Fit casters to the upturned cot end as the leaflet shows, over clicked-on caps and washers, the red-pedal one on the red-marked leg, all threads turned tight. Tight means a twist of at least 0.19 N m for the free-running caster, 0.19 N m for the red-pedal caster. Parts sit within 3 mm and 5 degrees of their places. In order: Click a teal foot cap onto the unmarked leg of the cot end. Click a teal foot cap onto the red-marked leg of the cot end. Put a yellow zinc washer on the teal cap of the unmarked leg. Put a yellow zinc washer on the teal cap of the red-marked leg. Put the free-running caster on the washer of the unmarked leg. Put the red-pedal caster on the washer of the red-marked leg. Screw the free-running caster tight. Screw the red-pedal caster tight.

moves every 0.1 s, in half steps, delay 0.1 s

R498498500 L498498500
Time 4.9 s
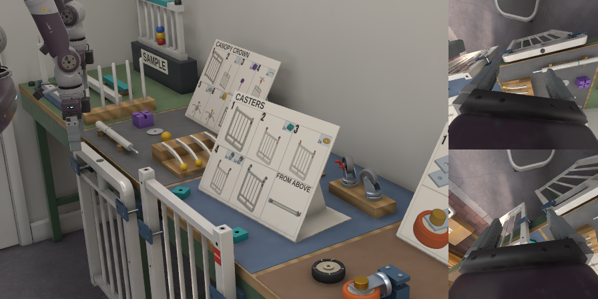C521 R393673726500600500492500600094e366552716 L389654781501600500492500600094e346542789

B500498501
B501491505
B503482509
B505474514
B506466518
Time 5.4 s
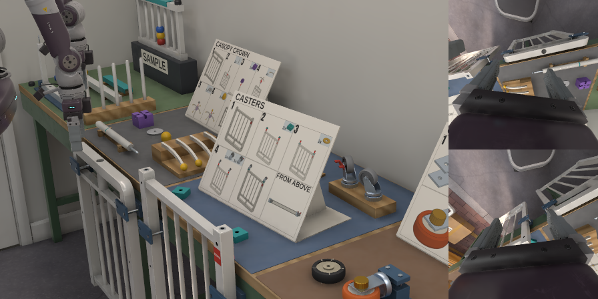C521 R395672723500600499490501599094e367552713 L389654778501600500490500599094e346542786

B508458522
B509451526
B510445529
B512441532
B513437534
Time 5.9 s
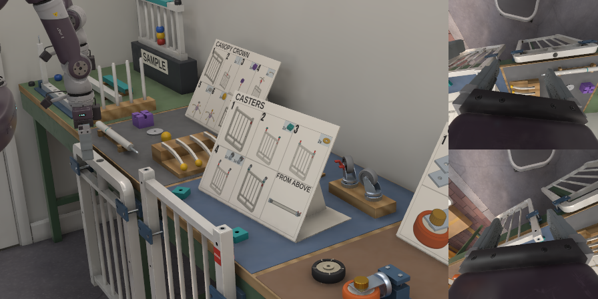C521 R404672706500600500480500598094e377552695 L394654760501600500480500598094e349542766

B513434535
B513432536
B513432536
B513431536
B513433535
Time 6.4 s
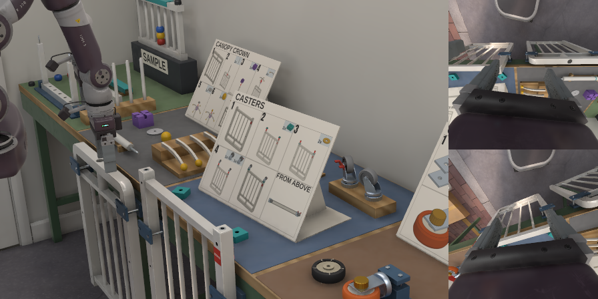C521 R420672684500600500467500594094e394552670 L402654736501600500467500594094e358542737

B512437534
B511441532
B511445529
B509452525
B508458522
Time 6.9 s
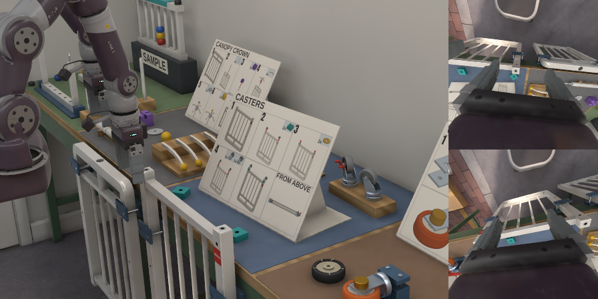C521 R437673666500600500456500590094e413552649 L413654715501600500456500590094e369542710

B506466519
B505474514
B503482509
B502490505
hold
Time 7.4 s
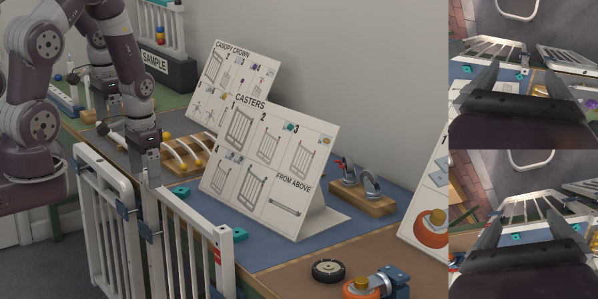C521 R445673658500600500451500587094e423552639 L419654707500600500451500587094e375542698

hold
hold
hold
hold
R516508500500500500468 L510510504500496500468
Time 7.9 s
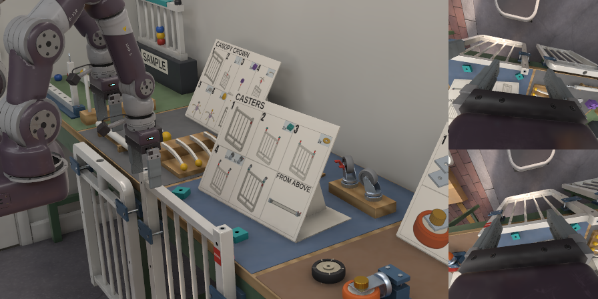C521 R445672659500600500451500587094e424552639 L419654707501600500451500587094e376542697

R534520503500498500500 L522524514500490500500
R557532509500496500500 L541542525500482500500
R577542512500496500500 L554554531500476500500
R589550512500496500500 L561564536500472500500
R593552512500494498500 L567568539500470498500
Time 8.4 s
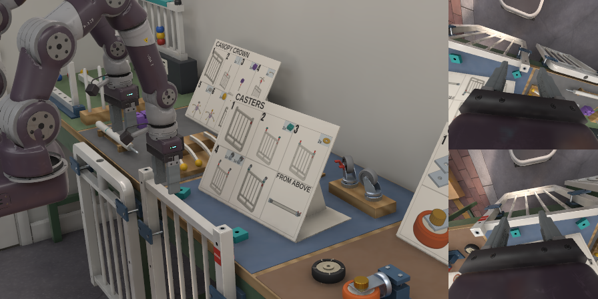C521 R459681661499600500449500586062e434559642 L429664713500600500439500579062e388549701

R591550512500494498500 L567570539502470498500
R591550512502494498500 L565568538502472498500
R593552512 L565568538500472498500
R591552512501496496500 L567570539500470498500
R585554511501494496500 L567572541502470498500
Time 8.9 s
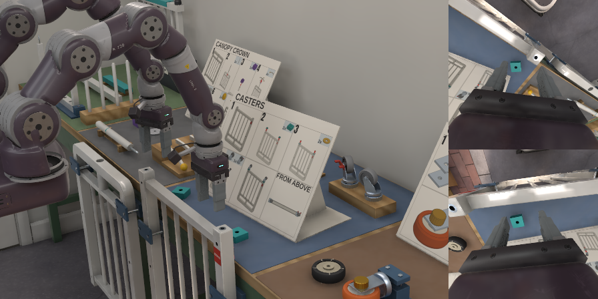C521 R485695664499600500445499583062e451577644 L447683724499600499420500559062e407568710

R571556509 L563572538502472498500
R542550506500498498500 L548576528501478496500
R516538502 L529578519501486496500
R502520500 L513564510
L504544503
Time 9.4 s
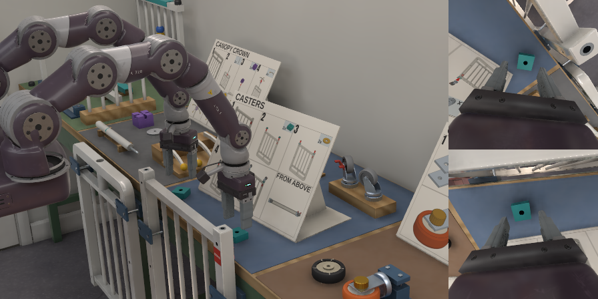C521 R498709666499600500443500582062e460595645 L460704732499600499409499542062e418591716

L500520500
hold
hold
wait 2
L498498500500498500500
hold
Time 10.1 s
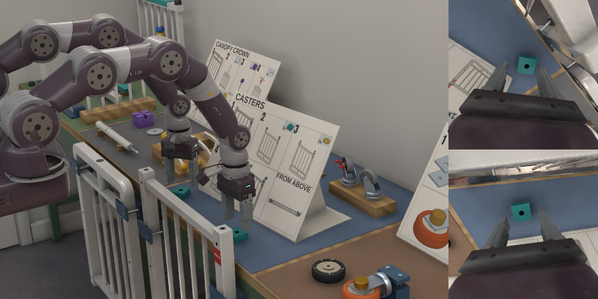C521 R498709666500600500443500582062e460596645 L460708732500600500409500542062e420596717

hold
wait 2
R496496499
L496496497
hold
L498498500
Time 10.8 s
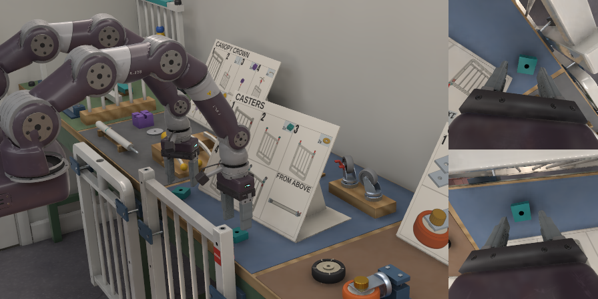C521 R498709666500600500443500582062e460596645 L460708732500600500409500542062e420596716

hold
hold
R497508493 L491508505
R496520489 L486520510
R495528493 L489530508
R498528498 L495534503
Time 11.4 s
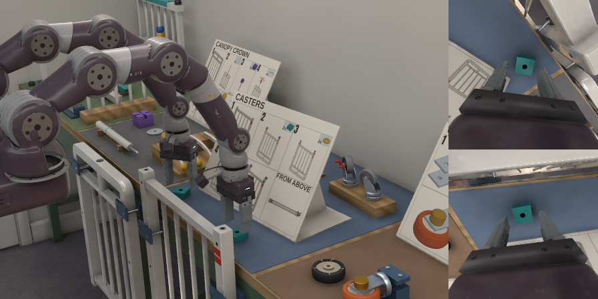C521 R497711665500600500443500582062e460597645 L459711733500600500409500542062e420598718

R498524500 L498528500
R498516500 L498518500
R498506500
R498500498
hold
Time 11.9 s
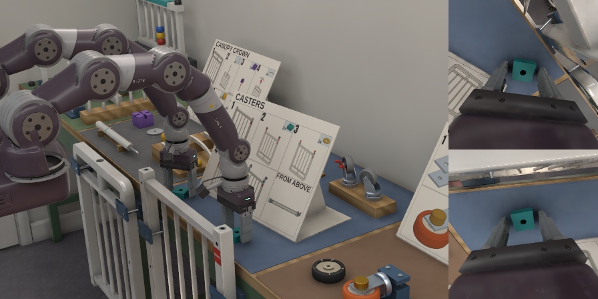C521 R497717664500600500443500582062e461602646 L459717733500600500409500542062e420603718

hold
R498498500500498500460 L498500498502500500460
R498498500500498500460 L498500498502500500460
R498498500500500498460 L498498500500500500460
R498498500500500498490 L498498500500502500490
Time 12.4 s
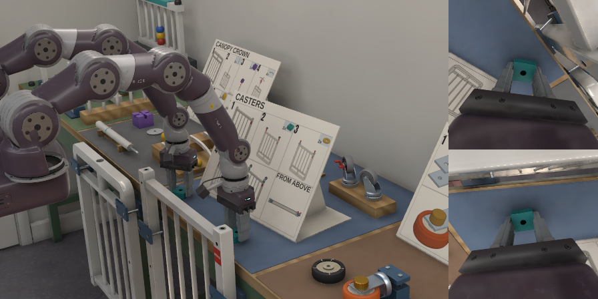C521 R497717664500600500442500581040e461602645 L459717733500600501409499541040e421603718

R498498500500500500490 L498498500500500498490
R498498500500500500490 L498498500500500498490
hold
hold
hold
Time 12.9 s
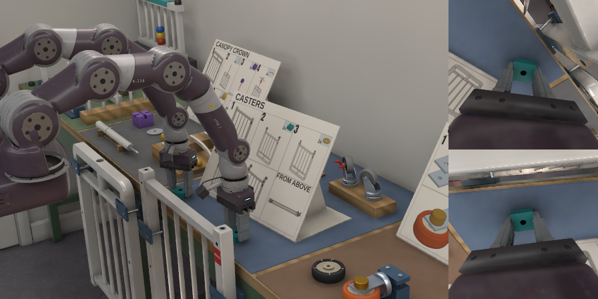C521 R497717664500600500442500582040e461602645 L459717733500600501409500542040e420603718

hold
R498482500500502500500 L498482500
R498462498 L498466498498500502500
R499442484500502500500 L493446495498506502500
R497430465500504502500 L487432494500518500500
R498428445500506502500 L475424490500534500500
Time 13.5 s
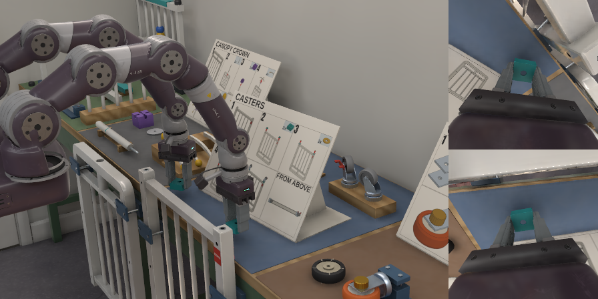C521 R497708662501600500443500582040e460596644 L458709733500600500411500545040e419597718

R499432431500508502500 L466424485500548502500
R499434425500510502500 L462422482500556502500
R501434425498510500500 L462426482500556502500
R501440427498508500500 L466440487498548502500
R500452435498506502500 L471460489498538502500
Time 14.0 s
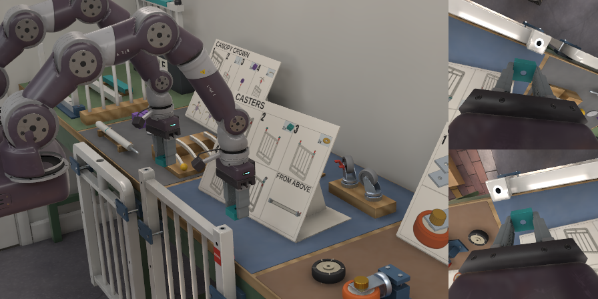C521 R498690644501600501450500587040e458578632 L449689729500600500440500580040e412577714

R498484459498504502500 L483490493500522502500
R499512482 L492514497500510500500
R499516494 L498516500500502500500
R498506500
hold
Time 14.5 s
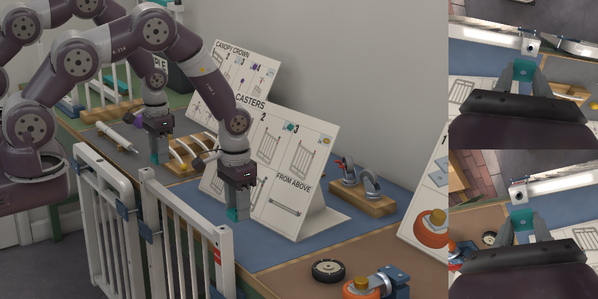C521 R498688636500600500452500588040e458574626 L447688728499600500452500588040e410574713

hold
hold
hold
R500498500
hold
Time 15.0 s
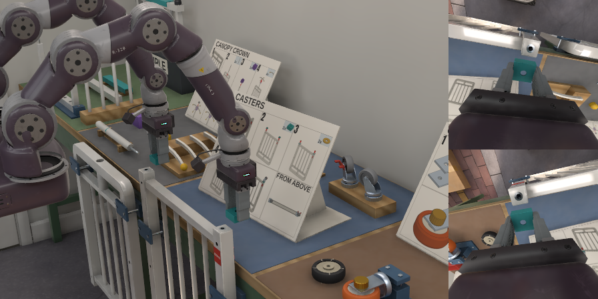C521 R498688636500600500452500588040e458575626 L447688727500600500452500588040e410573713

hold
hold
R487498492503500505500 L486500498496500501500
R474500482505500509500 L472502496490500502500
R465500476504500513500 L460502494485500504500
R463502476504500515500 L457504493485498504500
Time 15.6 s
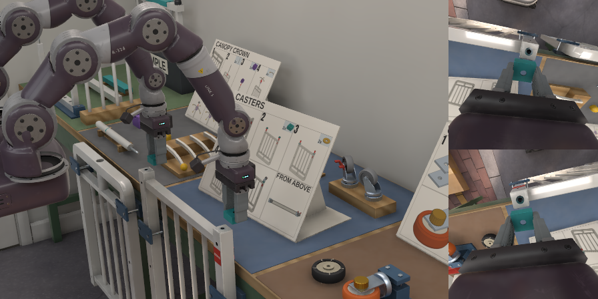C521 R496688634497600502452497588040e458574624 L444689727499600496452503588040e409573715

R472506484502500510500 L469508493490498502500
R481512491501500506500 L483514493494500501500
R490514496 L493514495
R496512499 L496510497
R494506501 L497506495
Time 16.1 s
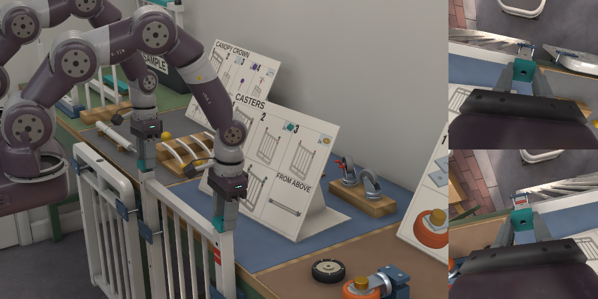C521 R490691630488599504453491588040e459576621 L437692725497599488451509587040e408574718

R490500502 L495502493
R488500502 L495498493
R490500502 L495500493
R492502501499500496500 L495502493506500499500
R492506499496500489500 L495506495512500498500
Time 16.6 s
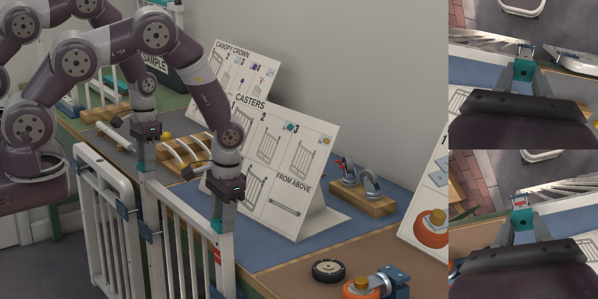C521 R489692631489599503452492588040e459575622 L437693724497599489451508587040e408574717

R496508497496500487500 L496508499513500496500
R498508498496500487500 L498508502513500496500
hold
R498500500498502498500
hold
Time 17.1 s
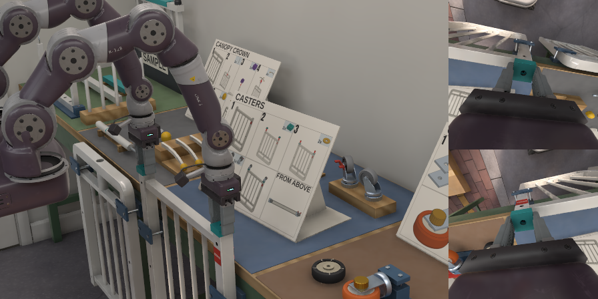C521 R489694631500600501451500587040e457575624 L437694724500600500451500587040e409574714

R498498498500500500500
hold
hold
R498504498 L498506500
R498512500 L498512500
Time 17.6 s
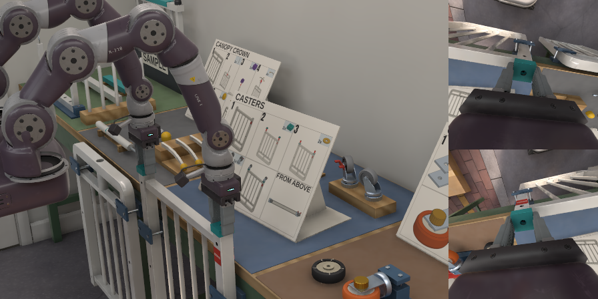C521 R489694631500600501452499588040e457575624 L437694725500600500451500587040e409574713

R498516498 L498516500
R498514498 L498514500
R498514498 L498512502
hold
hold
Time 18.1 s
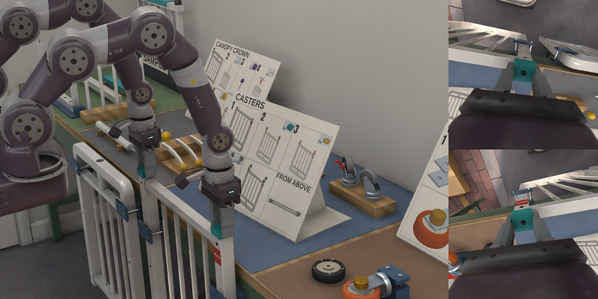C521 R489696631500600500452500588040e458576624 L437696724500600500451500587040e410576714

R498508498 L498506502
R498502498 L498500502
R498496498 L498496502
R498492498 L498490502
hold
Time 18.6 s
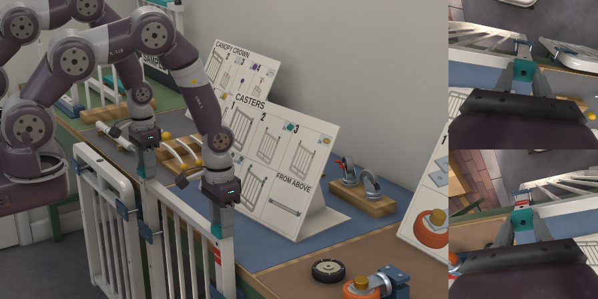C521 R489696631500600500452500588040e458576624 L437696724500600500451500587040e409576714

R498490498
hold
hold
R498494498500500500518 L498492502500500500518
hold
R498480498 L498478502
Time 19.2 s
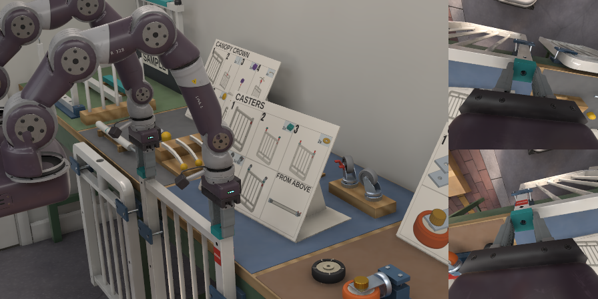C521 R489696631500600500452500588048e457576624 L437696724500600500451500587048e409575714

R500464500500502500500 L498464500500502500500
R500442500500510500500 L498440500500512500500
R498422502500520500481 L498420500500526500481
R498410502500542500500 L498410500500552500500
R496406499500564502500 L496406499500576500500
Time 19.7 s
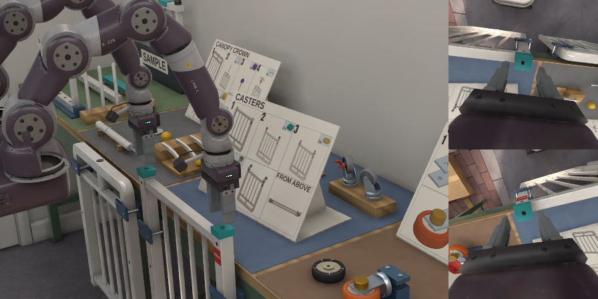C521 R489683631500600500459500591056e452567622 L437683725501600500460500592053e404566712

R498402500502576502500 L498402500498590502500
R500400500502580502500 L500398500498594502500
R500402500500580502500 L500402500500592500500
R498410500500574502500 L498410500500586500500
R498422502500564502500 L496424499500574502500
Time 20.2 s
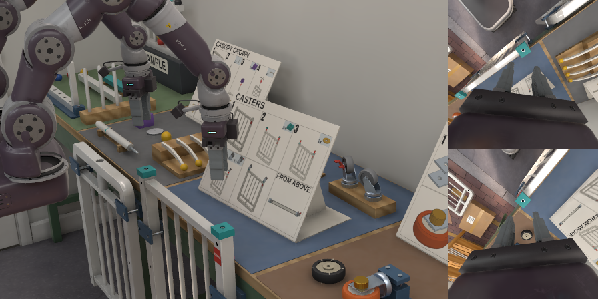C521 R489657630501600501525499597039e439552619 L437657725501600500537500593039e390551707

R498438502500550502500 L498438500500558502500
R500456500500536502500 L500456500500542500500
R500472500500524500500 L500472500500526500500
R498486500 L498486500500512500500
hold
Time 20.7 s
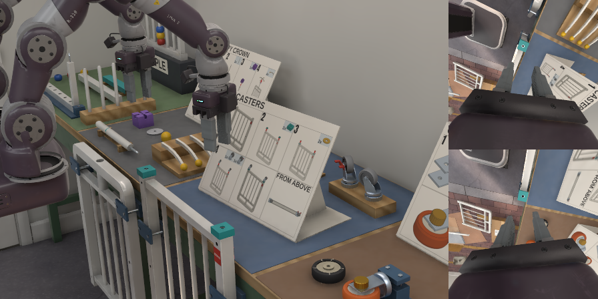C521 R489642631500600501563499578039e432547618 L437642725500600500577500564039e384546704

hold
R498498500
hold
B505500500
B513500500
B522501500
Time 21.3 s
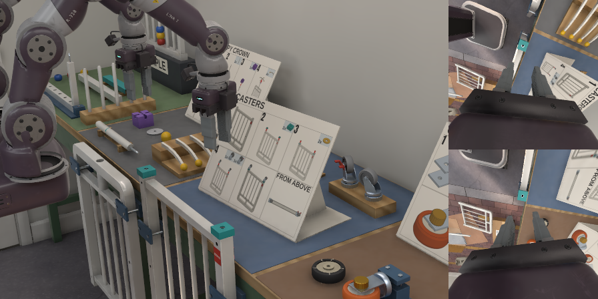C521 R489642631501600501564499577039e432546618 L438641725501600500577499563039e384546705

B531501500
B539501500
B546501499
B552501499
B557501500
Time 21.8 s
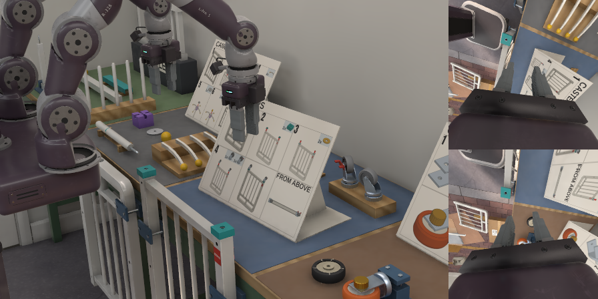C521 R507642641501600501564499577039e448546627 L456642735500600500578500563039e400546714

B561501500
B563502499
B565502499
B564502500
B563501500
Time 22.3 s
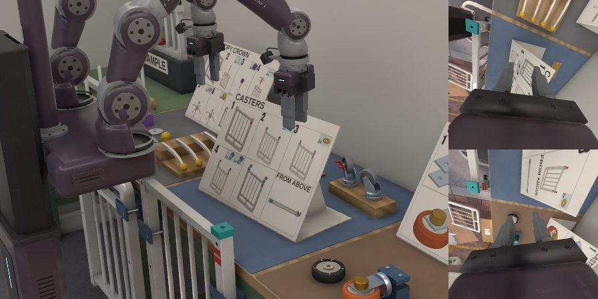C521 R537642658500600500564499577039e476546643 L485642752500600500578500563039e428546730

B559501499
B555501499
B550501500
B543501500
B536501500
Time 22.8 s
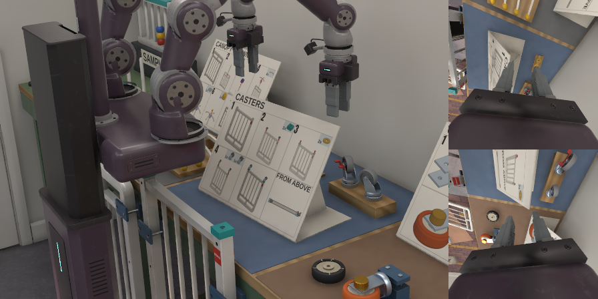C521 R563642673500600500564499577039e503546659 L512642767500600500578500563039e455545745

B527501500
B519501500
B510500500
hold
hold
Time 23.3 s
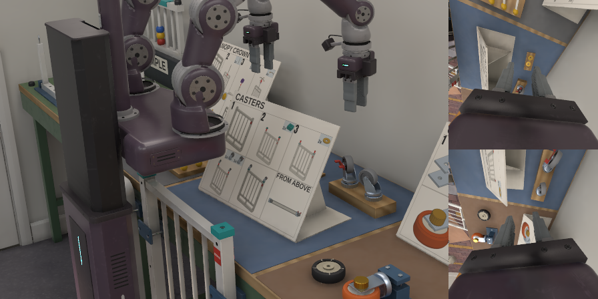C521 R572642678500600500564499577039e515546665 L521642773500600500578500563039e467545752

hold
hold
hold
hold
hold
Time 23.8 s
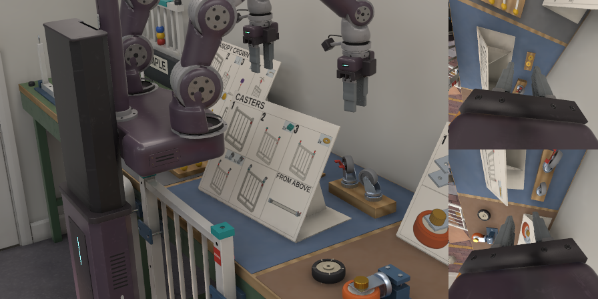C521 R572642678500600500564499577039e515546665 L521642773500600500578500563039e467546752

hold
L503512496
L513532496
L523554493
L530570490
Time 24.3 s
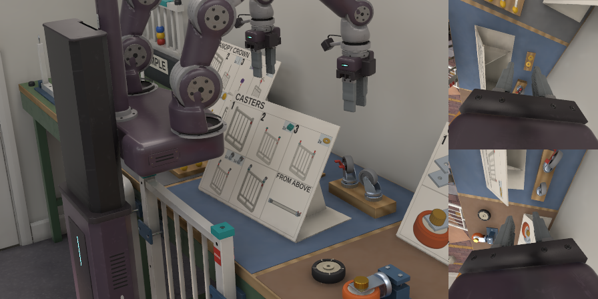C521 R572642678501600500564499577039e515546665 L523647772500600500578500563039e470547753

L534582489
L536586487
L537588485
L537588485
L536590487
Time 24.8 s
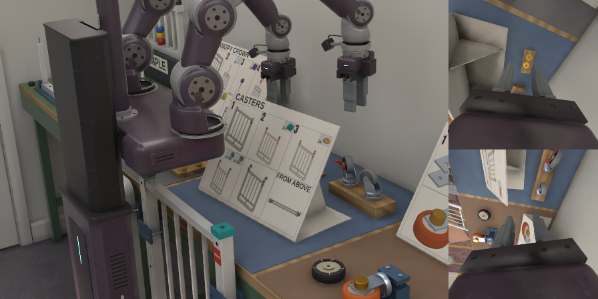C521 R572642678501600500564499577039e515546665 L533670769499600500578500563039e486561755

L536590487
L538588488500500498500
L538586488
L530584488
L524578492
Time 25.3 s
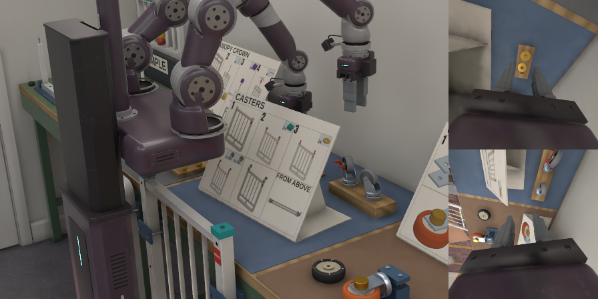C521 R572642678501600500564499577039e515546665 L544694765499600500578501563039e500581755

L513558496
L502540498
L498518500
hold
hold
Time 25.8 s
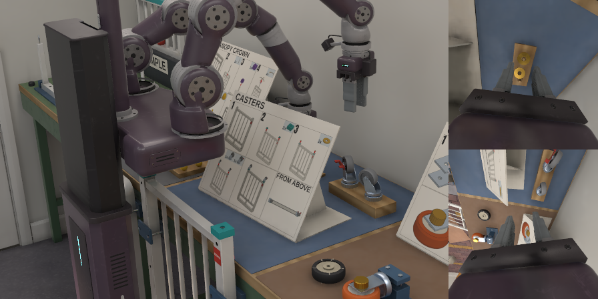C521 R572642678501600501564499577039e515546665 L547706764500600500578500563039e505594755

hold
hold
L491508509500498500500
L485516516
L488524514500498500500
L493528507
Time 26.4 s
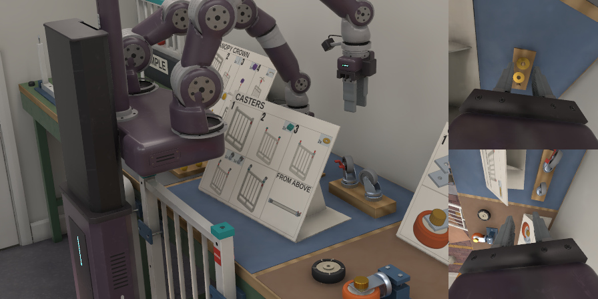C521 R572642678500600501564499577039e515546665 L545709767500600500577500564039e505595756

L496526501
L498518500500500500500
L498508500
hold
hold
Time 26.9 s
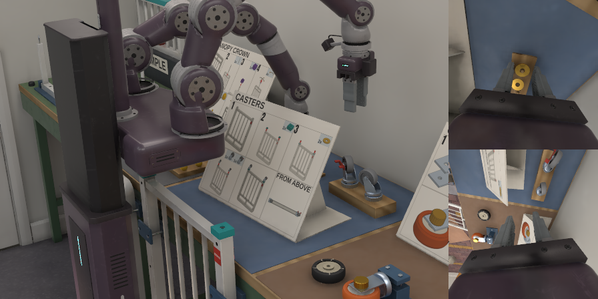C521 R572642678500600501564499577039e515546665 L545714767500600500577500564039e506600757

hold
L498498500500500500461
hold
hold
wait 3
R494508513 L498478500
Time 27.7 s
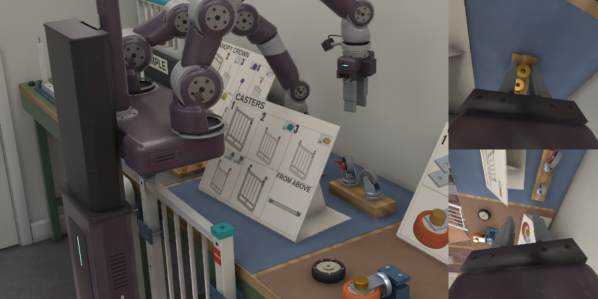C521 R572642678500600500564499577039e515546665 L545714767500600500577500564029e506600757

R489520531 L496456501500498500500
R482534550 L487436508500488500500
R478546565 L475424514500474500500
R476552575500500500500 L462414522500460500500
R476554577 L451412529500450502500
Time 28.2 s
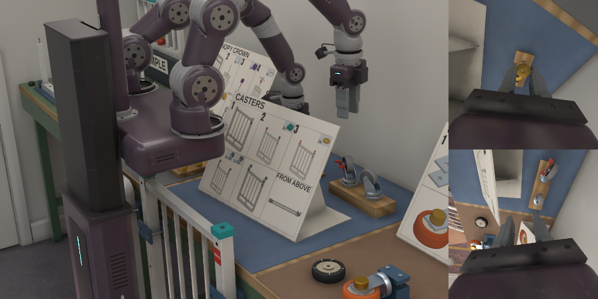C521 R569651690500600500564500577039e517549671 L541699769501600500568499574029e502588757

R473558581 L448410532500444502500
R473558581 L446410532500444502500
R475558581 L446410532500444502500
R477558581 L446410532499444504500
R476558579500500500500 L448410532497444504500
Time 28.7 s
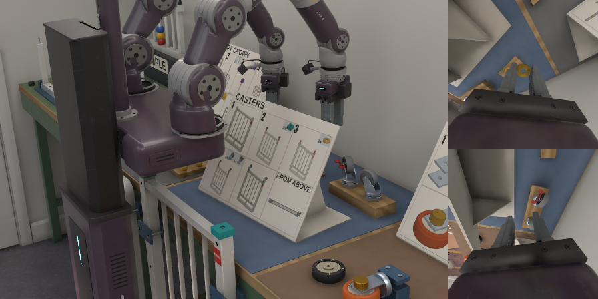C521 R563667712500600500564500577039e522558685 L527675777501600500523499597029e487566760

R476558579 L448410532500444502500
R475556581 L449410530500444502500
R475556581 L449410530500444502500
R477558581 L453420527500450502500
R478558579 L460432524499458504500
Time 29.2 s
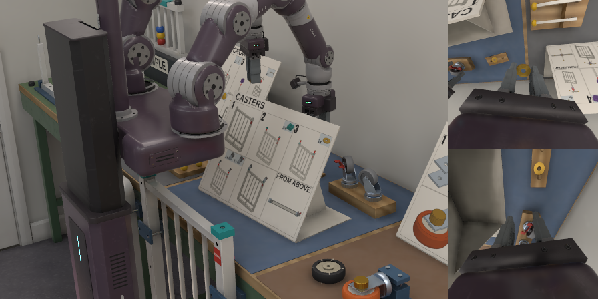C521 R557683734500600499564501577039e524572702 L514651786501600500471501596029e469550760

R478558579 L471450518499468504500
R478558579 L482468509500480502500
R481560570 L491484505500490500500
R485560556 L496494499
R491552533
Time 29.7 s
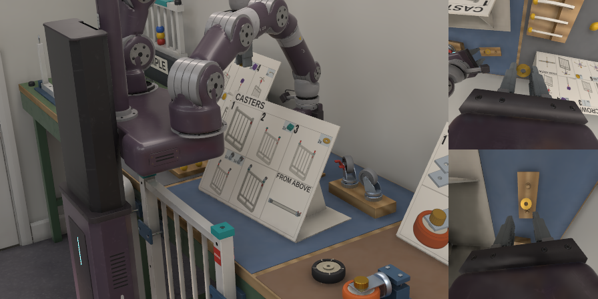C521 R551700755500600499564501577039e522591716 L508642790501600499452501588029e461545758

R494538513
R498520502
hold
hold
hold
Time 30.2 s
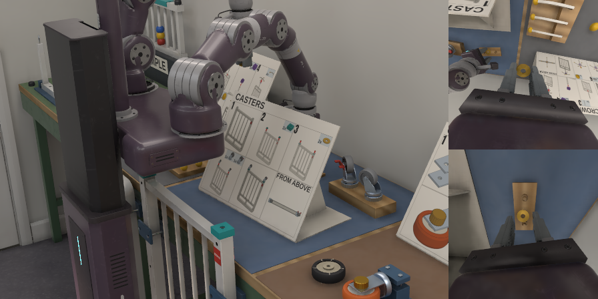C521 R550707758500600500564500577039e522600719 L508642790500600499452501588029e461545758

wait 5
R501498496 L499498496
hold
hold
hold
R503508492500498500500
R506518487500496502500
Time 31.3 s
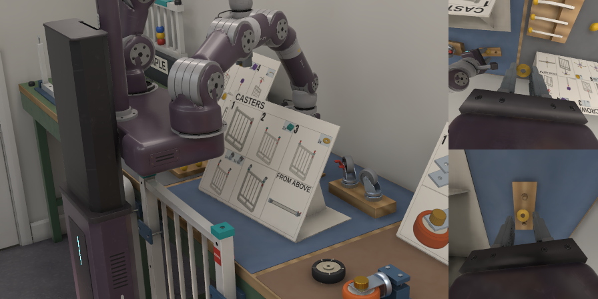C521 R551707758500600500564500577039e522599719 L508642789500600499452501588029e461545758

R506526489
R503528496
R498524498
R498514498
R498508498
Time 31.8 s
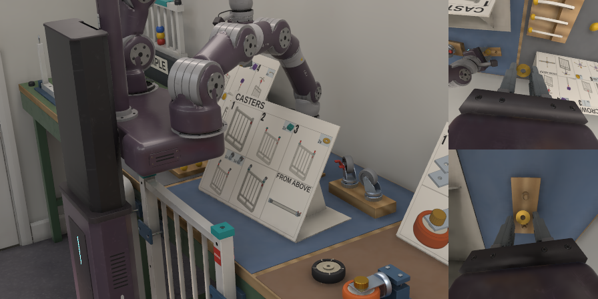C521 R552714756499600499563501578039e523605719 L509642789500600500452501588029e461545758

hold
hold
R498496498500498498461
hold
R498498498
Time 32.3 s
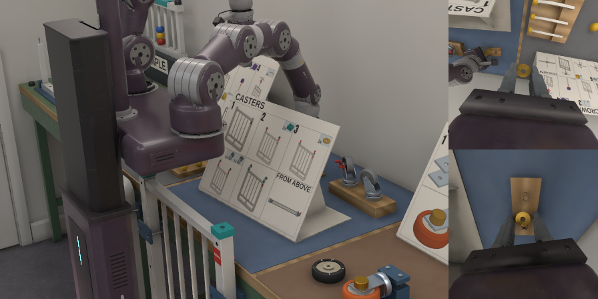C521 R552715756500600500562500578029e523606719 L509642789500600499452501588029e461545758

hold
hold
hold
R500482498502500500500
R501462494
R503438480500492502500
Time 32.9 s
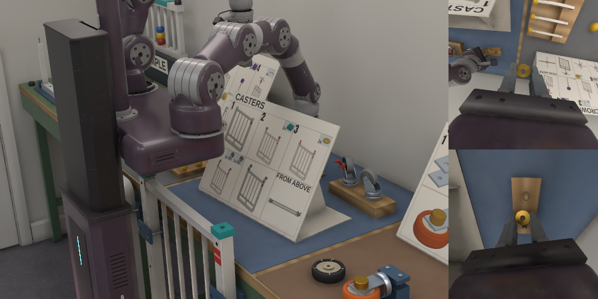C521 R552712756500600500562500579028e523605719 L509642789500600499452501588029e461545758

R506424464500480502500
R508420447500470500500
R510420433500464500500
R512420425498460502500
R512422425498460502500
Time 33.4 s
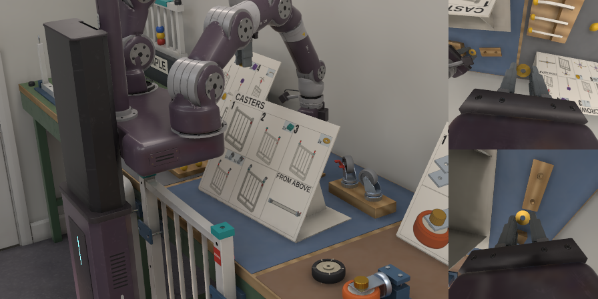C521 R554693744500600501541499591028e524584711 L508642789500600499452501588029e461545758

R511422427498460500500
R511422427498460500500
R510420425498460500500
R509422427498460502500 L498498498502500500500
R511422427498458502500
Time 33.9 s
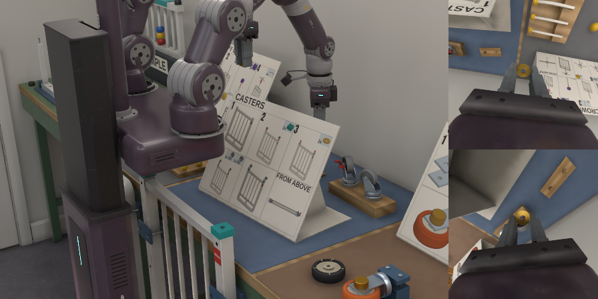C521 R557672724500600501505499600028e521564695 L509642789500600499452501588029e461545758

R513422427500458500500
R511422427500460500500
R511424429498460500500
R510428433498462500500
R509436441498468502500
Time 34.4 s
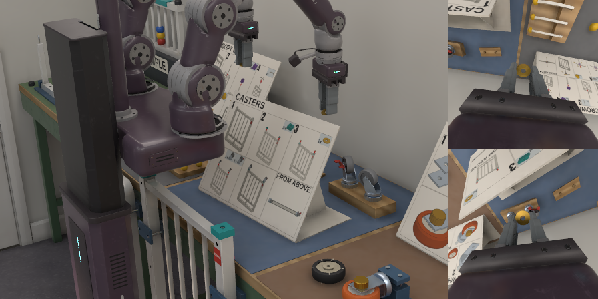C521 R560651705500600501467499594028e515550679 L509642789500600500452500588029e461545758

R507452457498476502500
R505470470498484500500
R502484484
R499494494500498500500
hold
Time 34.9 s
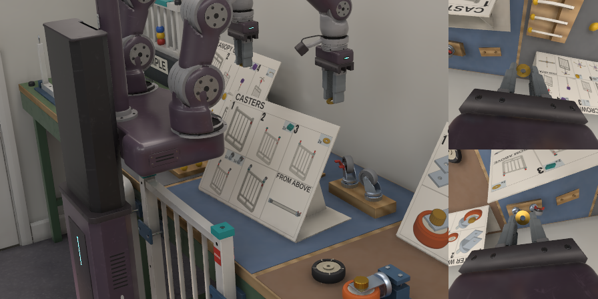C521 R562642696500600500453500588028e510546672 L509642789500600500452500588029e461545758

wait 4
R496498501
hold
hold
hold
B498499500
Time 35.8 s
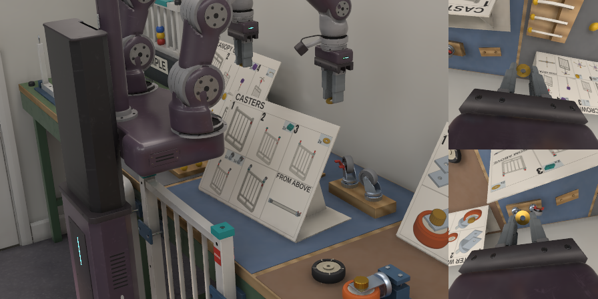C521 R562642697500600500452499588028e510546672 L509642789500600500452500588029e461545758

B491497500
B480495500
L493494495500500500500 B470492500
L491492493 B461490501
B452488501
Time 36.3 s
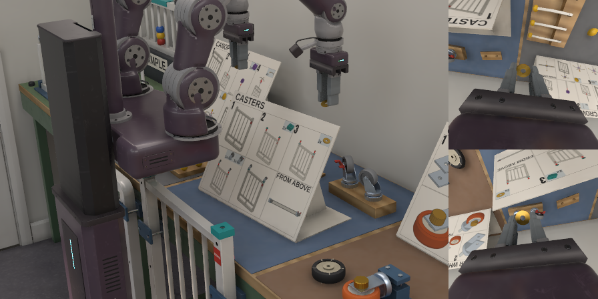C521 R556642692499600500453500588028e504545666 L503642784500600500452500588029e455544752

B446486500
R500500498 B441484500
B437483501
B436483501
B436483501
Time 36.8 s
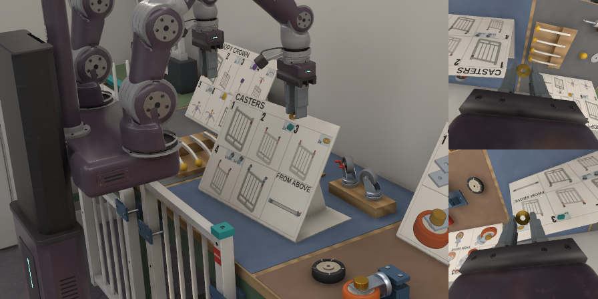C521 R534642670499600500452499588028e482545646 L480642763500600500452500588029e433544731

B437483501
B440484501
B446486500
B452487500
B460489500
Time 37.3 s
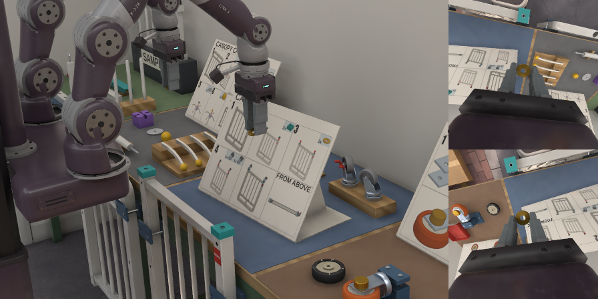C521 R509642646500600501452499588028e457546622 L455641739500600500451500587029e408545708

B470492501
B480495500
B490497500
hold
hold
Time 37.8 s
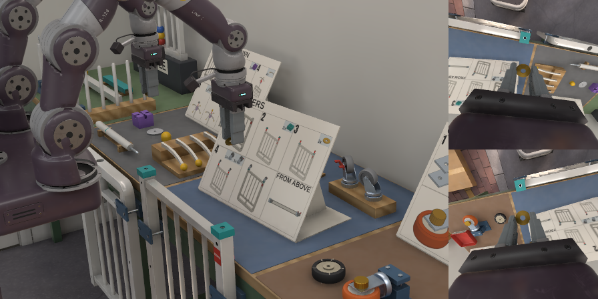C521 R497642636500600501452499588028e446546612 L444641728500600500451500587029e397545698

hold
hold
hold
hold
hold
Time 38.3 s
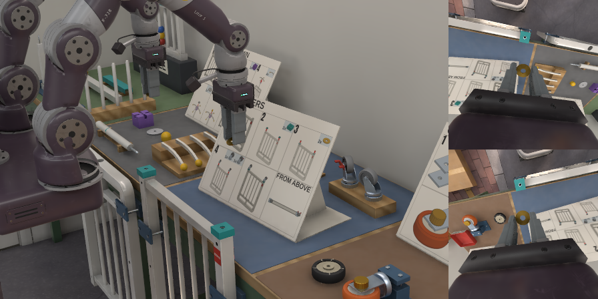C521 R498642636500600500452499588028e446546612 L444642729500600500451500587029e397545697

L500500500
hold
hold
R496508497 L496508497
R496524497 L496524497
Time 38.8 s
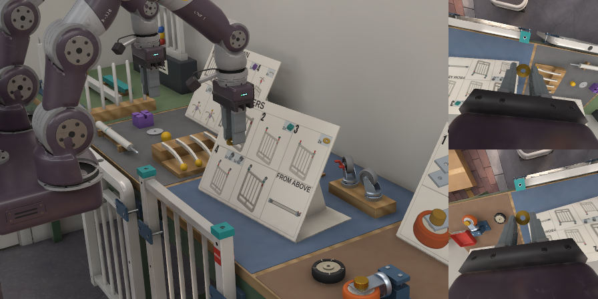C521 R498642637500600500452499588028e446546612 L444642729500600500451500587029e397545698

R498546498 L498548500
R500568498 L500568500
R498582498 L500582500
R496588497 L500588500
R496590497 L498592500
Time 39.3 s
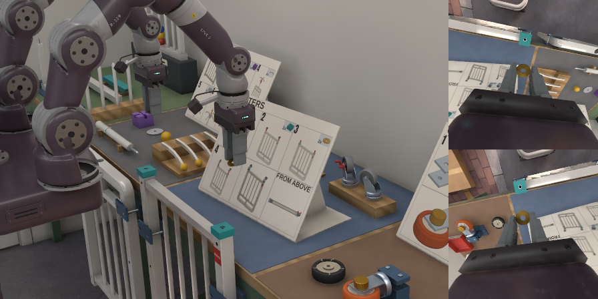C521 R498657636499600500452499588028e453551615 L445657729499600499451500587029e404550702

R496592497500502498500 L498592498
R496588497 L498590498502502498500
R496580497500500498500 L498582500
R498562498 L498564500
R496542497 L498542500
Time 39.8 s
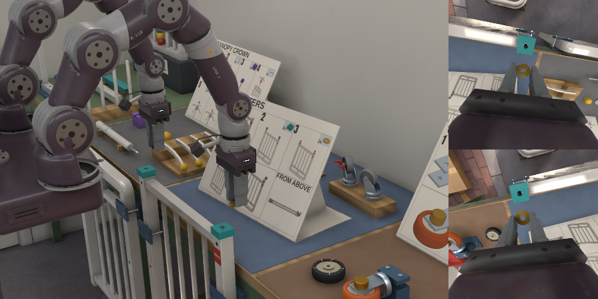C521 R498682636499600500452499588028e465565621 L445682729499600500452500588029e416564709

R496522497500500498500 L498520498
R498506500 L498506498
L498500500
hold
hold
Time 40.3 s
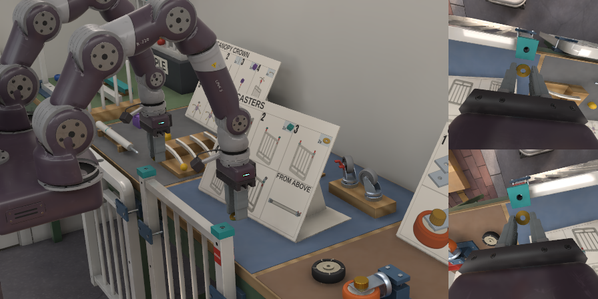C521 R498688636500600500452500588028e468569622 L445688729500600500452500588029e418569711

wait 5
L498498500
hold
hold
R483504491 L483504491
R470508483 L470508483
R463510478 L463510478
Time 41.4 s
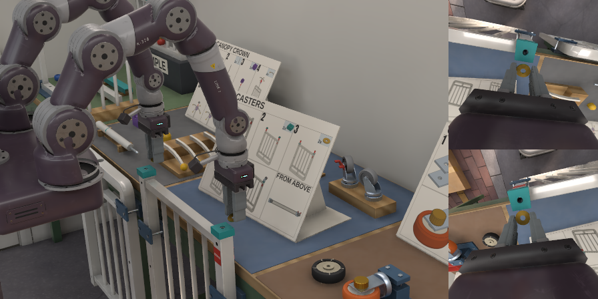C521 R496689635500600500452500588028e467569622 L443689728500600500452500588029e418569711

R465512480498500500500 L463512480
R476514488 L476514488
R489512494 L491514495
R496508497 L498508498
hold
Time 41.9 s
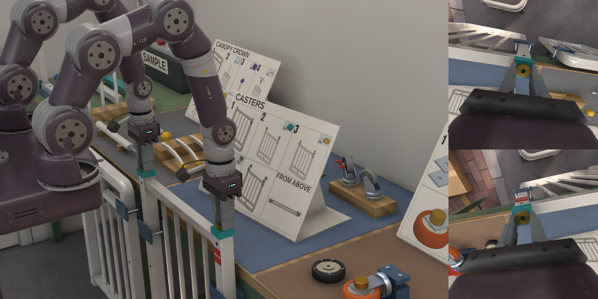C521 R490692632500600500452500588021e467570621 L437693724500600500452500588029e417570711

hold
R498498498
hold
hold
hold
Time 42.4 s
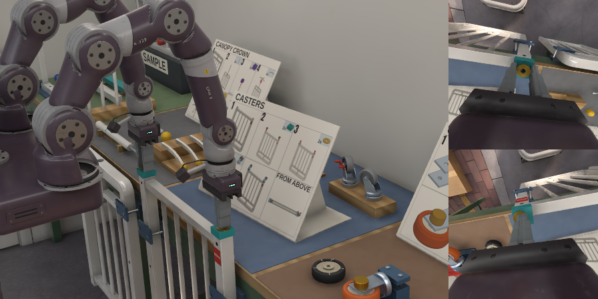C521 R490692632500600500452500588000e467569621 L437693724500600500452500588029e417570711

hold
R500496500
R500492500
R498490500
R498488498
R497488493
R496490489502500500540
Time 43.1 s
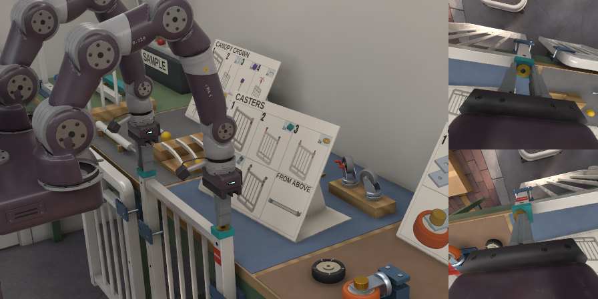C521 R490690632500600500452500588000e466568621 L437693724500600500452500588029e417570711

R495494491502500500540
R499496496500500500536
hold
hold
hold
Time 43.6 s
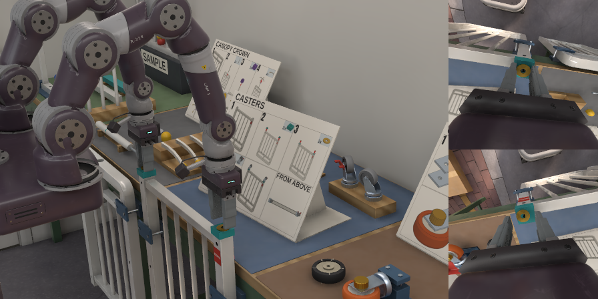C521 R489689630500600500452500588048e465567620 L437693724500600500452500588029e417570711

hold
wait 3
R496508497500500498491
R496516497
R496516497
R498512498
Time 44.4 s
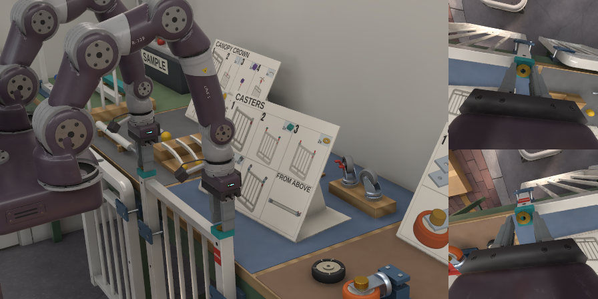C521 R489691630501600500452500588039e466568620 L437693724500600500452500588029e417570711

R498508500
R498502500
hold
R498500500500500500461
hold
hold
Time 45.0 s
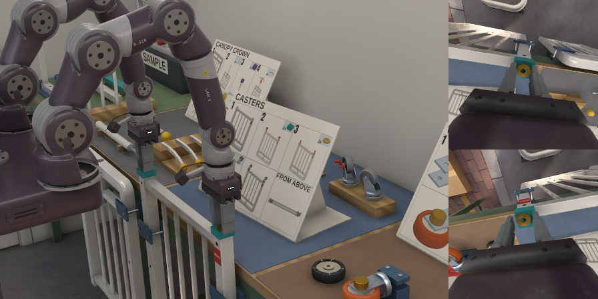C521 R489693630500600500452500588029e467570620 L437693724500600500452500588029e417570711

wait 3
R498498500
R498496500
R498496502
R495496503
R495498505
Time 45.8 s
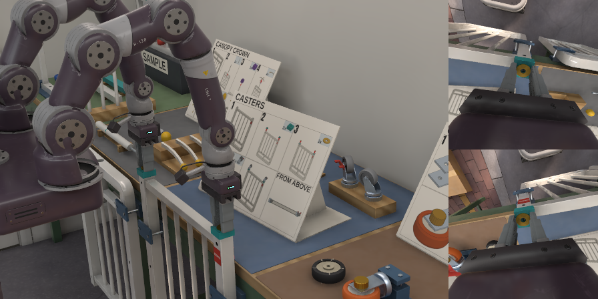C521 R489692630500600500452500588029e467569621 L437693724500600500452500588029e417570711

hold
R498500502
hold
R498500500
hold
hold
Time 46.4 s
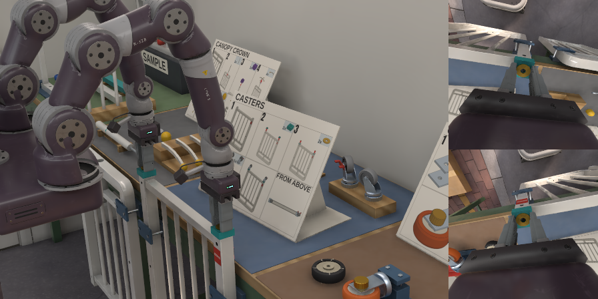C521 R489693631500600500452500588029e467570621 L437693724500600500452500588029e417570711

hold
R498498500500500500511 L498498500500500500511
hold
hold
hold
R498490498 L498490498
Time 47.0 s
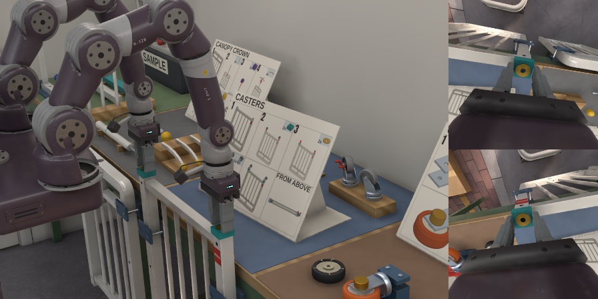C521 R488693631500600500452500588040e467570621 L437693724500600500452500588040e417570711

R498474498 L498472498
R498456500500492500500 L498450498500492500500
R498440500500476500500 L498432498500478500500
R498442500500454500526 L498426500500454500526
R498462500500430500500 L498432500500428500500
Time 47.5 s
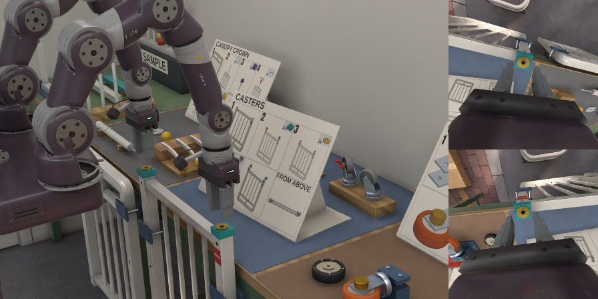C521 R488682631501600500441500581040e462563619 L437681724500600500442500582041e413562708

R498476500500412500500 L498440500500410502500
R500480500500406500500 L500442500500402502500
R500478500500406500500 L500442498500402500500
R498478498500406500500 L498440498500404500500
R496480497500408500500 L498440500500402500500
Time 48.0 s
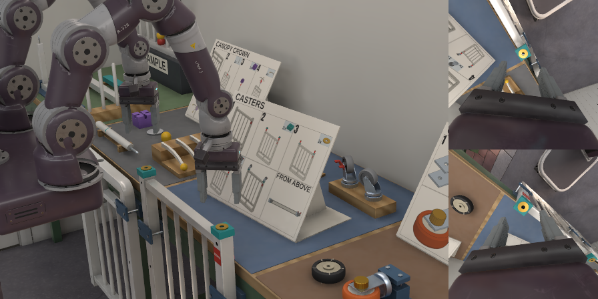C521 R489675631500600501401500511066e458558617 L437664724500600501400500510066e403551702

R498480500500408500500 L498440500500402500500
R500482500500416500500 L500442500498404502500
R500484500500428498500 L498444498498406502500
R500486500500444498500 L500448498500414500500
R498490500500462500500 L498456498500426500500
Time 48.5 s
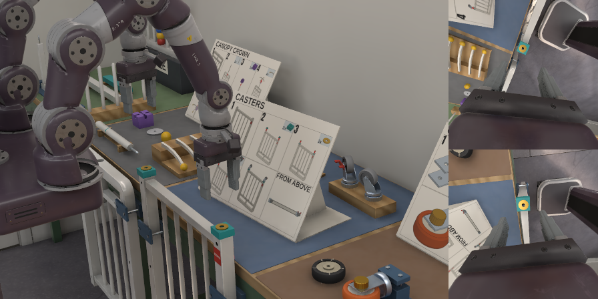C521 R489671631501600500421501439066e455555616 L437649724500600500431500428066e395545696

R496494497500480500500 L498466500500444502500
R498498498500492500500 L498476500500462502500
L498486500500478500500
hold
hold
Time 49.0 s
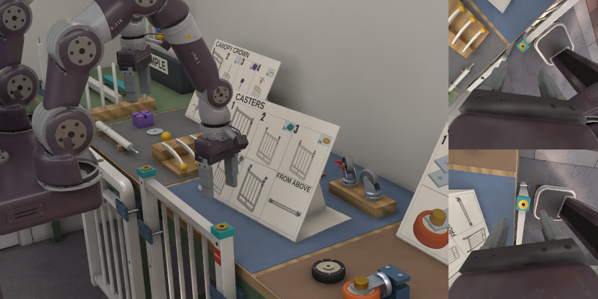C521 R489670631500600500431500428066e454554615 L437642724500600500465500406066e391542694

hold
B502499500
B509498500
B518495499
L506500501 B528492499
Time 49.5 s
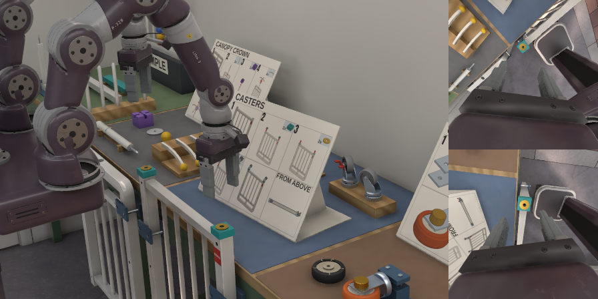C521 R490670632501600500430501428066e456554616 L438641725500600500464500407066e393542694

B537490499
B545488499
B551485498
B557483498
B560483498
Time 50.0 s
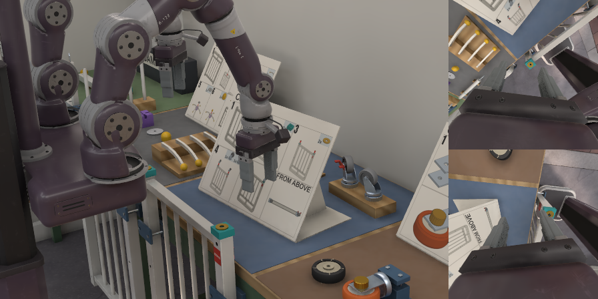C521 R514670637500600500430500429066e477554620 L463642730500600500464500407066e414542699

B563483498
B564482498
B564482498
B563482498
B560483498
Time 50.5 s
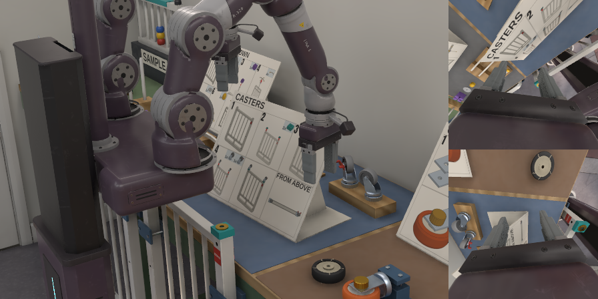C521 R550670644500600500429500429066e511554628 L499642738500600500463500407066e449542707

B554485498
B549486498
B542488499
B533491499
B524493499
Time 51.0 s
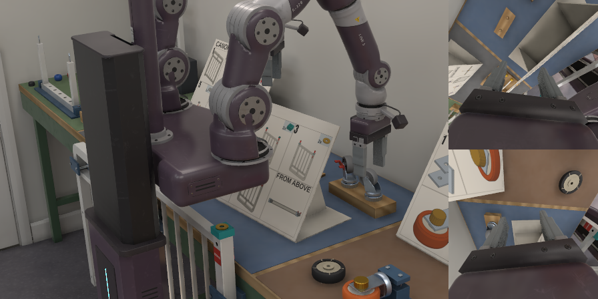C521 R577670649500600500429500430066e540554633 L527642743500600500462500407066e478542713

B515496500
L494498499
hold
hold
hold
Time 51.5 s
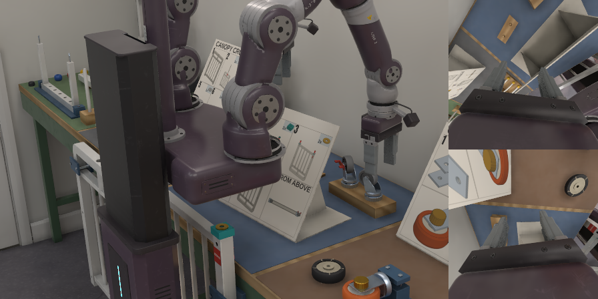C521 R582670650500600500429500430066e547554635 L532642744500600500462500407066e486542714

hold
hold
hold
hold
hold
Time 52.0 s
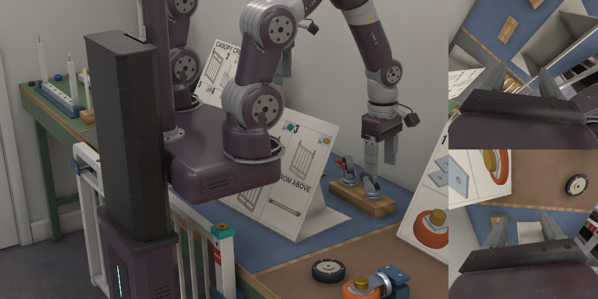C521 R582670650500600500429500430066e547554635 L532642744500600500462500407066e486542715

hold
L512508488
L526518474
L545530458
L559540444
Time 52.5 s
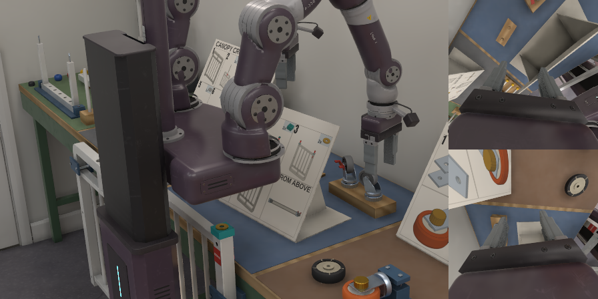C521 R582670650500600500429500430066e547554635 L536645741500600500462500407066e488543715

L567544435
L569546434
L571548434500498498500
L569548434
L571550432
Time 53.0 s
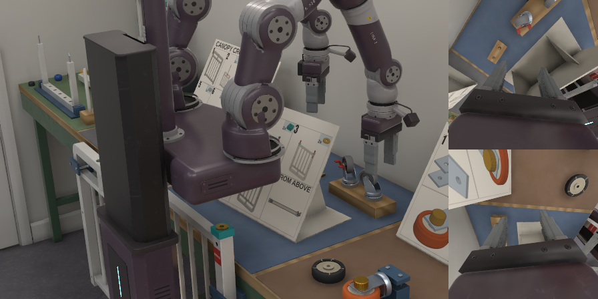C521 R582670650500600500429500430066e547554635 L555658724499600501463500407066e505551712

L571548434
L571548432
L571548432
L571548434
L571550436
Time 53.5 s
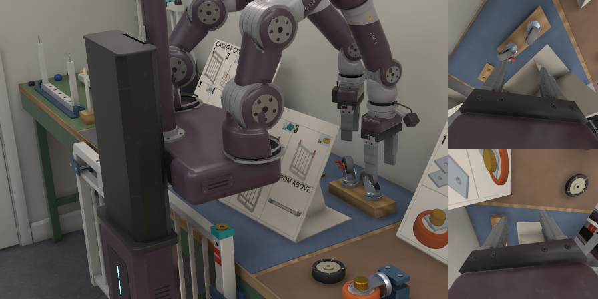C521 R582670650500600500429500430066e547554635 L575671706499600501463500407066e523566703

L566552441
L556554450
L533548469
L510540487
L500522498
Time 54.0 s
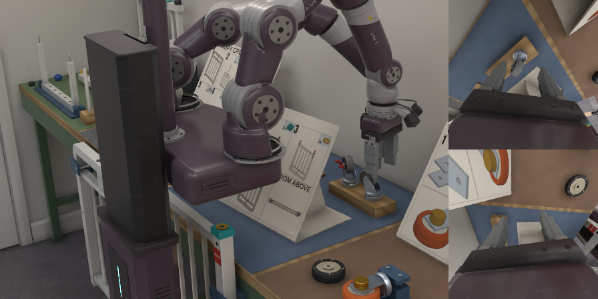C521 R582670650500600500429500430066e547554635 L589685693499600500463500407066e535584696

hold
L498498502500498500500
hold
L498498502500500500500
hold
hold
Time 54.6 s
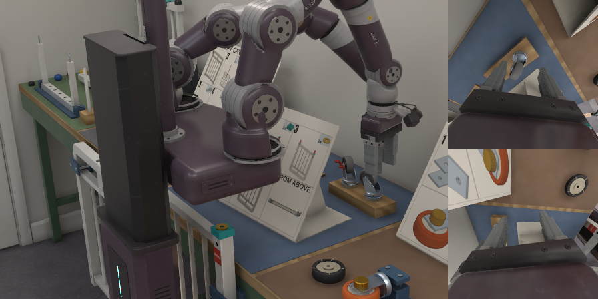C521 R582670650500600500429500430066e547554635 L589687693500600500464500407066e535586696

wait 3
L498498502
hold
hold
L494512511
L491532519
L492558513
L497574506
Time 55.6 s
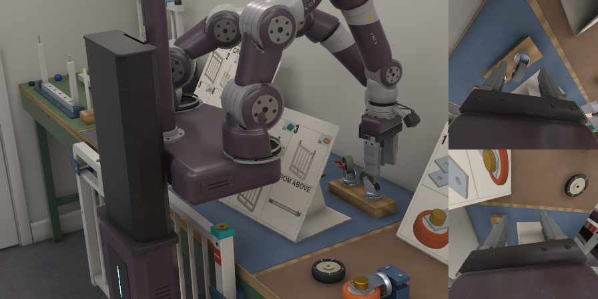C521 R582670650500600500429500430066e547554635 L589692696500600500464500407066e536588697

L498576502
L498564500
L498544500
L498526500
hold
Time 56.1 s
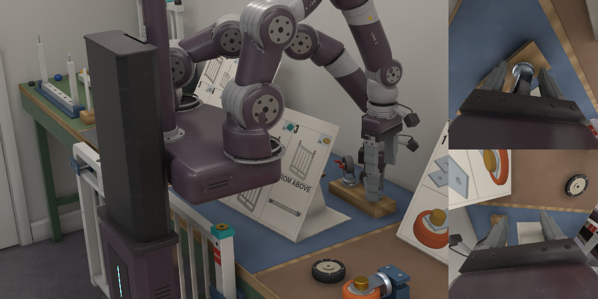C521 R582670650500600500429500430066e547554635 L588709696499600500464500407066e539602697

hold
L498498500
hold
L498498500500500500460
L498498500500500500460
L498498502500500498460
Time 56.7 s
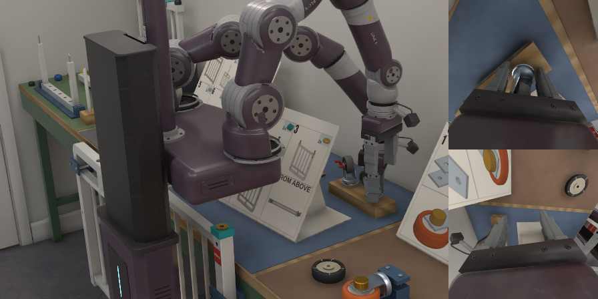C521 R582670650500600500429500430066e547554635 L589710696499600500464500407046e540604697

L498498502500500498490
L498500502500500500490
L498500500500500500490
hold
hold
hold
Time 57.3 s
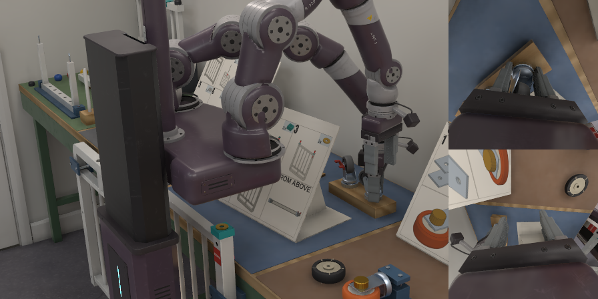C521 R582670650500600500429500430066e547554635 L589710696500600500464500407045e540603697

hold
L498482500
L496462501
L495436505498498500500
R495498503 L486418512500496502500
R495500517 L471416528500490502500
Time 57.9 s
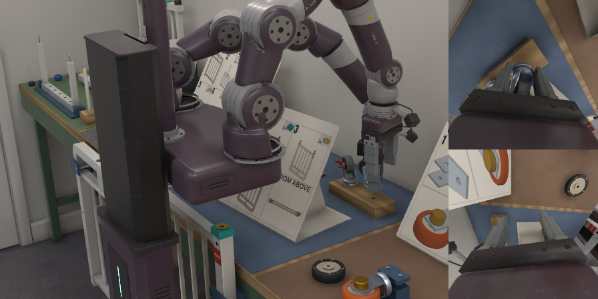C521 R582670650500600500429500430066e547554635 L588700697501600500465500407045e538597697

R494504536 L456422546500484502500
R494508562500498500500 L448430559500482502500
R493510584 L444434562500480502500
R492512594500496500500 L442438562500478502500
R491514600 L442438562502478502500
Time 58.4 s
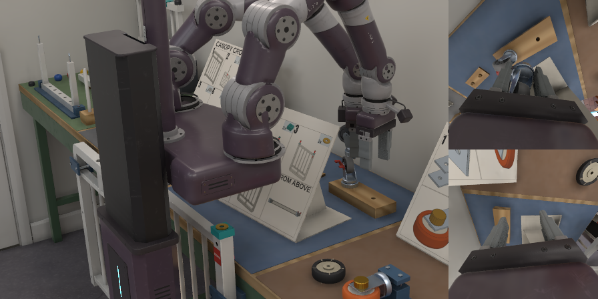C521 R581673665500600499430499429066e548557643 L576681710501600499479499402045e529576704

R492514602 L442438562502480502500
R492514602502498500500 L442438562502480502500
R492514602502496500500 L442438562502478502500
R490514602 L442438562500478502500
R490514602504498499500 L442438562500480502500
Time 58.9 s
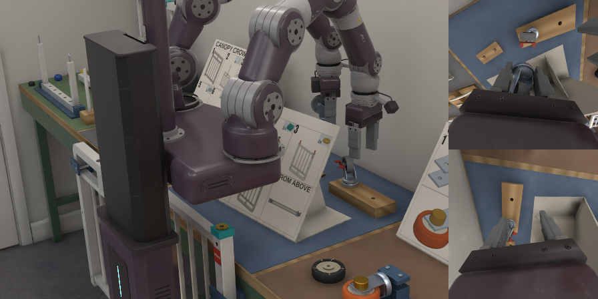C521 R580677693500600499432499427066e548566659 L561665726501600500499500400045e515560713

R493516600504496501500 L442438562502480502500
R494522592 L442436560502478502500
R494528578502498500500 L444438560502478502500
R495532546 L447442556502480502500
R498532516 L452446551500482502500
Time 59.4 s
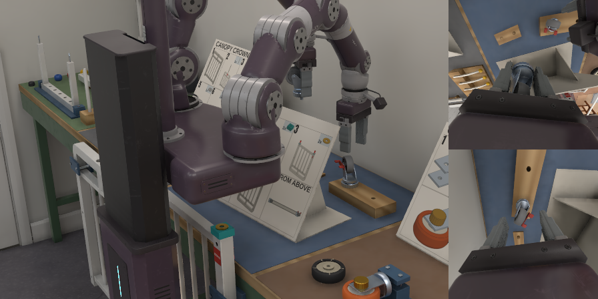C521 R578683716499600499433499425066e547580673 L545649743501600500518499402045e499549718

R500520502 L462460537500488502500
L476474523502492502500
L488484510
hold
hold
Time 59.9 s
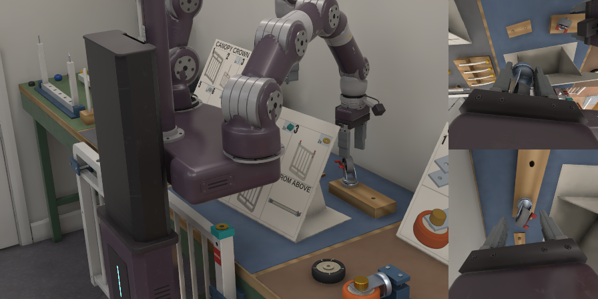C521 R578687718499600500433499425066e547584675 L538642750500600500527500404045e491545719

hold
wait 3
R501498496 L501498494
hold
hold
hold
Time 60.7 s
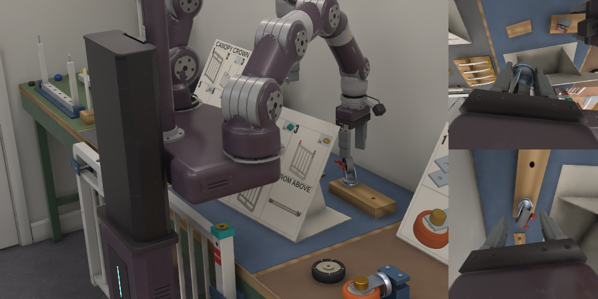C521 R578687717499600500433500425066e548584675 L539642750500600500527500404045e491545719

R500504490500506498500 L498496498
R502516484500510498500
R502536486500508500500
R499556492
R498566498
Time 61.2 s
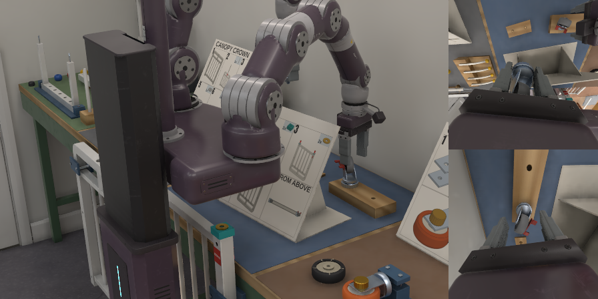C521 R578693715500600500429500429066e549586675 L538642750500600500527500404045e491545718

R500566498
R500554498
R498540498502500498500
R498526498
R498516498
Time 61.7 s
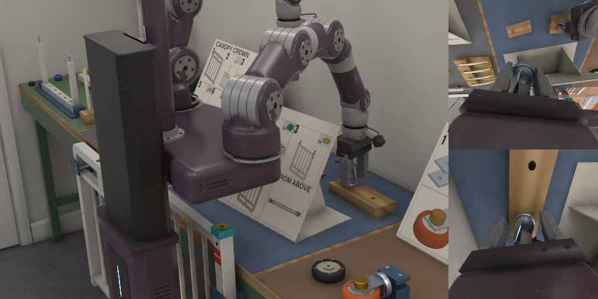C521 R578708715500600500429500429066e551598678 L539642750500600500527500404045e491545718

R498508498
hold
hold
R500498498500500500460
R500498498500500500460
R498498498500500500460
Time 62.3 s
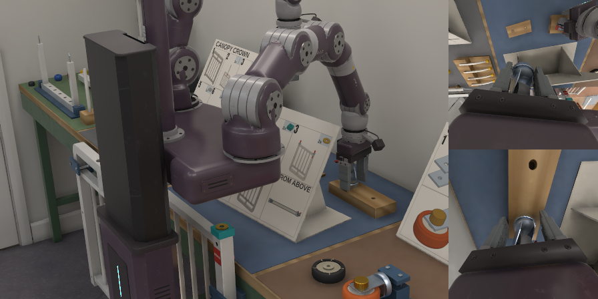C521 R579710715500600500429500429054e551600678 L539642750500600500527500404045e491545718

R498498498500500500490
R498498498500500500490
R498498498500500500490
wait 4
R500480498
R500460498502500498500
R501434492502498500500
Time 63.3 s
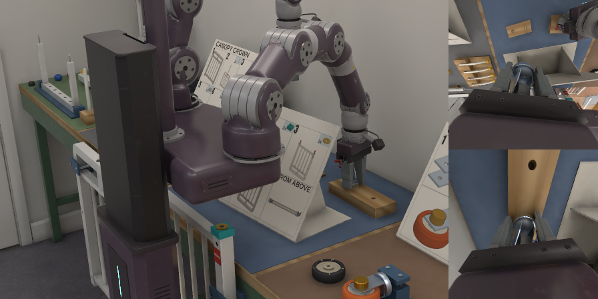C521 R579709715500600500429500429046e551599678 L539642750500600500527500404045e491545718

R501418482500494500500
R504414462500484500500
R507418442500476500500
R511424429498470502500
R512428423498466502500
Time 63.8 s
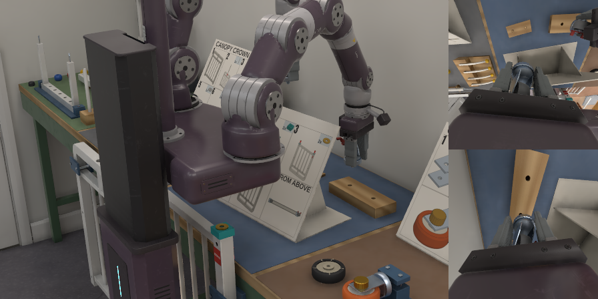C521 R580689708501600502438502422046e549580670 L538642750500600500527500404045e491545719

R510430423500466500500
R510430423498466500500
R510430421498464500500
R510430421498464500500
R510430423498466502500
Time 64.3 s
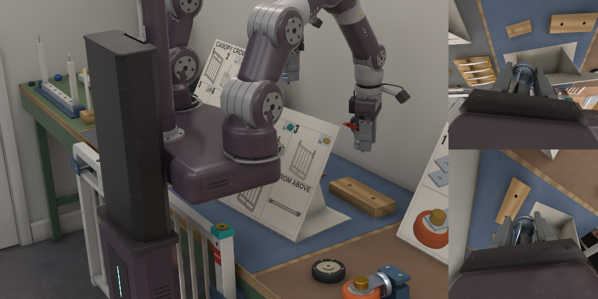C521 R583670688501600501466502406046e547562654 L539642750500600500527500404045e491545719

R510430423498466502500
R510430423500464500500
R510432423500466500500
R509436429498468500500
R510444439498472500500
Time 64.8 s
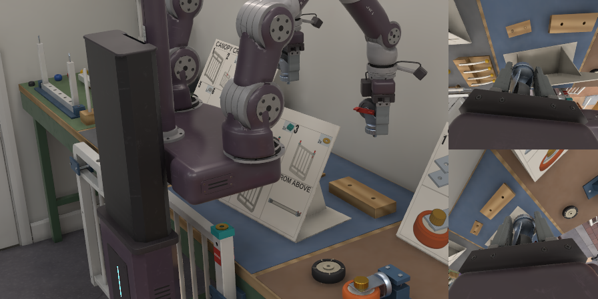C521 R586652667500600502498502400046e540549638 L539642750500600500527500404045e491545719

R507458453498478500500
R503472468498486502500
R500484484
R501492496500498500500
R498498500
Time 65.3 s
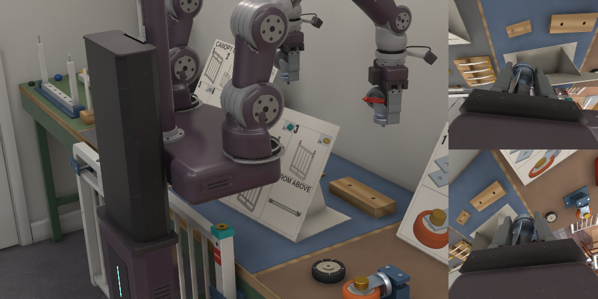C521 R587642656500600500514500401046e536545631 L539642750500600500527500404045e491545719

hold
hold
hold
B498500500
B492502500
B483504500
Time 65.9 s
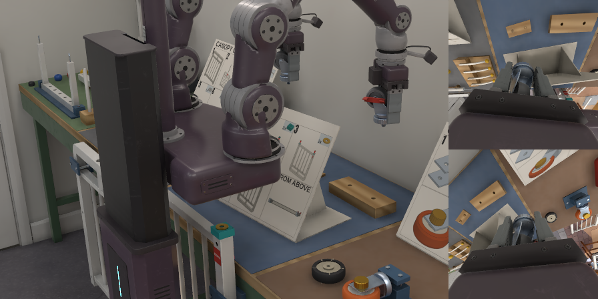C521 R587642656500600501515501401046e536545631 L539642750500600500527500404045e491545718

B474506501
B465508501
B457510501
B451512501
B445513501
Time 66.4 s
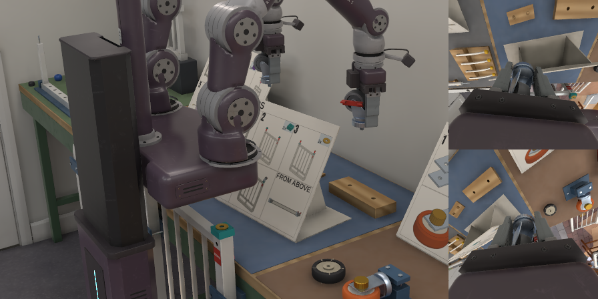C521 R572642652500600501515501401046e520544627 L523642746500600500527500404045e475545714

B440514501
B436515502
B434515502
B432515501
B432515501
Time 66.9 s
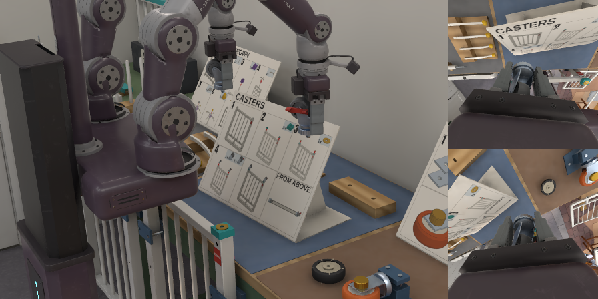C521 R539642644500600501516501401046e488545619 L489642737500600500527500404045e442545706

B434515502
B437515502
B441514501
B446513501
B452511501
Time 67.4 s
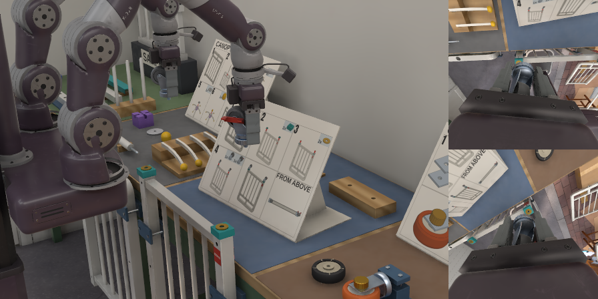C521 R504642635500600501516501401046e454545610 L454642728500600500528500404045e408545697

B459509501
B467507501
B475506500
B484504500
R504500501
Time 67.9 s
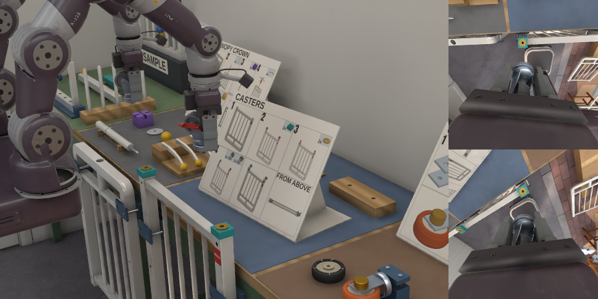C521 R483642630500600501516501401046e433545604 L433642722500600500528500404045e387545691

hold
hold
hold
hold
hold
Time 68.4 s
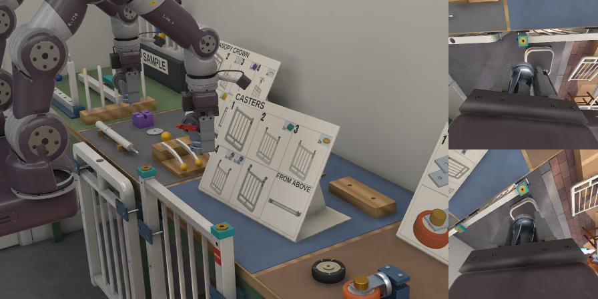C521 R483642630500600500516501401046e432545604 L432642722499600500528500404045e385545690

hold
hold
hold
R498516500 L498516500
R494536497 L494538497
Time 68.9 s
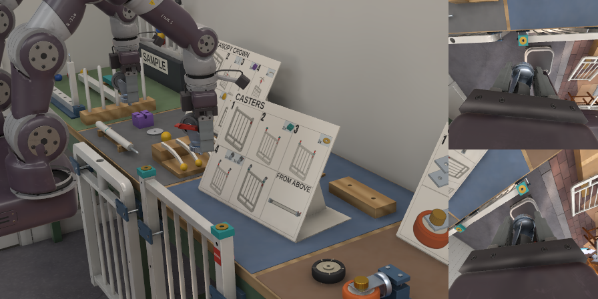C521 R482642630500600501516501401046e431545604 L432642722500600500528500404045e385545690

R494564497 L494564499
R494584499 L494584499500498500500
R494596499 L494598499
R494600499 L492602499
R494598499500498498500 L492598499502498498500
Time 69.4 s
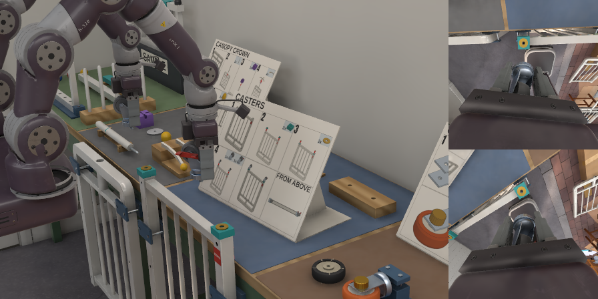C521 R481661630499600500517500401046e440552608 L431661722499600499529500404045e393552696

R492588499 L492588499
R492566497 L494566499
R496542497500500500500 L494542497
R496520497 L496520497
hold
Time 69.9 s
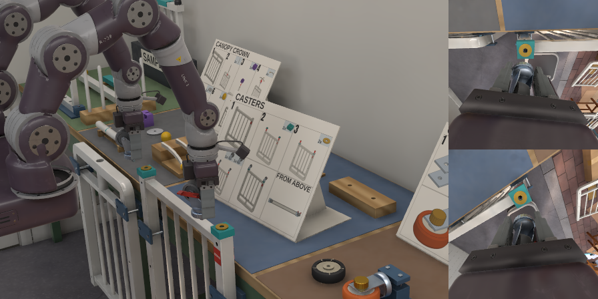C521 R480683630499600500518500402046e450564614 L430683722499600500530500405045e402564703

hold
hold
R498498500
hold
hold
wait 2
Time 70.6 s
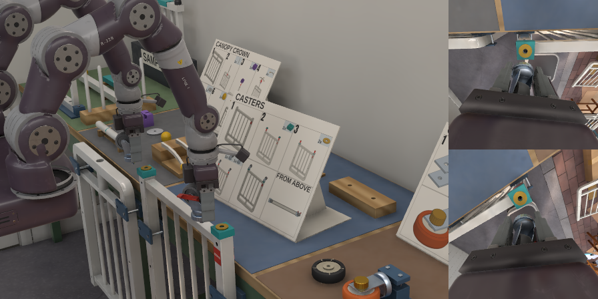C521 R480684630499600500518500402046e451565614 L430683722500600500530500405045e403565703

hold
R498498500 L498498500
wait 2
R514500502 L512500504
R531504507 L525504508
R545506509500500498500 L533508509
R549508510 L535510509
R536508506 L523510508
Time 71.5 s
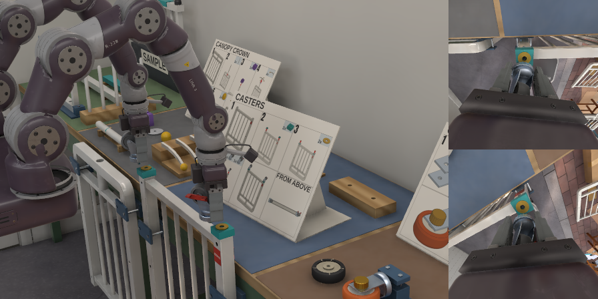C521 R486685631499600500518500402046e454568615 L435685724499600500530500405045e406568704

R516510502 L508510503
R502512500 L500510500
R498512500 L498510498
L498506498
hold
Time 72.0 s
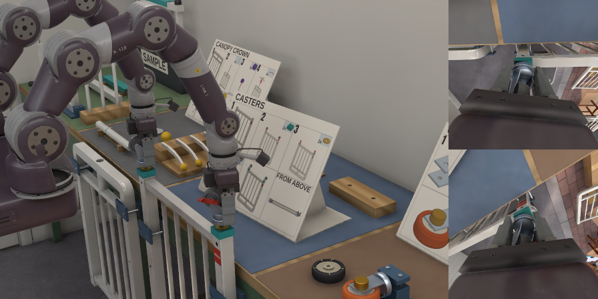C521 R492688632500600500518500402046e457572616 L438688725500600500530500405045e408571705

hold
hold
R500504498
hold
hold
R498498498
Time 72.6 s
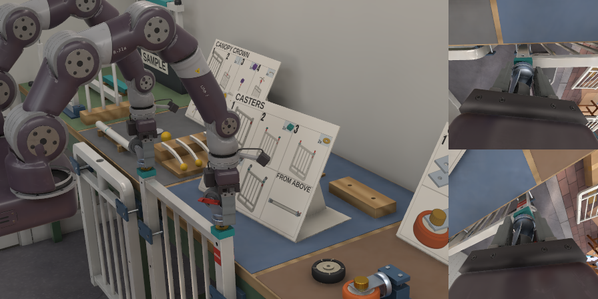C521 R492688632500600500518500402046e458572616 L438689725500600500530500405045e408572705

R498494498
R498492498 L498498498
R498494498
R498502498
R498508498
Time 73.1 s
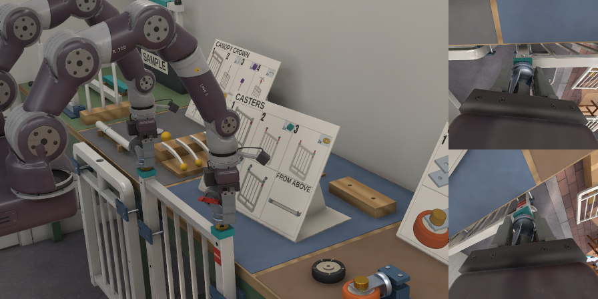C521 R492687632500600500518500402045e457571615 L438689725500600500530500405045e408572705

R498506498
hold
hold
hold
hold
R498498500498484500500
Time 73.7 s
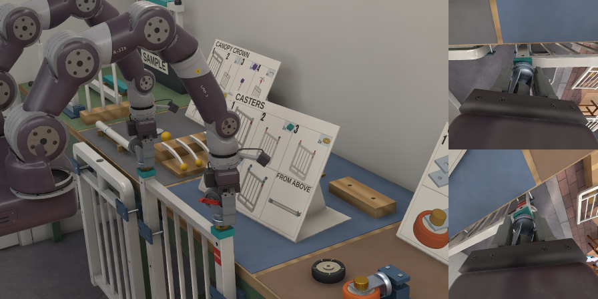C521 R492688632500600500518500402045e458572615 L438689725500600500530500405045e408572705

R496492501500472500500
R492482501500482500500
R484474498500498500500
R465478493500510500500
R447488488500516500500
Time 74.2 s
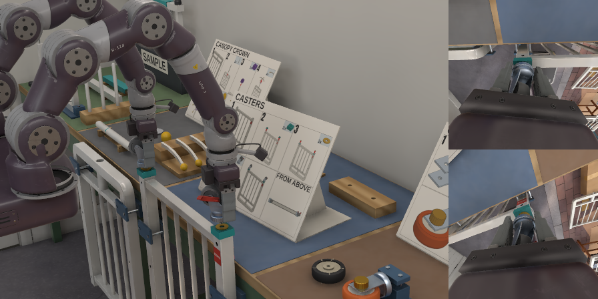C521 R490685632500600500529500404045e455569615 L438689725500600500530500405045e408572705

R451494488500516500500
R463494490500514502500
R479496493
hold
hold
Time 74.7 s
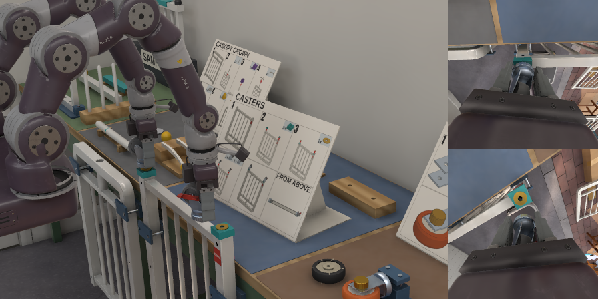C521 R480683630500600500517500402045e450565614 L438689725500600500530500405045e408572705

hold
hold
R498498500
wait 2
R516500502
R531504507
R545506509
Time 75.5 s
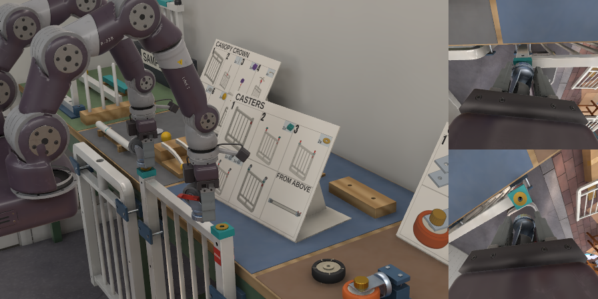C521 R482684630500600500518500402045e451565614 L438689725500600500530500405045e408572705

R547508509
R535510507
R518512503
R504512501
R498510500
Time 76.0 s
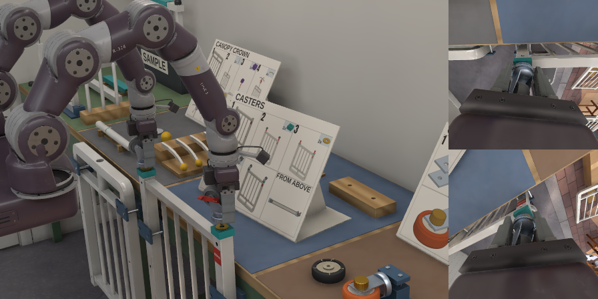C521 R492687632500600500518500402045e457571615 L438689725500600500530500405045e408572705

R498506500
hold
hold
hold
R498498500
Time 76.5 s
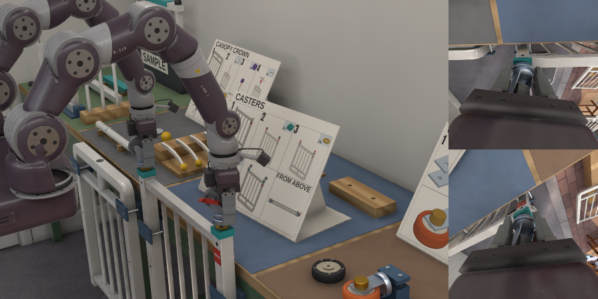C521 R492688632500600500518500402045e458572616 L438689725500600500530500405045e409572705

R498494498
R496492497
hold
R496502497
R498508498
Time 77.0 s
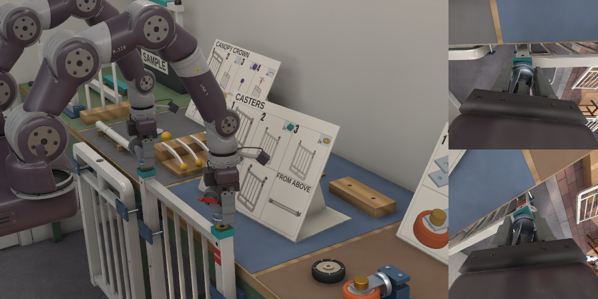C521 R492687632500600500518500402045e457571615 L438689725500600500530500405045e408572705

R498506500
hold
R498498500
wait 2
R498500500 L498502502
R498504498500508500500 L498504502500508500500
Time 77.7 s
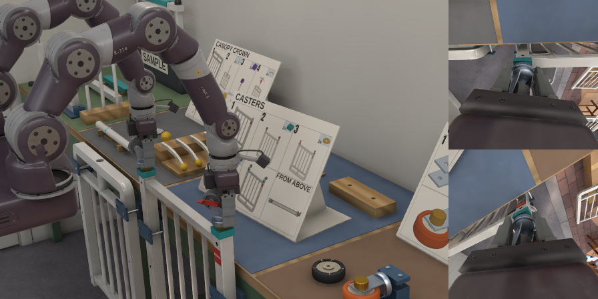C521 R492689632500600500518500402045e458572616 L438689725500600500530500405045e408572705

R499502494500546500500 L498502500500546500500
R498502490500586500500 L498502498500588498500
R496502489500606500500 L497502495500606498500
R494502489500612500500 L497502495500610500500
R492502489498612500500 L495502495498612500500
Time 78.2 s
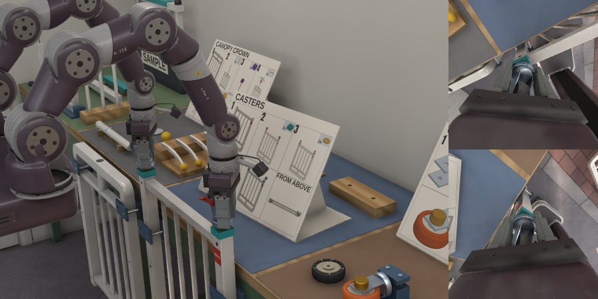C521 R491689630500600500465500406045e458573615 L438689724500600500477500403045e409572704

R489502490498610500500 L493502495498612500500
R487502492498610500500 L492502497498610500500
R487502494500612502500 L490502496500612500500
R484502496500610502500 L490502498500612500500
R484502498498610502500 L490502500500610502500
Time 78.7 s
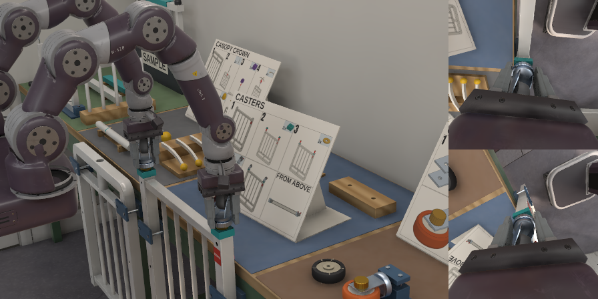C521 R489689628501600501401501483045e457571614 L437689723500600500404500471045e408571704

R484502501498612502500 L490502500500610502500
R485502504500612502500 L490502502500612500500
R487502506500610502500 L489502504500612500500
R487502506500610502500 L489502504500610502500
R489502508500610502500 L491502505500610502500
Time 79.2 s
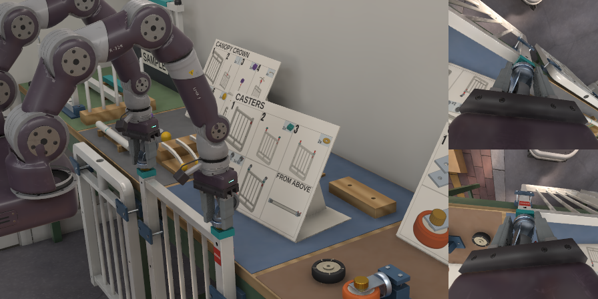C521 R487689629501600500436501577045e456571615 L436689723500600500427500568045e407571704

R491502509500610502500 L491502507500610500500
R494502511502612502500 L493502507500612500500
R496502512502610502500 L495502507500610500500
R498502510502610502500 L495502507500610502500
R500502510502612502500 L497502508500612502500
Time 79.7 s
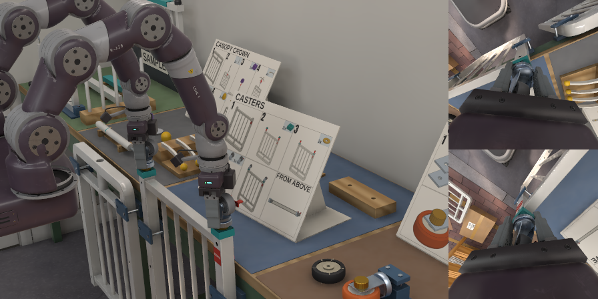C521 R486689632501600500533500594045e455571617 L435690725501600500521500598045e407571705

R503502509500612500500 L499502508500610500500
R505502507500610500500 L499502506500610500500
R505502505500610500500 L501502506500612500500
R508502503500610500500 L501502504500610500500
R508502501500612500500 L501502504500610500500
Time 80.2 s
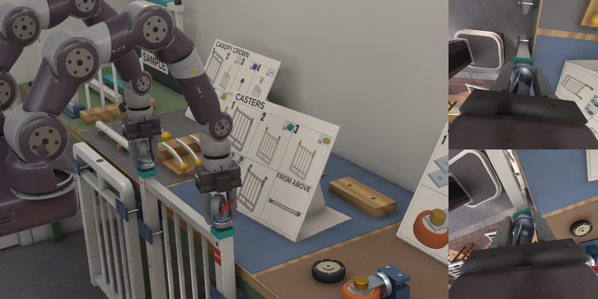C521 R488689634500600500598500519045e456572618 L436690726500600500595500531045e407572706

R509502497500610500500 L502502502500610500500
R507502495500610500500 L502502500500610500500
R505500495500604500500 L502500500500604500500
R503496496500564500500 L500496500500566500500
R500490500500524500500 L498490502
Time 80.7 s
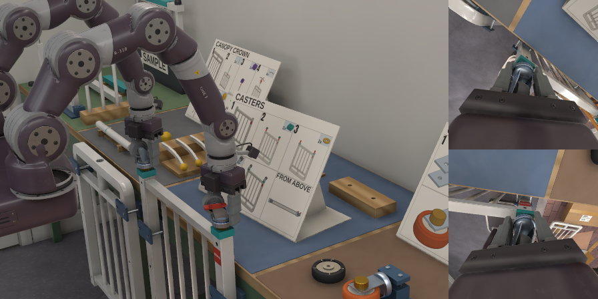C521 R491689633500600500568500427045e457573617 L438690725500600500577500436045e408572705

hold
R498490502
hold
hold
R498490502500500500519 L497490504500500500519
hold
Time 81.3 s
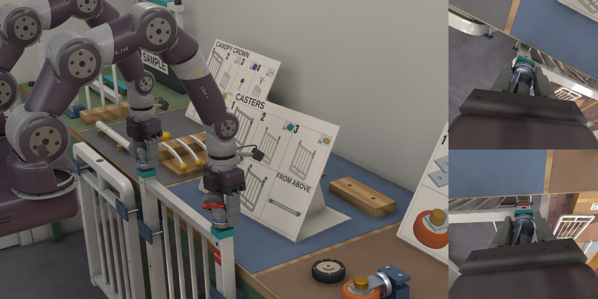C521 R491689633500600500560500420045e457573617 L438690725500600500570500429045e408572705

hold
hold
R496504499500474500500 L498502500500474500500
R492506499502428500500 L497506504500428500500
R486504500502394500500 L493506505500394500500
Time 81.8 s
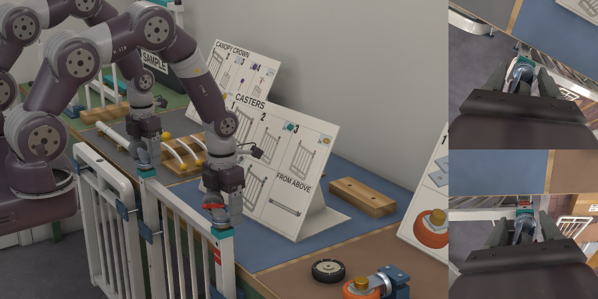C521 R491689633500600500566500425064e457572617 L437689726500600500575500434064e408572705

R486500500500382500500 L489502504502382500500
R488498500500382498500 L488498500502382500500
R490498498502382500500 L490498496500382500500
R490500496500382500500 L491498495500382502500
R491500495500382500500 L491498495500384502500
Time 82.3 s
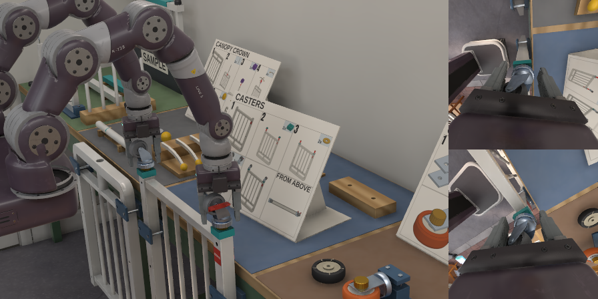C521 R488689634500600500598500521064e456572617 L435690727500600500594500534064e407572706

R491498493500382500500 L493498493502382500500
R493498491502382500500 L493498491502382500500
R496498489502384500500 L496498489500384500500
R498498490500384500500 L498498488500382500500
R500498490500382500500 L500498490500382502500
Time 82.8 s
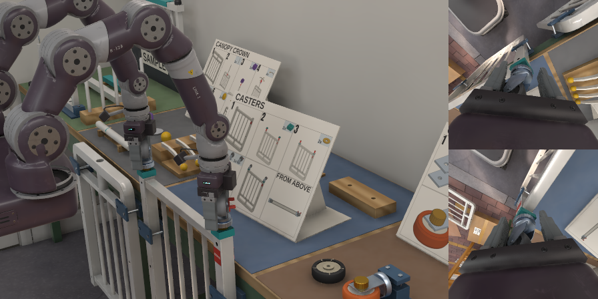C521 R486689632500600501524499597064e455571616 L434690725500600500512500599064e406571705

R500498490500380500500 L502498490500382502500
R502498490500382500500 L504498490500382500500
R505498493500384500500 L505498493500382500500
R507498495500382498500 L507498495500382500500
R507498495500382498500 L507500497500382500500
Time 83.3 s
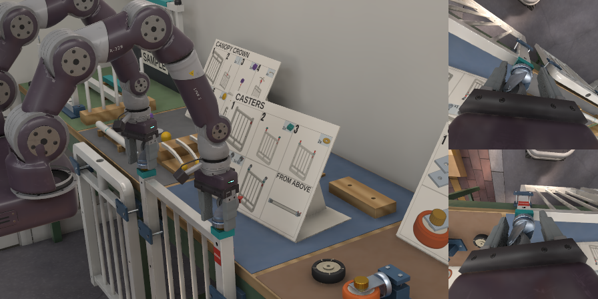C521 R487689629500600500424500565064e456571615 L435689723500600500416500554064e407571704

R507498497500382500500 L508500499502382500500
R508498499500382500500 L508498499502384500500
R508498501500384498500 L508498501500384500500
R506500503500382498500 L505498505500382500500
R505500505500382500500 L503498507502382500500
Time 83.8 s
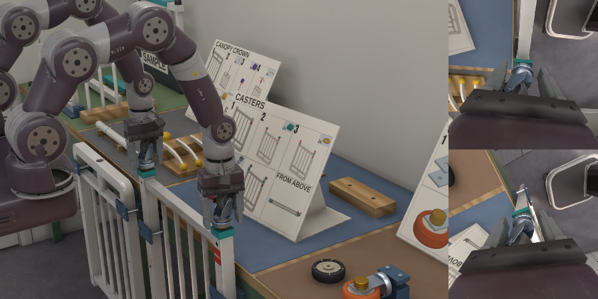C521 R489689629500600500408500460064e457572614 L438690722499600500414499449064e409572704

R505498507500384500500 L503498509502382498500
R503498509502384498500 L503498509502382498500
R499498508502382498500 L499498508500382500500
R497498506500408498500 L497498506500410500500
R498498502500456500500 L498498502502458500500
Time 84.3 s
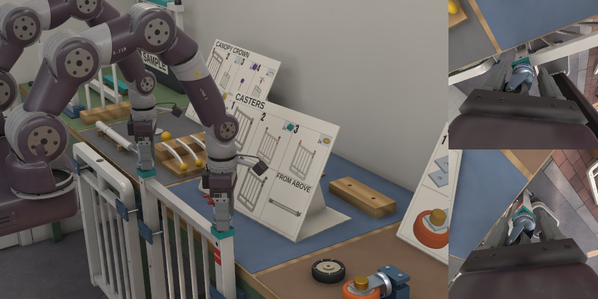C521 R491690631500600500496500400064e457573615 L439690725500600500509500400064e409573705

R498498498500516500500 L498498498502516500500
R499498494500574500500 L499498492500574500500
R499498492500582500500 L499498492498580500500
R499498496500544500500 L499500496500542500500
R498498498500512500460 L498500498500512500460
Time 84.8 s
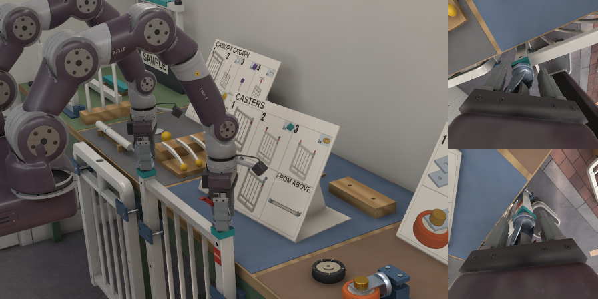C521 R491689631500600500475500403064e457573615 L439689724500600500488500401064e409573704

R498498500500500500460 L498498500500502500460
R498498500500498500460 L498498500500500500460
R498498500500498500490 L498498502500498498490
R496498497500526500490 L498498500500524498490
R495498493500572500490 L497498495500570500490
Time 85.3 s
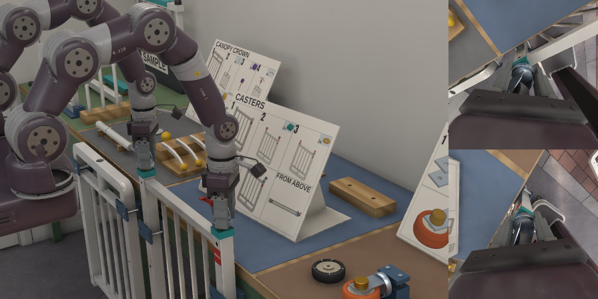C521 R491689630500600500471500404045e457573615 L439690724500600500483500401046e409573704

R493498493500602500500 L495498493500604500500
R491498493500610500500 L493498493500612500500
R489498494500612500500 L491498495498612500500
R489498494498612500500 L489498494498612500500
R486498496498614502500 L488498496498614500500
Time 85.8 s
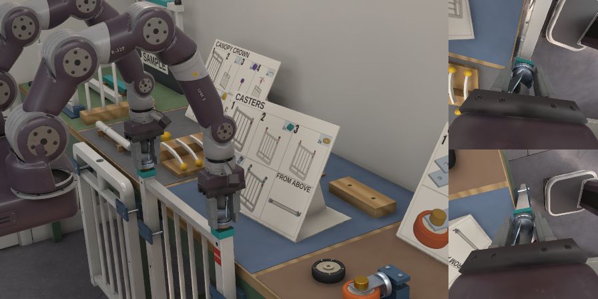C521 R490690629500600500407501462045e457572614 L438690723500600500413500451046e408572703

R486498498500614502500 L486498498498614500500
R488498500500612502500 L486498500500612500500
R488498502500614502500 L486498502500612500500
R487498504500614502500 L487498504500614500500
R489498506500614502500 L487498506500614500500
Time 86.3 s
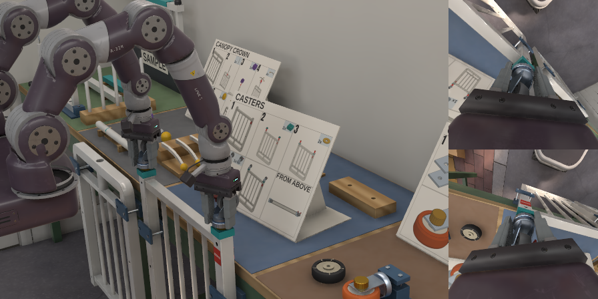C521 R487690630501600500423501563045e456571615 L436690723500600500415500553046e407571704

R491498507500614502500 L489498508498612500500
R493498507500612502500 L491498509498612500500
R495498507500614500500 L493498509500614500500
R497498508500614500500 L494498511500612500500
R499498508500612502500 L496498510500612500500
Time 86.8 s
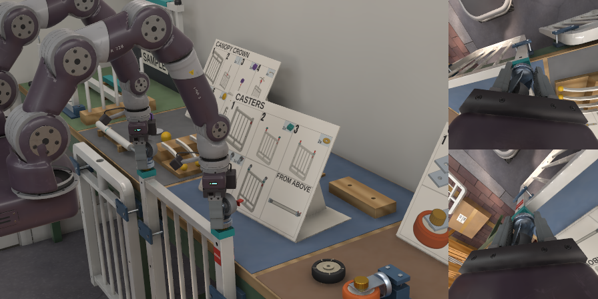C521 R487690632501600500519500598045e455571616 L435690724500600500507500600046e407571705

R501498506500612502500 L498498510500614500500
R501498506500614500500 L498498510500614500500
R503498505500614500500 L501498508500612500500
R504498503500614500500 L503498507500612500500
R504498501500614500500 L503498505500614500500
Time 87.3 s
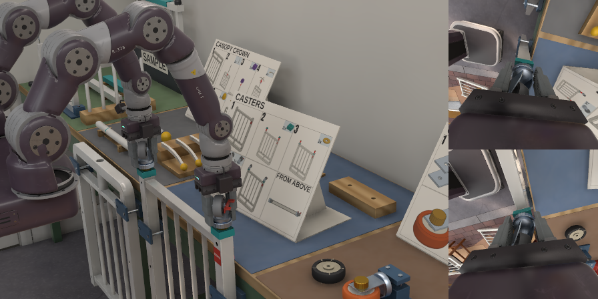C521 R488690633500600500595500531045e456572617 L436690726500600500591500542046e407572706

R504498499500614500500 L504498503500614500500
R505498497500614500500 L504498501500614500500
R503498496500588502500 L504498501500588500500
R500498498500542500500 L500498502500542498500
hold
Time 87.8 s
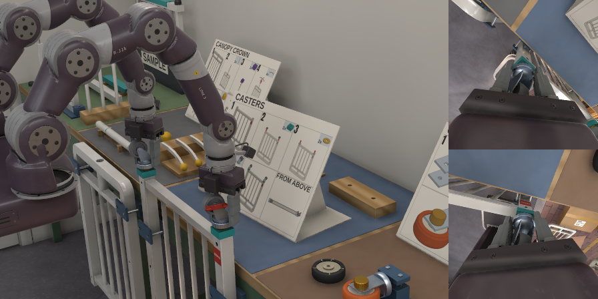C521 R490690633500600500577500436045e457573617 L438690726499600500585500447046e408573706

hold
hold
R496498501500500500519 L497498504500500500519
hold
hold
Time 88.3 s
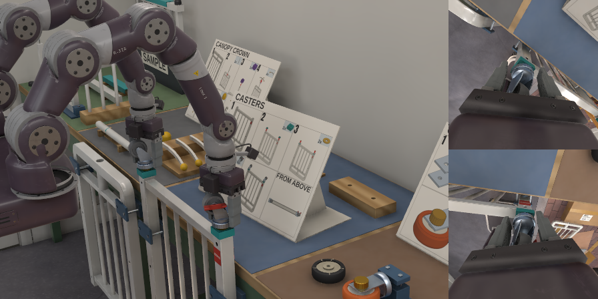C521 R490690633500600500574500433063e457573617 L438690726499600500582500442065e408573706

L498498500
R498498500500474500500 L496498499502474500500
R496498501500428500500 L494498501502426500500
R491498503502396500500 L492498501500394500500
R488498500502384500500 L490498500500384500500
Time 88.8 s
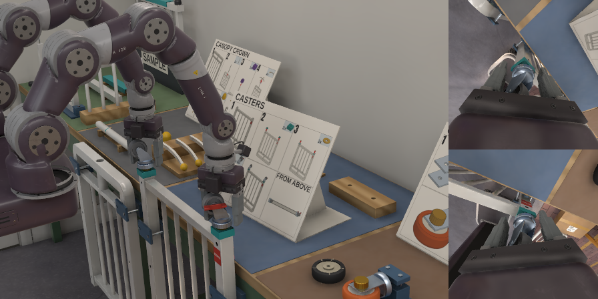C521 R489690633500600500593500463064e457573617 L437690727500600500597500475065e408573706

R488498498500384500500 L488498498502386500500
R490498496500384500500 L488498496502384500500
R491498495502384500500 L491498493500384500500
R491498493502384500500 L493498491500384500500
R493500491500384500500 L495498491502384502500
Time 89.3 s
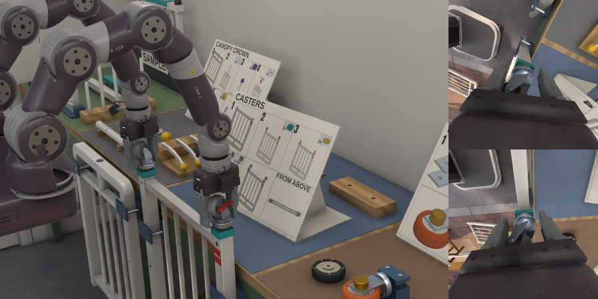C521 R487690633500600500576500566064e456572617 L434690726500600500566500575065e406572706

R495500491500384500500 L495498491500384502500
R497498491500384500500 L498498490500384500500
R498498490500384500500 L500498490500384500500
R500498490500384500500 L502498490500384500500
R504498490500384500500 L503498492500384500500
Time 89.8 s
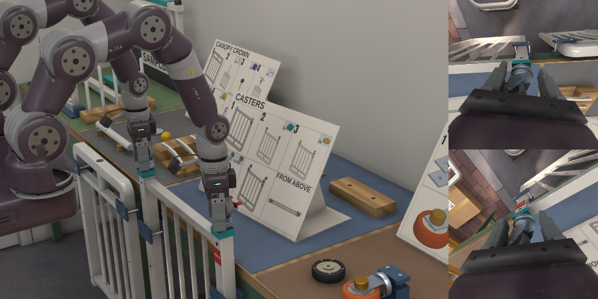C521 R486690631500600500476500597064e455572616 L434690724500600500464500593065e407571705

R505498493500384500500 L505498493500384500500
R505498493500384500500 L505498493500384500500
R507498495500384500500 L507498495500384500500
R507498497502384500500 L507498497500384500500
R506498499502384500500 L508500501500386500500
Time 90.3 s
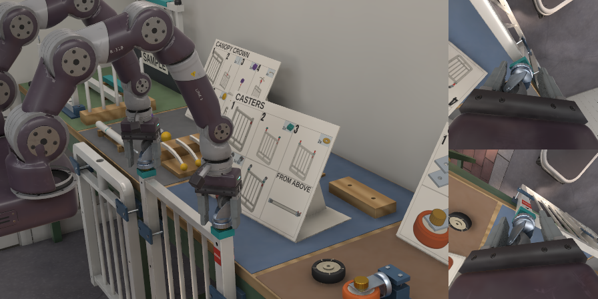C521 R488690629500600500403500522064e456572615 L436690722500600500400500510065e408572704

R506498501500384498500 L508500503500384500500
R506500503500386498500 L506498503500384500500
R505500505500384498500 L503498505502384500500
R505498505500384498500 L503498507502384500500
R503498507500384500500 L503498507500384500500
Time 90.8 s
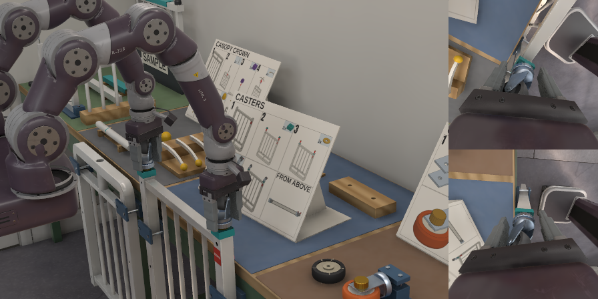C521 R490690630500600500436500424064e457573615 L438690723500600500446500416065e409572704

R501498508500384500500 L501498508500384500500
R499498508502384498500 L499498508502384500500
R499498506502410498500 L497498506502410500500
R498498502500456500500 L496498501500456500500
R498498498500516500500 L498498498500516500500
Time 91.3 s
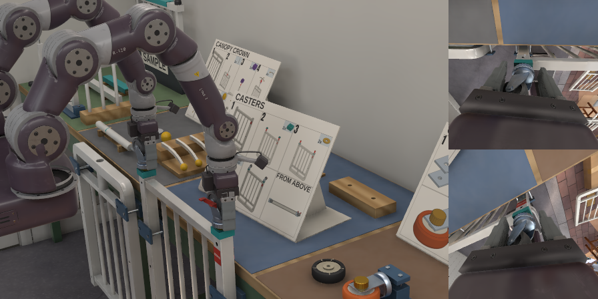C521 R491690632500600500524500403064e457573616 L439690726500600500537500407065e408573705

R499498494500574500500 L499500494500574500500
R499498492500580500500 L499500492500582500500
R499498494500544500500 L499498494500544500500
R498498498500512500460 L498498498500510498460
R498498500500502500460 L498498500500500498460
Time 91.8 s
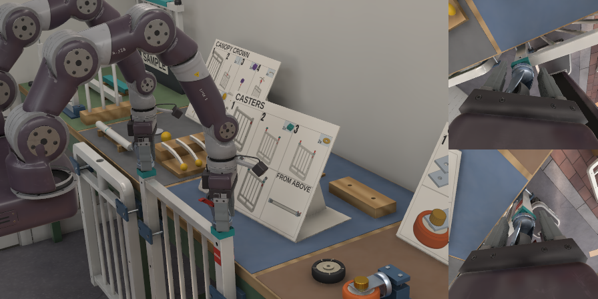C521 R491690631500600500481500402064e457573615 L439690724500600500494500400065e409573704

R498498500500498500460 L498498500500500500460
R498498500500498500490 L500498502500500500490
R498498498500526500490 L498498500500526500490
R497498493500572500490 L499498496500570500490
R493498491500602500500 L495498493498602500500
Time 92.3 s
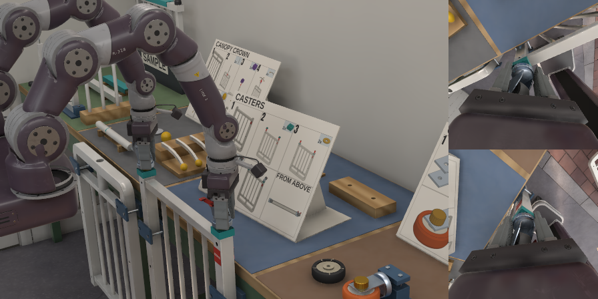C521 R491690630500600500467500406045e457573615 L439690724500600500479500402046e409573704

R491498493500610500500 L493498493498612500500
R491498493498614500500 L491498493498614500500
R489498494498614502500 L491498495498614500500
R488498496500614502500 L488498496498614500500
R486498498500614502500 L486498498498614500500
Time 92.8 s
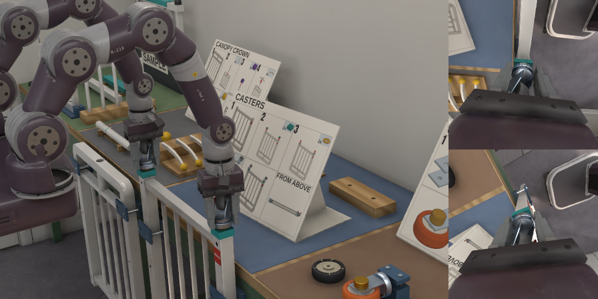C521 R489690629501600500402501483045e457572614 L437690723500600500405500470046e408572703

R488498500500612502500 L486498500500612500500
R488498502500612502500 L486498500500614500500
R488498502500614502500 L486498502500614500500
R489498504500614502500 L487498504500614500500
R489498506500614502500 L487498506500614500500
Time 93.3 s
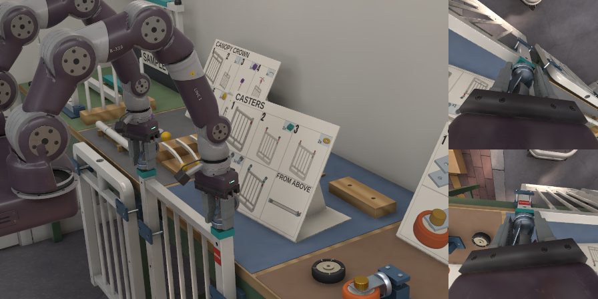C521 R487690630501600500437501578045e455571615 L435690723500600500428500569046e407572704

R491498507500614502500 L489498508500614500500
R493498507502614502500 L491498509500612500500
R495498507502614502500 L492498511500612500500
R497498508502614502500 L494498511500612502500
R499498508502614502500 L496498512500614502500
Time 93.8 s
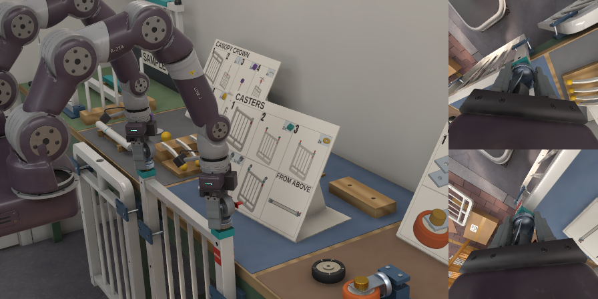C521 R487690632501600500539500592045e455572616 L435690725501600500527499596046e406572705

R501498506500612500500 L498498510500614502500
R501498506500614500500 L500498510500614500500
R503498505500614500500 L501498508500612500500
R504498503500614500500 L503498507500612500500
R504498501500614500500 L503498505500614500500
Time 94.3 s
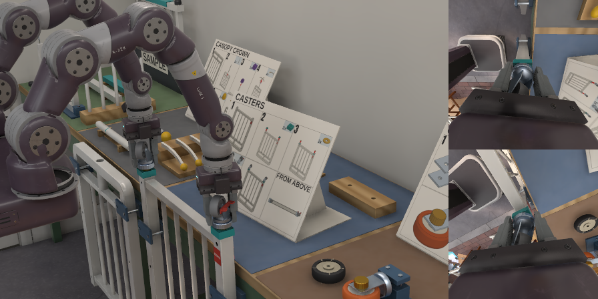C521 R489690633500600500600500510045e456572617 L436690726500600500597500522046e407573706

R504498499500614502500 L504498503500614500500
R502498498500586502500 L504498503500588500500
R500498500500542500500 L499498504500542500500
hold
hold
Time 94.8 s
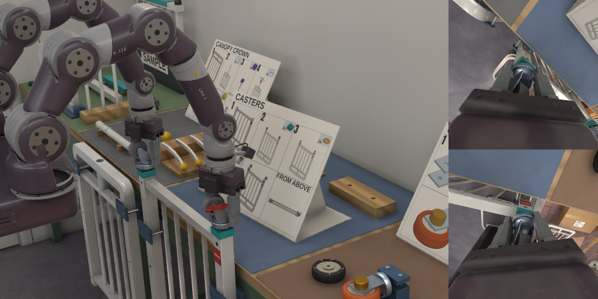C521 R490690633501600500581500442045e457573617 L438690726500600500588500452046e408573706

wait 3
R497498504
hold
hold
R497498504500500500519 L497498506502500500518
hold
L497498504
hold
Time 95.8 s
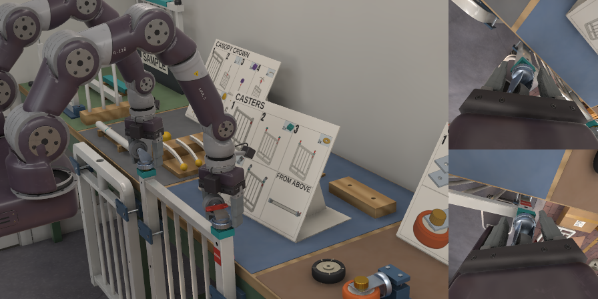C521 R490690633500600500581500442064e457573617 L437690727500600500588500452064e408573706

R496498499500474500500 L496498497500474500500
R492498501500428500500 L492498499500428500500
R490498500500398500500 L490498500500396500500
R490498500502388500500 L490498500502388500500
R490498498502386500500 L490498498502386500500
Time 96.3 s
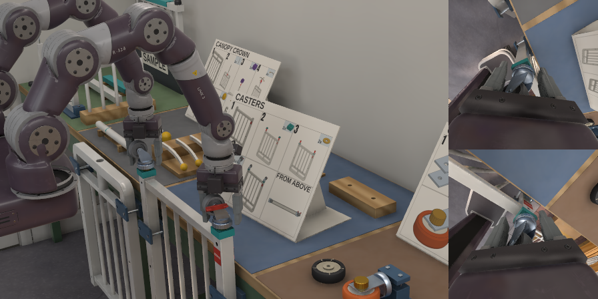C521 R489690634500600500599499483064e456573618 L436690727500600500600500496064e407573706

R490498496500386500500 L491498495502386500500
R491498495500386500500 L491498493500386500500
R491498493500388500500 L493498491500388500500
R493500491500386500500 L495498491500388500500
R496500489500386500500 L496498489500386502500
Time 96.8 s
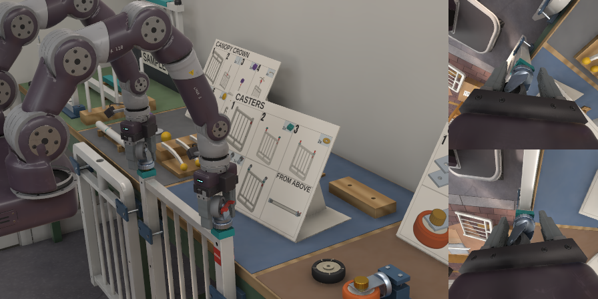C521 R486690633500600500562500579064e455572617 L434690726500600500551500586064e406572706

R498498490500386500500 L498498490500386502500
R500498490500386500500 L500498490500386500500
R502498490500386500500 L502498490502386500500
R502498490500386500500 L504498490500386500500
R503498492500386500500 L505498493500386500500
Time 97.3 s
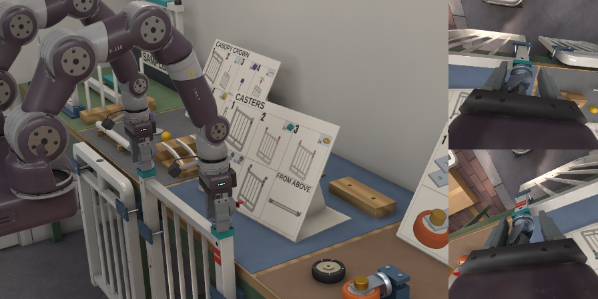C521 R486690631500600500460500592064e455572616 L434690723500600501449500586064e407572704

R505498495500386500500 L507498495500386500500
R507498495500386500500 L507500497500386500500
R509498497500388500500 L506500499500388500500
R508498499500386498500 L508498499500386500500
R506498501500386498500 L508498501500386500500
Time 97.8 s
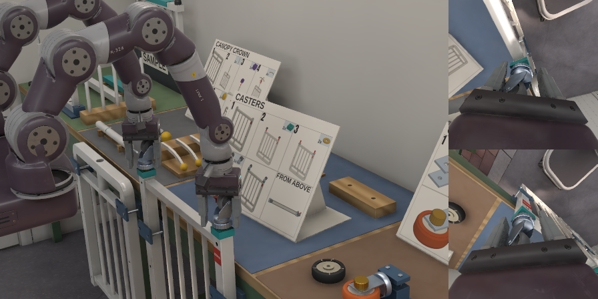C521 R488690629500600500400500508064e457572615 L436690722500600500400500495064e408572704

R506500503500386500500 L506498503500386500500
R505500505500386500500 L505498507502386500500
R503498505500386498500 L503498509502386500500
R503498507502386498500 L503498509502386500500
R501498508502386500500 L501498508502386500500
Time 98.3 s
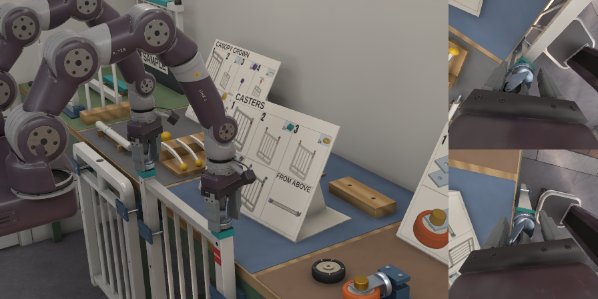C521 R490690630500600500446500416064e457573615 L438690724499600500456500410064e409573704

R499498508500388500500 L497498508500388500500
R499498506500412498500 L495500505500412500500
R497498504500458498500 L498500502502458500500
R498498498500516500500 L499498496502516500500
R499498492500574500500 L499498492500574498500
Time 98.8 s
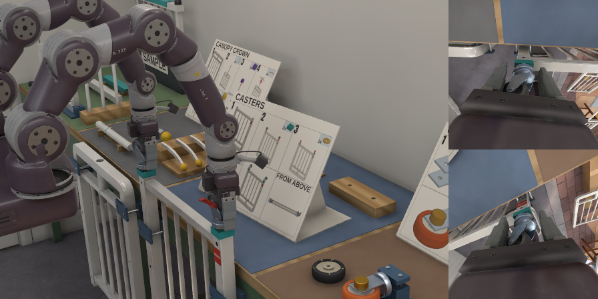C521 R491690632500600500526500403064e457573616 L439690726500600500538500407064e409574705

R499498492500582500500 L499498492498580498500
R497498495500544500500 L499498496500544500500
R498498500500510500460 L500498500500512500460
R498498500500500500460 L500498500500500500460
R500498500500500500460 L498498500500498500460
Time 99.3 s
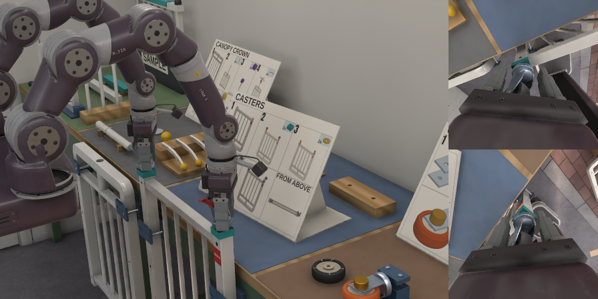C521 R490690631500600500481500402047e457573616 L439690725500600500494500400059e409573704

R502498502500500498490 L498498502500500500490
R500498500500524498490 L498498500500526500490
R499498496500570498490 L497498495500570500490
R497498493500602498500 L495498493500602500500
R495498493498612498500 L493498493498612500500
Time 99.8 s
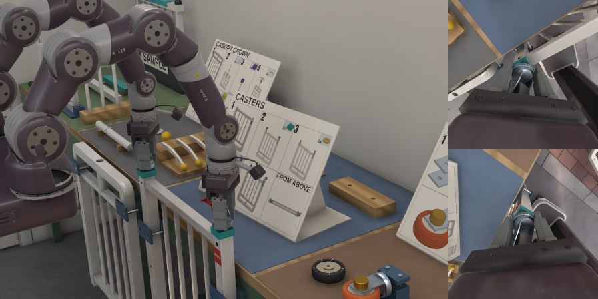C521 R490690630499600500458500409045e457573615 L439690724500600500470500405045e409573704

R493498493498614498500 L491498495498614500500
R491498495498614500500 L489498494498612500500
R488498496498614500500 L488498496498612500500
R488498498498614500500 L486498498500614500500
R486498500498612502500 L486498500500614500500
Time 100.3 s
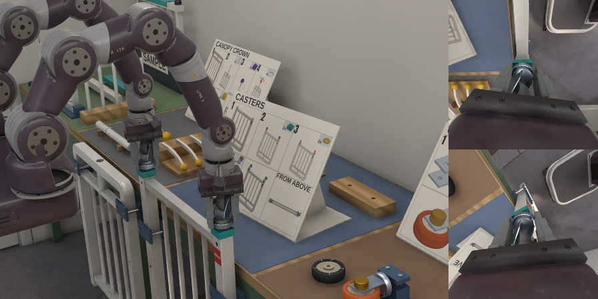C521 R489690629500600501400500493045e457572614 L437690722500600500402500480045e408572703

R486498502498612502500e497500504 L486498502500612500500e503496507
R486498502498612502500 L487498504500612500500
R487498504497614504500 L487498506500614500500
R487498506497614504500 L489498508500614500500
R489498508499614504500 L491498509500614500500
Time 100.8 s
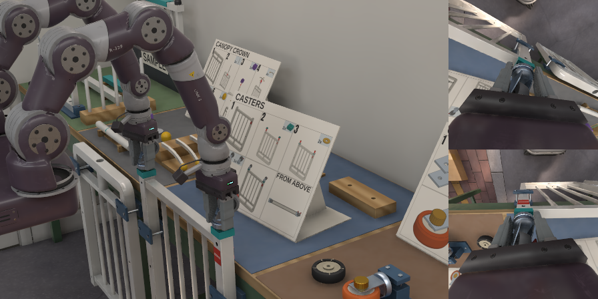C521 R487690630501600501446500584045e455572615 L435690723500600500436500577045e408571705

R490498511499612504500 L492498511500612500500
R492498511499612504500 L492498511498614500500
R494498511499612504500 L494498511498614500500
R496498512501614504500 L496498510500612500500
R498498512502614502500 L498498510500612500500
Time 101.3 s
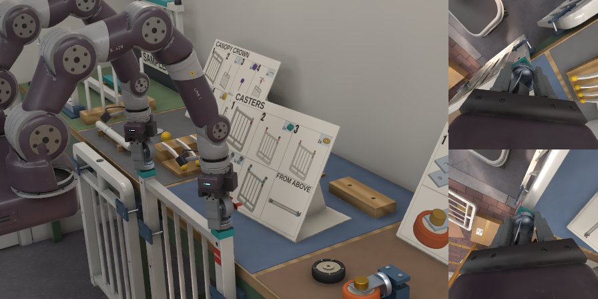C521 R487690632501600500548500588045e455572617 L435690725500600500537500593045e407572706

R500498510502614502500 L501498508500614500500
R501498508502612502500 L503498509500614500500
R503498509502612502500 L503498507500614500500
R503498507502614502500 L503498505500614500500
R505498505502614500500 L506498503500614500500
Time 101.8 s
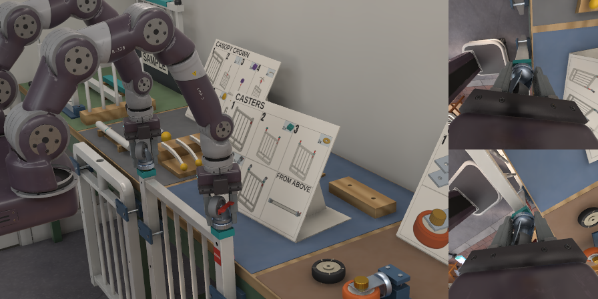C521 R489690633501600499600499499045e456573617 L436690726500600500599500512045e408573707

R503498505502588500500 L504498503500588500500
R501498506502542500500 L500498502500542500500
L497498504
hold
L497498504500500500500
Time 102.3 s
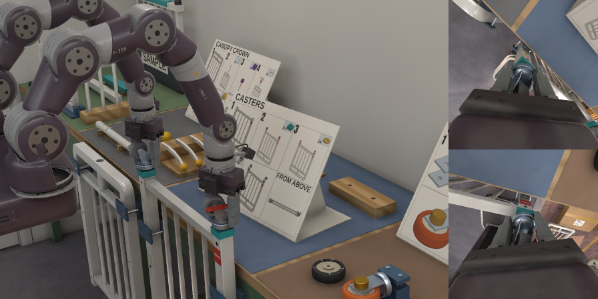C521 R490690633500600499581499442045e457573617 L438690726500600500588500452045e409573706

hold
hold
R499498508502500500519 L497498504500500500519
hold
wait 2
R494498497502474500500 L496498499500472500500
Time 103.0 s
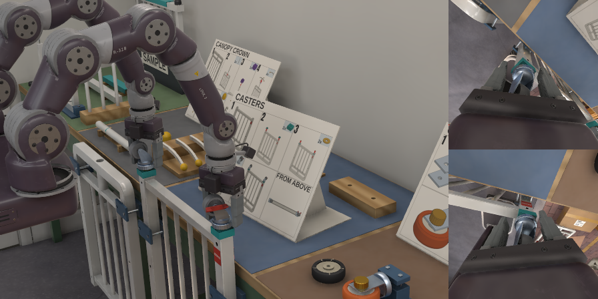C521 R490690634500600499581500441064e457574618 L437691727500600500588500452064e409573706

R492498499502428500500 L492498499500428500500
R492498501502396498500 L490498500500398500500
R490498500500388498500 L490498500502388500500
R488498498500386500500 L488498496502386500500
R488498496500386500500 L489498494500386500500
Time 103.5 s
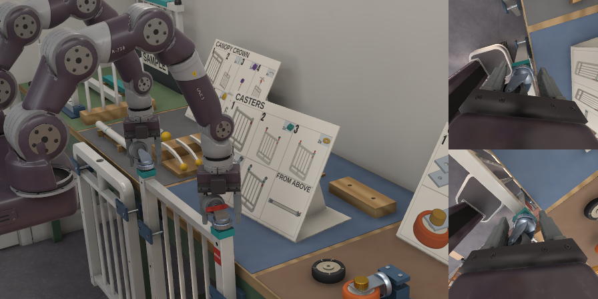C521 R488690634501600500600499505064e456573617 L436690727500600500598500517064e408573707

R491498495500388500500 L491500493500386500500
R493498493500386500500 L493498491500386502500
R495500491500386500500 L495498491500386502500
R496500489500386500500 L497498491502386500500
R496498489500386500500 L498498490502386500500
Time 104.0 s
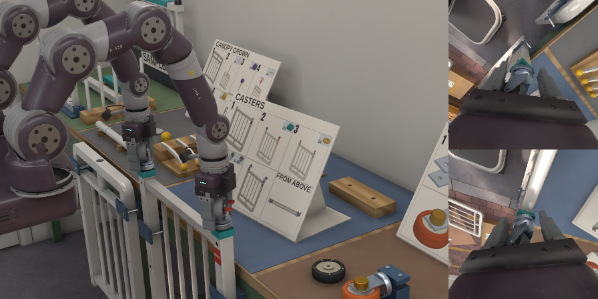C521 R486690633501600500543500590064e455572617 L434690725500600500531500595064e407572706

R500498490500386500500 L500498488500386500500
R502498490500386500500 L502498490500386500500
R504498490500386500500 L503498492500386500500
R505498493500386500500 L505498493500386500500
R505498495500386500500 L507500495500388500500
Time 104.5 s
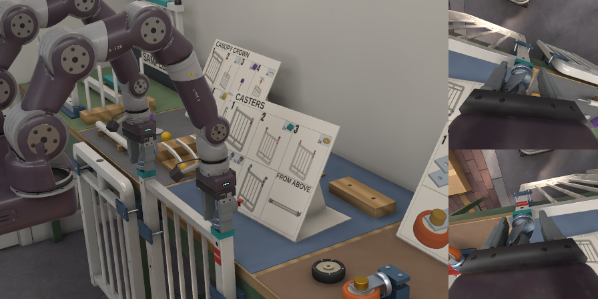C521 R487690630500600500441500581064e456572615 L435690723500600501431500572064e408572704

R507498495500386500500 L507500497500388500500
R507498497500388500500 L507498497500386500500
R506498499500388498500 L508498499500386500500
R508498501500386498500 L508498503500386500500
R508498503500386500500 L505498505502388500500
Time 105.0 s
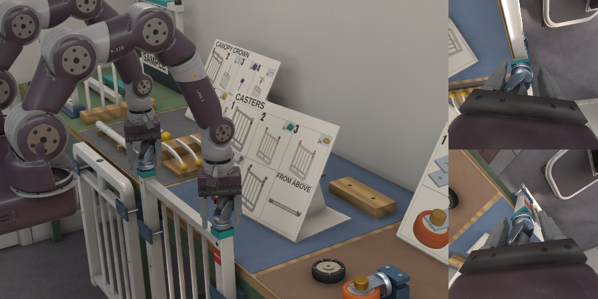C521 R489690629500600500401500486064e457572615 L437691722499600500404499474064e409572704

R505498505500386500500 L505498505502386500500
R503500505500386498500 L503498505500386500500
R503500507500388498500 L501498508500386500500
R501498508500388500500 L499500508502388500500
R498496510502388500500 L499500508502388500500
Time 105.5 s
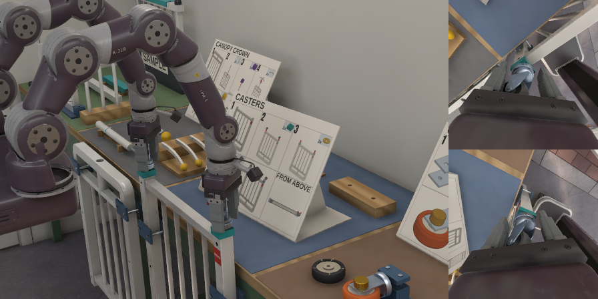C521 R491691631500600500465500406064e457574615 L439690724499600499478499402064e409573705

R497498506502412500500 L497498506502412500500
R498498502500458498500 L498496502502458500500
R498498498500516498500 L498498498500516498500
R497498493500574500500 L499498494500574498500
R499498492500580500500 L499498492500582500500
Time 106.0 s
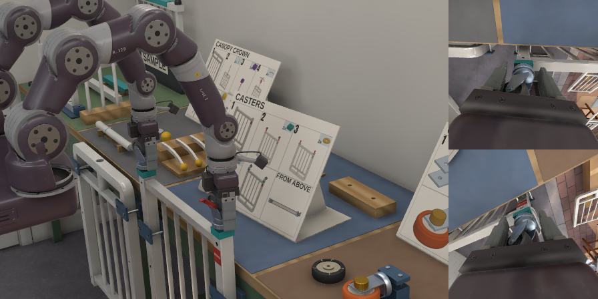C521 R491690632500600500519500402064e457574616 L439691725500600500531500405064e409573705

R499498496500542500500 L501498494500544500500
R498500498500512500460 L500498498500510500460
R498498500500502500460 L498498500500500500460
R500498500500500500460 L498498500500500500460
R502498502500498500490 L500498502500500498490
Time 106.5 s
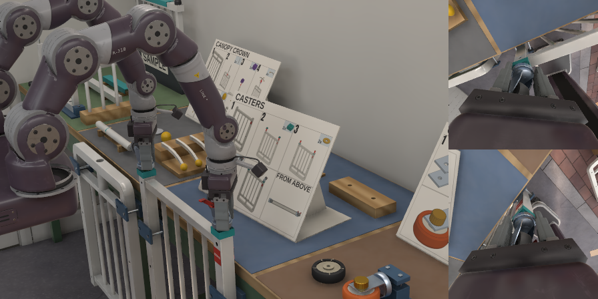C521 R490690631500600500481500402046e457574616 L439690724499600500494500400045e409573705

R500498500500524498490 L498498500500524498490
R499498496500570498490 L497498495500570500490
R497498493500602498500 L495498493500602500500
R495498493498612498500 L493498493500612500500
R493498493498614498500 L491498495500614500500
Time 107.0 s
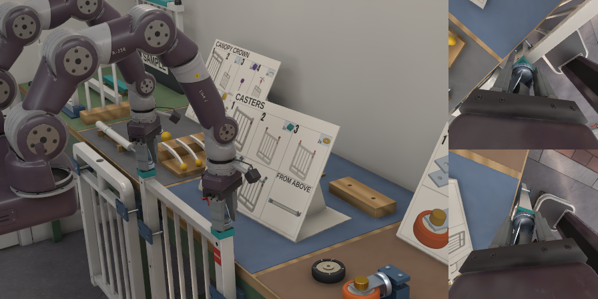C521 R490691630499600500441500420045e457573615 L438690723500600500451500413045e409573704

R491498495498614500500 L490498496498614500500
R488498496498614500500 L488498496498614500500
R488498498498614500500 L488498498498612500500
R488498500498614502500 L486498500500614500500
R486498502498612502500 L488498502500612500500
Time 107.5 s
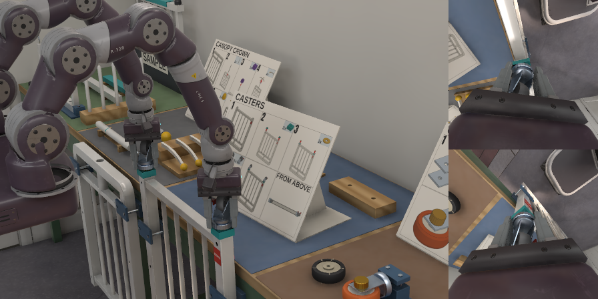C521 R488691630501600501401500515045e457572615 L437691722500600500400500502045e408572704

R486498502498612502500 L487498504498614500500
R487498504497612504500 L487498506498614500500
R487498506497612504500 L489498508498612500500
R489498508500614502500 L491498509500612500500
R490498511500614502500 L492498511500614500500
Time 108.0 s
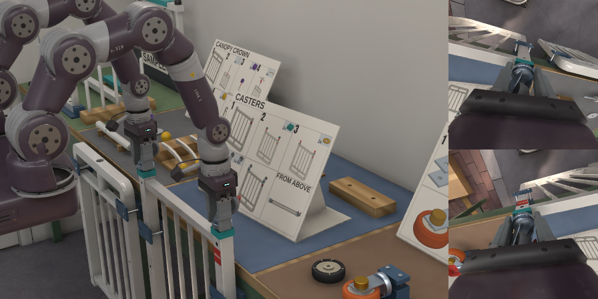C521 R487691631501600500465500594045e456572616 L435691723500600500454500589045e407572705

R492498511499612504500 L494498511498612500500
R494498511502612502500 L496498512498612500500
R496498512502614502500 L496498512500612500500
R498498510502612502500 L498498510500612500500
R500498510502612502500 L500498510500614500500
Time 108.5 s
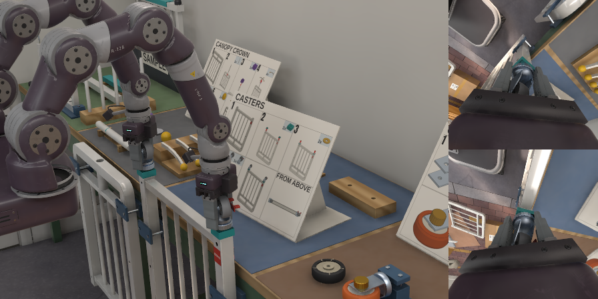C521 R487691632501600499566500575045e456572617 L435691725500600500556500583045e407572706

R503498509502614502500 L503498509500614500500
R503498509502614500500 L503498507500614500500
R503498507502612500500 L505498505500614500500
R505498505502612500500 L506498503500612500500
R503498505502588500500 L504498503500588500500
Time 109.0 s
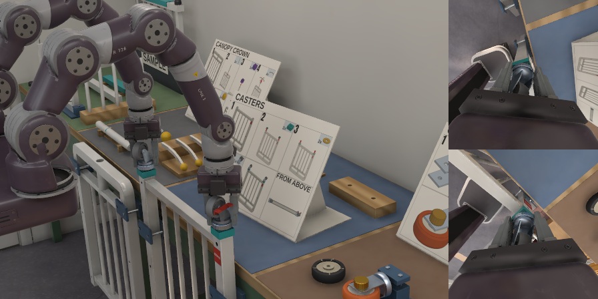C521 R489691633500600499598499478045e457573617 L437691726500600500600500490045e408573706

R501498504502542500500 L499498504500542500500
hold
R499498506502502500500
L497498506500500500500
hold
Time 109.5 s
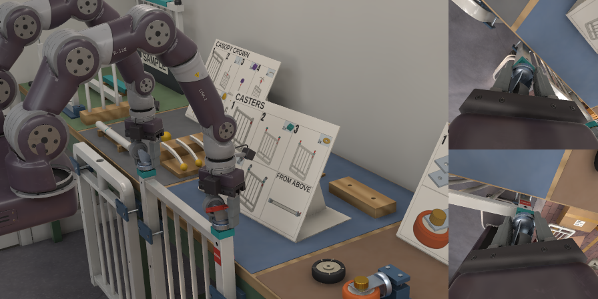C521 R490691633500600499581499441045e457574617 L438691726500600500588500452045e408574706

hold
R499498508502498500519 L497498506500500500519
hold
hold
R496498499
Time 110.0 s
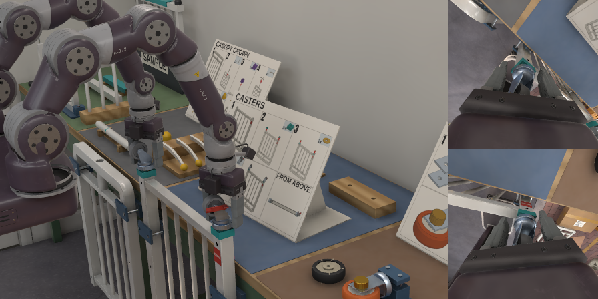C521 R490691634500600500581500442064e457574618 L437691727500600500588500452064e408574706

R496498497500474500500 L496498497500474500500
R492498499500428500500 L492498497500428500500
R490498500502398500500 L490498500500396500500
R490498500502388500500 L490498500502388500500
R490498498500386500500 L490498496502386500500
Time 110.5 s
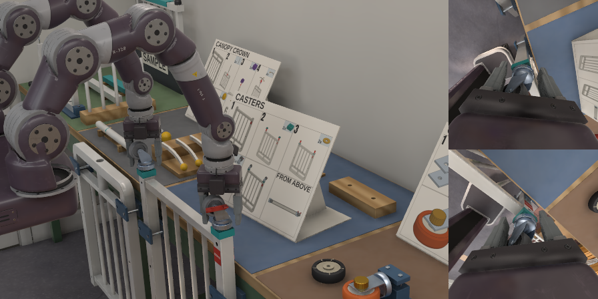C521 R489691634500600500600500494064e457573618 L436691727500600500600500507064e408573707

R490498496500386500500 L491498495500386500500
R491498495502386500500 L491498493500386500500
R491498493502386500500 L493498491500386502500
R493498491500386500500 L495498491500386502500
R496498489500386500500 L495498491500386500500
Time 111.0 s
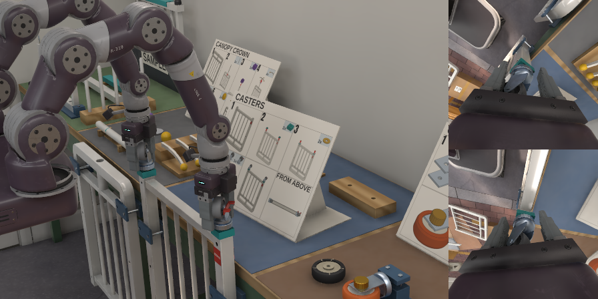C521 R486691633500600500553500585064e456573617 L434691726500600500541500591064e407572706

R498498490500386500500 L498498490502386500500
R500498490500386500500 L500500488500386502500
R502498490500386500500 L502500490500386500500
R501500492500388500500 L503498492500388500500
R503500492500388500500 L505498493500388500500
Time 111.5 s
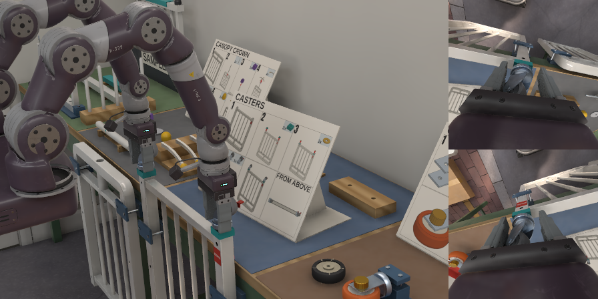C521 R486691630500600500450500587064e456572616 L435691723500600500440500580064e407572705

R505498493500386500500 L507498495500386500500
R507498495500386500500 L507498495500386500500
R509498497500386500500 L507498497500386500500
R508498499500386498500 L506498501500386500500
R506498501502386498500 L508498503500386500500
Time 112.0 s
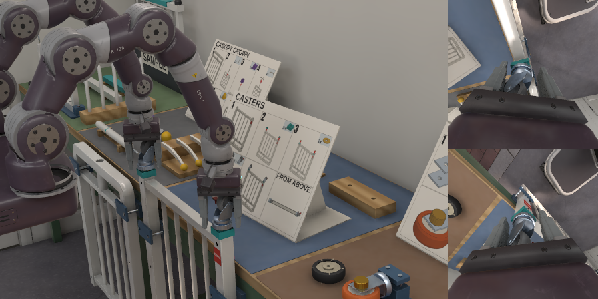C521 R489691629500600500400500497064e457573615 L437691722500600500401500484064e408572704

R506498503500386500500 L507498505502386500500
R505498505500386500500 L505498505502386500500
R505498507500386500500 L503500507500386500500
R503498507500388498500 L501500508500388500500
R501498508502388498500 L501498508502388500500
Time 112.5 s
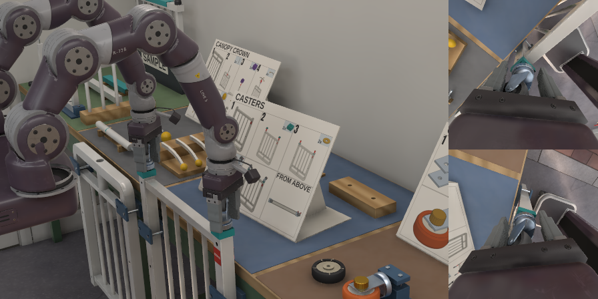C521 R491691631500600500455499411064e458574615 L439691724500600500467499406064e409573705

R499498508502386500500 L499498508502386500500
R499498506500412500500 L497498506502412500500
R498498502500458498500 L498498502502458500500
R496500497500516500500 L498498498500516500500
R497500493500574500500 L499498492500574498500
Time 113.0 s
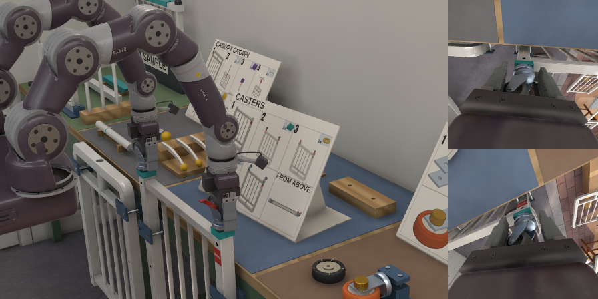C521 R491691632500600500524500403064e457574616 L439691726499600500536500407064e409574705

R499498492500582500500 L499498492500582498500
R499498496500544500500 L499498496500544500500
R500498498500510500460 L498498498500510500460
R500498500500500500460 L498498500500500500460
R498498500500500500460 L498498500500500500460
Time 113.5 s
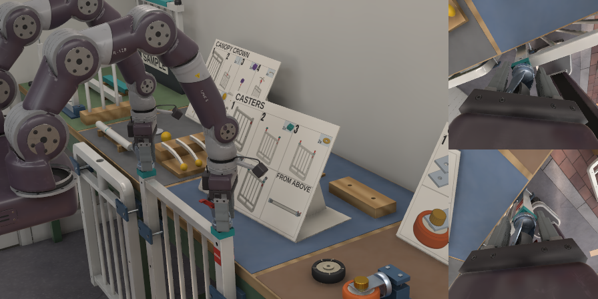C521 R491691631499600499481499402046e458574616 L439691724500600500494500400046e409573705

R500498502500500498490 L500498502500500500490
R500498500500526498490 L500498500500526500490
R498498498500572498490 L499498496500572500490
R497498495500604500500 L497498493498604500500
R495498495500616500500 L495498493498616500500
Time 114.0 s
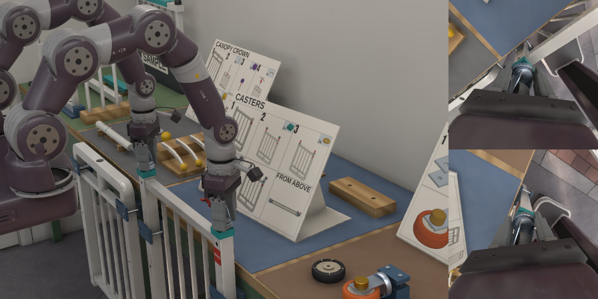C521 R490691630500600500449500414045e458574615 L438691724500600501460500408045e409573704

R493498495500618500500 L493498495498616500500
R490498496500618500500 L491498495498616500500
R488498498500616500500 L488498496498616500500
R488498500500614500500 L488498498498616500500
R488498502500614500500 L488498500498616500500
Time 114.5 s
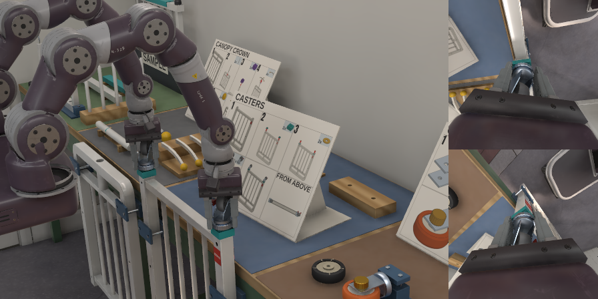C521 R489691629500600500400500507045e457573615 L437691722500600500400500494045e409573704

R487498504498616500500 L488498502500616500500
R487498504498618502500 L487498504500616500500
R489498506500616502500 L487498506498616500500
R491498509500616502500 L489498508498616500500
R490498511500616502500 L491498509500616500500
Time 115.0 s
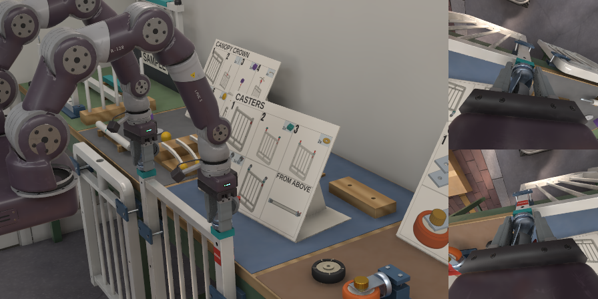C521 R487691630501600500461500592045e456572616 L435691723500600500450500587045e408572705

R492498511500616502500 L492498511500616500500
R494498511500616502500 L494498511500616500500
R496498512500616502500 L496498512500616500500
R498498512500616502500 L498498512500616500500
R500498510500616502500 L500498510500616500500
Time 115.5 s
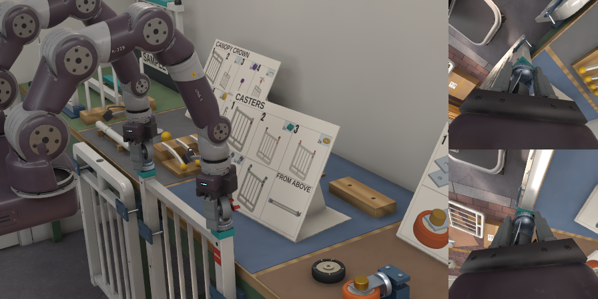C521 R487691632501600500565500576045e456573617 L435691725500600500554500584045e407573706

R503498509500616500500 L502498510500616500500
R503498507500616500500 L503498509502616500500
R505498507502616500500 L505498507502616500500
R503498505502604500500 L503498505500604498500
R503498505500582500500 L503498505500582498500
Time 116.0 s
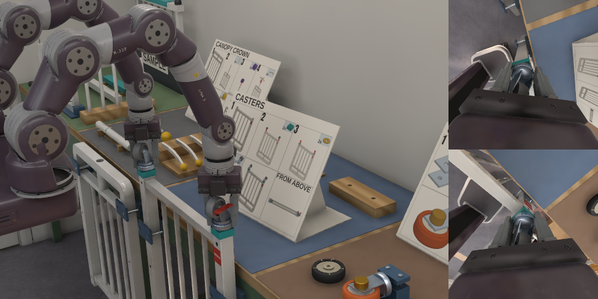C521 R489691633500600500598500480045e457574618 L437691726500600500600500492045e408574706

R501498504500560500500 L501498504500560500500
R500498500500542498500 L499498504500542498500
R496498499500524498500 L498498502500526498490
R494498499500512500500 L496498501500512500490
L494498501500506502490
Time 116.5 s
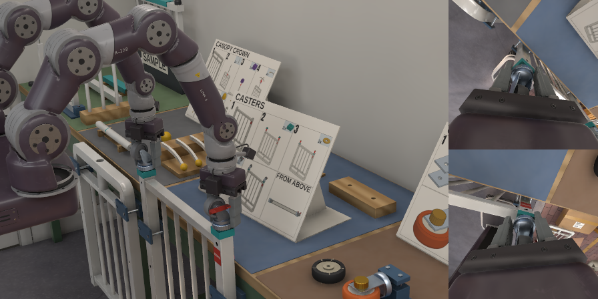C521 R491691634501600500582500443045e457574617 L438691727500600500589500454046e408574706

hold
L494498499502502500500
hold
hold
R492498497500512502500 L496498499500514502500
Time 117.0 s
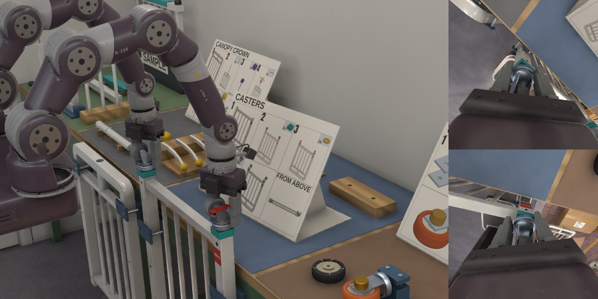C521 R491691634501600500581500442045e457574617 L438691727500600500588500453046e408574706

R492498497500522502500 L496498499500524502500
R492498497500522502500 L496498497500522500500
R492498497500514500500 L494498497500514500500
R492498499500508500500
hold
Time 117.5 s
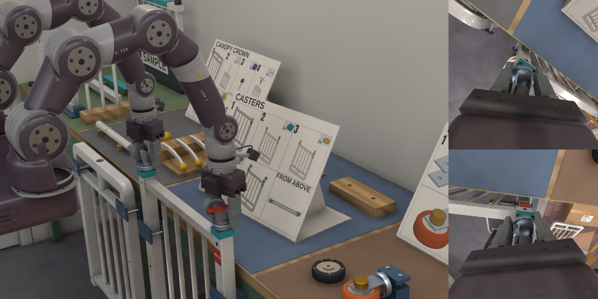C521 R491691633501600501573500432045e457574617 L438691727500600501581500442046e408574706

R492498499
hold
R492498499500502502519 L494498499500504500518
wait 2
R498498500500502500500
R500496498 L500496500
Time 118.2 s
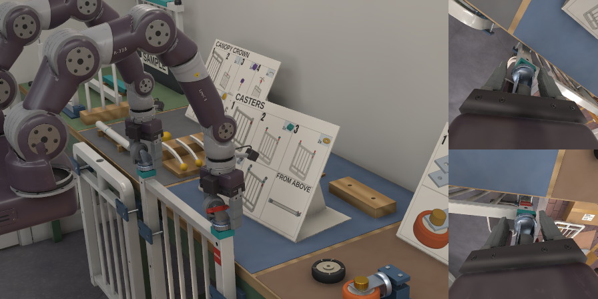C521 R490691633500600500573500431064e457574617 L437691727500600501580500440064e408574706

R500484498 L500484500
R498466500 L498466498
R496444499 L498444498
R498424500 L498424500
R498412500 L498412500
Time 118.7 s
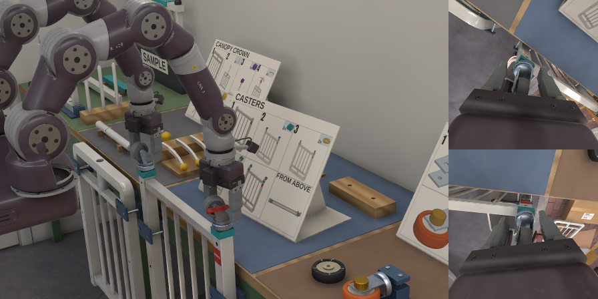C521 R490684633500600500572500431064e455569616 L438684727500600501580500440064e406569704

R498410498 L500408498
R498412498 L498412498
R500422500 L500422500
R500440500 L500440500
R498460500 L498460498
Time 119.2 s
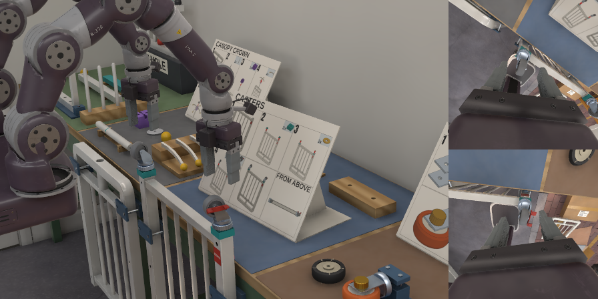C521 R490661633501600500572500431064e445555611 L438661727501600501580500440064e397555698

R498480500 L498480498
L498492500
hold
hold
L498500498
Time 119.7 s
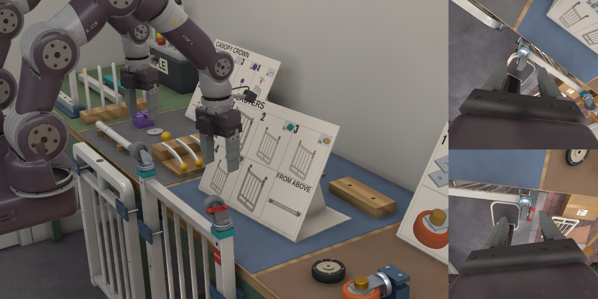C521 R490656633500600500572500431064e443553610 L438656727500600501580500440064e395553697

hold
R499498496
hold
hold
hold
hold
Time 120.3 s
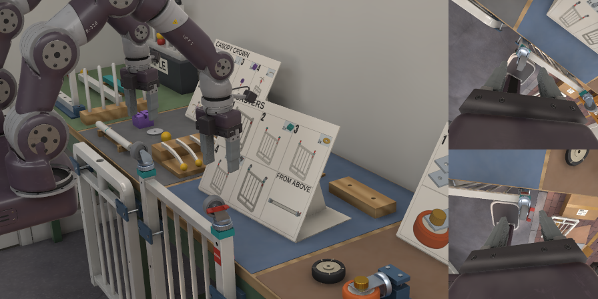C521 R490656633500600500572500431064e443553609 L438656727500600501580500440064e395553697

hold
hold
hold
hold
hold
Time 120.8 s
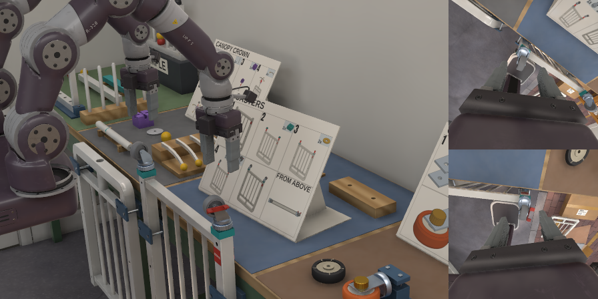C521 R490656633500600500572500431064e443553609 L438656727500600501580500440064e395553697

done
